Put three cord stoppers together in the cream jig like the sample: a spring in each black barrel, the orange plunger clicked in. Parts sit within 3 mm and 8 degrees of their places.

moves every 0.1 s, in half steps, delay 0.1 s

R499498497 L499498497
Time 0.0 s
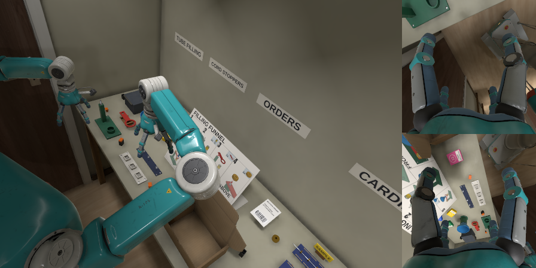C544 R480654395500600500413500549126t500427623i572500623m500572623r428500623e513613333 L392679447500600500588500452126t500573623i573500623m500427623r427500623e320635440

R507490494499500497500
R520478486495498496500
R539462477493496491500
R556448466488494487500e494468476
R567440460483492483500e484450468
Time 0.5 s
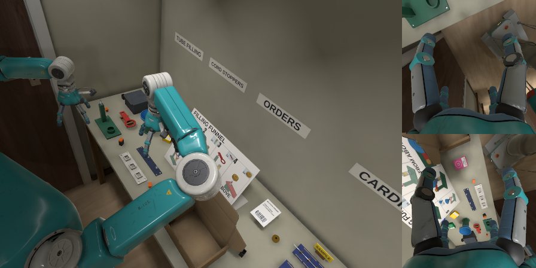C544 R489648391506600494412509546126t500427623i572500623m500572623r428500623e513610329 L392679446500600499588500452126t500573623i573500623m500427623r427500623e320635440

R574436458481490482500e478442468 L498496499
R576438459479490481500e475446471
R579440458480492479500e472448472
R579444456478492479500e473456476
R581446457478490481500e467456479
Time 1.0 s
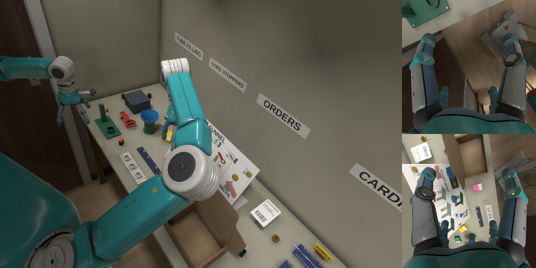C544 R510631379525594476412532535126t500427623i572500623m500572623r428500623e506596321 L392679447500600499588500452126t500573623i573500623m500427623r427500623e320635440

R583448457478490481500e463456484
R584448460478492481500e466462489
R587450463478492481500e472474500
R590452467477492482500e480486507
R591454469479492483500e489498513
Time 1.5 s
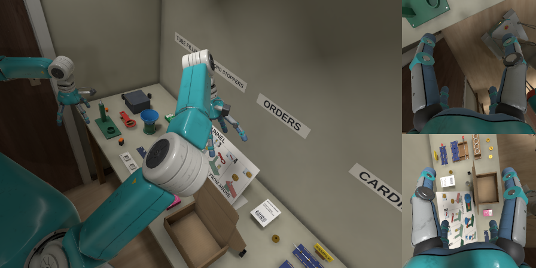C544 R534618368541582460416552519126t500427623i572500623m500572623r428500623e498587320 L392679447500600499588500452126t500573623i573500623m500427623r427500623e320635440

R591454471479492483500e498506516
R586458471484494487500e504512517
R582466472491496495500e514516514
R566480474
R545494479
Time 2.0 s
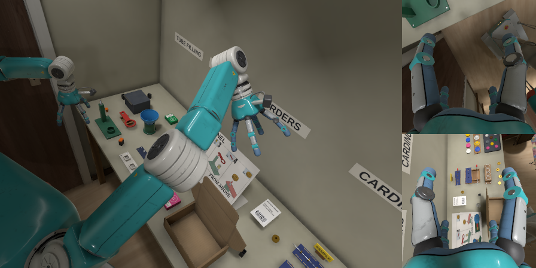C544 R557609360549573453420560509126t500427623i572500623m500572623r428500623e500590323 L392679447500600499588500452126t500573623i573500623m500427623r427500623e320635440

R522500487
hold
hold
hold
hold
R499496497
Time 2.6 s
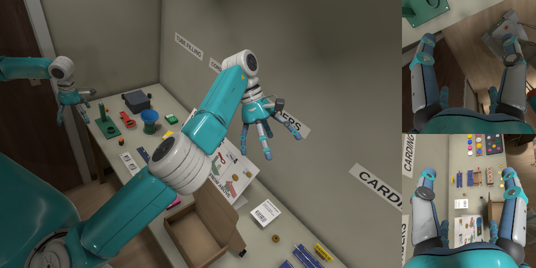C544 R560609359550573453420560509126t500427623i572500623m500572623r428500623e501591323 L392679447500600499588500452126t500573623i573500623m500427623r427500623e320635440

R497494497
hold
hold
hold
R503508493502502501500t500505500i495500500m500495500r505500500
R506522485504502501500t500512500i488500500m500488500r512500500
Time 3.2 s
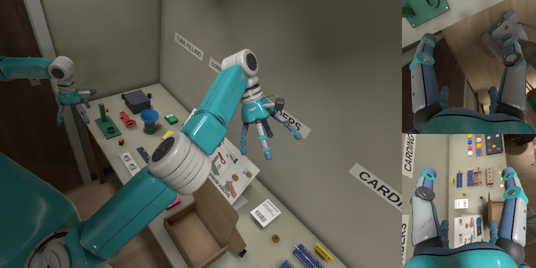C544 R560610359550573453420560509126t500429623i571500623m500571623r429500623e501591322 L392679447500600499588500452126t500573623i573500623m500427623r427500623e320635440

R514540475509504505500t500511500i489500500m500489500r511500500
R521554467512504509500t500509499i490500499m500490499r510500499
R525564463513506511500t500506499i490500499m500490499r510500499
R526570461515508512500t500505500i489500500m500489500r511500500
R525572463516508513500t500505500i488500500m500488500r512500500e532524452
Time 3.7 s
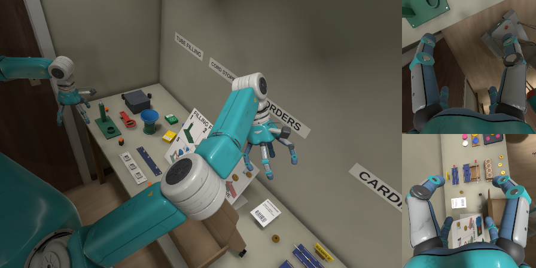C544 R566626351541581459417552519096t500443623i553500623m500553623r447500623e510596310 L392679447500600499588500452126t500573623i573500623m500427623r427500623e320635440

R525574464516508515500t500506500i488500500m500488500r512500500e533532455
R524574466516508515500t500508500i488500500m500488500r512500500e536542458
R526576467516508515500t500509500i488500500m500488500r512500500e532542461
R527576470516510515500t500509500i488500500m500488500r512500500
R524576471516510515500t500508500i488500500m500488500r512500500
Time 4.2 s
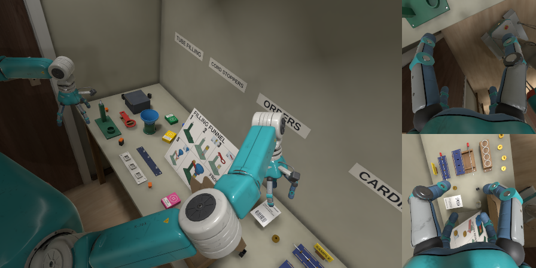C544 R572647342526591469413536533067t500455623i536500623m500536623r464500623e518606299 L392679447500600499588500452126t500573623i573500623m500427623r427500623e320635440

R524578473515510517500t500512500i495500500m500495500r505500500
R525578473517510517500t500512500i495500500m500495500r505500500
R525578473515510517500t500512500i496500500m500496500r504500500
R522580476515510517500t500504499i491500498m500491498r509500498
R521580478515510517500t500518493i471500486m500471486r529500486e519546490
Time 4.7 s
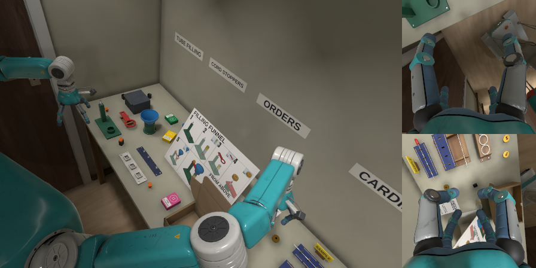C544 R578670336509598481412517545042t500471623i527500623m500527623r473500623e523616294 L392679447500600499588500452126t500573623i573500623m500427623r427500623e319635440

R521580478513510516500t500505499i494500498m500494498r506500498
R519582479513510516500t500516494i482500491m500482491r518500491
R515584484513508516500t500494504i515500507m500515507r485500507
R510584487511508515500
R504584489511508515500i516500506m500516506r484500506
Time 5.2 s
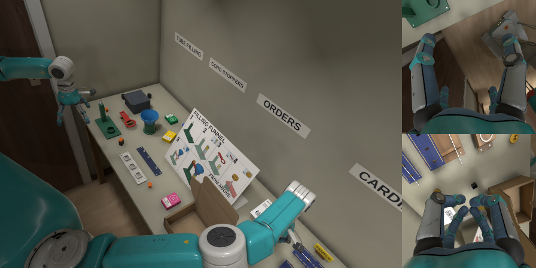C544 R583693331492599492416498554028t500477622i519500621m500519621r481500621e528628295 L392679447500600499588500452126t500573623i573500623m500427623r427500623e319635440

R498584495511508515500t500496501
R489584502509508514500e507542516
R477580510505506508500e505528510
R470574516e502518505
R470564516
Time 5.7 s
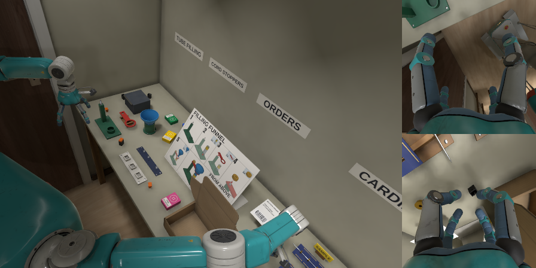C544 R579716333483598499420486558039t500474623i526500623m500526623r474500623e530638298 L392679447500600499588500452126t500573623i573500623m500427623r427500623e319635440

R475554514
R484538509
R490522503
R494508500
hold
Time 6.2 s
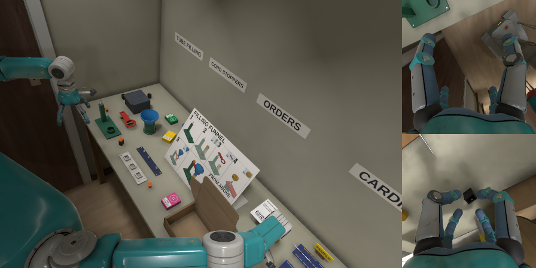C544 R575726335483598499420486558039t500474623i526500623m500526623r474500623e530641299 L392679447500600499588500452126t500573623i573500623m500427623r427500623e319635440

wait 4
R501496498
hold
R500498500
hold
hold
R496504499t500504500i496500500m500496500r504500500
R492510499502500501500t500505500i495500500m500495500r505500500
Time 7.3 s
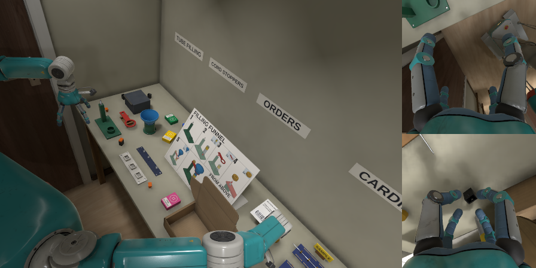C544 R575726335483599499420487558039t500474623i526500623m500526623r474500623e530641299 L392679447500600499588500452126t500573623i573500623m500427623r427500623e320635440

R492516499t500505500i495500500m500495500r505500500
R492518499t500505500i495500500m500495500r505500500
R494518500t500505500i495500500m500495500r505500500
R496514500t500505500i495500500m500495500r505500500
R498506499t500505500i495500500m500495500r505500500
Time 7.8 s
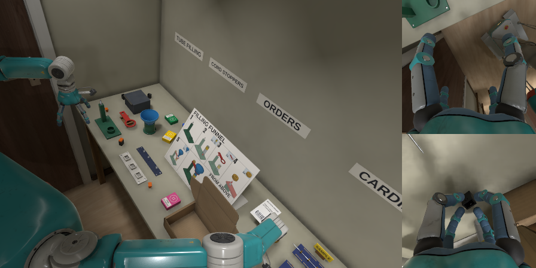C544 R573731335483598500420486558024t500482623i519500623m500519623r481500623e531643299 L392679447500600499588500452126t500573623i573500623m500427623r427500623e320635440

Rt500505500i495500500m500495500r505500500
Rt500505500i499500500m500495500r501500500
Rt500505500m500494500
Rt500501500i497500499m500498499r503500499
Rt500504497i490500495m500492495r510500495
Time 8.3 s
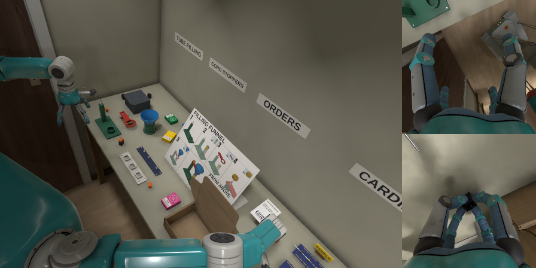C544 R573731336483598500420486558013t500488624i517500624m500514624r483500624e531644299 L392679447500600499588500452126t500573623i573500623m500427623r427500623e320635440

Rt500509494i484500492m500486491r516500492
Rt500511493i481500490m500483490r519500490
R499494497i482500491
R503480499i483500492m500485492
R509460499
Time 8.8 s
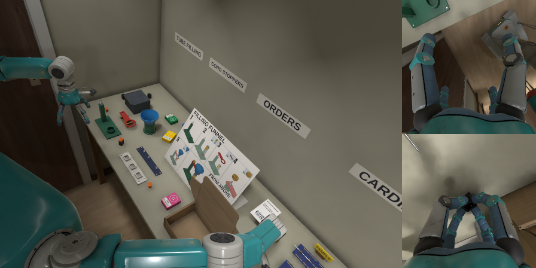C544 R573731335483598500420486558010t500489622i515500623m500513622r485500623e531643299 L392679447500600499588500452126t500573623i573500623m500427623r427500623e320635440

R515432499e496470499
R522410500
R523398502500498500500
R517398507500494500500
R503404525501488498500
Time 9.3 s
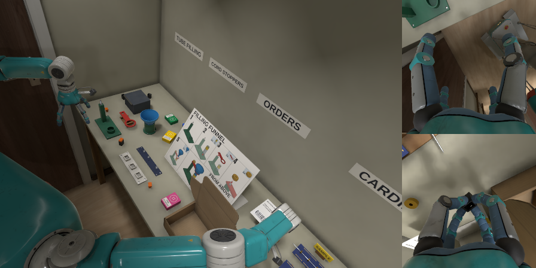C544 R578710336482598500419486557010t500489622i515500623m500513623r485500623e529635299 L392679447500600499588500452126t500573623i573500623m500427623r427500623e320635440

R484414545501484498500
R466432566501480498500e490466526
R454450579501478498500e489468534
R446464584501476498500t500509495i482500490
R441474584501476498500
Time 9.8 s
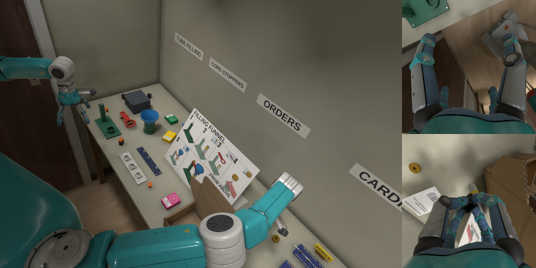C544 R571692352484599498410487542009t500489622i515500623m500512622r485500623e527627306 L392679447500600499588500452126t500573623i573500623m500427623r427500623e320635440

R439482586501476498500
R437484585501476498500
R435488584501476498500e482486551
R436488582501476498500
R433490579501474498500
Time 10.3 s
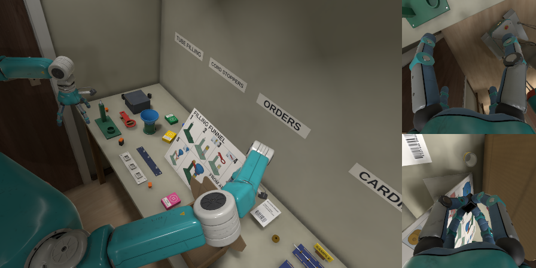C544 R556688373487599495403488522009t500489622i515500623m500512622r485500623e524624316 L392679447500600499588500452126t500573623i573500623m500427623r427500623e320635440

R429494578503474499500
R424500573502474501500e476496557
R421504570500474500500
R417506564501474498500
R414510556501474498500
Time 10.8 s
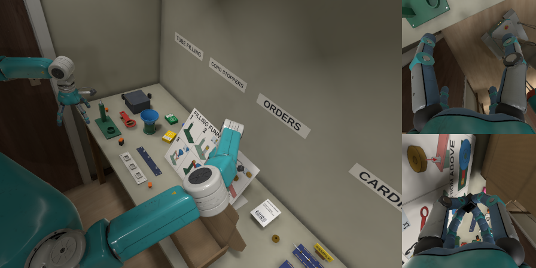C544 R534688397490599492401489495009t500489622i515500623m500512622r485500623e517623334 L392679447500600499588500452126t500573623i573500623m500427623r427500623e320635440

R410512549500474500500e472500545
R405516545500474500500e471500542
R401514539500474500500e470500544
R401516532500474500500e470500540
R399516527500474500500e468502539
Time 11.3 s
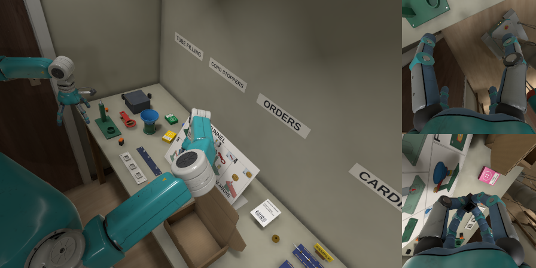C544 R509693410493599490405490471009t500489622i515500623m500512622r485500623e509623346 L392679447500600499588500452126t500573623i573500623m500427623r427500623e319635440

R398516525499476502500e465504540
R397518522497476501500e461506540
R398520518500476500500e460508542
R401530517500476500500e458516542
R406538515499478502500e455522543
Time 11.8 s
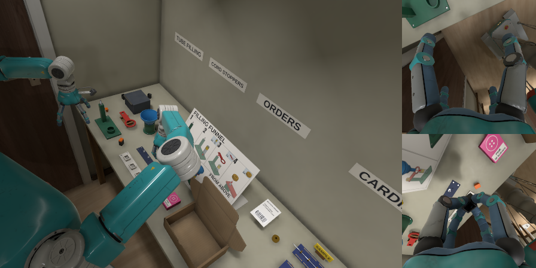C544 R482699416495599487414489450009t500489622i515500623m500512622r485500623e498626357 L392679447500600499588500452126t500573623i573500623m500427623r427500623e320635440

R415554510497478501500
R425566505499478502500
R445574498499482502500
R466572493500486500500
R483556493500492500500e486530514
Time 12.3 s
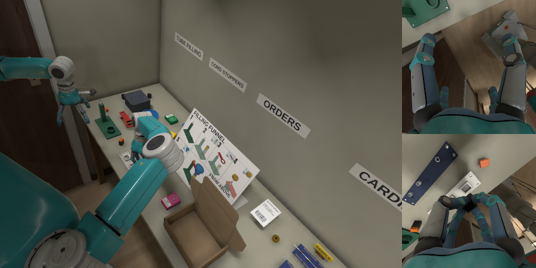C544 R463714419497599485425488435009t500489622i515500623m500512622r485500623e490634365 L392679447500600499588500452126t500573623i573500623m500427623r427500623e320635440

R494536493t500508496r517500491
R498516495
hold
R500496500
hold
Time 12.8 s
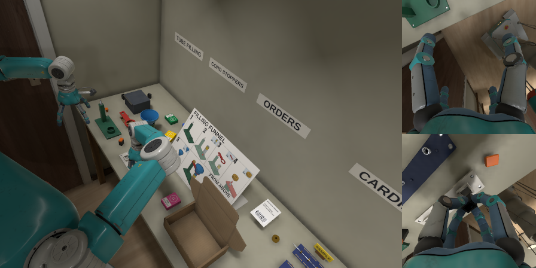C544 R461724417497599484427487433010t500489622i515500623m500512622r485500623e488639366 L392679447500600499588500452126t500573623i573500623m500427623r427500623e319635440

hold
hold
R501500498504502500500
R501502498510506497500
R501504498512510496500
R501506498514512497500
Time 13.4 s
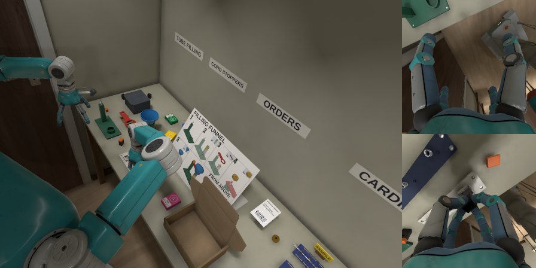C544 R461725418498600490424493435010t500489622i515500623m500512622r485500623e490638365 L392679447500600499588500452126t500573623i573500623m500427623r427500623e319635440

R503506497514512497500i481500489
R503504497511510498500
hold
hold
R498498499
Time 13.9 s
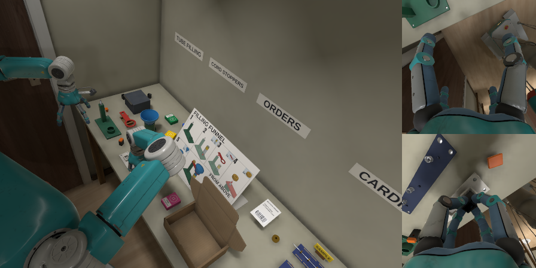C544 R462726418500600498420498440010t500489622i515500623m500512622r485500623e492636364 L392679447500600499588500452126t500573623i573500623m500427623r427500623e319635440

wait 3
R501498498
R499502497503500499500
R499506497
R499506497
R499508497
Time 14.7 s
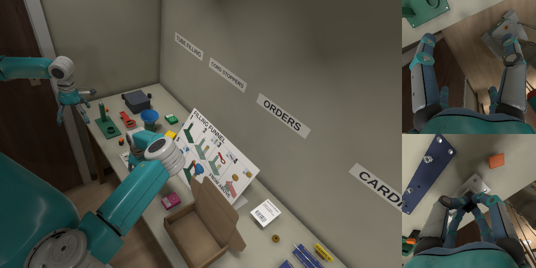C544 R462728417500600499420500440010t500489622i515500623m500512622r485500623e492636364 L392679447500600499588500452126t500573623i573500623m500427623r427500623e319635440

R498508499
R498508499
R500508500
R501506498
hold
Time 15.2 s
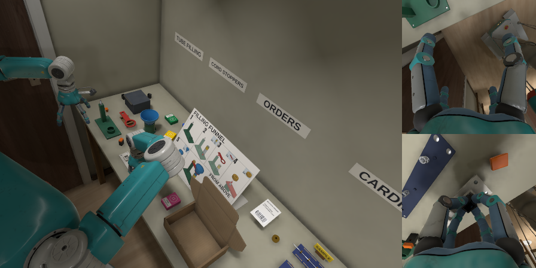C544 R462731418500600499420499440009t500489622i515500623m500512622r485500623e491639365 L392679447500600499588500452126t500573623i573500623m500427623r427500623e319635440

hold
Rt500506497i485500492m500489495r513500494
R498496499t500502499i495500498m500496498r505500498
Rt500499500i501500500m500501500r499500500
R500494500t500498500i502500500m500502500r498500500
R501482498t500497500i503500500m500503500r497500500e499484497
R502470501t500496500i504500500m500504500r496500500
R513464510t500493500i505500499m500506500r495500499
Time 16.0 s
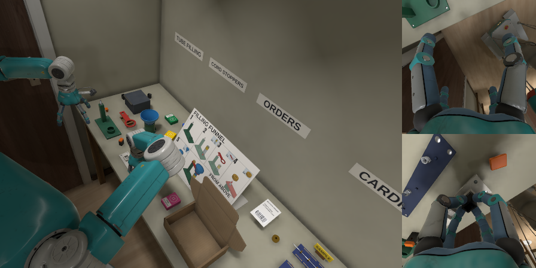C544 R462728418500600499420500440017t500485622i519500624m500516623r481500623e491636364 L392679447500600499588500452126t500573623i573500623m500427623r427500623e320636440

R528464522i503500500r497500500
R549476539t500495501i502500500
R564490551m500502500
R565510547502500501500e495536507
R556528533503500499500
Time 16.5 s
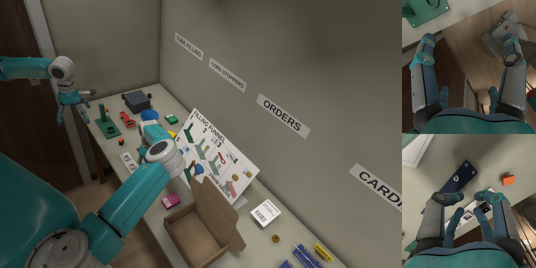C544 R474723427500600499420499440028t500479623i522500623m500521623r478500623e492639364 L392679447500600499588500452126t500573623i573500623m500427623r427500623e320635440

R534530518
R516524508
R505512504
hold
hold
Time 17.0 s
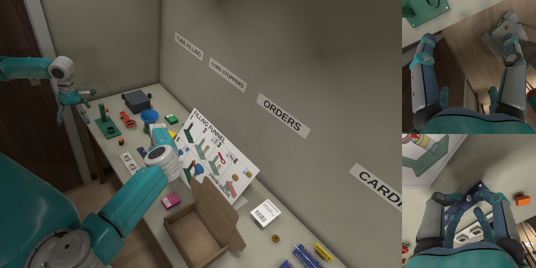C544 R481730431500600500420500440029t500479623i522500623m500521623r478500623e491647366 L392679447500600499588500452126t500573623i573500623m500427623r427500623e319635440

hold
R501502498t500506500i495500500m500496501r505500500
R499508497
R499512497t500506500i494500500m500495500r506500500
R498510499t500506500i494500500m500494500r506500500
R498510499t500506500i494500500m500494500r506500500
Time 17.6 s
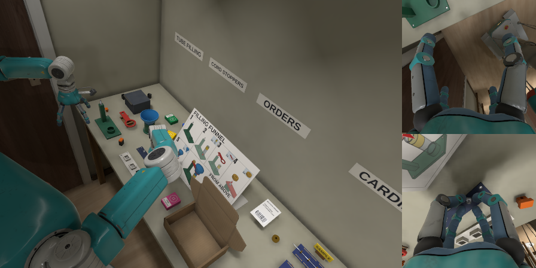C544 R481732431500600500420500440018t500485623i517500623m500517623r483500624e491648366 L392679447500600499588500452126t500573623i573500623m500427623r427500623e320635440

R499510497t500506500i494500500m500494500r506500500
Rt500506500i494500500m500494500r506500500
Rt500506499i494500499m500494499r506500499
Rt500501499i494500499m500498499r507500499
Rt500502499i498500499m500496499r503500499
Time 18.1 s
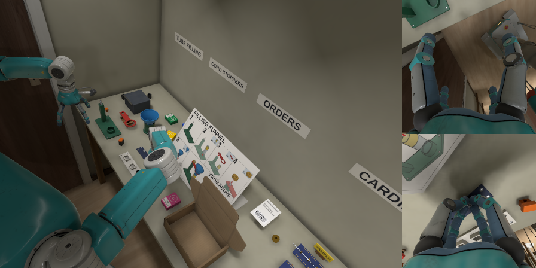C544 R481734431500600500420500440006t500492624i509500624m500511624r490500624e490650366 L392679447500600499588500452126t500573623i573500623m500427623r427500623e320635440

Rt500506497i493500496m500491495r508500495
Rt500510495i488500493m500486493r513500492
Rt500511494i485500491m500484491r515500491
Rm500484491
R498494499t500509495
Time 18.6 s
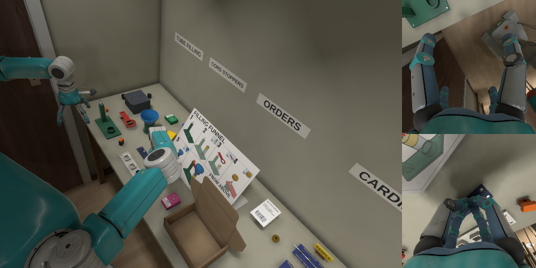C544 R481734431500600500420500440003t500494623i508500623m500511624r492500623e490650366 L392679447500600499588500452126t500573623i573500623m500427623r427500623e320635440

R499482497i487500492
R496468494
R480456479
R463450464e516438487
R450452457
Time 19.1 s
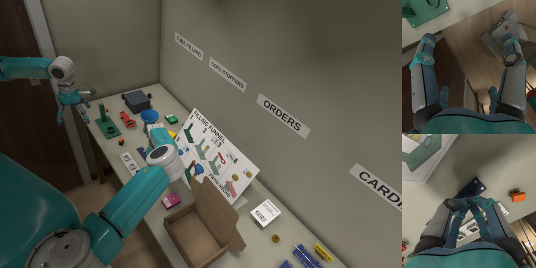C544 R478727428500600500420500440003t500494623i508500623m500511624r491500623e492645365 L392679447500600499588500452126t500573623i573500623m500427623r427500623e320635440

R444460457
R442482460
R447500466
R462512477
R479516488e488504508
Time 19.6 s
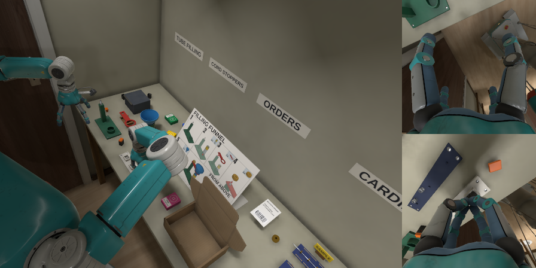C544 R463722418500600500420501440003t500494623i508500623m500511624r491500623e493633363 L392679447500600499588500452126t500573623i573500623m500427623r427500623e319635440

R491512495
hold
Ri487501493m500483490r514501492
hold
Ri487501493r514501492
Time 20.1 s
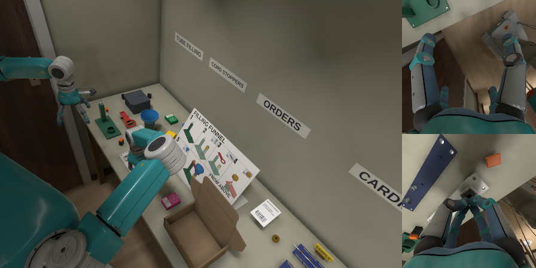C544 R462724417500600500420500440003t500494623i508500623m500511624r492500623e492633363 L392679446500600499588500452126t500573623i573500623m500427623r427500623e320635440

R500500500i487501492r514501492
R502502501i487501492r514501492
R503502499i487501492r514501492
R503502499i487502493r514502492
R500504500i487502493r514502492
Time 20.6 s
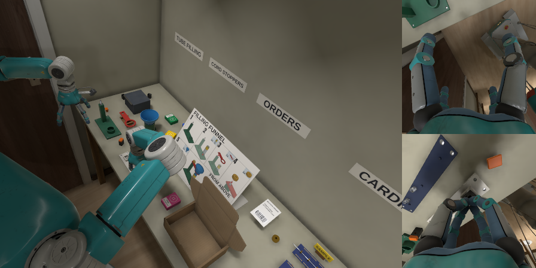C544 R462725417500600500420500440003t500494623i508500623m500511624r491500623e492634363 L392679447500600499588500452126t500573623i573500623m500427623r427500623e320635440

R500504500t500508495i487502493r514502492
R501504498i487502492r514502492
R501502498i487502492r514502492
Ri487502493r514502492
Ri487502493r514502492
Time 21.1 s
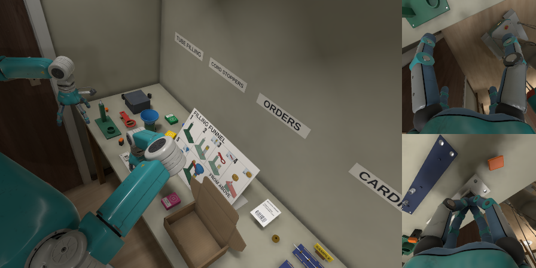C544 R462726418500600500420500440003t500494623i508500623m500510624r491500623e492635364 L392679447500600499588500452126t500573623i573500623m500427623r427500623e320635440

Ri487502493r514502492
Ri487502492r514502492
Rt500506497i490502495m500487493r510502495
Rt500502499i497501498m500495498r504501498
R498496499t500499500i501500500m500501500r499500500
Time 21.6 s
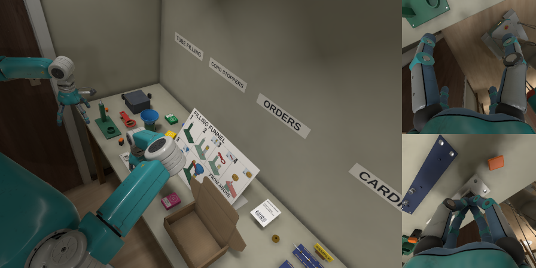C544 R462726418500600500420500440003t500493623i508500623m500510624r491500624e492635364 L392679447500600499588500452126t500573623i573500623m500427623r427500623e320635440

Rt500498500i502500500m500502500r498500500
Rt500497500i503500500m500503500r497500500
Rt500496500i504500500m500504500r496500500
R501494498t500488500i511500500m500511500r489500500
R501482496500504500500t500484500i515500500m500514500r485500500
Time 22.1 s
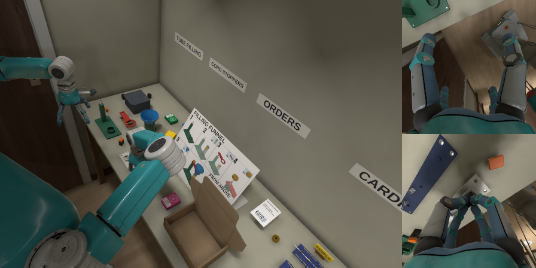C544 R462726418500600500420500440012t500489623i512500623m500515624r487500624e492635364 L392679447500600499588500452126t500573623i573500623m500427623r427500623e320635440

R507468492500512500500m500511499
R519462478500522500500m500506499
R533466466500530500500e529460469
R542486458500536500500e529466469
R543506457500536500500
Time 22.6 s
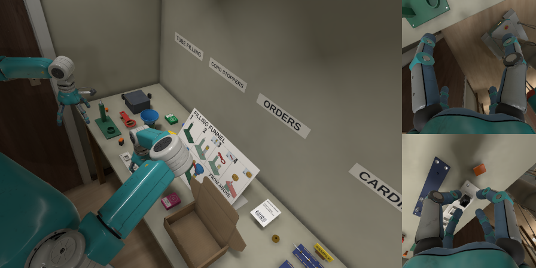C544 R469719411500600500409500459039t500474623i526500623m500526623r473500624e498627358 L392679447500600499588500452126t500573623i573500623m500427623r427500623e319635440

R538524463500534500500
R531534471500530500500
R518532481500522500500
R508524490500514500500
R501512496500506500500
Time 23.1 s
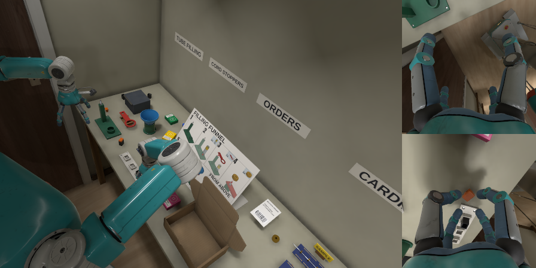C544 R476727405500600501402500482039t500474623i526500623m500527623r473500624e502629354 L392679447500600499588500452126t500573623i573500623m500427623r427500623e320635440

hold
hold
hold
R500502500t500506500i494500500m500495500r506500499
R500508500
R500512500t500506500i494500500m500495500r506500500
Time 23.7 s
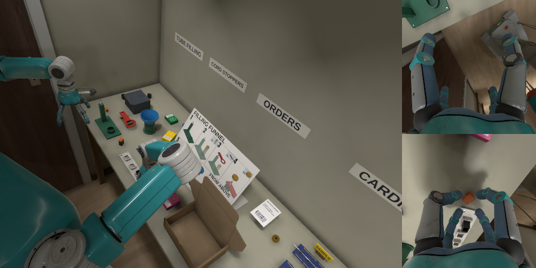C544 R476729405500600500401500483034t500477623i524500624m500525623r475500623e502630355 L392679447500600499588500452126t500573623i573500623m500427623r427500623e320635440

R498512499t500506500i494500500m500495500r505500500
R498512499t500506500i494500500m500495500r505500500
R500510500t500506500i494500500m500495500r506500500e496506505
Rt500506500i494500500m500495500r506500500e496504505
Rt500506500i494500500m500495500r506500500
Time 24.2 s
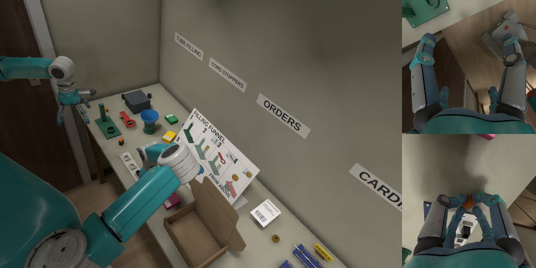C544 R476733405500600500401500483017t500486624i516500624m500517623r483500624e502632356 L392679447500600499588500452126t500573623i573500623m500427623r427500623e320635440

R499498497t500502499i499500499m500495500r500500499
Rt500500499m500495500r500500499
Rt500503499i495500498m500499499r504500498
Rt500517491i476500487m500481488r524500487
Rt500529480i461500470m500466471r539500470
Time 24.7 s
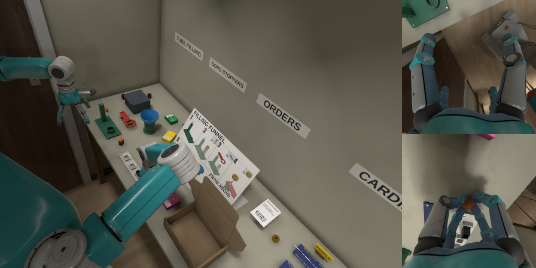C544 R476733405500600500401500483012t500487624i515500624m500514623r483500624e502632356 L392679447500600499588500452126t500573623i573500623m500427623r427500623e320635440

Rt500534470i455500453m500459456r545500455
R498494499m500459458
R498482499500498500500i456500454m500460459
R498468499500496500500r544500456
R490454503500486500500
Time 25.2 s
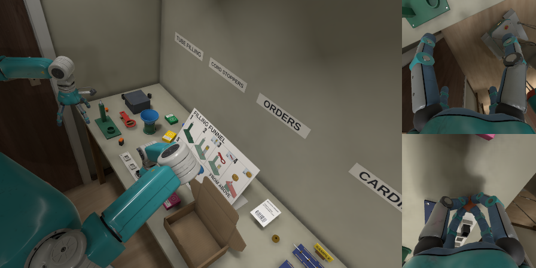C544 R476730405500600500402500482008t500490623i514500623m500512622r485500623e502631355 L392679447500600499588500452126t500573623i573500623m500427623r427500623e320635440

R479444509500476500500e490468498
R471446519500470500500
R465454529500470500500
R463468535501470498500
R462480537501470498500
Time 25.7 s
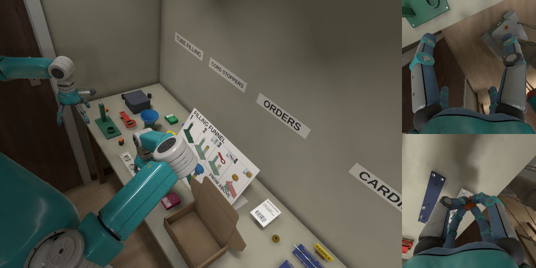C544 R468718411500600500410500457008t500490623i514500623m500512622r485500623e498626357 L392679447500600499588500452126t500573623i573500623m500427623r427500623e319635440

R464500533500474500500
R471518525500478500500
R482522514502484501500
R492518505502490501500
R496508500
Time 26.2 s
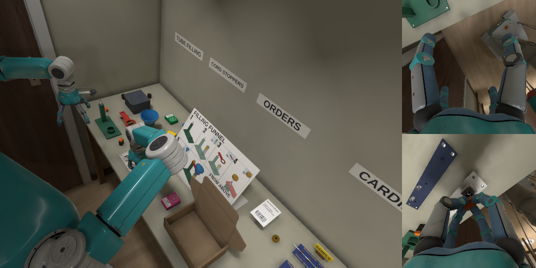C544 R462721417500600500419500441008t500490623i514500623m500512622r485500623e493632362 L392679447500600499588500452126t500573623i573500623m500427623r427500623e320635440

hold
R500498500
hold
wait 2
R499498497501500498500
R501504498e492496503
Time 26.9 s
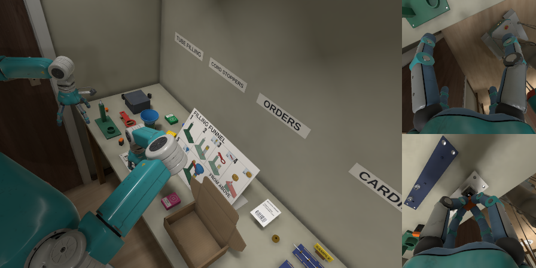C544 R462722418500600501419501441008t500490623i514500623m500512622r485500623e493632363 L392679447500600499588500452126t500573623i573500623m500427623r427500623e319635440

R500508500501500498500
R500506500501500498500
R498506499
R499508497
R499510497
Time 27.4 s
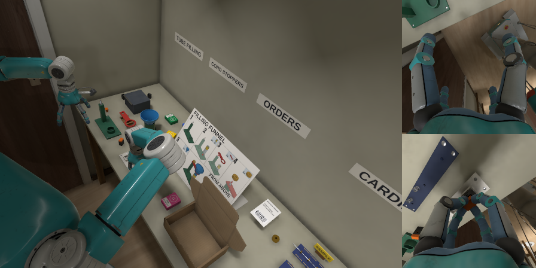C544 R462724418502600501420502441008t500490623i514500623m500512622r485500623e491633364 L392679447500600499588500452126t500573623i573500623m500427623r427500623e320635440

R501508498
R500506500
hold
hold
hold
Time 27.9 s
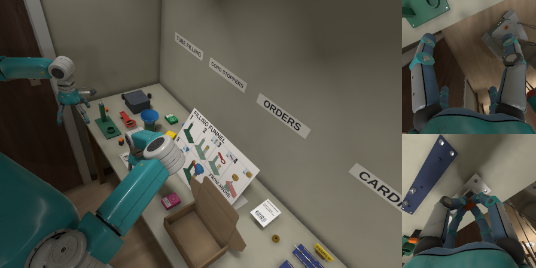C544 R462727418502600501419502441008t500490623i514500623m500512622r485500623e491635364 L392679447500600499588500452126t500573623i573500623m500427623r427500623e320635440

R499502497
R499506497
R499508497
R499512497
R499518497
R499520497
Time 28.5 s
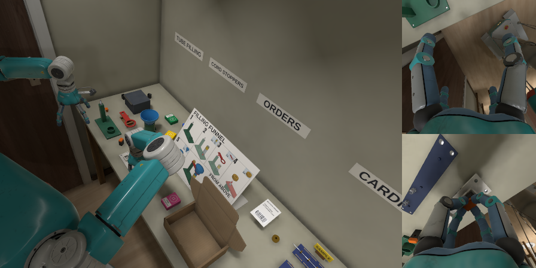C544 R462727418502600502419503441008t500490623i514500623m500512622r486500623e491635364 L392679446500600500588500452126t500573623i573500623m500427623r427500623e320635440

R501520498
R501520498
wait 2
R501508498t500519488i472500481m500475483r527500482 L510492495
R501498498t500499500i499500500m500499500r501500500 L523484490
R501498498t500499500i501500500m500501500r499500500 L537476482
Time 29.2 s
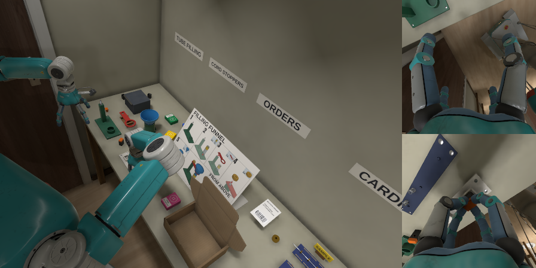C544 R462727418502600501420502441009t500490623i514500623m500513622r485500623e491635364 L393678445500600499588500452126t500573623i573500623m500427623r427500623e322635440

R501498498t500498500i502500500m500502500r498500500 L542476475
Rt500498499i503500499m500503499r498500499 L537490476
R501496498t500491499i507500499m500508500r493500499 L528508483
R499482497t500487499i510500499m500513500r488500499 L516518491
R496464494t500490500i508500500m500509501r492500500 L506518496
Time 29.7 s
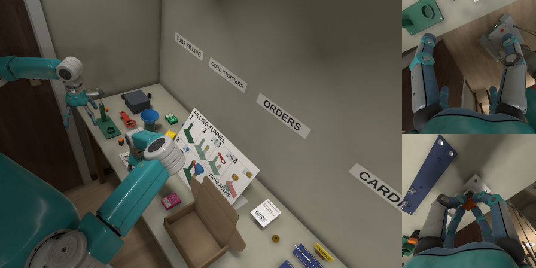C544 R462727418502600501420502441023t500482623i520500623m500519622r480500623e492634364 L402677441500600499588500452126t500573623i573500623m500427623r427500623e330635441

R487448478r497500501e502456488 L500510496
R477440459t500499501m500501501e505442481
R465442441499500502500e508440475
R458452432e502448477
R460464431497500501500e502456479
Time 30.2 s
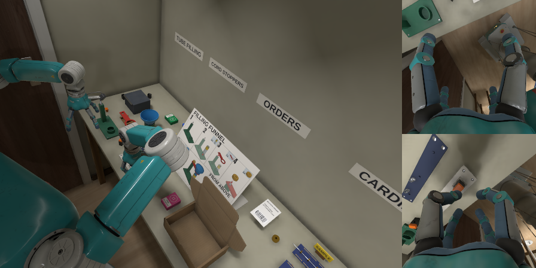C544 R456713408501600501419501441037t500475623i526500623m500526623r474500623e493620358 L403679440500600499588500452126t500573623i573500623m500427623r427500623e330635441

R469474436e503466482
R480494453e502482490
R489508474 L499498497502500501500
R495510490 L500498500
hold
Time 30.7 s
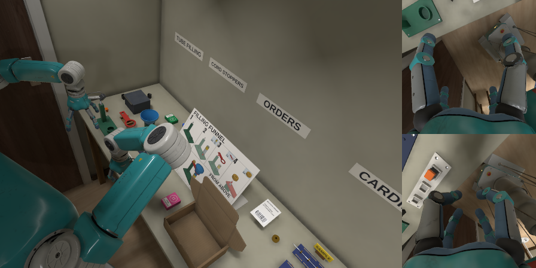C544 R450711396501600500419501441037t500475623i526500623m500526623r474500623e493616356 L403679440500600500588500452126t500573623i573500623m500427623r427500623e330635441

R499498497
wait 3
L499496497
hold
L499496497
L499496497
hold
hold
R499494497e509508499 L499494497
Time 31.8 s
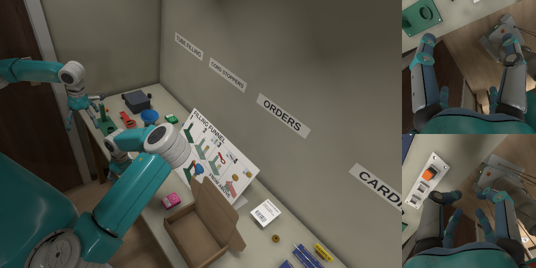C544 R450711396501600500419501441037t500475623i526500623m500526623r474500623e493616356 L403679440500600500588500452126t500573623i573500623m500427623r427500623e330635441

R498484499e525520497 L499482497e498492499
R500470500e534522494 L499468497e500482500
R500456500e533512493 L499458497e501470498
R501446498e527502491 L498448499e501462498
R499440497e523496490 L498440499e501458496
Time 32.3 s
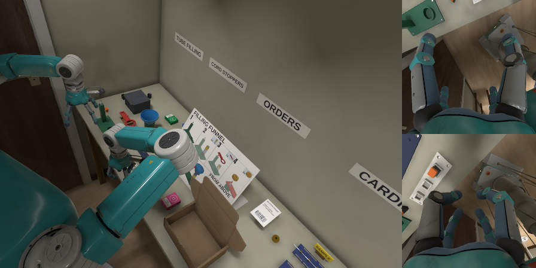C544 R450702396501600500419501441037t500475623i526500623m500526623r474500623e501619354 L402670440500600500588500452126t500573623i573500623m500427623r427500623e331628441

R498448499e516492493 L501446498e501460496
R498460499e510488495 L501460496e501466498
R498462499e508486497 L499462497e500468500
R498454499e508484495 L498454499e498462499
R499454497e508484497 L498456499e499462497
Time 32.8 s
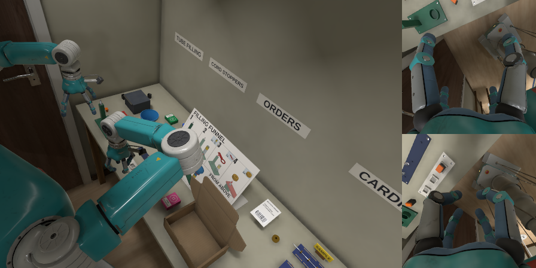C544 R450690396501600500419500441037t500475623i526500623m500526623r474500623e504615353 L403657440500600500588500452126t500573623i573500623m500427623r427500623e331618440

R499458497e508486497 L499458497e500466500
R498458499e508488497 L499458497e500466500
R500460500e506490496 L500458500e500464500
R501468498e506494496 L500468500e500468500
R499480497e505508498 L499480497
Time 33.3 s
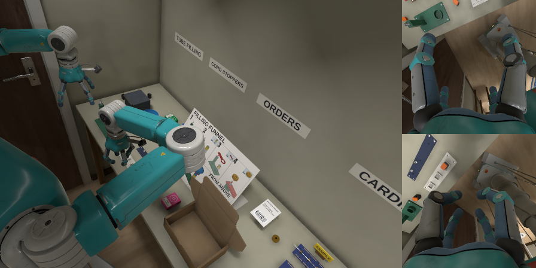C544 R450680396501600500419500441037t500475623i526500623m500526623r474500623e505612352 L403647441500600500588500452126t500573623i573500623m500427623r427500623e331608440

Re503514499
L499498497
hold
hold
hold
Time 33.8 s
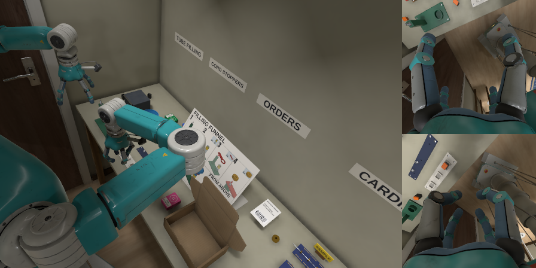C544 R450679396501600500419501441037t500475623i526500623m500526623r474500623e506614352 L403647440500600500588500452126t500573623i573500623m500427623r427500623e331607440

B503500502
B512500511
B524501524
R500500506499500502500 B537501537
L500500506 B548502547
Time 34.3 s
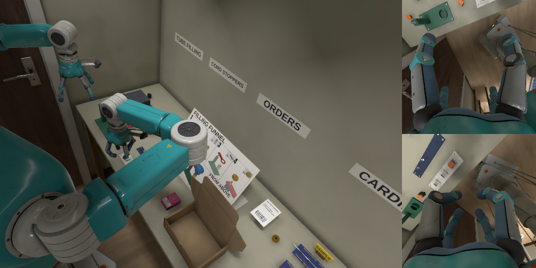C544 R450679408500600500423500436037t500475623i526500623m500526623r474500623e508614368 L400646449500600500590500457126t500573623i573500623m500427623r427500623e329607445

L499500504 B555503554
B559505555
L497498501 B561507550
B558508541
B552509528
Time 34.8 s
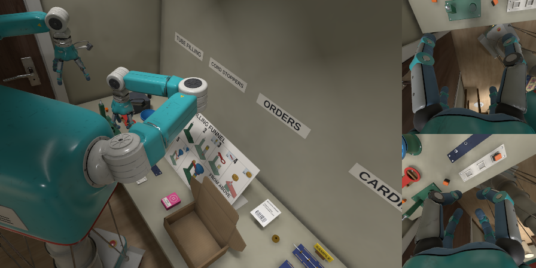C544 R443679446500600500439500421037t500475623i526500623m500526623r474500623e509614413 L385646475500600500598500478126t500573623i573500623m500427623r427500623e317607454

B542510515
R501494492 L503494493 B531511504
B518512491
B507513479
B502513478
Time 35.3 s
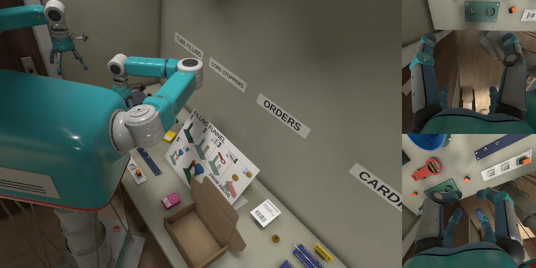C544 R439679465500600500446500416037t500475623i526500623m500526623r474500623e506614445 L379647490500600500599500486126t500573623i573500623m500427623r427500623e311607462

B500511484
R497498501 B500511479
B500510474
B499509467
B499508462
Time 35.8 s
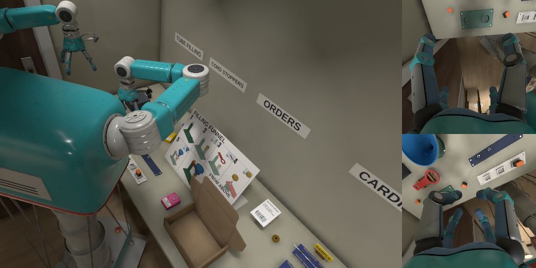C544 R446679462500600500439500421037t500475623i526500623m500526623r474500623e511614436 L389646492500600500597500477126t500573623i573500623m500427623r427500623e319607471

B499506458
R501498498 L500498500 B499504450
B500503444
B500501439
B500499433
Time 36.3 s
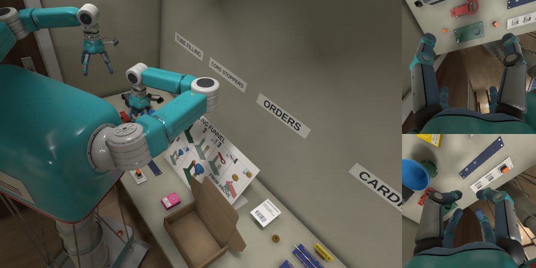C544 R462679450500600500423500436037t500475623i526500623m500526623r474500623e520614410 L412646492500600500590500457126t500573623i573500623m500427623r427500623e340607487

L501496498 B500497430
B500494427
L502498501 B500492423
R501498498 B500490420
B500487419
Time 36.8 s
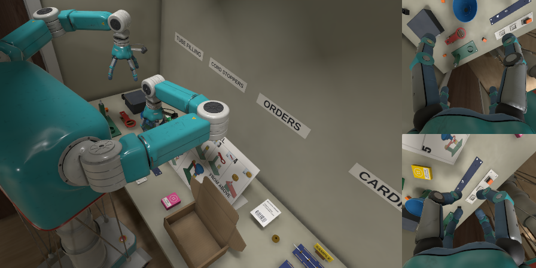C544 R479679432500600500409500460037t500475623i526500623m500526623r474500623e524614377 L442646486500600500575500434126t500573623i573500623m500427623r427500623e373607501

L501498498 B499484419
B498481422
B498478423
B497475423
R503498499 B497472426
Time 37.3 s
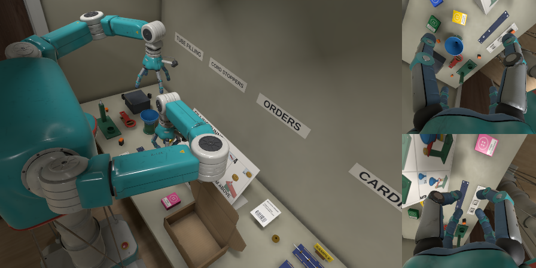C544 R492679408500600500401500490037t500475623i526500623m500526623r474500623e518614342 L474646471500600500551500414126t500573623i573500623m500427623r427500623e412607507

B497469423
B498466422
B499463426
L500498500 B500461426
B502458429
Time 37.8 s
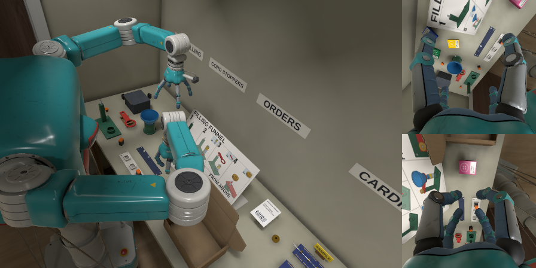C544 R496679385500600500401500517037t500475623i526500623m500526623r474500623e503614314 L495646450500600500526500403126t500573623i573500623m500427623r427500623e446607501

B505456438
B506454456
B505452472
L495498507 B504450478
B503449473
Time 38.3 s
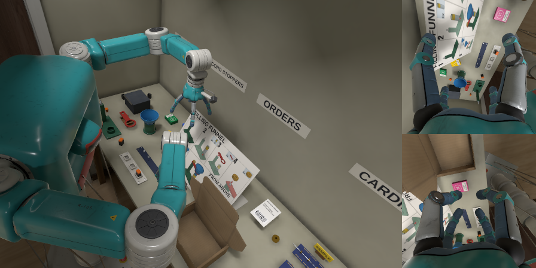C544 R497679366500600500407500538037t500475623i526500623m500526623r474500623e488614295 L511647430500600500504500400126t500573623i573500623m500427623r427500623e473607490

B503447476
L503498499 B503446484
R501498503 B503445491
L497496503 B502444499
hold
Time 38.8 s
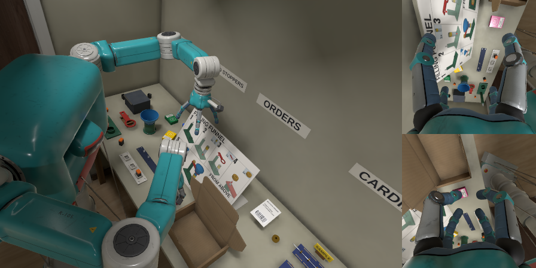C544 R498679360500600500410500544037t500475623i526500623m500526623r474500623e483614290 L516647422500600500497500400126t500573623i573500623m500427623r427500623e482607486

hold
hold
hold
hold
hold
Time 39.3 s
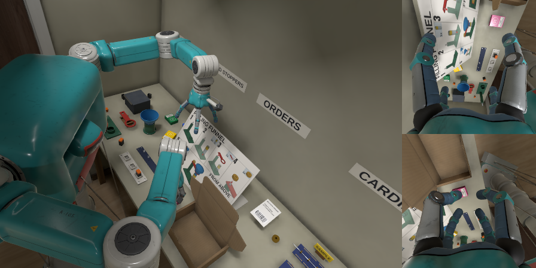C544 R497679360500600500410500544037t500475623i526500623m500526623r474500623e483614290 L515646422500600500497500400126t500573623i573500623m500427623r427500623e482607486

hold
hold
hold
hold
L493496517t500495500i495500500m500505500r505500500 B500500500
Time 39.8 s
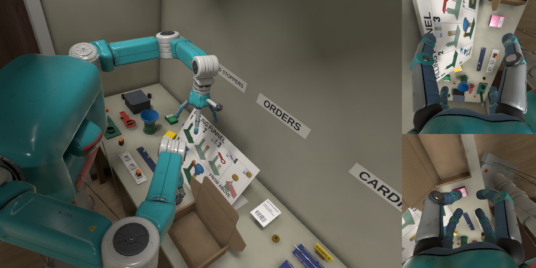C544 R497679360500600500410500544037t500475623i526500623m500526623r474500623e483614290 L515646422500600500497500400126t500573623i573500623m500427623r427500623e482607486

L489494539t500488500i488500500m500512500r512500500
L484502563t500488500i488500500m500512500r512500500
L479510588t500490500i489500500m500511500r511500500
R499496504 L476520600t500494500i489500500m500511500r511500500
L476522605t500495500i489500500m500511500r511500500
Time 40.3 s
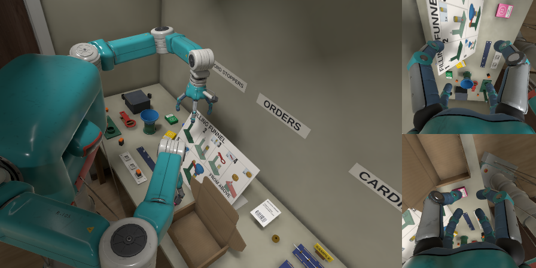C544 R497679359500600500411500545037t500475623i526500623m500526623r474500623e483614289 L512648438500600500497500400103t500558623i558500623m500442624r442500623e476608496

R497498501 L476520600t500495500i489500500m500511500r511500500
L475522598t500494500i489500500m500511500r511500500
R498498499 L477524598502498501500t500493500i489500500m500511500r511500500
L479526599502494501500t500492500i488500500m500512500r512500500
L479528597500488500500t500491500i488500500m500512500r512500500
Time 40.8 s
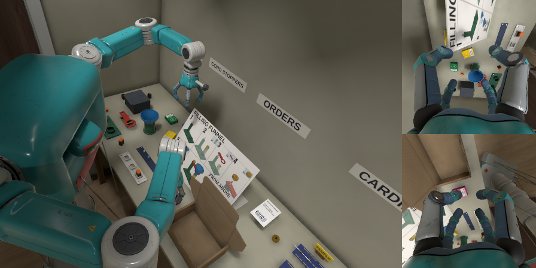C544 R497679360500600500410500545037t500475623i526500623m500526623r474500623e483614290 L506656468500600500499500400075t500548624i540500624m500460624r460500624e453609518

R496496499 L477528596501484498500t500491500i488500500m500512500r512500500
R496496499 L476530596501482498500t500489500i494500500m500506500r506500500
L474534595501480498500t500488500i494500500m500506500r506500500
L474538595501478498500t500487500
L474540595501476498500t500489496i481500493m500519493r519500493
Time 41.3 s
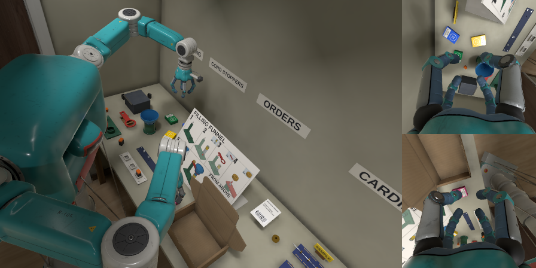C544 R497679360500600500410500545037t500475623i526500623m500526623r474500623e483614290 L500665492501600500515500401049t500533624i529500624m500471624r471500624e437606525

L473542592501476498500t500497500i498500500m500502500r502500500
L473544590501478498500t500499500
L474546589501478498500
L473550586501476498500
L470554583501474498500
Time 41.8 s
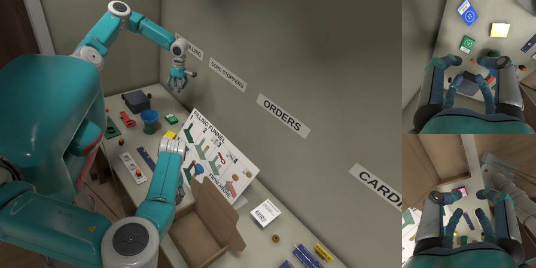C544 R497679360500600500410500545037t500475623i526500623m500526623r474500623e483614290 L493679519502600501539500408039t500527623i526500623m500474623r474500623e423602528

L468556582499476497500i501500500m500499500r499500500
L464556581499476497500
L459556577501474498500
L449554570501474498500
L440550567501476498500
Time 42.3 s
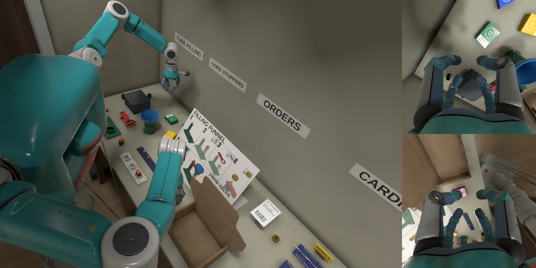C544 R497679360500600500410500544037t500475623i526500623m500526623r474500623e483614290 L483696540504600501560498420040t500526623i527500623m500473624r473500623e420603529

L429542562501476498500
L419538554499476497500
L411532542499476497500
L404524536501476498500
L401518528498476499500
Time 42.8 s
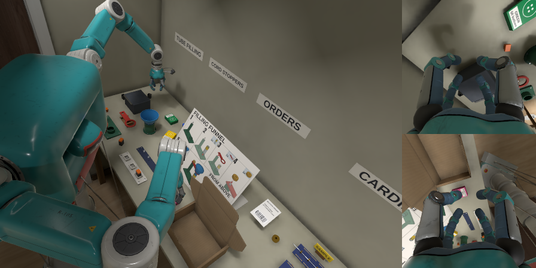C544 R497679360500600500410500544037t500475623i526500623m500526623r474500623e483614290 L460706554505600502577497436040t500526623i527500623m500473624r473500623e414599528

L398514520498476499500
L397510516499476497500
L395508511499476497500
L396510509499478497500
L396514509498478499500
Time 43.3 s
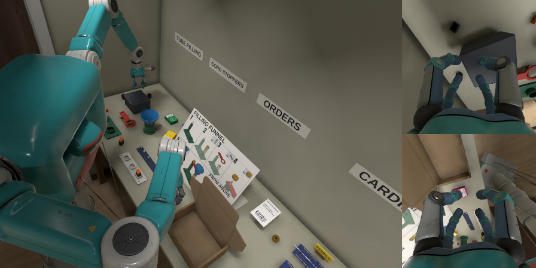C544 R497679360500600500410500544037t500475623i526500623m500526623r474500623e483614290 L432710558507600502589495455040t500526623i527500623m500473624r473500623e410593526

R500498500 L402520509498480499500
L411528508499482497500
L429540507499484497500
L446546507500486500500
L468540505500492500500
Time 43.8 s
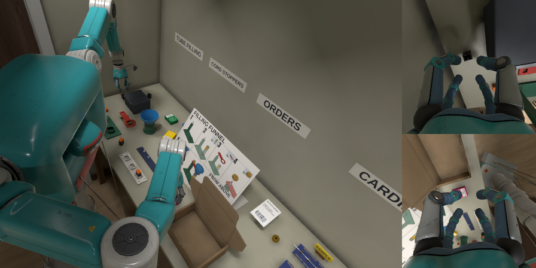C544 R497679360500600500410500544037t500475623i526500623m500526623r474500623e483614290 L411719561507600502595494470040t500526623i527500623m500473624r473500623e409600528

L487530501500496500500
L496516499
L498504499
hold
hold
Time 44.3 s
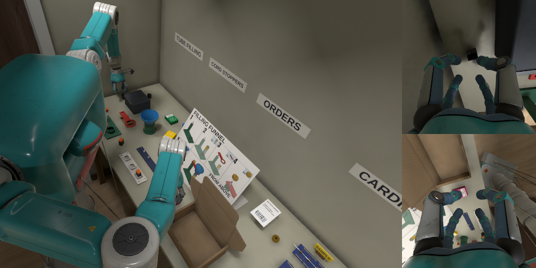C544 R497679360500600500410500544037t500475623i526500623m500526623r474500623e483614290 L409724561507600502596494472040t500526623i527500623m500473624r473500623e410604530

L500498500
hold
hold
L502498501
hold
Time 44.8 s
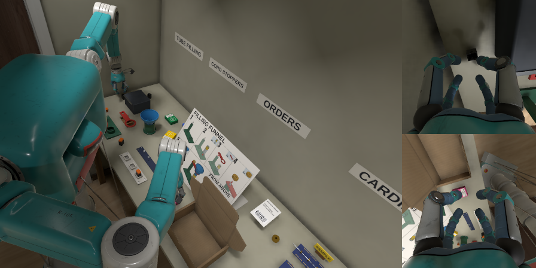C544 R497679360500600500410500544037t500475623i526500623m500526623r474500623e483614290 L409724561507600502596494472040t500526623i527500623m500473624r473500623e410604530

hold
hold
L503502499
L504508500499500497500
L508514501497500497500
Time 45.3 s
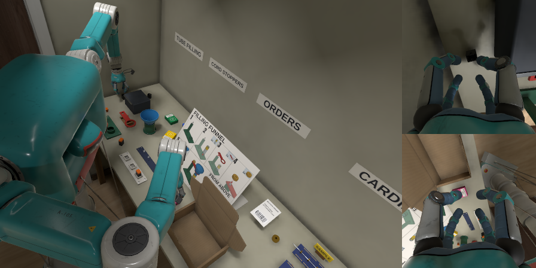C544 R497679360500600500410500544037t500475623i526500623m500526623r474500623e483614290 L410725561508600502596493472040t500526623i527500623m500473624r473500623e411605530

L511516500
L511518498496498499500
L511518500
L506518500499500497500
L504516501e512522502
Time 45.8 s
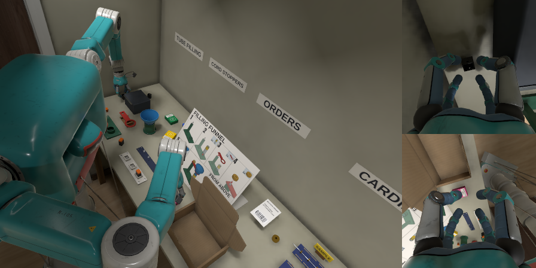C544 R497679360500600500410500544037t500475623i526500623m500526623r474500623e483614290 L412730561509600499596491473040t500526623i527500623m500473624r473500623e412610530

L500514500
L502510501
L498504499
hold
hold
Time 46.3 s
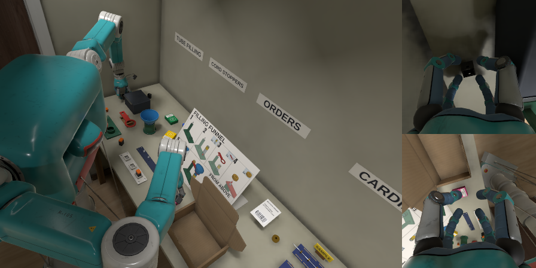C544 R497679360500600500410500544037t500475623i526500623m500526623r474500623e483614290 L413733561510600499596490473040t500526623i527500623m500473624r473500623e414613531

L500498500
Lt500497501i495500500m500505500r505500500
Lt500496501i494500500m500506500r506500500
L497498501t500495500i494500500m500506500r506500500
Lt500494500i494500500m500506500r506500500
Lt500494500i494500500m500506500r506500500
Lt500494500i494500500m500506500r506500500
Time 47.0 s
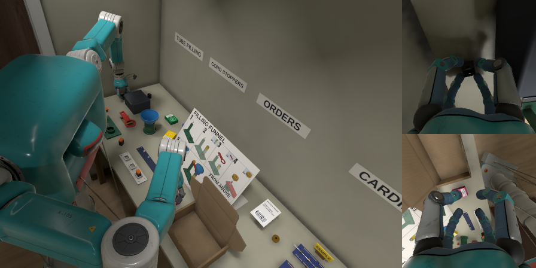C544 R497679360500600500410500544037t500475623i526500623m500526623r474500623e483614290 L413733561510600499596490473026t500520624i520500624m500480624r480500624e414614531

Lt500499499i494500499m500502499r506500499
Li494500499r507500499
Li494500499r501500499
Li495500500r499500500
Lt500497499i496500498m500505498r505500498
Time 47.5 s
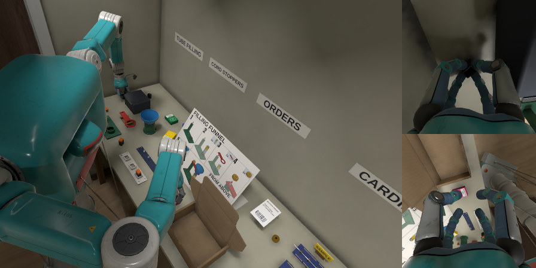C544 R497679360500600500410500544037t500475623i526500623m500526623r474500623e483614290 L413733561510600499596490473022t500518623i513500623m500483623r486500623e414614531

Lt500493497i491500494m500511495r512500494
Lt500489495i485500490m500516492r518500490
hold
hold
L498480499
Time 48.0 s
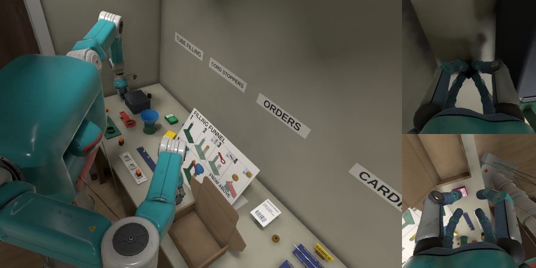C544 R497679360500600500410500544037t500475623i526500623m500526623r474500623e483614290 L413733561510600499596490473017t500516622i510500622m500485622r487500623e414614531

L498460499
L498444499
L501438498
L505440498499502502500
L516444493499504502500i487500493
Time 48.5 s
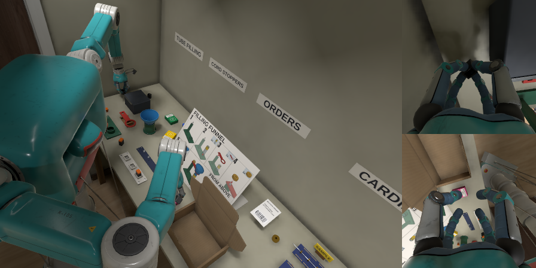C544 R497679360500600500410500544037t500475623i526500623m500526623r474500623e483614290 L413722561510600500596491472017t500516622i510500622m500485622r487500623e411603529

L542444486500506500500
L566446479500508500500
L584456473499510502500
L595466471499510502500
L600478470499510502500
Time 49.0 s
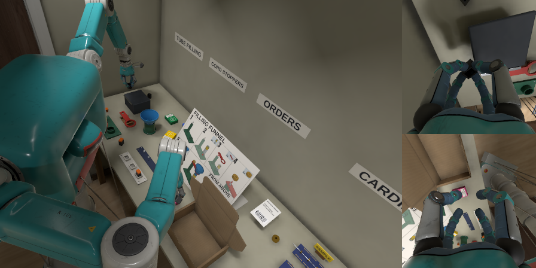C544 R497679360500600500410500544037t500475623i526500623m500526623r474500623e483614290 L429708556509600499593492465017t500516622i511500622m500485622r487500623e408590525

L601486466500512500500
L600490464500512500500
L600490459500510500500
L597490454500510500500
L592490446502512501500
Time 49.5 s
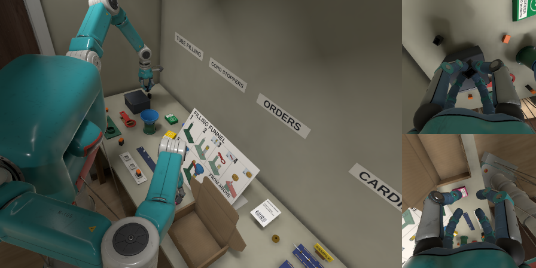C544 R497679360500600500410500544037t500475623i526500623m500526623r474500623e483614290 L456704545508600498589492456017t500516622i511500622m500485622r487500623e412594527

L583490436502512501500m501515492
L576490427500510500500
L566488418499510502500
L556488410499512502500
L544488403500512500500e529524503
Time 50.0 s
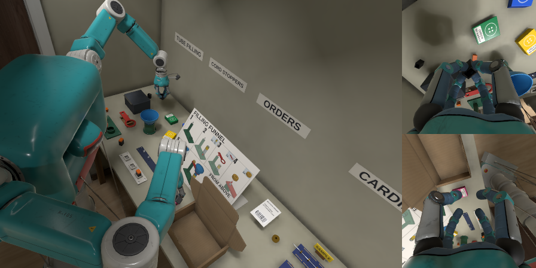C544 R497679360500600500410500544037t500475623i526500623m500526623r474500623e483614290 L477702526506600498584494446017t500516622i511500622m500485622r487500623e418603529

L531490398498512499500
L517494395498512499500
L505500393499512502500
L495504393499512502500
L485508395499512502500
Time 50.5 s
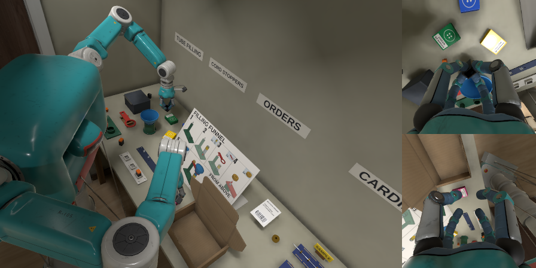C544 R497679360500600500410500545037t500475623i526500623m500526623r474500623e483614290 L483701497505600497577494436017t500516622i511500622m500485622r487500623e426611529

L476512396499512502500i488499493m501515492r516499491
L469516398498512499500
L461520401498510499500i488499493m501515492r516499491
L453522405499510502500i488499493m501515492r516499491
L450524408499510502500i488499493m501515492r516499491
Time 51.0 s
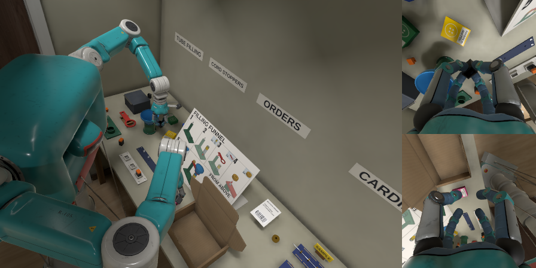C544 R497679360500600500410500544037t500475623i526500623m500526623r474500623e483614290 L475705470504600496570494429017t500516622i511500622m500485622r487500623e436626527

L449526409499510502500i488499493m501515492r516499491
L447528411499510502500i488499493m501515492r516499491e542582465
L446530412500510500500i488499494m502515492r516499491e543584457
L446532412500508500500i488499494m502515492r516499491
L448536413500506500500i488499494m502515492r516499491
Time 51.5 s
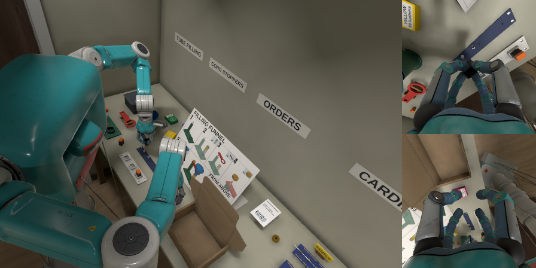C544 R497679360500600500410500544037t500475623i526500623m500526623r474500623e483614290 L463712448502600495563495423017t500516622i511500622m500485622r487500623e445643519

L453540422500504500500i488499493m502515492r516499491
L461540435i488499493m502515492r516499491
L474534458i488499493m502515492r516499491
L486528480i488499494m502515492r516499492
L494516493i488499494m502515492r516499492
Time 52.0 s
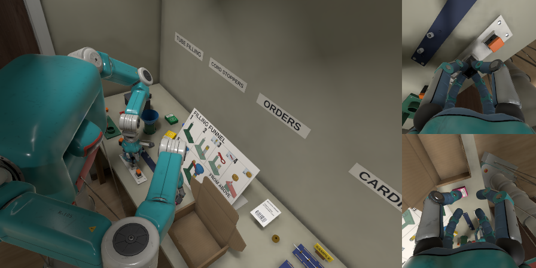C544 R497679359500600500410500544037t500475623i526500623m500526623r474500623e483614290 L451724428502600495561495421017t500516622i511500622m500485622r487500623e449666503

Li488499494m502515492r516499491
Li488499494m502515492r516499491
L500496500i488499494m502515492r516499491
Li488499493m502516492r516499491
L499500502i488499493m502516492r516499491
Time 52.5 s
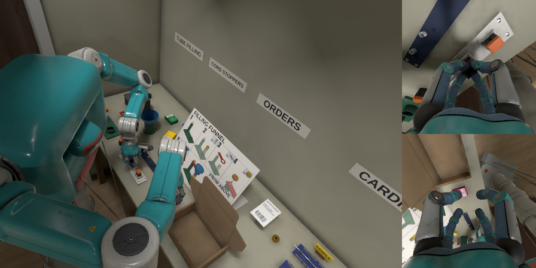C544 R497679360500600500410500544037t500475623i526500623m500526623r474500623e483614290 L451725428502600495561495421017t500516622i511500622m500485622r487500623e449667503

L499504504i488499493m502515492r516499491
L499506504500498500500i488499494m502515492r516499491
L499506504i489499494m502516492r516499491
L499506502i488499494m502516492r516499491
L498506499i488499494m502516492r516499491
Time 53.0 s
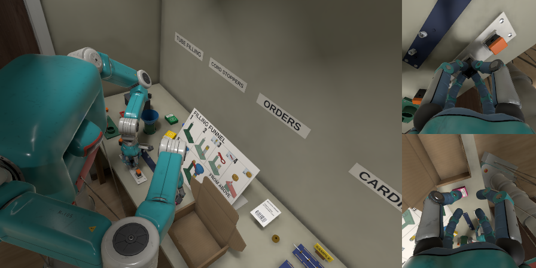C544 R497679360500600500410500544037t500475623i526500623m500526623r474500623e483614290 L451727428502600495562495421017t500516622i511500622m500485622r487500623e447667504

L498508499i488499494m502516492r516499491
L500508500i488499493m502516491r516499491
L500510500i488499493m503516491r516499491
L498508499i488499493m503516491r516499491
L498504499i488499493m503516491r516499491
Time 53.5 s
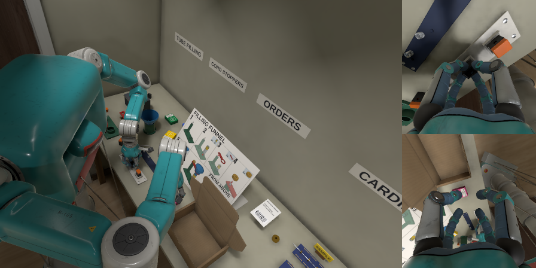C544 R497679360500600500410500544037t500475623i526500623m500526623r474500623e483614290 L451730428502600495562495421017t500516622i511500622m500485622r487500623e447668503

Li488499493m503516491r516499491
Li488499493m503516491r516499491
Li488499493m503516491r516499491
Lt500493497i491499496m502512494r512499494
Lt500498499i497500499m501504498r504500498
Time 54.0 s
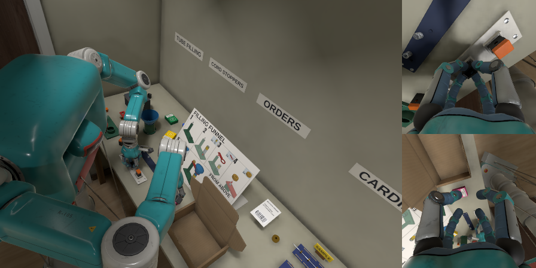C544 R497679360500600500410500544037t500475623i526500623m500526623r474500623e483614290 L451730428502600495562495421017t500516622i511500622m500485622r487500623e447668503

L498498499t500501500i501500500m500499500r499500500
Lt500502500i502500500m500498500r498500500
L500494500t500503500i503500500m500497500r497500500
L500482500t500504500i504500500m500497500r497500500
L501468503502496501500t500502500i504500500r496500500
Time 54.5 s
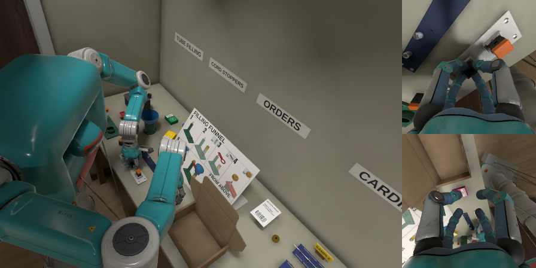C544 R497679360500600500410500544037t500475623i526500623m500526623r474500623e483614290 L451729428502600495562495421023t500519622i514500623m500482622r484500623e447667503

L507458516502486501500i507500500m500498500r495500500
L517454528502476501500t500501500m500498500
L530466539501470503500t500501501m500498501
L538482545501466503500e494460532
L542502546504464501500
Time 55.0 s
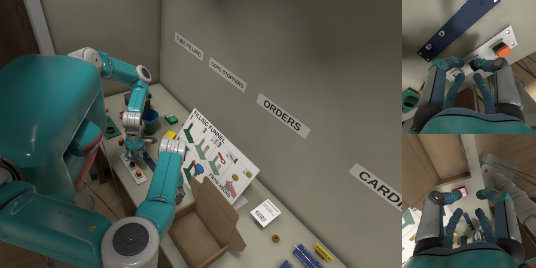C544 R497679360500600500410500544037t500475623i526500623m500526623r474500623e483614290 L456720435501600497575497434028t500521623i520500623m500479623r479500623e447660510

L543518543504466501500r499500500
L538530534502468501500
L530536527502472501500i501500500
L519532518502480501500
L507524509502488501500
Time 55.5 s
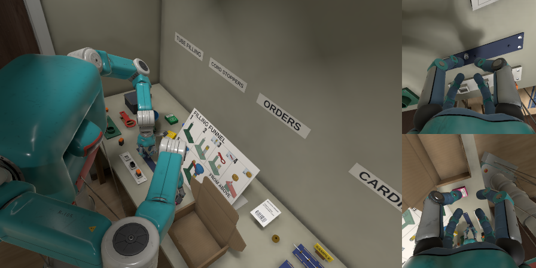C544 R497679360500600500410500545037t500475623i526500623m500526623r474500623e483614290 L467727445500600499591500459029t500521623i521500623m500479623r478500623e443659513

hold
L500502500
hold
hold
hold
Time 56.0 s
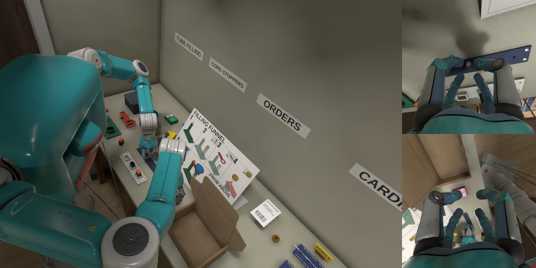C544 R497679360500600500410500545037t500475623i526500623m500526623r474500623e483614290 L467730445500600500593500463029t500521623i522500623m500479623r478500623e443659512

hold
L498496499
L496496499
hold
hold
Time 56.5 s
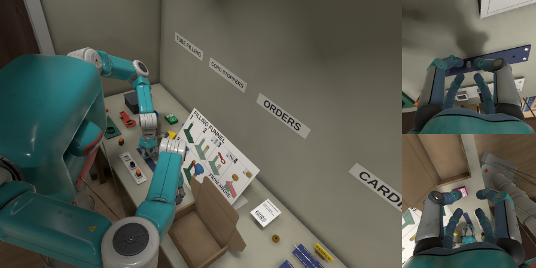C544 R497679360500600500410500544037t500475623i526500623m500526623r474500623e483614290 L467730445500600500593500463029t500521623i522500623m500479623r478500623e443659512

hold
L499502502t500495500i496500500m500505500r505500500
L499508502
L499510502t500495500i496500500m500506500r505500500
L499512502t500495500i496500500m500506500r505500500
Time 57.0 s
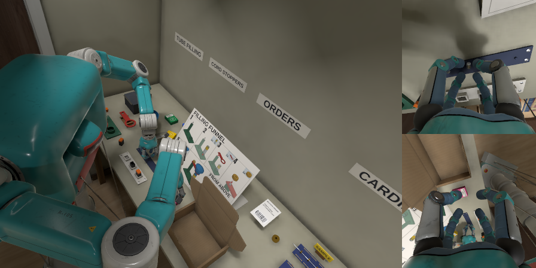C544 R497679360500600500410500544037t500475623i526500623m500526623r474500623e483614290 L467731445500600500593500462020t500517623i519500623m500483623r483500623e443660512

L499510502t500495500i496500500m500506500r505500500
L498508499t500495500i496500500m500506500r505500500
L498504499t500495500i495500500m500506499r505500500
Lt500495500i495500500m500506499r505500500
Lt500495500i495500500m500506500r505500500
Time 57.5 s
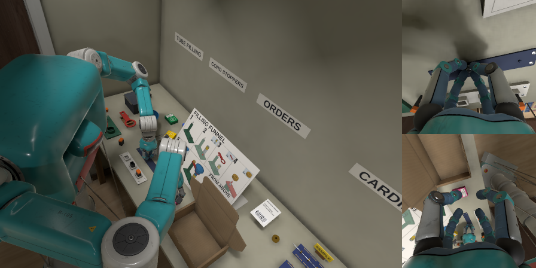C544 R497679360500600500410500544037t500475623i526500623m500526623r474500623e483614290 L467734445500600500593500463007t500510624i513500623m500490624r488500623e442661511

Lt500500499i495500500m500501500r506500500
Li495500500r502500500
L500498500t500495498i497500499m500507497r504500498
Lt500491497i493500496m500512495r509500495
Lt500489495i488500492m500516491r514500491
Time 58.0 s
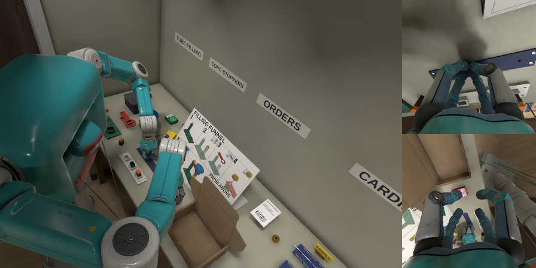C544 R497679360500600500410500545037t500475623i526500623m500526623r474500623e483614290 L467734446500600500593500463005t500509624i510500624m500490624r491500624e442661512

L498496499t500489494i486500491m500517490r514500491
L498486499r513500492
L496472494r512500493
L482460480
L466452465
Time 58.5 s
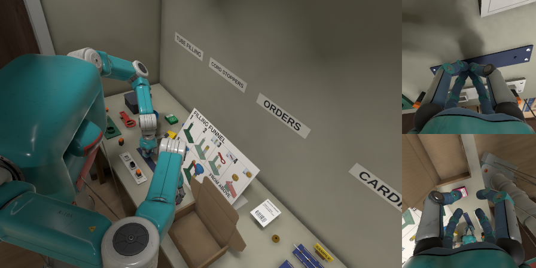C544 R497679360500600500410500545037t500475623i526500623m500526623r474500623e483614290 L466729444500600500593500463003t500508624i510500623m500492624r493500623e443660512

L455450455
L449456448
L448478445
L456500448
L468514466
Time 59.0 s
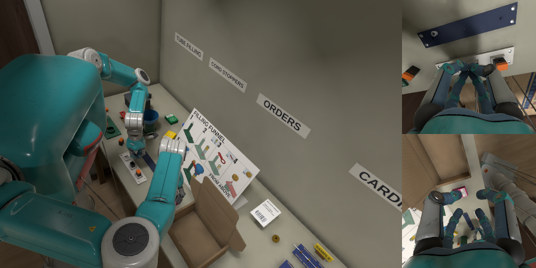C544 R497679360500600500410500545037t500475623i526500623m500526623r474500623e483614290 L454721432500600500593500462003t500508624i510500623m500492624r493500623e446666505

L483518483m501516491r511500494
L491512495
hold
Lm501516491
Lm501516491
Lm501516491
Lm502516491
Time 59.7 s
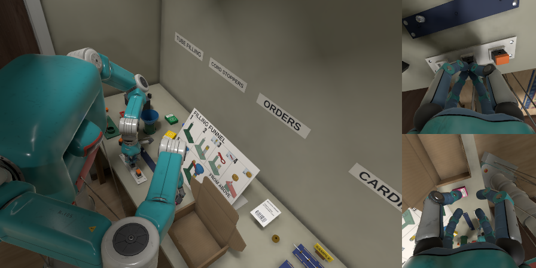C544 R497679360500600500410500544037t500475623i526500623m500526623r474500623e483614290 L451724428500600500593500462003t500508624i510500623m500491624r493500623e445671501

L499500497m502516491
L499504497i485500491m502516491
L499506497m502516491
L498506499m502516491
L498506499m502516491
L500504500m502516491
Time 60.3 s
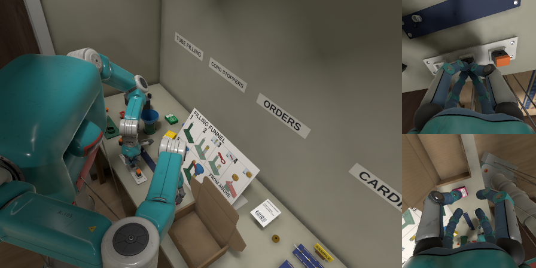C544 R497679360500600500410500545037t500475623i526500623m500526623r474500623e483614290 L451726428500600500593500463003t500508624i510500623m500491624r493500623e444672500

L500502500t501490494m502516490
L500498500t501490494m502516491
Lt501490494m502516491r511500494
Lt501490494m502516491
Lt501490495m502516491
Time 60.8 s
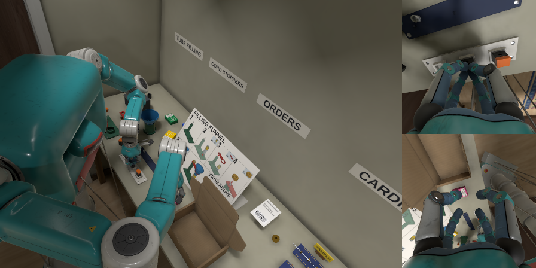C544 R497679360500600500410500545037t500475623i526500623m500526623r474500623e483614290 L451726428500600500593500463003t500508623i510500623m500492624r493500623e444672500

Lt501490495m502516491
Lt501490495m502516491
Lt501489494m502516491
Lt500493496i490500494m502511494r507500496
Lt500498499i498500499m500503499r502500499
Lt500501500i501500500m500499500r499500500
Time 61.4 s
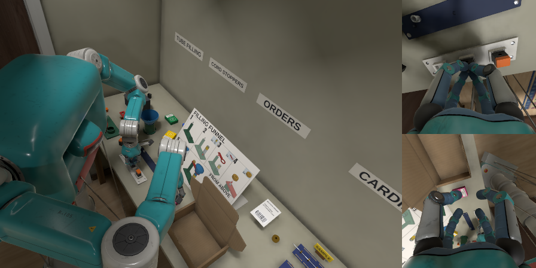C544 R497679360500600500410500544037t500475623i526500623m500526623r474500623e483614290 L451726428500600500593500462004t500509624i511500623m500491624r492500623e445672500

Lt500502500i502500500m500498500r498500500
L497498501t500503500i503500500m500496500r497500500
Lt500505500i505500500m500493500r494500500
L501494503t500513499i513500500m500485499r487500500
L505484508t500515499i514500500m500485499r484500500
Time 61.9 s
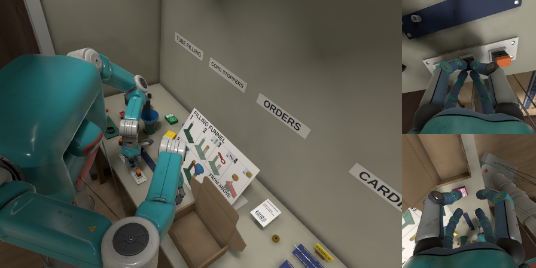C544 R497679360500600500410500544037t500475623i526500623m500526623r474500623e483614290 L451726428500600500593500463019t500516624i517500623m500484624r486500623e445672501

L515474521500498500500t500511499i510500500
L534470545500494500500m500494500
L549470566500490500500m500498500
L556472577500488500500
L559474581500488500500
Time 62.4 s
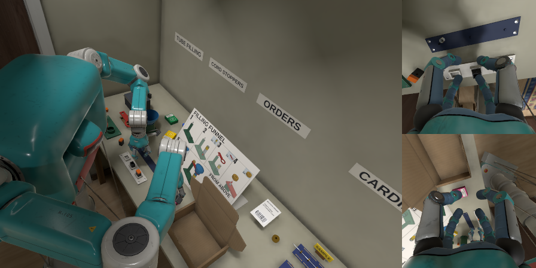C544 R497679360500600500410500544037t500475623i526500623m500526623r474500623e483614290 L460720439500600500595500467040t500527623i526500623m500473623r473500623e444663509

L560476583500488500500
L559478585501486498500
L558482587501486498500
L556484586500486500500
L554486588500486500500
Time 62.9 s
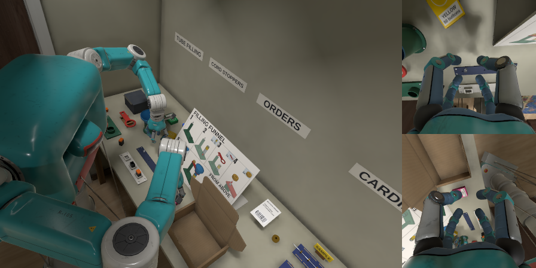C544 R497679360500600500410500545037t500475623i526500623m500526623r474500623e483614290 L478714465500600500598500481040t500527623i527500623m500473623r473500623e438642523

L553490589500486500500
L552492591500486500500
L551492591501486498500
L545496593501486498500
L536500596500486500500
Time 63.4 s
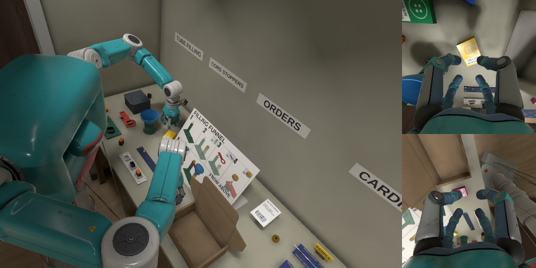C544 R497679360500600500410500545037t500475623i526500623m500526623r474500623e483614290 L492713489500600500600500494040t500527623i527500623m500473623r473500623e434634526

L517506599500486500500
L496512597501486498500
L466520588501486498500
L439526573500486500500
L420530557500488500500
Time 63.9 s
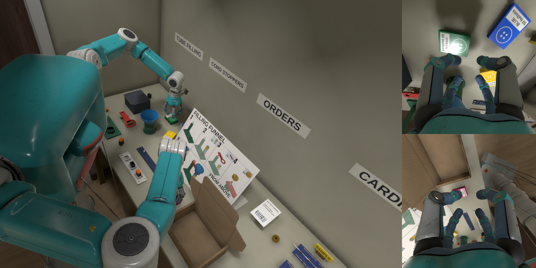C544 R497679360500600500410500544037t500475623i526500623m500526623r474500623e483614290 L490717512500600500600500507040t500527623i527500623m500473623r473500623e429630528

L414532544500490500500
L418532535502494501500
L432530527502496501500
L454526519
L474518511
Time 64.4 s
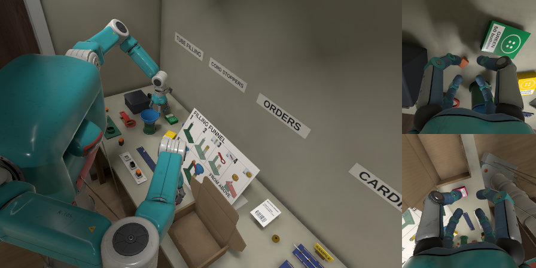C544 R497679360500600500410500545037t500475623i526500623m500526623r474500623e483614290 L469727523500600500599500514040t500527623i527500623m500473623r473500623e417623531

L490508505
hold
hold
L498504499t500499500i498500500m500502500r502500500
L499510497t500495500i495500500m500505500r505500500
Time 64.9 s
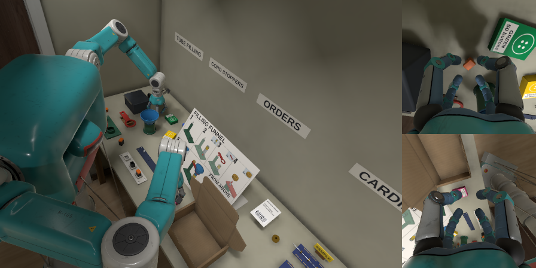C544 R497679360500600500410500544037t500475623i526500623m500526623r474500623e483614290 L468728523500600500599500514040t500527623i527500623m500473623r473500623e417623531

L499514497i495500500m500505500r505500500
L498516499t500495500i495500500m500505500r505500500
L498514499t500495500i495500500m500505500r506500500
L498512499t500495500i495500500m500505500r505500500
Lt500495500i495500500m500505500r506500500
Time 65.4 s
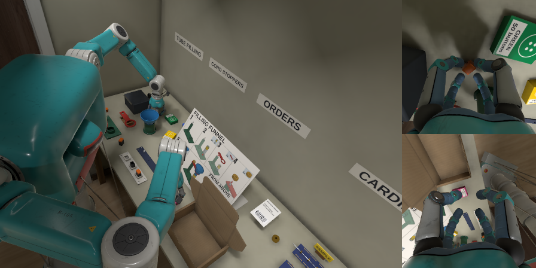C544 R497679360500600500410500544037t500475623i526500623m500526623r474500623e483614290 L468733523500600500599500514025t500519623i519500623m500481623r481500623e417628531

L500500500t500495500i494500500m500506500r506500500
Lt500495500i494500500m500506500r506500500
Lt500501500i494500500m500501500r506500500
Li494500500r506500500
Lt500491496i489500494m500513494r511500494
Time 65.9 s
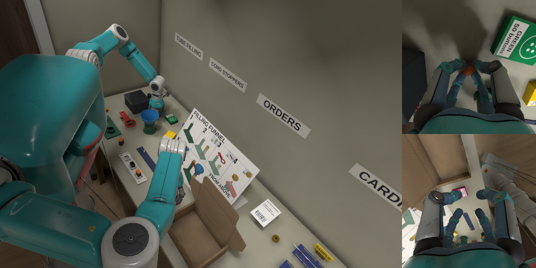C544 R497679360500600500410500545037t500475623i526500623m500526623r474500623e483614290 L468733523500600500599500514021t500517624i513500625m500483624r487500625e417628531

Lt500477487i471500478m500532479r529500478
Lt500468476i460500459m500543460r540500459
L500494500t500467473i458500454m500544454r542500454
L500480500i459500456r541500455
L505462498
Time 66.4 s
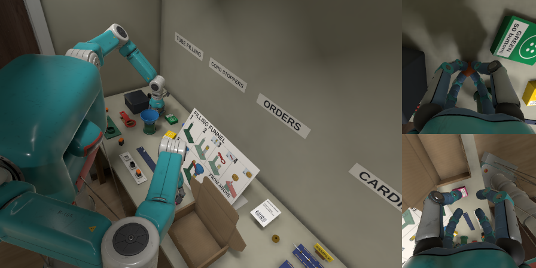C544 R497679360500600500410500545037t500475623i526500623m500526623r474500623e483614290 L468732523500600500599500514015t500514622i511500623m500485623r489500623e417627531

L522444487
L542432475
L558432462498508499500
L565438450500518500500
L556446434500524500500e532506495
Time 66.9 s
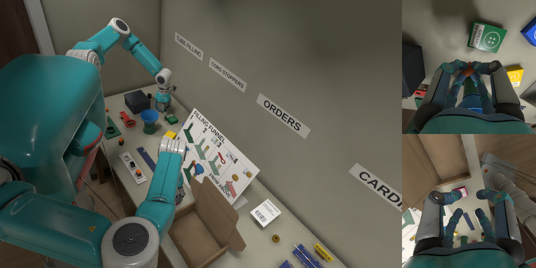C544 R497679360500600500410500545037t500475623i526500623m500526623r474500623e483614290 L480716515500600500600500507015t500514622i511500623m500485623r489500623e421622530

L542450420500528500500e537506493
L529456408500530500500e535512492
L518460404500532500500e531518493
L506468402500534500500
L497476398500534500500
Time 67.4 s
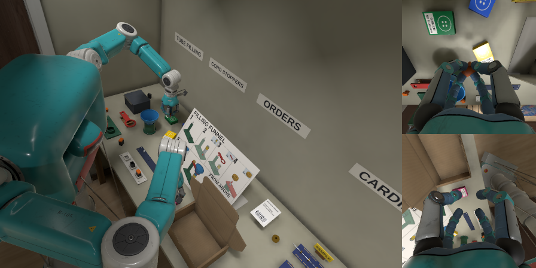C544 R497679360500600500410500544037t500475623i526500623m500526623r474500623e483614290 L488705491500600500598500478015t500514622i511500623m500485623r489500623e430625528

L482486397500534500500
L470496400500534500500
L460508405500534500500
L453514406500534500500t500468473i459499457m500544454r541500457
L446520412500534500500
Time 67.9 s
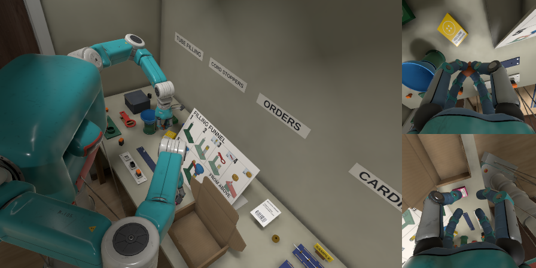C544 R497679360500600500410500545037t500475623i526500623m500526623r474500623e483614290 L479705464501600501585500448015t500513622i511500623m500485623r489500623e440637523

L440526417500532500500
L437530420500532500500
L436532421502532501500
L436534421502530501500
L437534424499526502500
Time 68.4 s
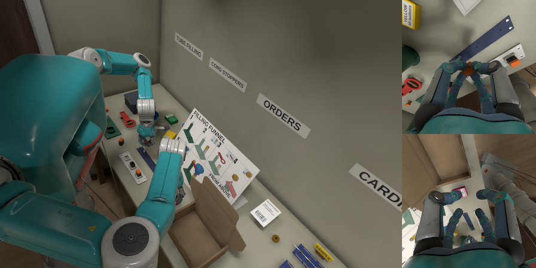C544 R497679360500600500410500544037t500475623i526500623m500526623r474500623e483614290 L463713442501600502566500425015t500513622i511500623m500485623r489500623e447656512

L443532433499514502500
L451530444500504500500
L464526460
L477518476i460499458m500544453r540499457
L489508489
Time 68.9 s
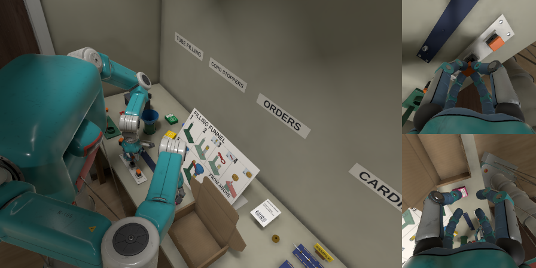C544 R497679360500600500410500544037t500475623i526500623m500526623r474500623e483614290 L451721428501600501561501421015t500513622i511500623m500485623r489500623e448670500

L497502497
hold
hold
hold
L499502502498502499500
L501506503496504499500
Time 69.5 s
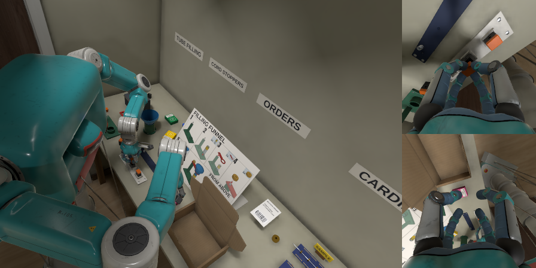C544 R497679360500600500410500544037t500475623i526500623m500526623r474500623e483614290 L451722428501600501560500420015t500513622i511500623m500485623r489500623e447670500

L501508503i460499459r540499458
L500508500i460499459r540499458
L498508499i460499459r540499458
L498508499i460499459r540499458
L498510499i460499459r540499458
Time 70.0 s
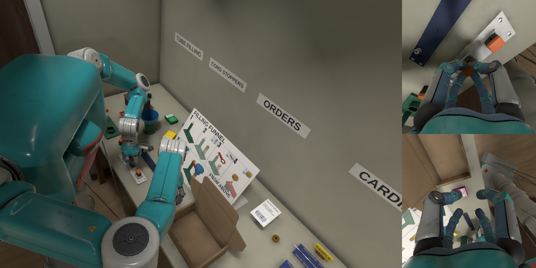C544 R497679359500600500410500545037t500475623i526500623m500526623r474500623e483614290 L451725428501600500559499420015t500513622i511500623m500485623r489500623e446670501

L500512500i460499459r540499458
Lt500468472i460499459m500544452r540499458
Li460499459r540499458
Li460499459r540499458
L500498500i460499459r540499458
Li460498459r540498458
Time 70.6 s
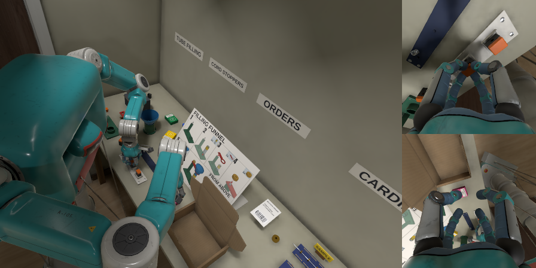C544 R497679360500600500410500545037t500475623i526500623m500526623r474500623e483614290 L451726428501600500559499420015t500513622i511500623m500485623r489500623e446671501

L500502500i460498459r540498458
L500506500i460498459r540498458
L500508500i460498459r540498458
L500512500i460498459r540498458
L500516500i460498460r540498459
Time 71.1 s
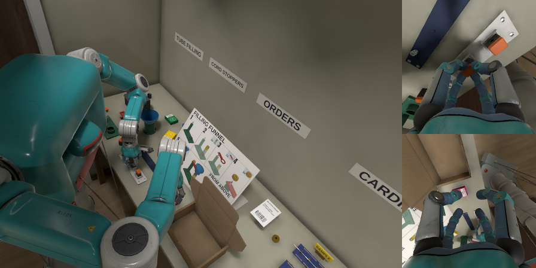C544 R497679359500600500410500545037t500475623i526500623m500526623r474500623e483614290 L451727428502600500559499420014t500513622i511500622m500485623r489500622e446671501

L500520500t500468474i459500456m500544456r540500456
L499524502
L502526501
L502528501
hold
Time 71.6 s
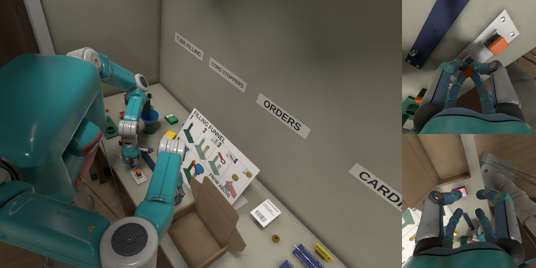C544 R497679359500600500410500545037t500475623i526500623m500526623r474500623e483614290 L451727428502600500559499419013t500513622i511500622m500486622r489500622e445671501

hold
hold
L502512501t500477485i469500475m500533476r531500475
L502500501t500494497i491500496m500510496r509500496
L502498501t500501500i501500500m500500499r499500500
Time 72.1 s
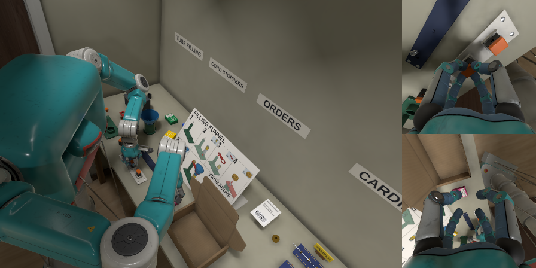C544 R497679360500600500410500544037t500475623i526500623m500526623r474500623e483614290 L451727428501600500559499419015t500514622i512500623m500485623r488500622e446671501

Lt500502500i502500500m500499499r499500500
Lt500503499i503500499m500499499r498500499
L500498500t500504499i505500499m500498499r495500499
L498488499t500506500i507500500m500497500r492500500e508494501
L498478499499500502500t500503501m500496500
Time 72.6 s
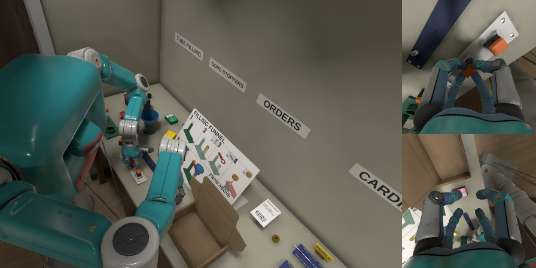C544 R497679360500600500410500544037t500475623i526500623m500526623r474500623e483614290 L452727428501600500559499420023t500518622i516500622m500482622r484500622e446671501

L497478501m500497501r496500501
L497482501t500500501
L497490501502500501500
hold
hold
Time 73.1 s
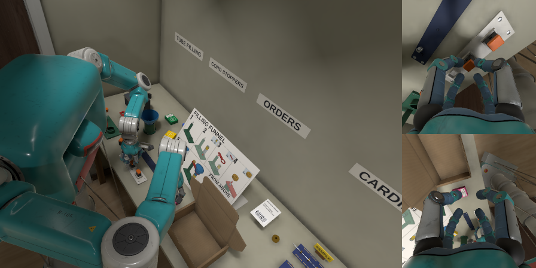C544 R497679360500600500410500545037t500475623i526500623m500526623r474500623e483614290 L451723428500600500559500420029t500521623i521500623m500478623r479500623e448669501

hold
Lt500495500i496500500m500505500r504500500
hold
Lt500495500i496500500m500505500r505500500
Lt500495500i496500500m500506500r505500500
Lt500495500i496500500m500505500r505500500
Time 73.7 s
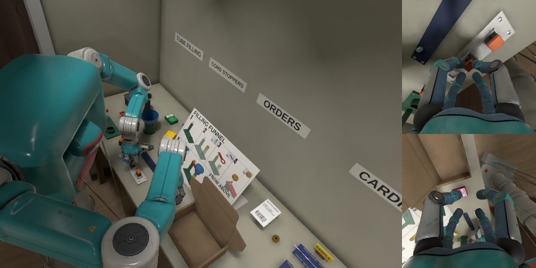C544 R497679360500600500410500545037t500475623i526500623m500526623r474500623e483614290 L451723428500600500559500420018t500515623i517500623m500484623r484500623e448669501

Lt500495500i496500500m500506500r505500500
L498500499t500495500i495500500m500506499r505500500
L500502500t500495500i495500500m500506500r505500500
L500506500t500495500i495500500m500506500r505500500
L498512499t500495500i495500500m500505500r505500500
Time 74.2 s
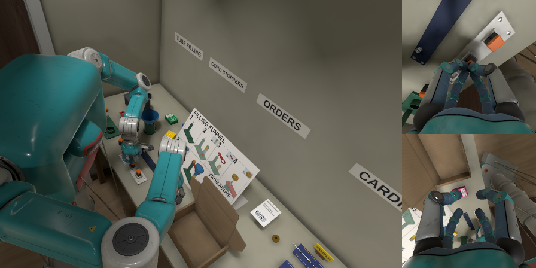C544 R497679360500600500410500544037t500475623i526500623m500526623r474500623e483614290 L451724428500600500559500420002t500507623i511500623m500492624r490500623e448669501

L498514499t500495500i495500500m500505500r506500500
L499518502i494500500m500504500r505500500
L499522504i493500499r505500499
L499526504t500485490i478500486m500521486r521500486
Lt500474480i464500468m500535469r535500470
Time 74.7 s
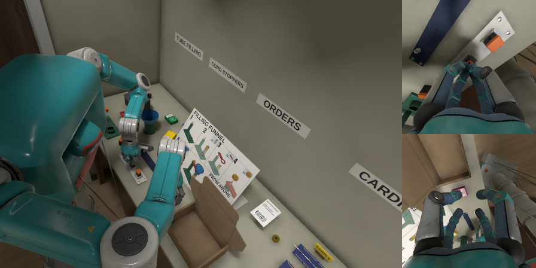C544 R497679359500600500410500544037t500475623i526500623m500526623r474500623e483614290 L451724428501600500559499419000t500505624i508500625m500495624r493500624e447670501

Lt500465466i456500446m500543447r544500448
Li457500448m500542449r543500450
hold
L499518504t500468469i458500450m500541451r542500452
L503496510t500478480i467500466m500532468r532500468
L509472521t500501495i493500490m500506491r507500491
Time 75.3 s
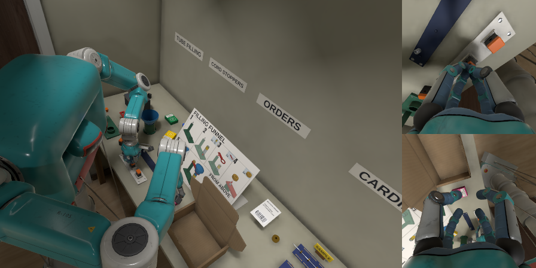C544 R497679359500600500410500544037t500475623i526500623m500526623r474500623e483614290 L452724429500600500559500420000t500504623i506500623m500496623r494500623e447669502

L527454541t500521500i517500499m500480500r483500500
L541448561t500522501i520500501m500478501r480500501
L547448576
L550450582500504500500
L548452585500510500500
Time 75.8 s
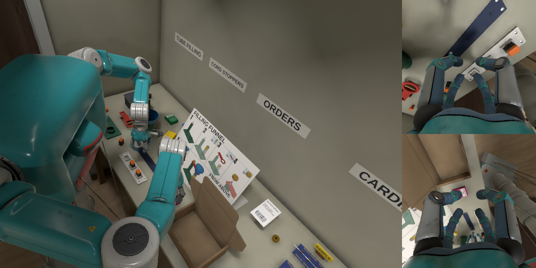C544 R497679360500600500410500544037t500475623i526500623m500526623r474500623e483614290 L461713443500600500559500419036t500525623i524500623m500476623r476500623e447655513

L545456588500512500500
L538462594500514500500
L531466598500516500500
L525470602500516500500
L518472603500518500500
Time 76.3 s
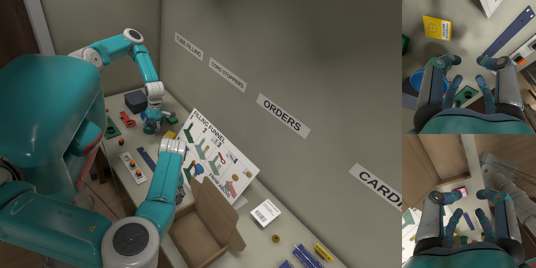C544 R497679360500600500410500545037t500475623i526500623m500526623r474500623e483614290 L473702472500600500547500412039t500527623i527500623m500474623r473500623e433624528

L512476606500518500500
L510480607500518500500
L505484607500518500500
L501488608502520501500
L495494607502520501500
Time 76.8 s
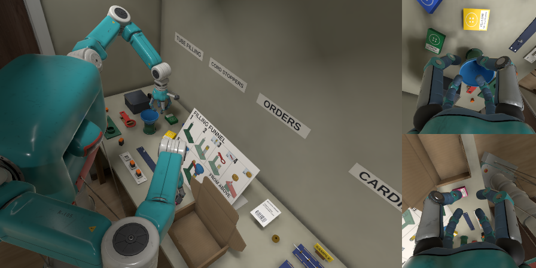C544 R497679360500600500410500544037t500475623i526500623m500526623r474500623e483614290 L476698501500600500532500405039t500527623i527500623m500474623r473500623e420605529

L491498606500520500500
L485502606500520500500
L478506605500520500500
L473514603500520500500
L466520603502518501500
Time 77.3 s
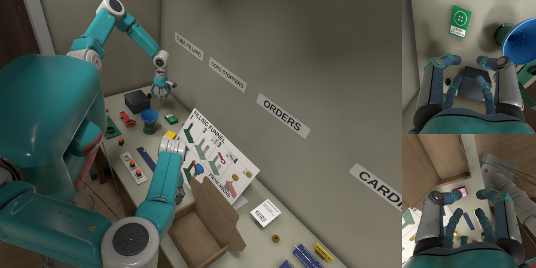C544 R497679360500600500410500544037t500475623i526500623m500526623r474500623e483614290 L471700530501600499514499401039t500527623i527500623m500474623r473500623e416599528

L462524599502518501500
L457528593500520500500
L453534589499520502500
L453538589502518501500
L454546585502516501500
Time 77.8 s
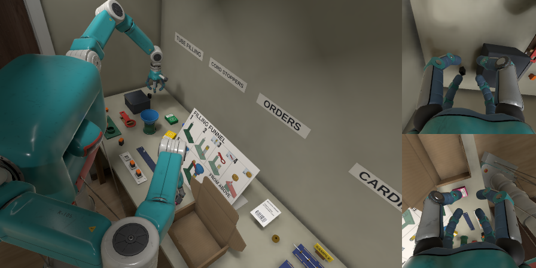C544 R497679360500600500410500544037t500475623i526500623m500526623r474500623e483614290 L460709555500600500498500400039t500527623i527500623m500474623r473500623e415604529

L456552580500516500500
L464560565500516500500
L472562549502514501500
L485552528
L494534510500504500500
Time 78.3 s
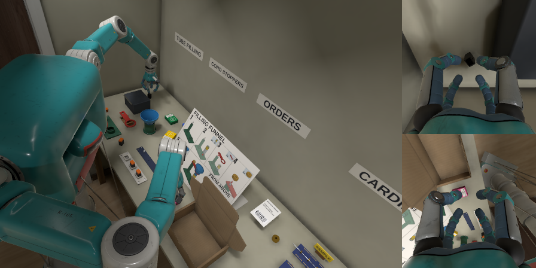C544 R497679360500600500410500545037t500475623i526500623m500526623r474500623e483614290 L452724571500600500487500401039t500527623i527500623m500474623r473500623e416618531

L499516504
hold
hold
L499496497
hold
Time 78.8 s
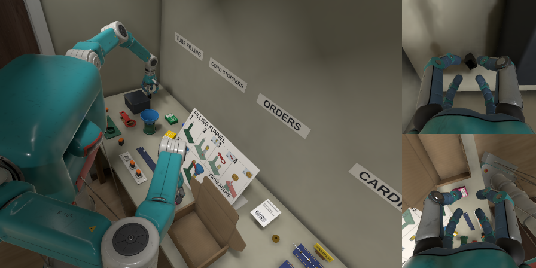C544 R497679360500600500410500545037t500475623i526500623m500526623r474500623e483614290 L452727571500600500485500401039t500527623i527500623m500474623r473500623e417624531

hold
L498504499t500496500i496500500m500504500r504500500
L497512497i495500500m500505500r505500500
L498516495t500496500i495500500r505500500e507510498
L497518497t500496500i495500500m500505500r505500500
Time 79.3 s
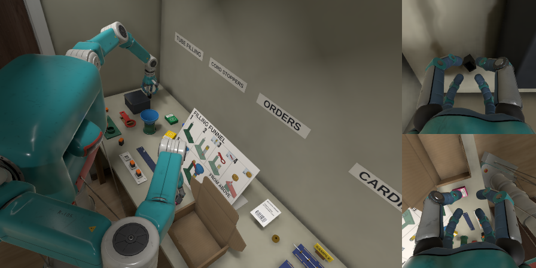C544 R497679360500600500410500544037t500475623i526500623m500526623r474500623e483614290 L451730571500600500485500401032t500523623i523500623m500478623r477500623e418625531

L499516497t500496500i495500500m500505500r505500500
L498514499t500496500i495500500m500505500r505500500
Lt500496500i494500500m500505500r505500500
L500500500t500496500i494500500m500505500r506500500
Lt500496500i494500500m500505500r506500500
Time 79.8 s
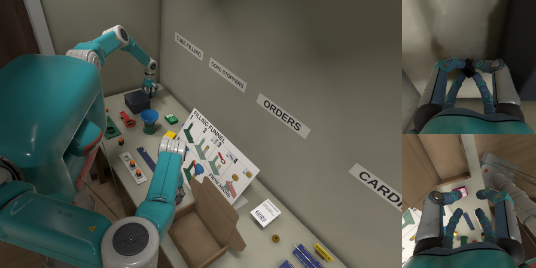C544 R497679360500600500410500544037t500475623i526500623m500526623r474500623e483614290 L451733570500600500485500401019t500517623i517500624m500484623r483500624e418628530

Lt500496500i499500499m500505500r501500499
Lt500496501m500501500
Lt500495500m500500499
Lt500499499i496500498m500504498r504500498
Lt500496497i489500496m500511495r511500496
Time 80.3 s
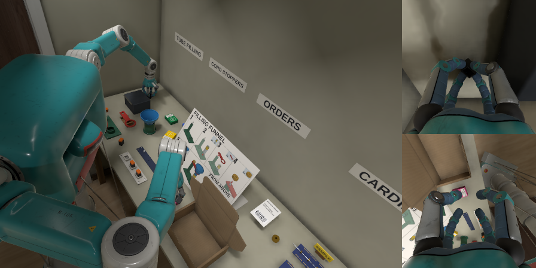C544 R497679360500600500410500544037t500475623i526500623m500526623r474500623e483614290 L451733570500600500485500401013t500512624i517500623m500485624r483500623e418628530

Lt500492495i484500493m500517492r516500493
Lt500489494i481500491m500518490r518500491
Lt500490494m500517491
hold
Li483500491
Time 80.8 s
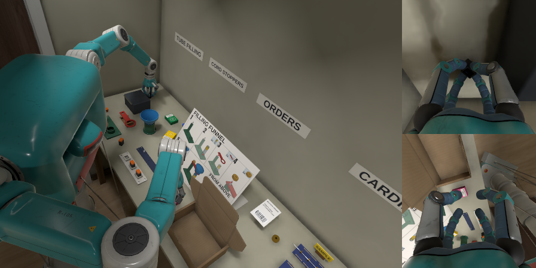C544 R497679360500600500410500544037t500475623i526500623m500526623r474500623e483614290 L451733570500600500485500401010t500511622i515500623m500488623r485500623e418628530

L498496499
L498480499
L500460500
L511448487500502500500
L527444470500506500500
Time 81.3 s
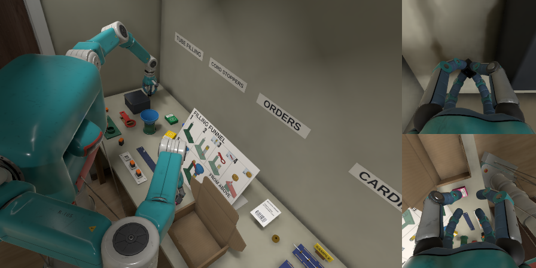C544 R497679360500600500410500545037t500475623i526500623m500526623r474500623e483614290 L452728570500600500485500401010t500511622i515500623m500488623r485500623e418624531

L548448448500510500500
L563458432500510500500
L570466424500512500500
L571470422498514499500
L572474421498514499500
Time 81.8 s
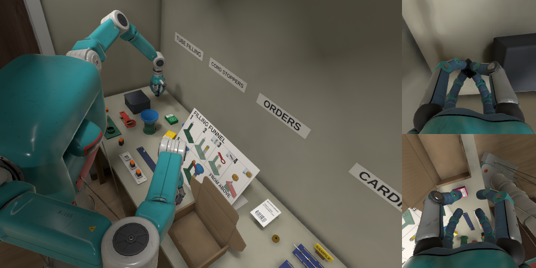C544 R497679360500600500410500545037t500475623i526500623m500526623r474500623e483614290 L469715552500600500474500403010t500511622i515500623m500488623r485500623e420612530

L572476421500514500500
L571478418501514498500
L566482414498514499500
L561484410498514499500
L554486405500516500500
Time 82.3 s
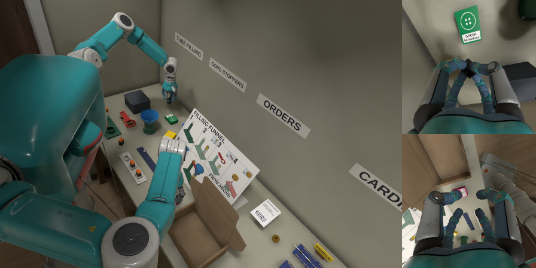C544 R497679360500600500410500544037t500475623i526500623m500526623r474500623e483614290 L488710529501600500461500408010t500511622i515500623m500488623r485500623e427615529

L544488399500516500500
L534492395500514500500e538518491
L520498394499514497500e536514490
L506504391499516497500e532522489
L488508392500516500500
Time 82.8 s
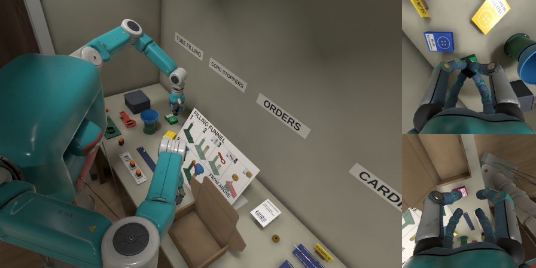C544 R497679359500600500410500545037t500475623i526500623m500526623r474500623e483614290 L495709500501600500448500415010t500511622i515500623m500488623r485500623e436621527

L477510394500516500500
L462514399500516500500
L450516403498514499500
L439518410498514499500
L429518417500516500500
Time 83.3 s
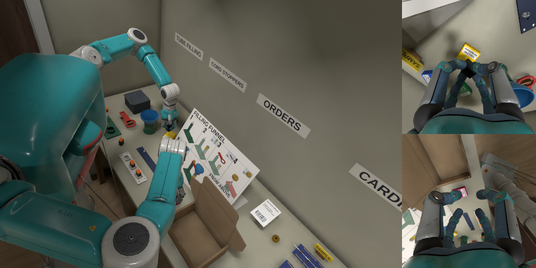C544 R497679360500600500410500545037t500475623i526500623m500526623r474500623e483614290 L484713473502600499436501423010t500511622i515500623m500488623r485500623e441629524

L423518423500514500500
L416518429500514500500
L412518434499514502500t500491495i482499490r517499491e510546485
L411518437499514502500
L412520440500512500500
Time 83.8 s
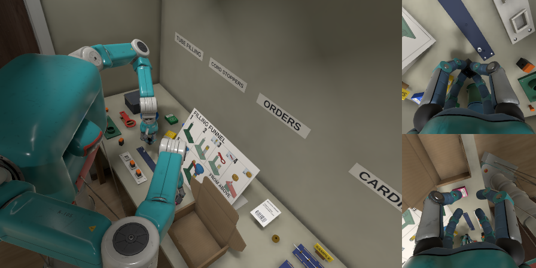C544 R497679360500600500410500544037t500475623i526500623m500526623r474500623e483614290 L462719454501600499426501432010t500511622i515500623m500488623r485500623e443642521

L411522442500512500500
L423522449500508500500
L439518459
L457516473
L472516483
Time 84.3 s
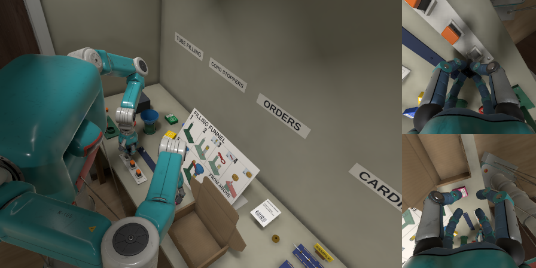C544 R497679360500600500410500544037t500475623i526500623m500526623r474500623e483614290 L444724442502600499423501437010t500511622i515500623m500488623r485500623e442656514

L487510490
L495502496
hold
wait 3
L499500502501502498500i482499490r517499491
L499504502503502497500i482499490r517499491
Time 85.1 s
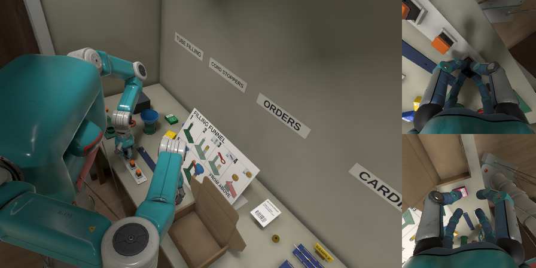C544 R497679360500600500410500545037t500475623i526500623m500526623r474500623e483614290 L442726440501600499423501437010t500511622i515500623m500488623r485500623e441661512

L497506501i482499490r517499491
L498506499i482499490r517499491
L500508500i482499490r517499491
L500510500i482499490m500517490r517499491
L498510499i482499490r517499491
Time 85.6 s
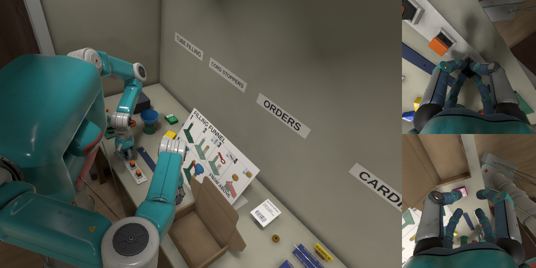C544 R497679360500600500410500544037t500475623i526500623m500526623r474500623e483614290 L442728440503600501422503437010t500511622i515500623m500488623r485500623e441662512

L498508499i482499490r517499491
L500504500i482499490r517499491
Li482499490r517499491
Li483499491r517499492
Li483499491r517499492
Lt500493496i486499493m500514493r514499494
Lt500497499i494500498m500505498r505500498
L499498502t500501500i501500500m500499500r499500500
Lt500502500i502500500m500498500r498500500
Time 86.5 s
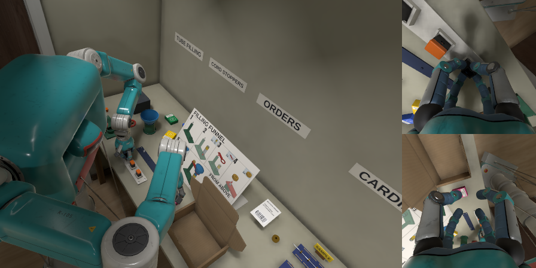C544 R497679360500600500410500544037t500475623i526500623m500526623r474500623e483614290 L442730440503600501422502437012t500512623i516500624m500487624r484500623e440663511

L500498500t500503500i503500500m500497500r497500500
L500486500t500504500i503500500m500496500r496500500
L502474501t500507500i505500499m500493499r494500499
L511470511i504500500m500494500r497500500
L527474525
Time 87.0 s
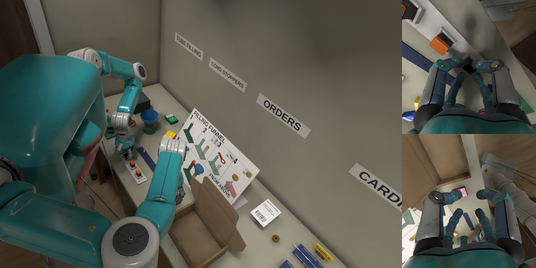C544 R497679359500600500410500544037t500475623i526500623m500526623r474500623e483614290 L443726441503600501422503437025t500519623i521500623m500481623r478500623e441660513

L549480540499500502500t500502500i501500500
L566484551t500501501m500499500
L565502547499500502500
L555522536499500504500
L534530522
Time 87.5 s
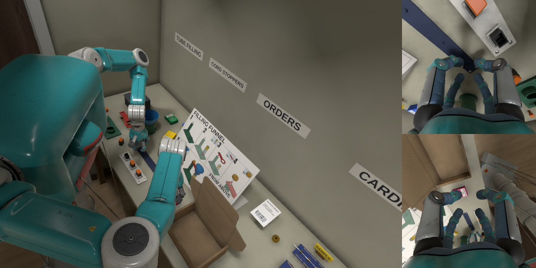C544 R497679360500600500410500544037t500475623i526500623m500526623r474500623e483614290 L458726452500600500422500437029t500521623i522500623m500479623r478500623e443647519

L515528512
L503516503
L499504502
hold
hold
L498502499t500496500i497500500m500503500r504500500
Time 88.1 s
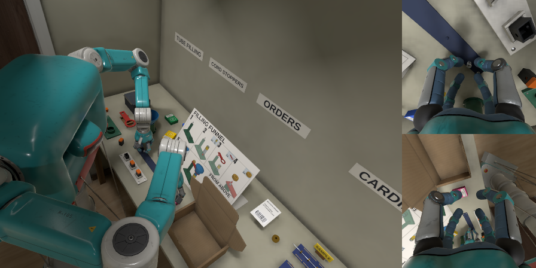C544 R497679360500600500410500545037t500475623i526500623m500526623r474500623e483614290 L460730454500600500422500437029t500521623i522500623m500478623r478500623e442648519

L498506499t500494500i495500500m500505500r506500500
L498510499t500494500m500505500
L500512500t500494500i495500500m500505500r506500500
L500510500t500494500i495500500m500505500r506500500
L498508499t500494500i495500500m500505500r506500500
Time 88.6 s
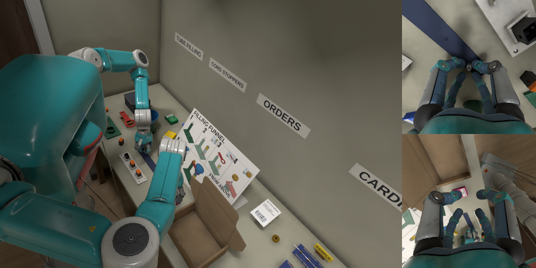C544 R497679360500600500410500545037t500475623i526500623m500526623r474500623e483614290 L461733454500600500422500437016t500514624i516500623m500484623r485500624e442650518

Lt500494500i495500500m500506500r506500500
Lt500494500i495500500m500506500r506500500
Lt500494500i495500500m500506500r507500500
Lt500499499i494500500m500501499r502500499
Lt500496498i498500499m500505498r504500498
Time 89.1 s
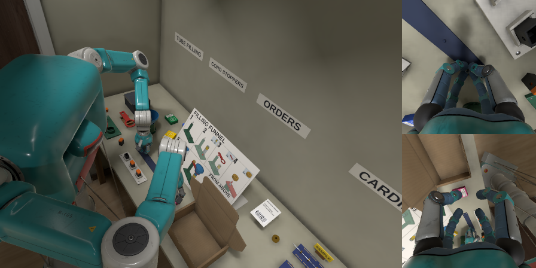C544 R497679360500600500410500544037t500475623i526500623m500526623r474500623e483614290 L460734454500600500422500437006t500507625i511500624m500488625r491500625e442650518

Lt500493496i493500496m500510495r509500495
Lt500489494i489500493m500515492r515500492
Lt500491495i490500494r513500493
L500496500t500492496i491500495
L501486498t500493496m500514493r511500494
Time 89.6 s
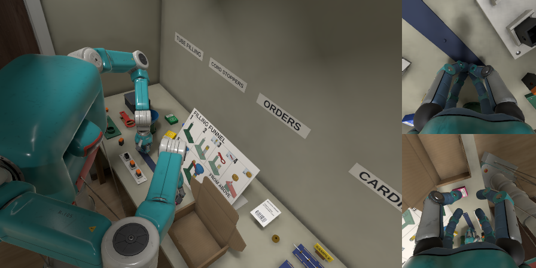C544 R497679360500600500410500544037t500475623i526500623m500526623r474500623e483614290 L460734454500600500422500437004t500505623i509500623m500488625r492500624e442650518

L505474493
L517468479
L529466460
L527468446
L518472443
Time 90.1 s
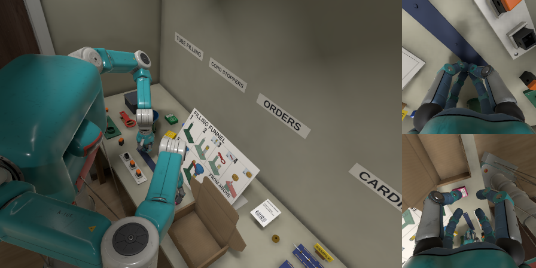C544 R497679360500600500410500545037t500475623i526500623m500526623r474500623e483614290 L465727448500600500422500437004t500505623i509500623m500488625r492500624e449651514

L495476453
L467482468
L437488484
L415492497
L412496505i492499495m500515492r511499493
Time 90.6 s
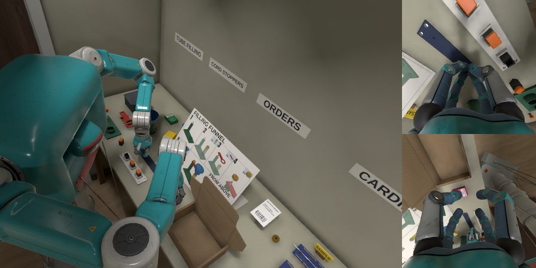C544 R497679360500600500410500544037t500475623i526500623m500526623r474500623e483614290 L459723439500600500422500437004t500505623i509500623m500488625r492500624e451655510

L422500506t500493497i492499495r511499494
L447506505i491498495r511498494
L469508503i491498495r511498494
L487506501t500493496i491498496r511498494
Li492498496r511498494
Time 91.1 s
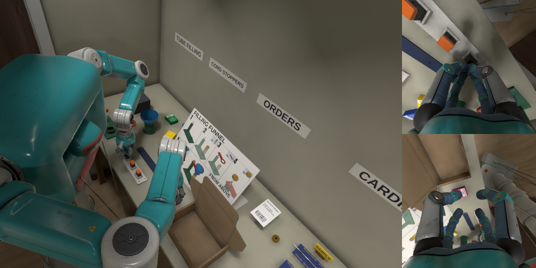C544 R497679360500600500410500544037t500475623i526500623m500526623r474500623e483614290 L442724440500600500422500437004t500506624i509500623m500488624r492500624e443660512

Li491498496r511498494
Li491498495r511498494
Li491498495r511498494
Li491498495r511498494
Li492498495r511498494
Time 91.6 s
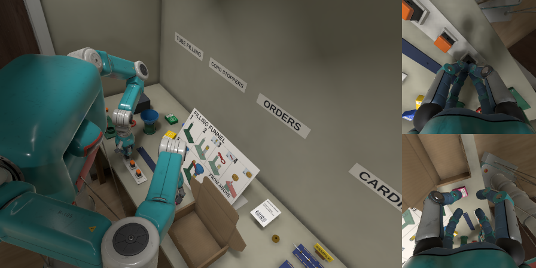C544 R497679360500600500410500544037t500475623i526500623m500526623r474500623e483614290 L442724440500600500422500437004t500505624i509500623m500488624r492500624e443660512

L499500502i492498495r511498494
Li492498496r511498494
Li492498496r511498494
Lt500494497i492498496r511498494
Li491498496r511498494
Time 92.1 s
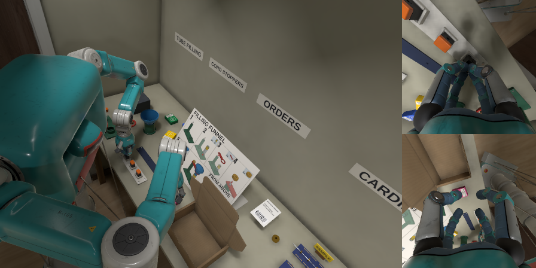C544 R497679360500600500410500544037t500475623i526500623m500526623r474500623e483614290 L442724440500600500422500437004t500505624i509500623m500488624r492500624e443660512

L498498499i491498496r511498494
L496500499i491498495m500516491r511498494
L494502498i491498495r511498494
L494502498i492498495m500515492r511497494
L496502499i492497495r511497494
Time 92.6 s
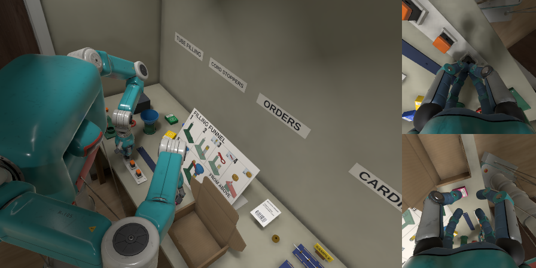C544 R497679360500600500410500544037t500475623i526500623m500526623r474500623e483614290 L442725440500600500422500437004t500506624i509500623m500489624r492500624e443660512

L497504501i492497495r511497494
L498504499i492497496r511497494
L498504499i492497496r511497494
Li492497496r511497494
L498498499t500492496i490497495m500517491r513497493
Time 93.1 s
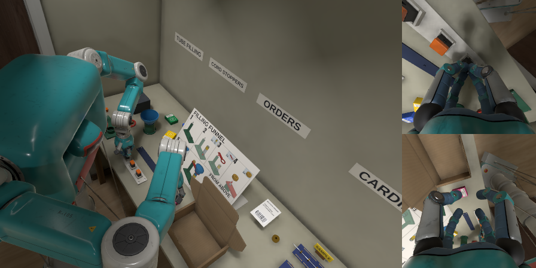C544 R497679360500600500410500544037t500475623i526500623m500526623r474500623e483614290 L441726440500600500422500437004t500506624i509500623m500489624r492500624e442661512

Lt500491495i489497494m500517490r514497492
L500498500i489497494r513497492
Li489497494r513497492
Lt500492495i489497494r513497492
Li489497494r513497493
Lt500494497i491498496m500514493r510498495
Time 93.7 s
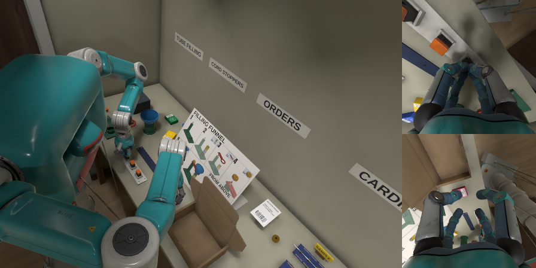C544 R497679360500600500410500544037t500475623i526500623m500526623r474500623e483614290 L441726440500600500422500437003t500506624i509500623m500489624r493500623e442661512

Lt500497499i497499498m500506497r504499498
Lt500501500i501500500m500499500r499500500
Lt500502500i502500500m500498500r498500500
Lt500503500i503500500m500497500r497500500
Lt500504500i504500500m500496500r496500500
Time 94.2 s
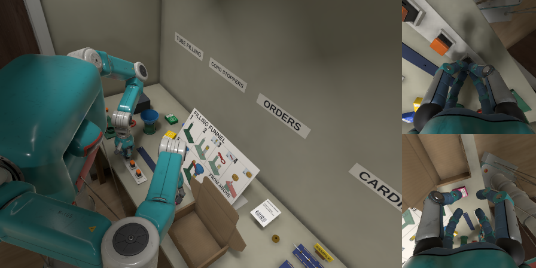C544 R497679360500600500410500544037t500475623i526500623m500526623r474500623e483614290 L441726440500600500422500437008t500508624i511500623m500486624r490500624e442661512

L499496497t500512499i511500500m500490499r489500499e494506500
L498490482497504497500t500518499i517500500m500485499r483500499e445546493
L498484482i513500500m500490499r486500499e382586484
L495486509502498501500t500508500i507500500r491500500e349586480
L494492521506496502500e394548485
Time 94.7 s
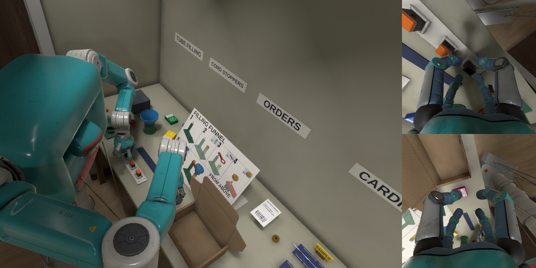C544 R497679360500600500410500544037t500475623i526500623m500526623r474500623e483614290 L442724437501600498421500438038t500526623i526500623m500474623r476500623e430670510

L498496512e460514493
hold
hold
hold
hold
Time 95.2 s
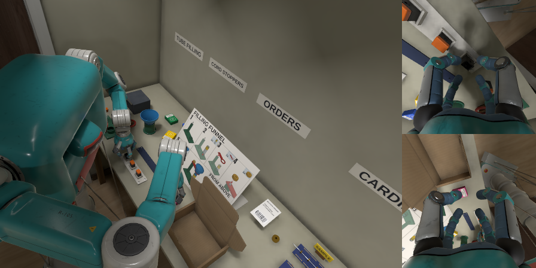C544 R497679360500600500410500545037t500475623i526500623m500526623r474500623e483614290 L441724440500600501422501437040t500527624i526500623m500473623r474500623e416676508

R500494500 L500494500
R500482500e499504497 L500482500e500486500
R498466499e498500495 L500466500e503464503
R498454499e497486497 L498454499e512448507
R498446499e498478499 L498446499e520444508
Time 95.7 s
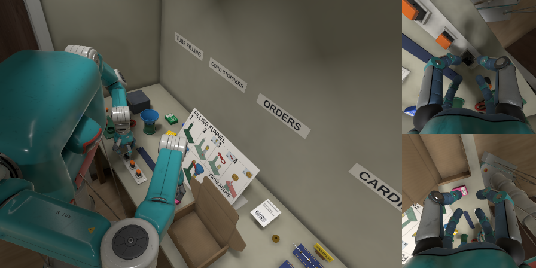C544 R497672359500600500410500544037t500475623i526500623m500526623r474500623e483613289 L441717440501600501422501437040t500527624i526500623m500473623r474500623e418670508

R499444502e498474499 L500444500e520444508
R499450502e498472499 L500450500e515446506
R498452499e498470499 L498454499e510448506
R498454499e498470499 L498454499e509450505
R498456499e498472499 L498456499e507450505
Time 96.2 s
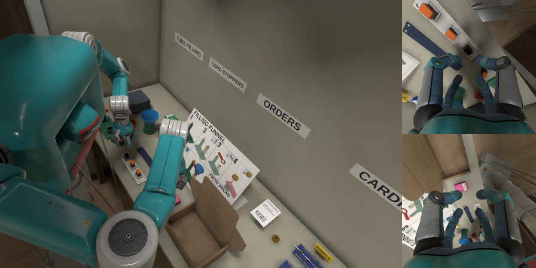C544 R497659360500600500410500544037t500475623i526500623m500526623r474500623e483605289 L441704440501600501422501437040t500527624i526500623m500473623r474500623e422655510

R500462500e497478501 L498462499e503452503
R500476500e497488501 L500476500e499464502
Re498500499
hold
hold
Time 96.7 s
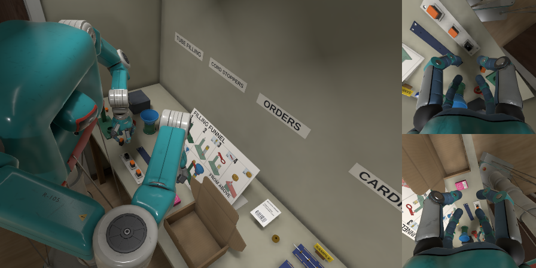C544 R497654359500600500410500544037t500475623i526500623m500526623r474500623e482602289 L441699440500600501422501437040t500527624i526500623m500473623r474500623e423648510

hold
hold
L499500519498494499500
L503504542498488499500
R497496501 L503510570500480500500
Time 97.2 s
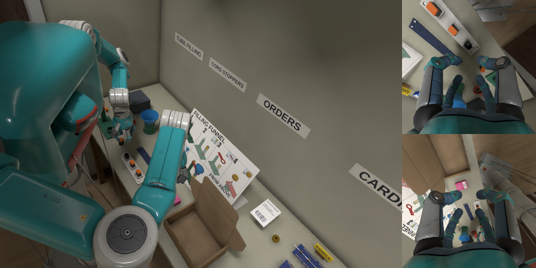C544 R497654359500600500410500544037t500475623i526500623m500526623r474500623e482602289 L442700444501600500425500434040t500527624i526500623m500473623r474500623e420644514

L503514591500472500500
L498510604500468500500
L494502609500466500500
L490498608500464500500
L485494606500462500500
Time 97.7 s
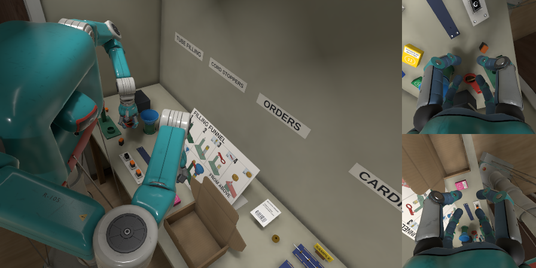C544 R497654360500600500410500544037t500475623i526500623m500526623r474500623e482602289 L442702469500600500446500416040t500527624i526500623m500473623r474500623e410624526

L482490602501462498500
L480488600501464498500
L477488596498464499500
L473490597498462499500
L466498594500462500500
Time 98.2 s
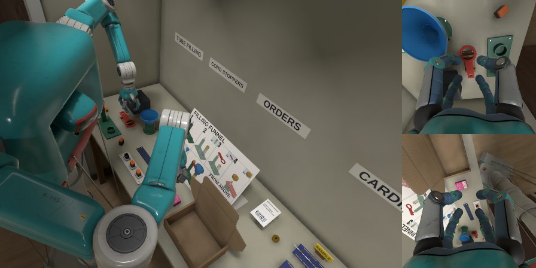C544 R497654360500600500410500544037t500475623i526500623m500526623r474500623e482602289 L436700496500600500478500402040t500527624i526500623m500473623r474500623e406593531

L457508588500464500500
L445520580500464500500
L436530570500464500500
L426542553500462500500
L418554539500462500500
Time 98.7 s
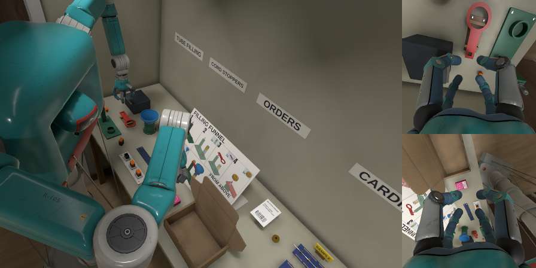C544 R497654360500600500410500544037t500475623i526500623m500526623r474500623e482602289 L420707519500600499518500402040t500527623i526500623m500473623r474500623e405583530

L416560529500464500500
L416562523500466500500
L423562517501470498500
L434556515501474498500
L453542510500480500500
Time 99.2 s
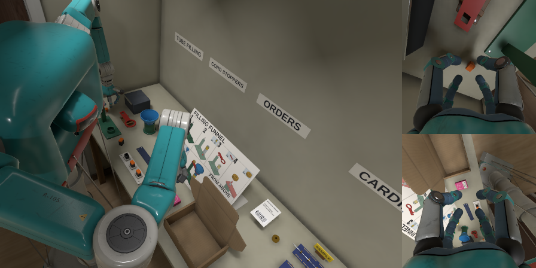C544 R497654360500600500410500544037t500475623i526500623m500526623r474500623e482602289 L399724525501600499547499412040t500527623i526500623m500473623r474500623e388599530

L474528505502488501500
L490514503
hold
L500498500500500500500
L500498500
hold
Lt500495500i496500500m500504500r504500500
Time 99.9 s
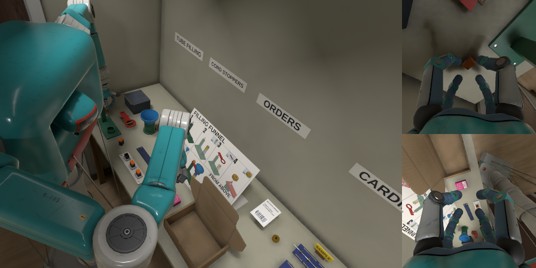C544 R497654360500600500410500544037t500475623i526500623m500526623r474500623e482602289 L396729526500600500552500414040t500527623i526500623m500473623r474500623e385603529

L500502500t500494500m500505500
L500508500500498500500t500494500i496500500m500505500r505500500
L501514498t500494500i495500500m500505500r505500500
L501516498t500494500m500505500r505500500
L500514500t500494500i495500500m500505500r505500500
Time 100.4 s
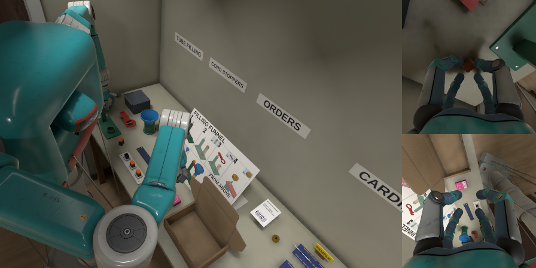C544 R497654360500600500410500544037t500475623i526500623m500526623r474500623e482602289 L396731526500600500552500415026t500519624i521500623m500479623r479500623e385605528

L500510500t500494500i495500500m500505500r505500500
L498506499t500494500i495500500m500505500r505500500
Lt500500499i495500500m500501499r505500500
Li495500500r505500500
Li495500500r505500500
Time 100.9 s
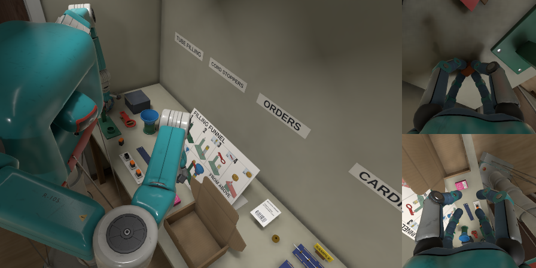C544 R497654359500600500410500544037t500475623i526500623m500526623r474500623e482602289 L396734526500600500552500415020t500515624i514500623m500482623r486500623e385608528

Lt500498499i499500499r502500499
Lt500485492i481500488m500520489r519500488
Lt500473482i466500471m500536474r534500471
Lt500467472i459500456m500543458r541500455
L500494500t500468473i460500458m500542460r540500457
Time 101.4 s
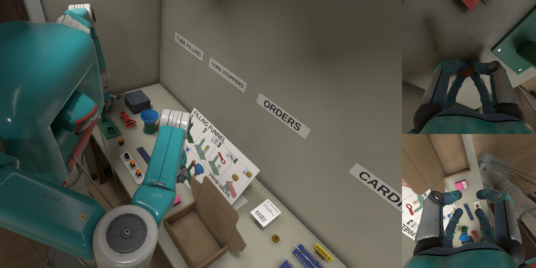C544 R497654360500600500410500544037t500475623i526500623m500526623r474500623e482602289 L396734526500600500552500415015t500512622i512500622m500484622r489500622e385608528

L500480500i460500459r540500458
L504464500t500469474
L522444498
L545430496
L565430493499498502500
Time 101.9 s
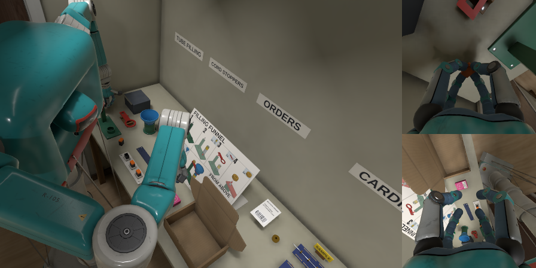C544 R497654360500600500410500544037t500475623i526500623m500526623r474500623e482602289 L399724526500600500552500415015t500512622i512500622m500484622r489500622e387601529

L579440490
L583448481500498500500
L580454465501496498500
L569460443
L557468426500498500500
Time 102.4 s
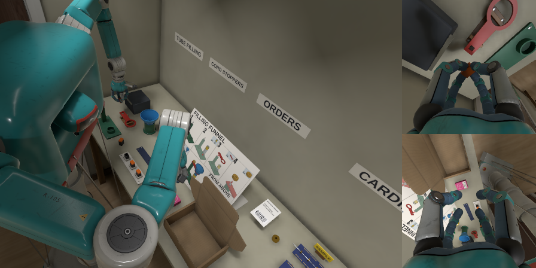C544 R497654360500600500410500544037t500475623i526500623m500526623r474500623e482602289 L422709518500600500554500416015t500512622i512500622m500484622r489500622e401587531

L544478414500496500500
L534488406
L527494403498498499500e482566502
L523498402498496499500e482582497
L521504401500496500500e485602490
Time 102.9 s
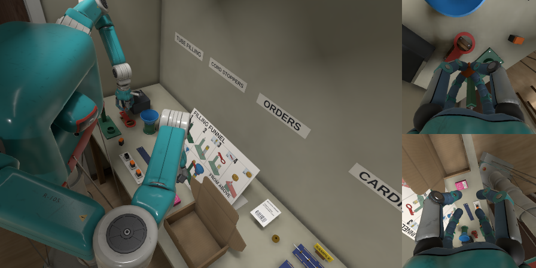C544 R497654360500600500410500544037t500475623i526500623m500526623r474500623e482602289 L431706495500600499556500417015t500512622i512500622m500484622r489500622e399596531

L521508401
L520512400500498500500
L519514402500496500500
L519516402500496500500
L517520401
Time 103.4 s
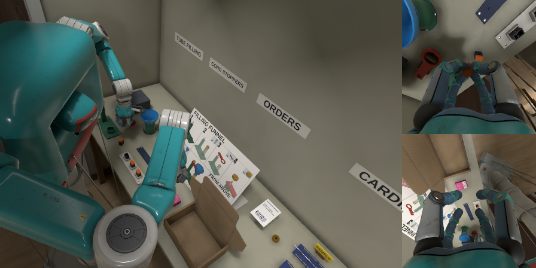C544 R497654360500600500410500544037t500475623i526500623m500526623r474500623e482602289 L438709465500600499559500419015t500512622i512500622m500484622r489500622e398633522

L516524403500498500500
L515528407500496500500
L512532419
L510536435
L507532460
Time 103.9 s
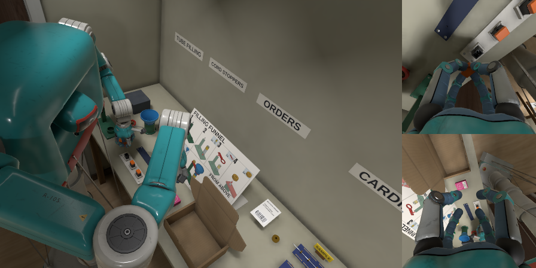C544 R497654359500600500410500544037t500475623i526500623m500526623r474500623e482602289 L442718442499600500561500421015t500512622i512500622m500484622r489500622e404656504

L503526482
L500514494
hold
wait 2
L499500502
L501504503499500502500
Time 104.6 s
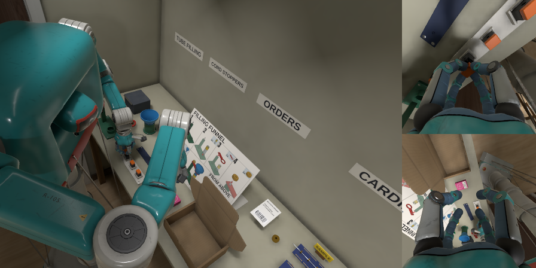C544 R497654360500600500410500544037t500475623i526500623m500526623r474500623e482602289 L442722439500600499561500420015t500512622i512500622m500484622r489500622e405658501

L501506503
L502506501
L500506500
L498508499
L498508499
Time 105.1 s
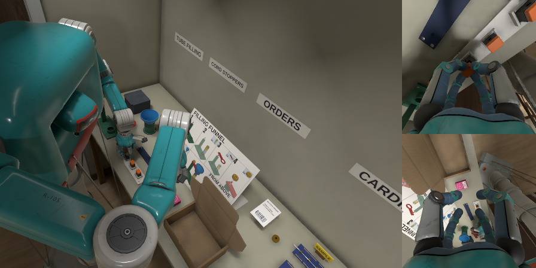C544 R497654360500600500410500544037t500475623i526500623m500526623r474500623e482602289 L443724440499600499561500420015t500512622i512500622m500484622r489500622e405658501

L498508499
L500508500
L499508502
L499504502
L498500499
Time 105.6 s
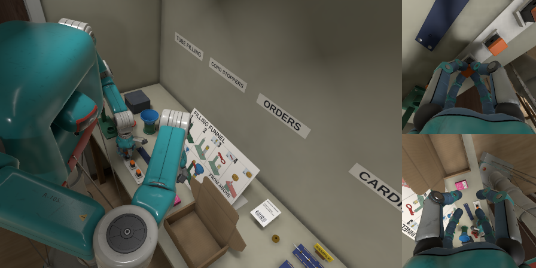C544 R497654360500600500410500544037t500475623i526500623m500526623r474500623e482602289 L443727440499600499561500421015t500512622i512500622m500484622r489500622e405658501

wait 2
L500502500
L500506500
L500510500
L499514502
L499518502499500502500
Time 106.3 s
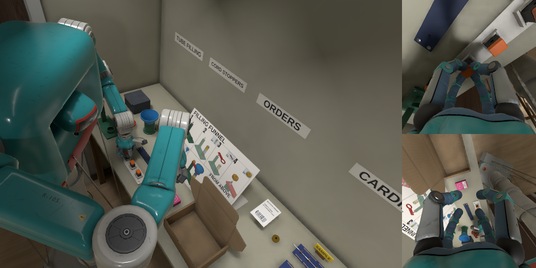C544 R497654359500600500410500544037t500475623i526500623m500526623r474500623e482602289 L443727440499600499561500420015t500512622i511500621m500484622r489500622e405659500

L497522501
hold
L497522503500500500500
hold
hold
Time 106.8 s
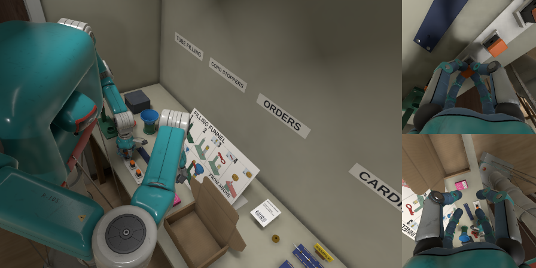C544 R497654359500600500410500544037t500475623i526500623m500526623r474500623e482602289 L443728440499600499561500420013t500512621i511500621m500485621r489500621e405659500

hold
L497524501
hold
hold
L497510503t500483489i476500483m500525484r524500483
L497500501t500499500i499500500m500501500r501500500
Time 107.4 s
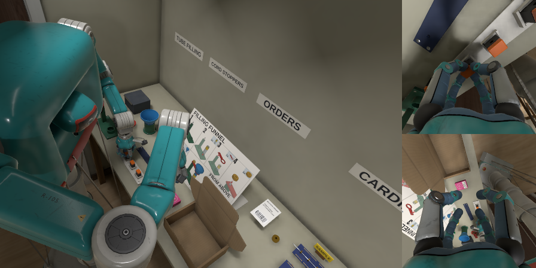C544 R497654359500600500410500544037t500475623i526500623m500526623r474500623e482602289 L443727440499600499561500420014t500512621i511500621m500484621r490500621e405659500

L497498501t500501500i501500500m500499500r499500500
Lt500502500i501500499m500499500r499500499
L497500501t500503499i502500499m500499499r498500499
L497496501t500503499i502500499m500498499r498500499
R500498500 L499486502
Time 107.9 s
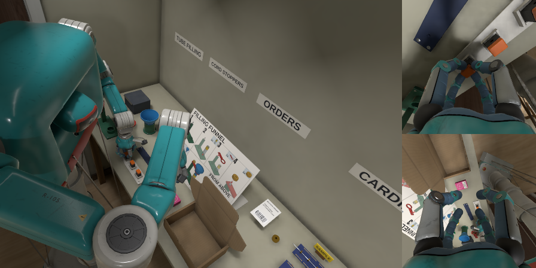C544 R497654360500600500410500544037t500475623i526500623m500526623r474500623e482602289 L442727440498600499561500420022t500516621i515500621m500481622r486500622e405658501

L499478502
L497478501501500498500t500502501i503500501m500500501r496500501
L497482501503500497500t500503501i504500501r495500501
Lt500503501i504500501m500500501r495500501
L500496500t500502501i503500501r496500501
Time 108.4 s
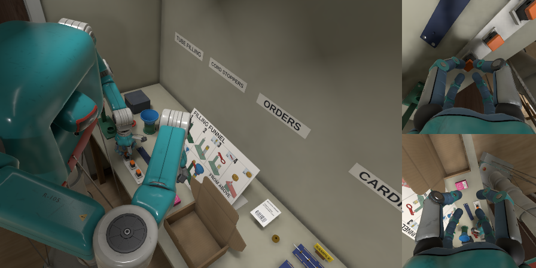C544 R497654359500600500410500544037t500475623i526500623m500526623r474500623e482602289 L442723440500600500561500420026t500519622i519500622m500480622r481500622e405658502

Li502500501m500499501
Lt500501501i502500501
Lt500497501i497500501m500503501r503500501
Lt500496500i496500500m500505500r504500500
Lt500495500i495500500m500505500r505500500
Lt500494500i495500500m500506500r505500500
Lt500495500i495500500m500505500r505500500
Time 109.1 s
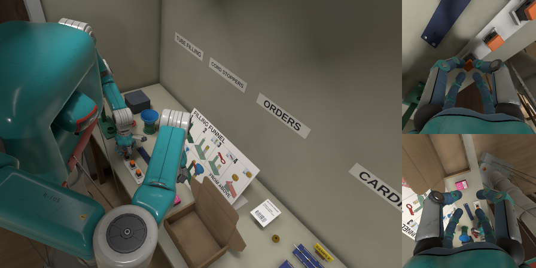C544 R497654360500600500410500544037t500475623i526500623m500526623r474500623e482602289 L442723440500600500561500420020t500516623i517500623m500483623r483500623e405658502

Lt500495500i495500500m500506500r505500500
Lt500495500i494500500m500506500r505500500
Lt500495500i494500500m500506500r505500500
L498502499t500495500i494500500m500506500r506500500
L497508501t500495500i494500500m500507500r506500500
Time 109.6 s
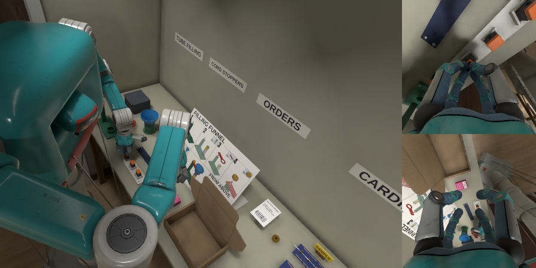C544 R497654360500600500410500544037t500475623i526500623m500526623r474500623e482602289 L442723440500600500561500420004t500508623i509500624m500491624r490500624e405658501

L499512502t500495499i494500499m500506499r506500499
L499514502t500496498i494500497m500506497r505500497
L499520502t500482489i475500483m500525483r525500483
L499524502500500500500t500483489
L497524501t500483489i475500483m500524483r526500483
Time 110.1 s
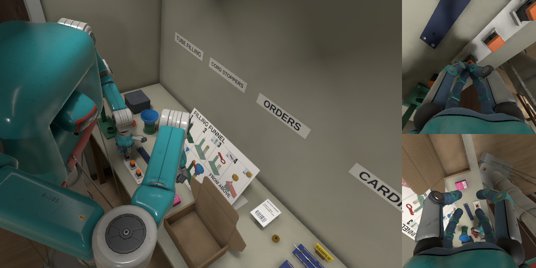C544 R497654359500600500410500544037t500475623i526500623m500526623r474500623e482602289 L443724440500600500560500420000t500505623i507500624m500495623r492500624e405658501

Li474500482m500524482r527500481
L499524504t500483488i473500481m500525481r527500480
Lt500482487i472500480m500526480r528500479
Lt500481487i471500479m500527479r529500478
L499520504i472500479
L499496502t500493493i484500488m500515488r517500487
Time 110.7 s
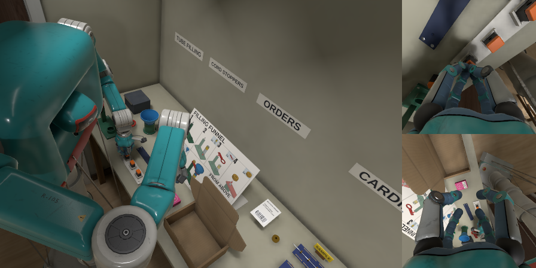C544 R497654359500600500410500544037t500475623i526500623m500526623r474500623e482602289 L443724440501600500560500420000t500504623i507500623m500495623r492500624e405658501

L502470501t500515499i509500498m500489498r492500497
L513440499t500529500i528500500m500470500r473500500
L521424495t500530501i529500501m500469501r471500501
L524418492e545492507
L529416492t500508500r489500500e571480515
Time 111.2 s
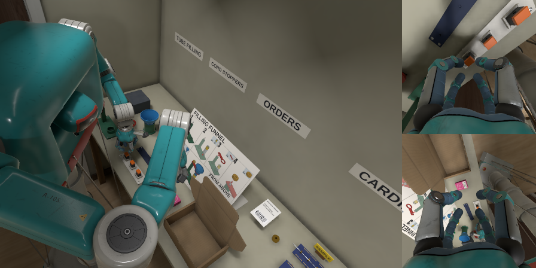C544 R497654359500600500410500544037t500475623i526500623m500526623r474500623e482602289 L446712439500600500560500420048t500532623i530500623m500471623r470500623e411657503

L526424493e584468520
L521436495e579466518
L514454497e556474511
L507470498e535484505
L503484499e516492502
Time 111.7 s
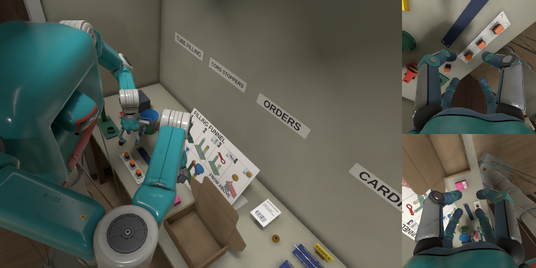C544 R497654359500600500410500544037t500475623i526500623m500526623r474500623e482602289 L451696438500600500560500420060t500537623i536500623m500463623r464500623e427650506

Le504498501
hold
hold
hold
hold
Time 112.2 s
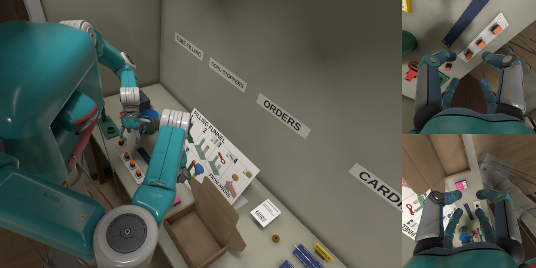C544 R497654360500600500410500544037t500475623i526500623m500526623r474500623e482602289 L452694438500600500560500420060t500537623i537500623m500463623r464500623e429649507

hold
hold
hold
hold
hold
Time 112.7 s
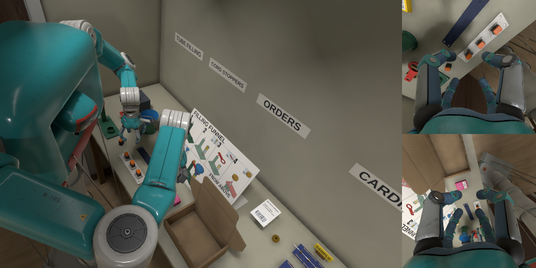C544 R497654360500600500410500544037t500475623i526500623m500526623r474500623e482602289 L452694438500600500560500420060t500537623i537500623m500463623r464500623e429649507

done
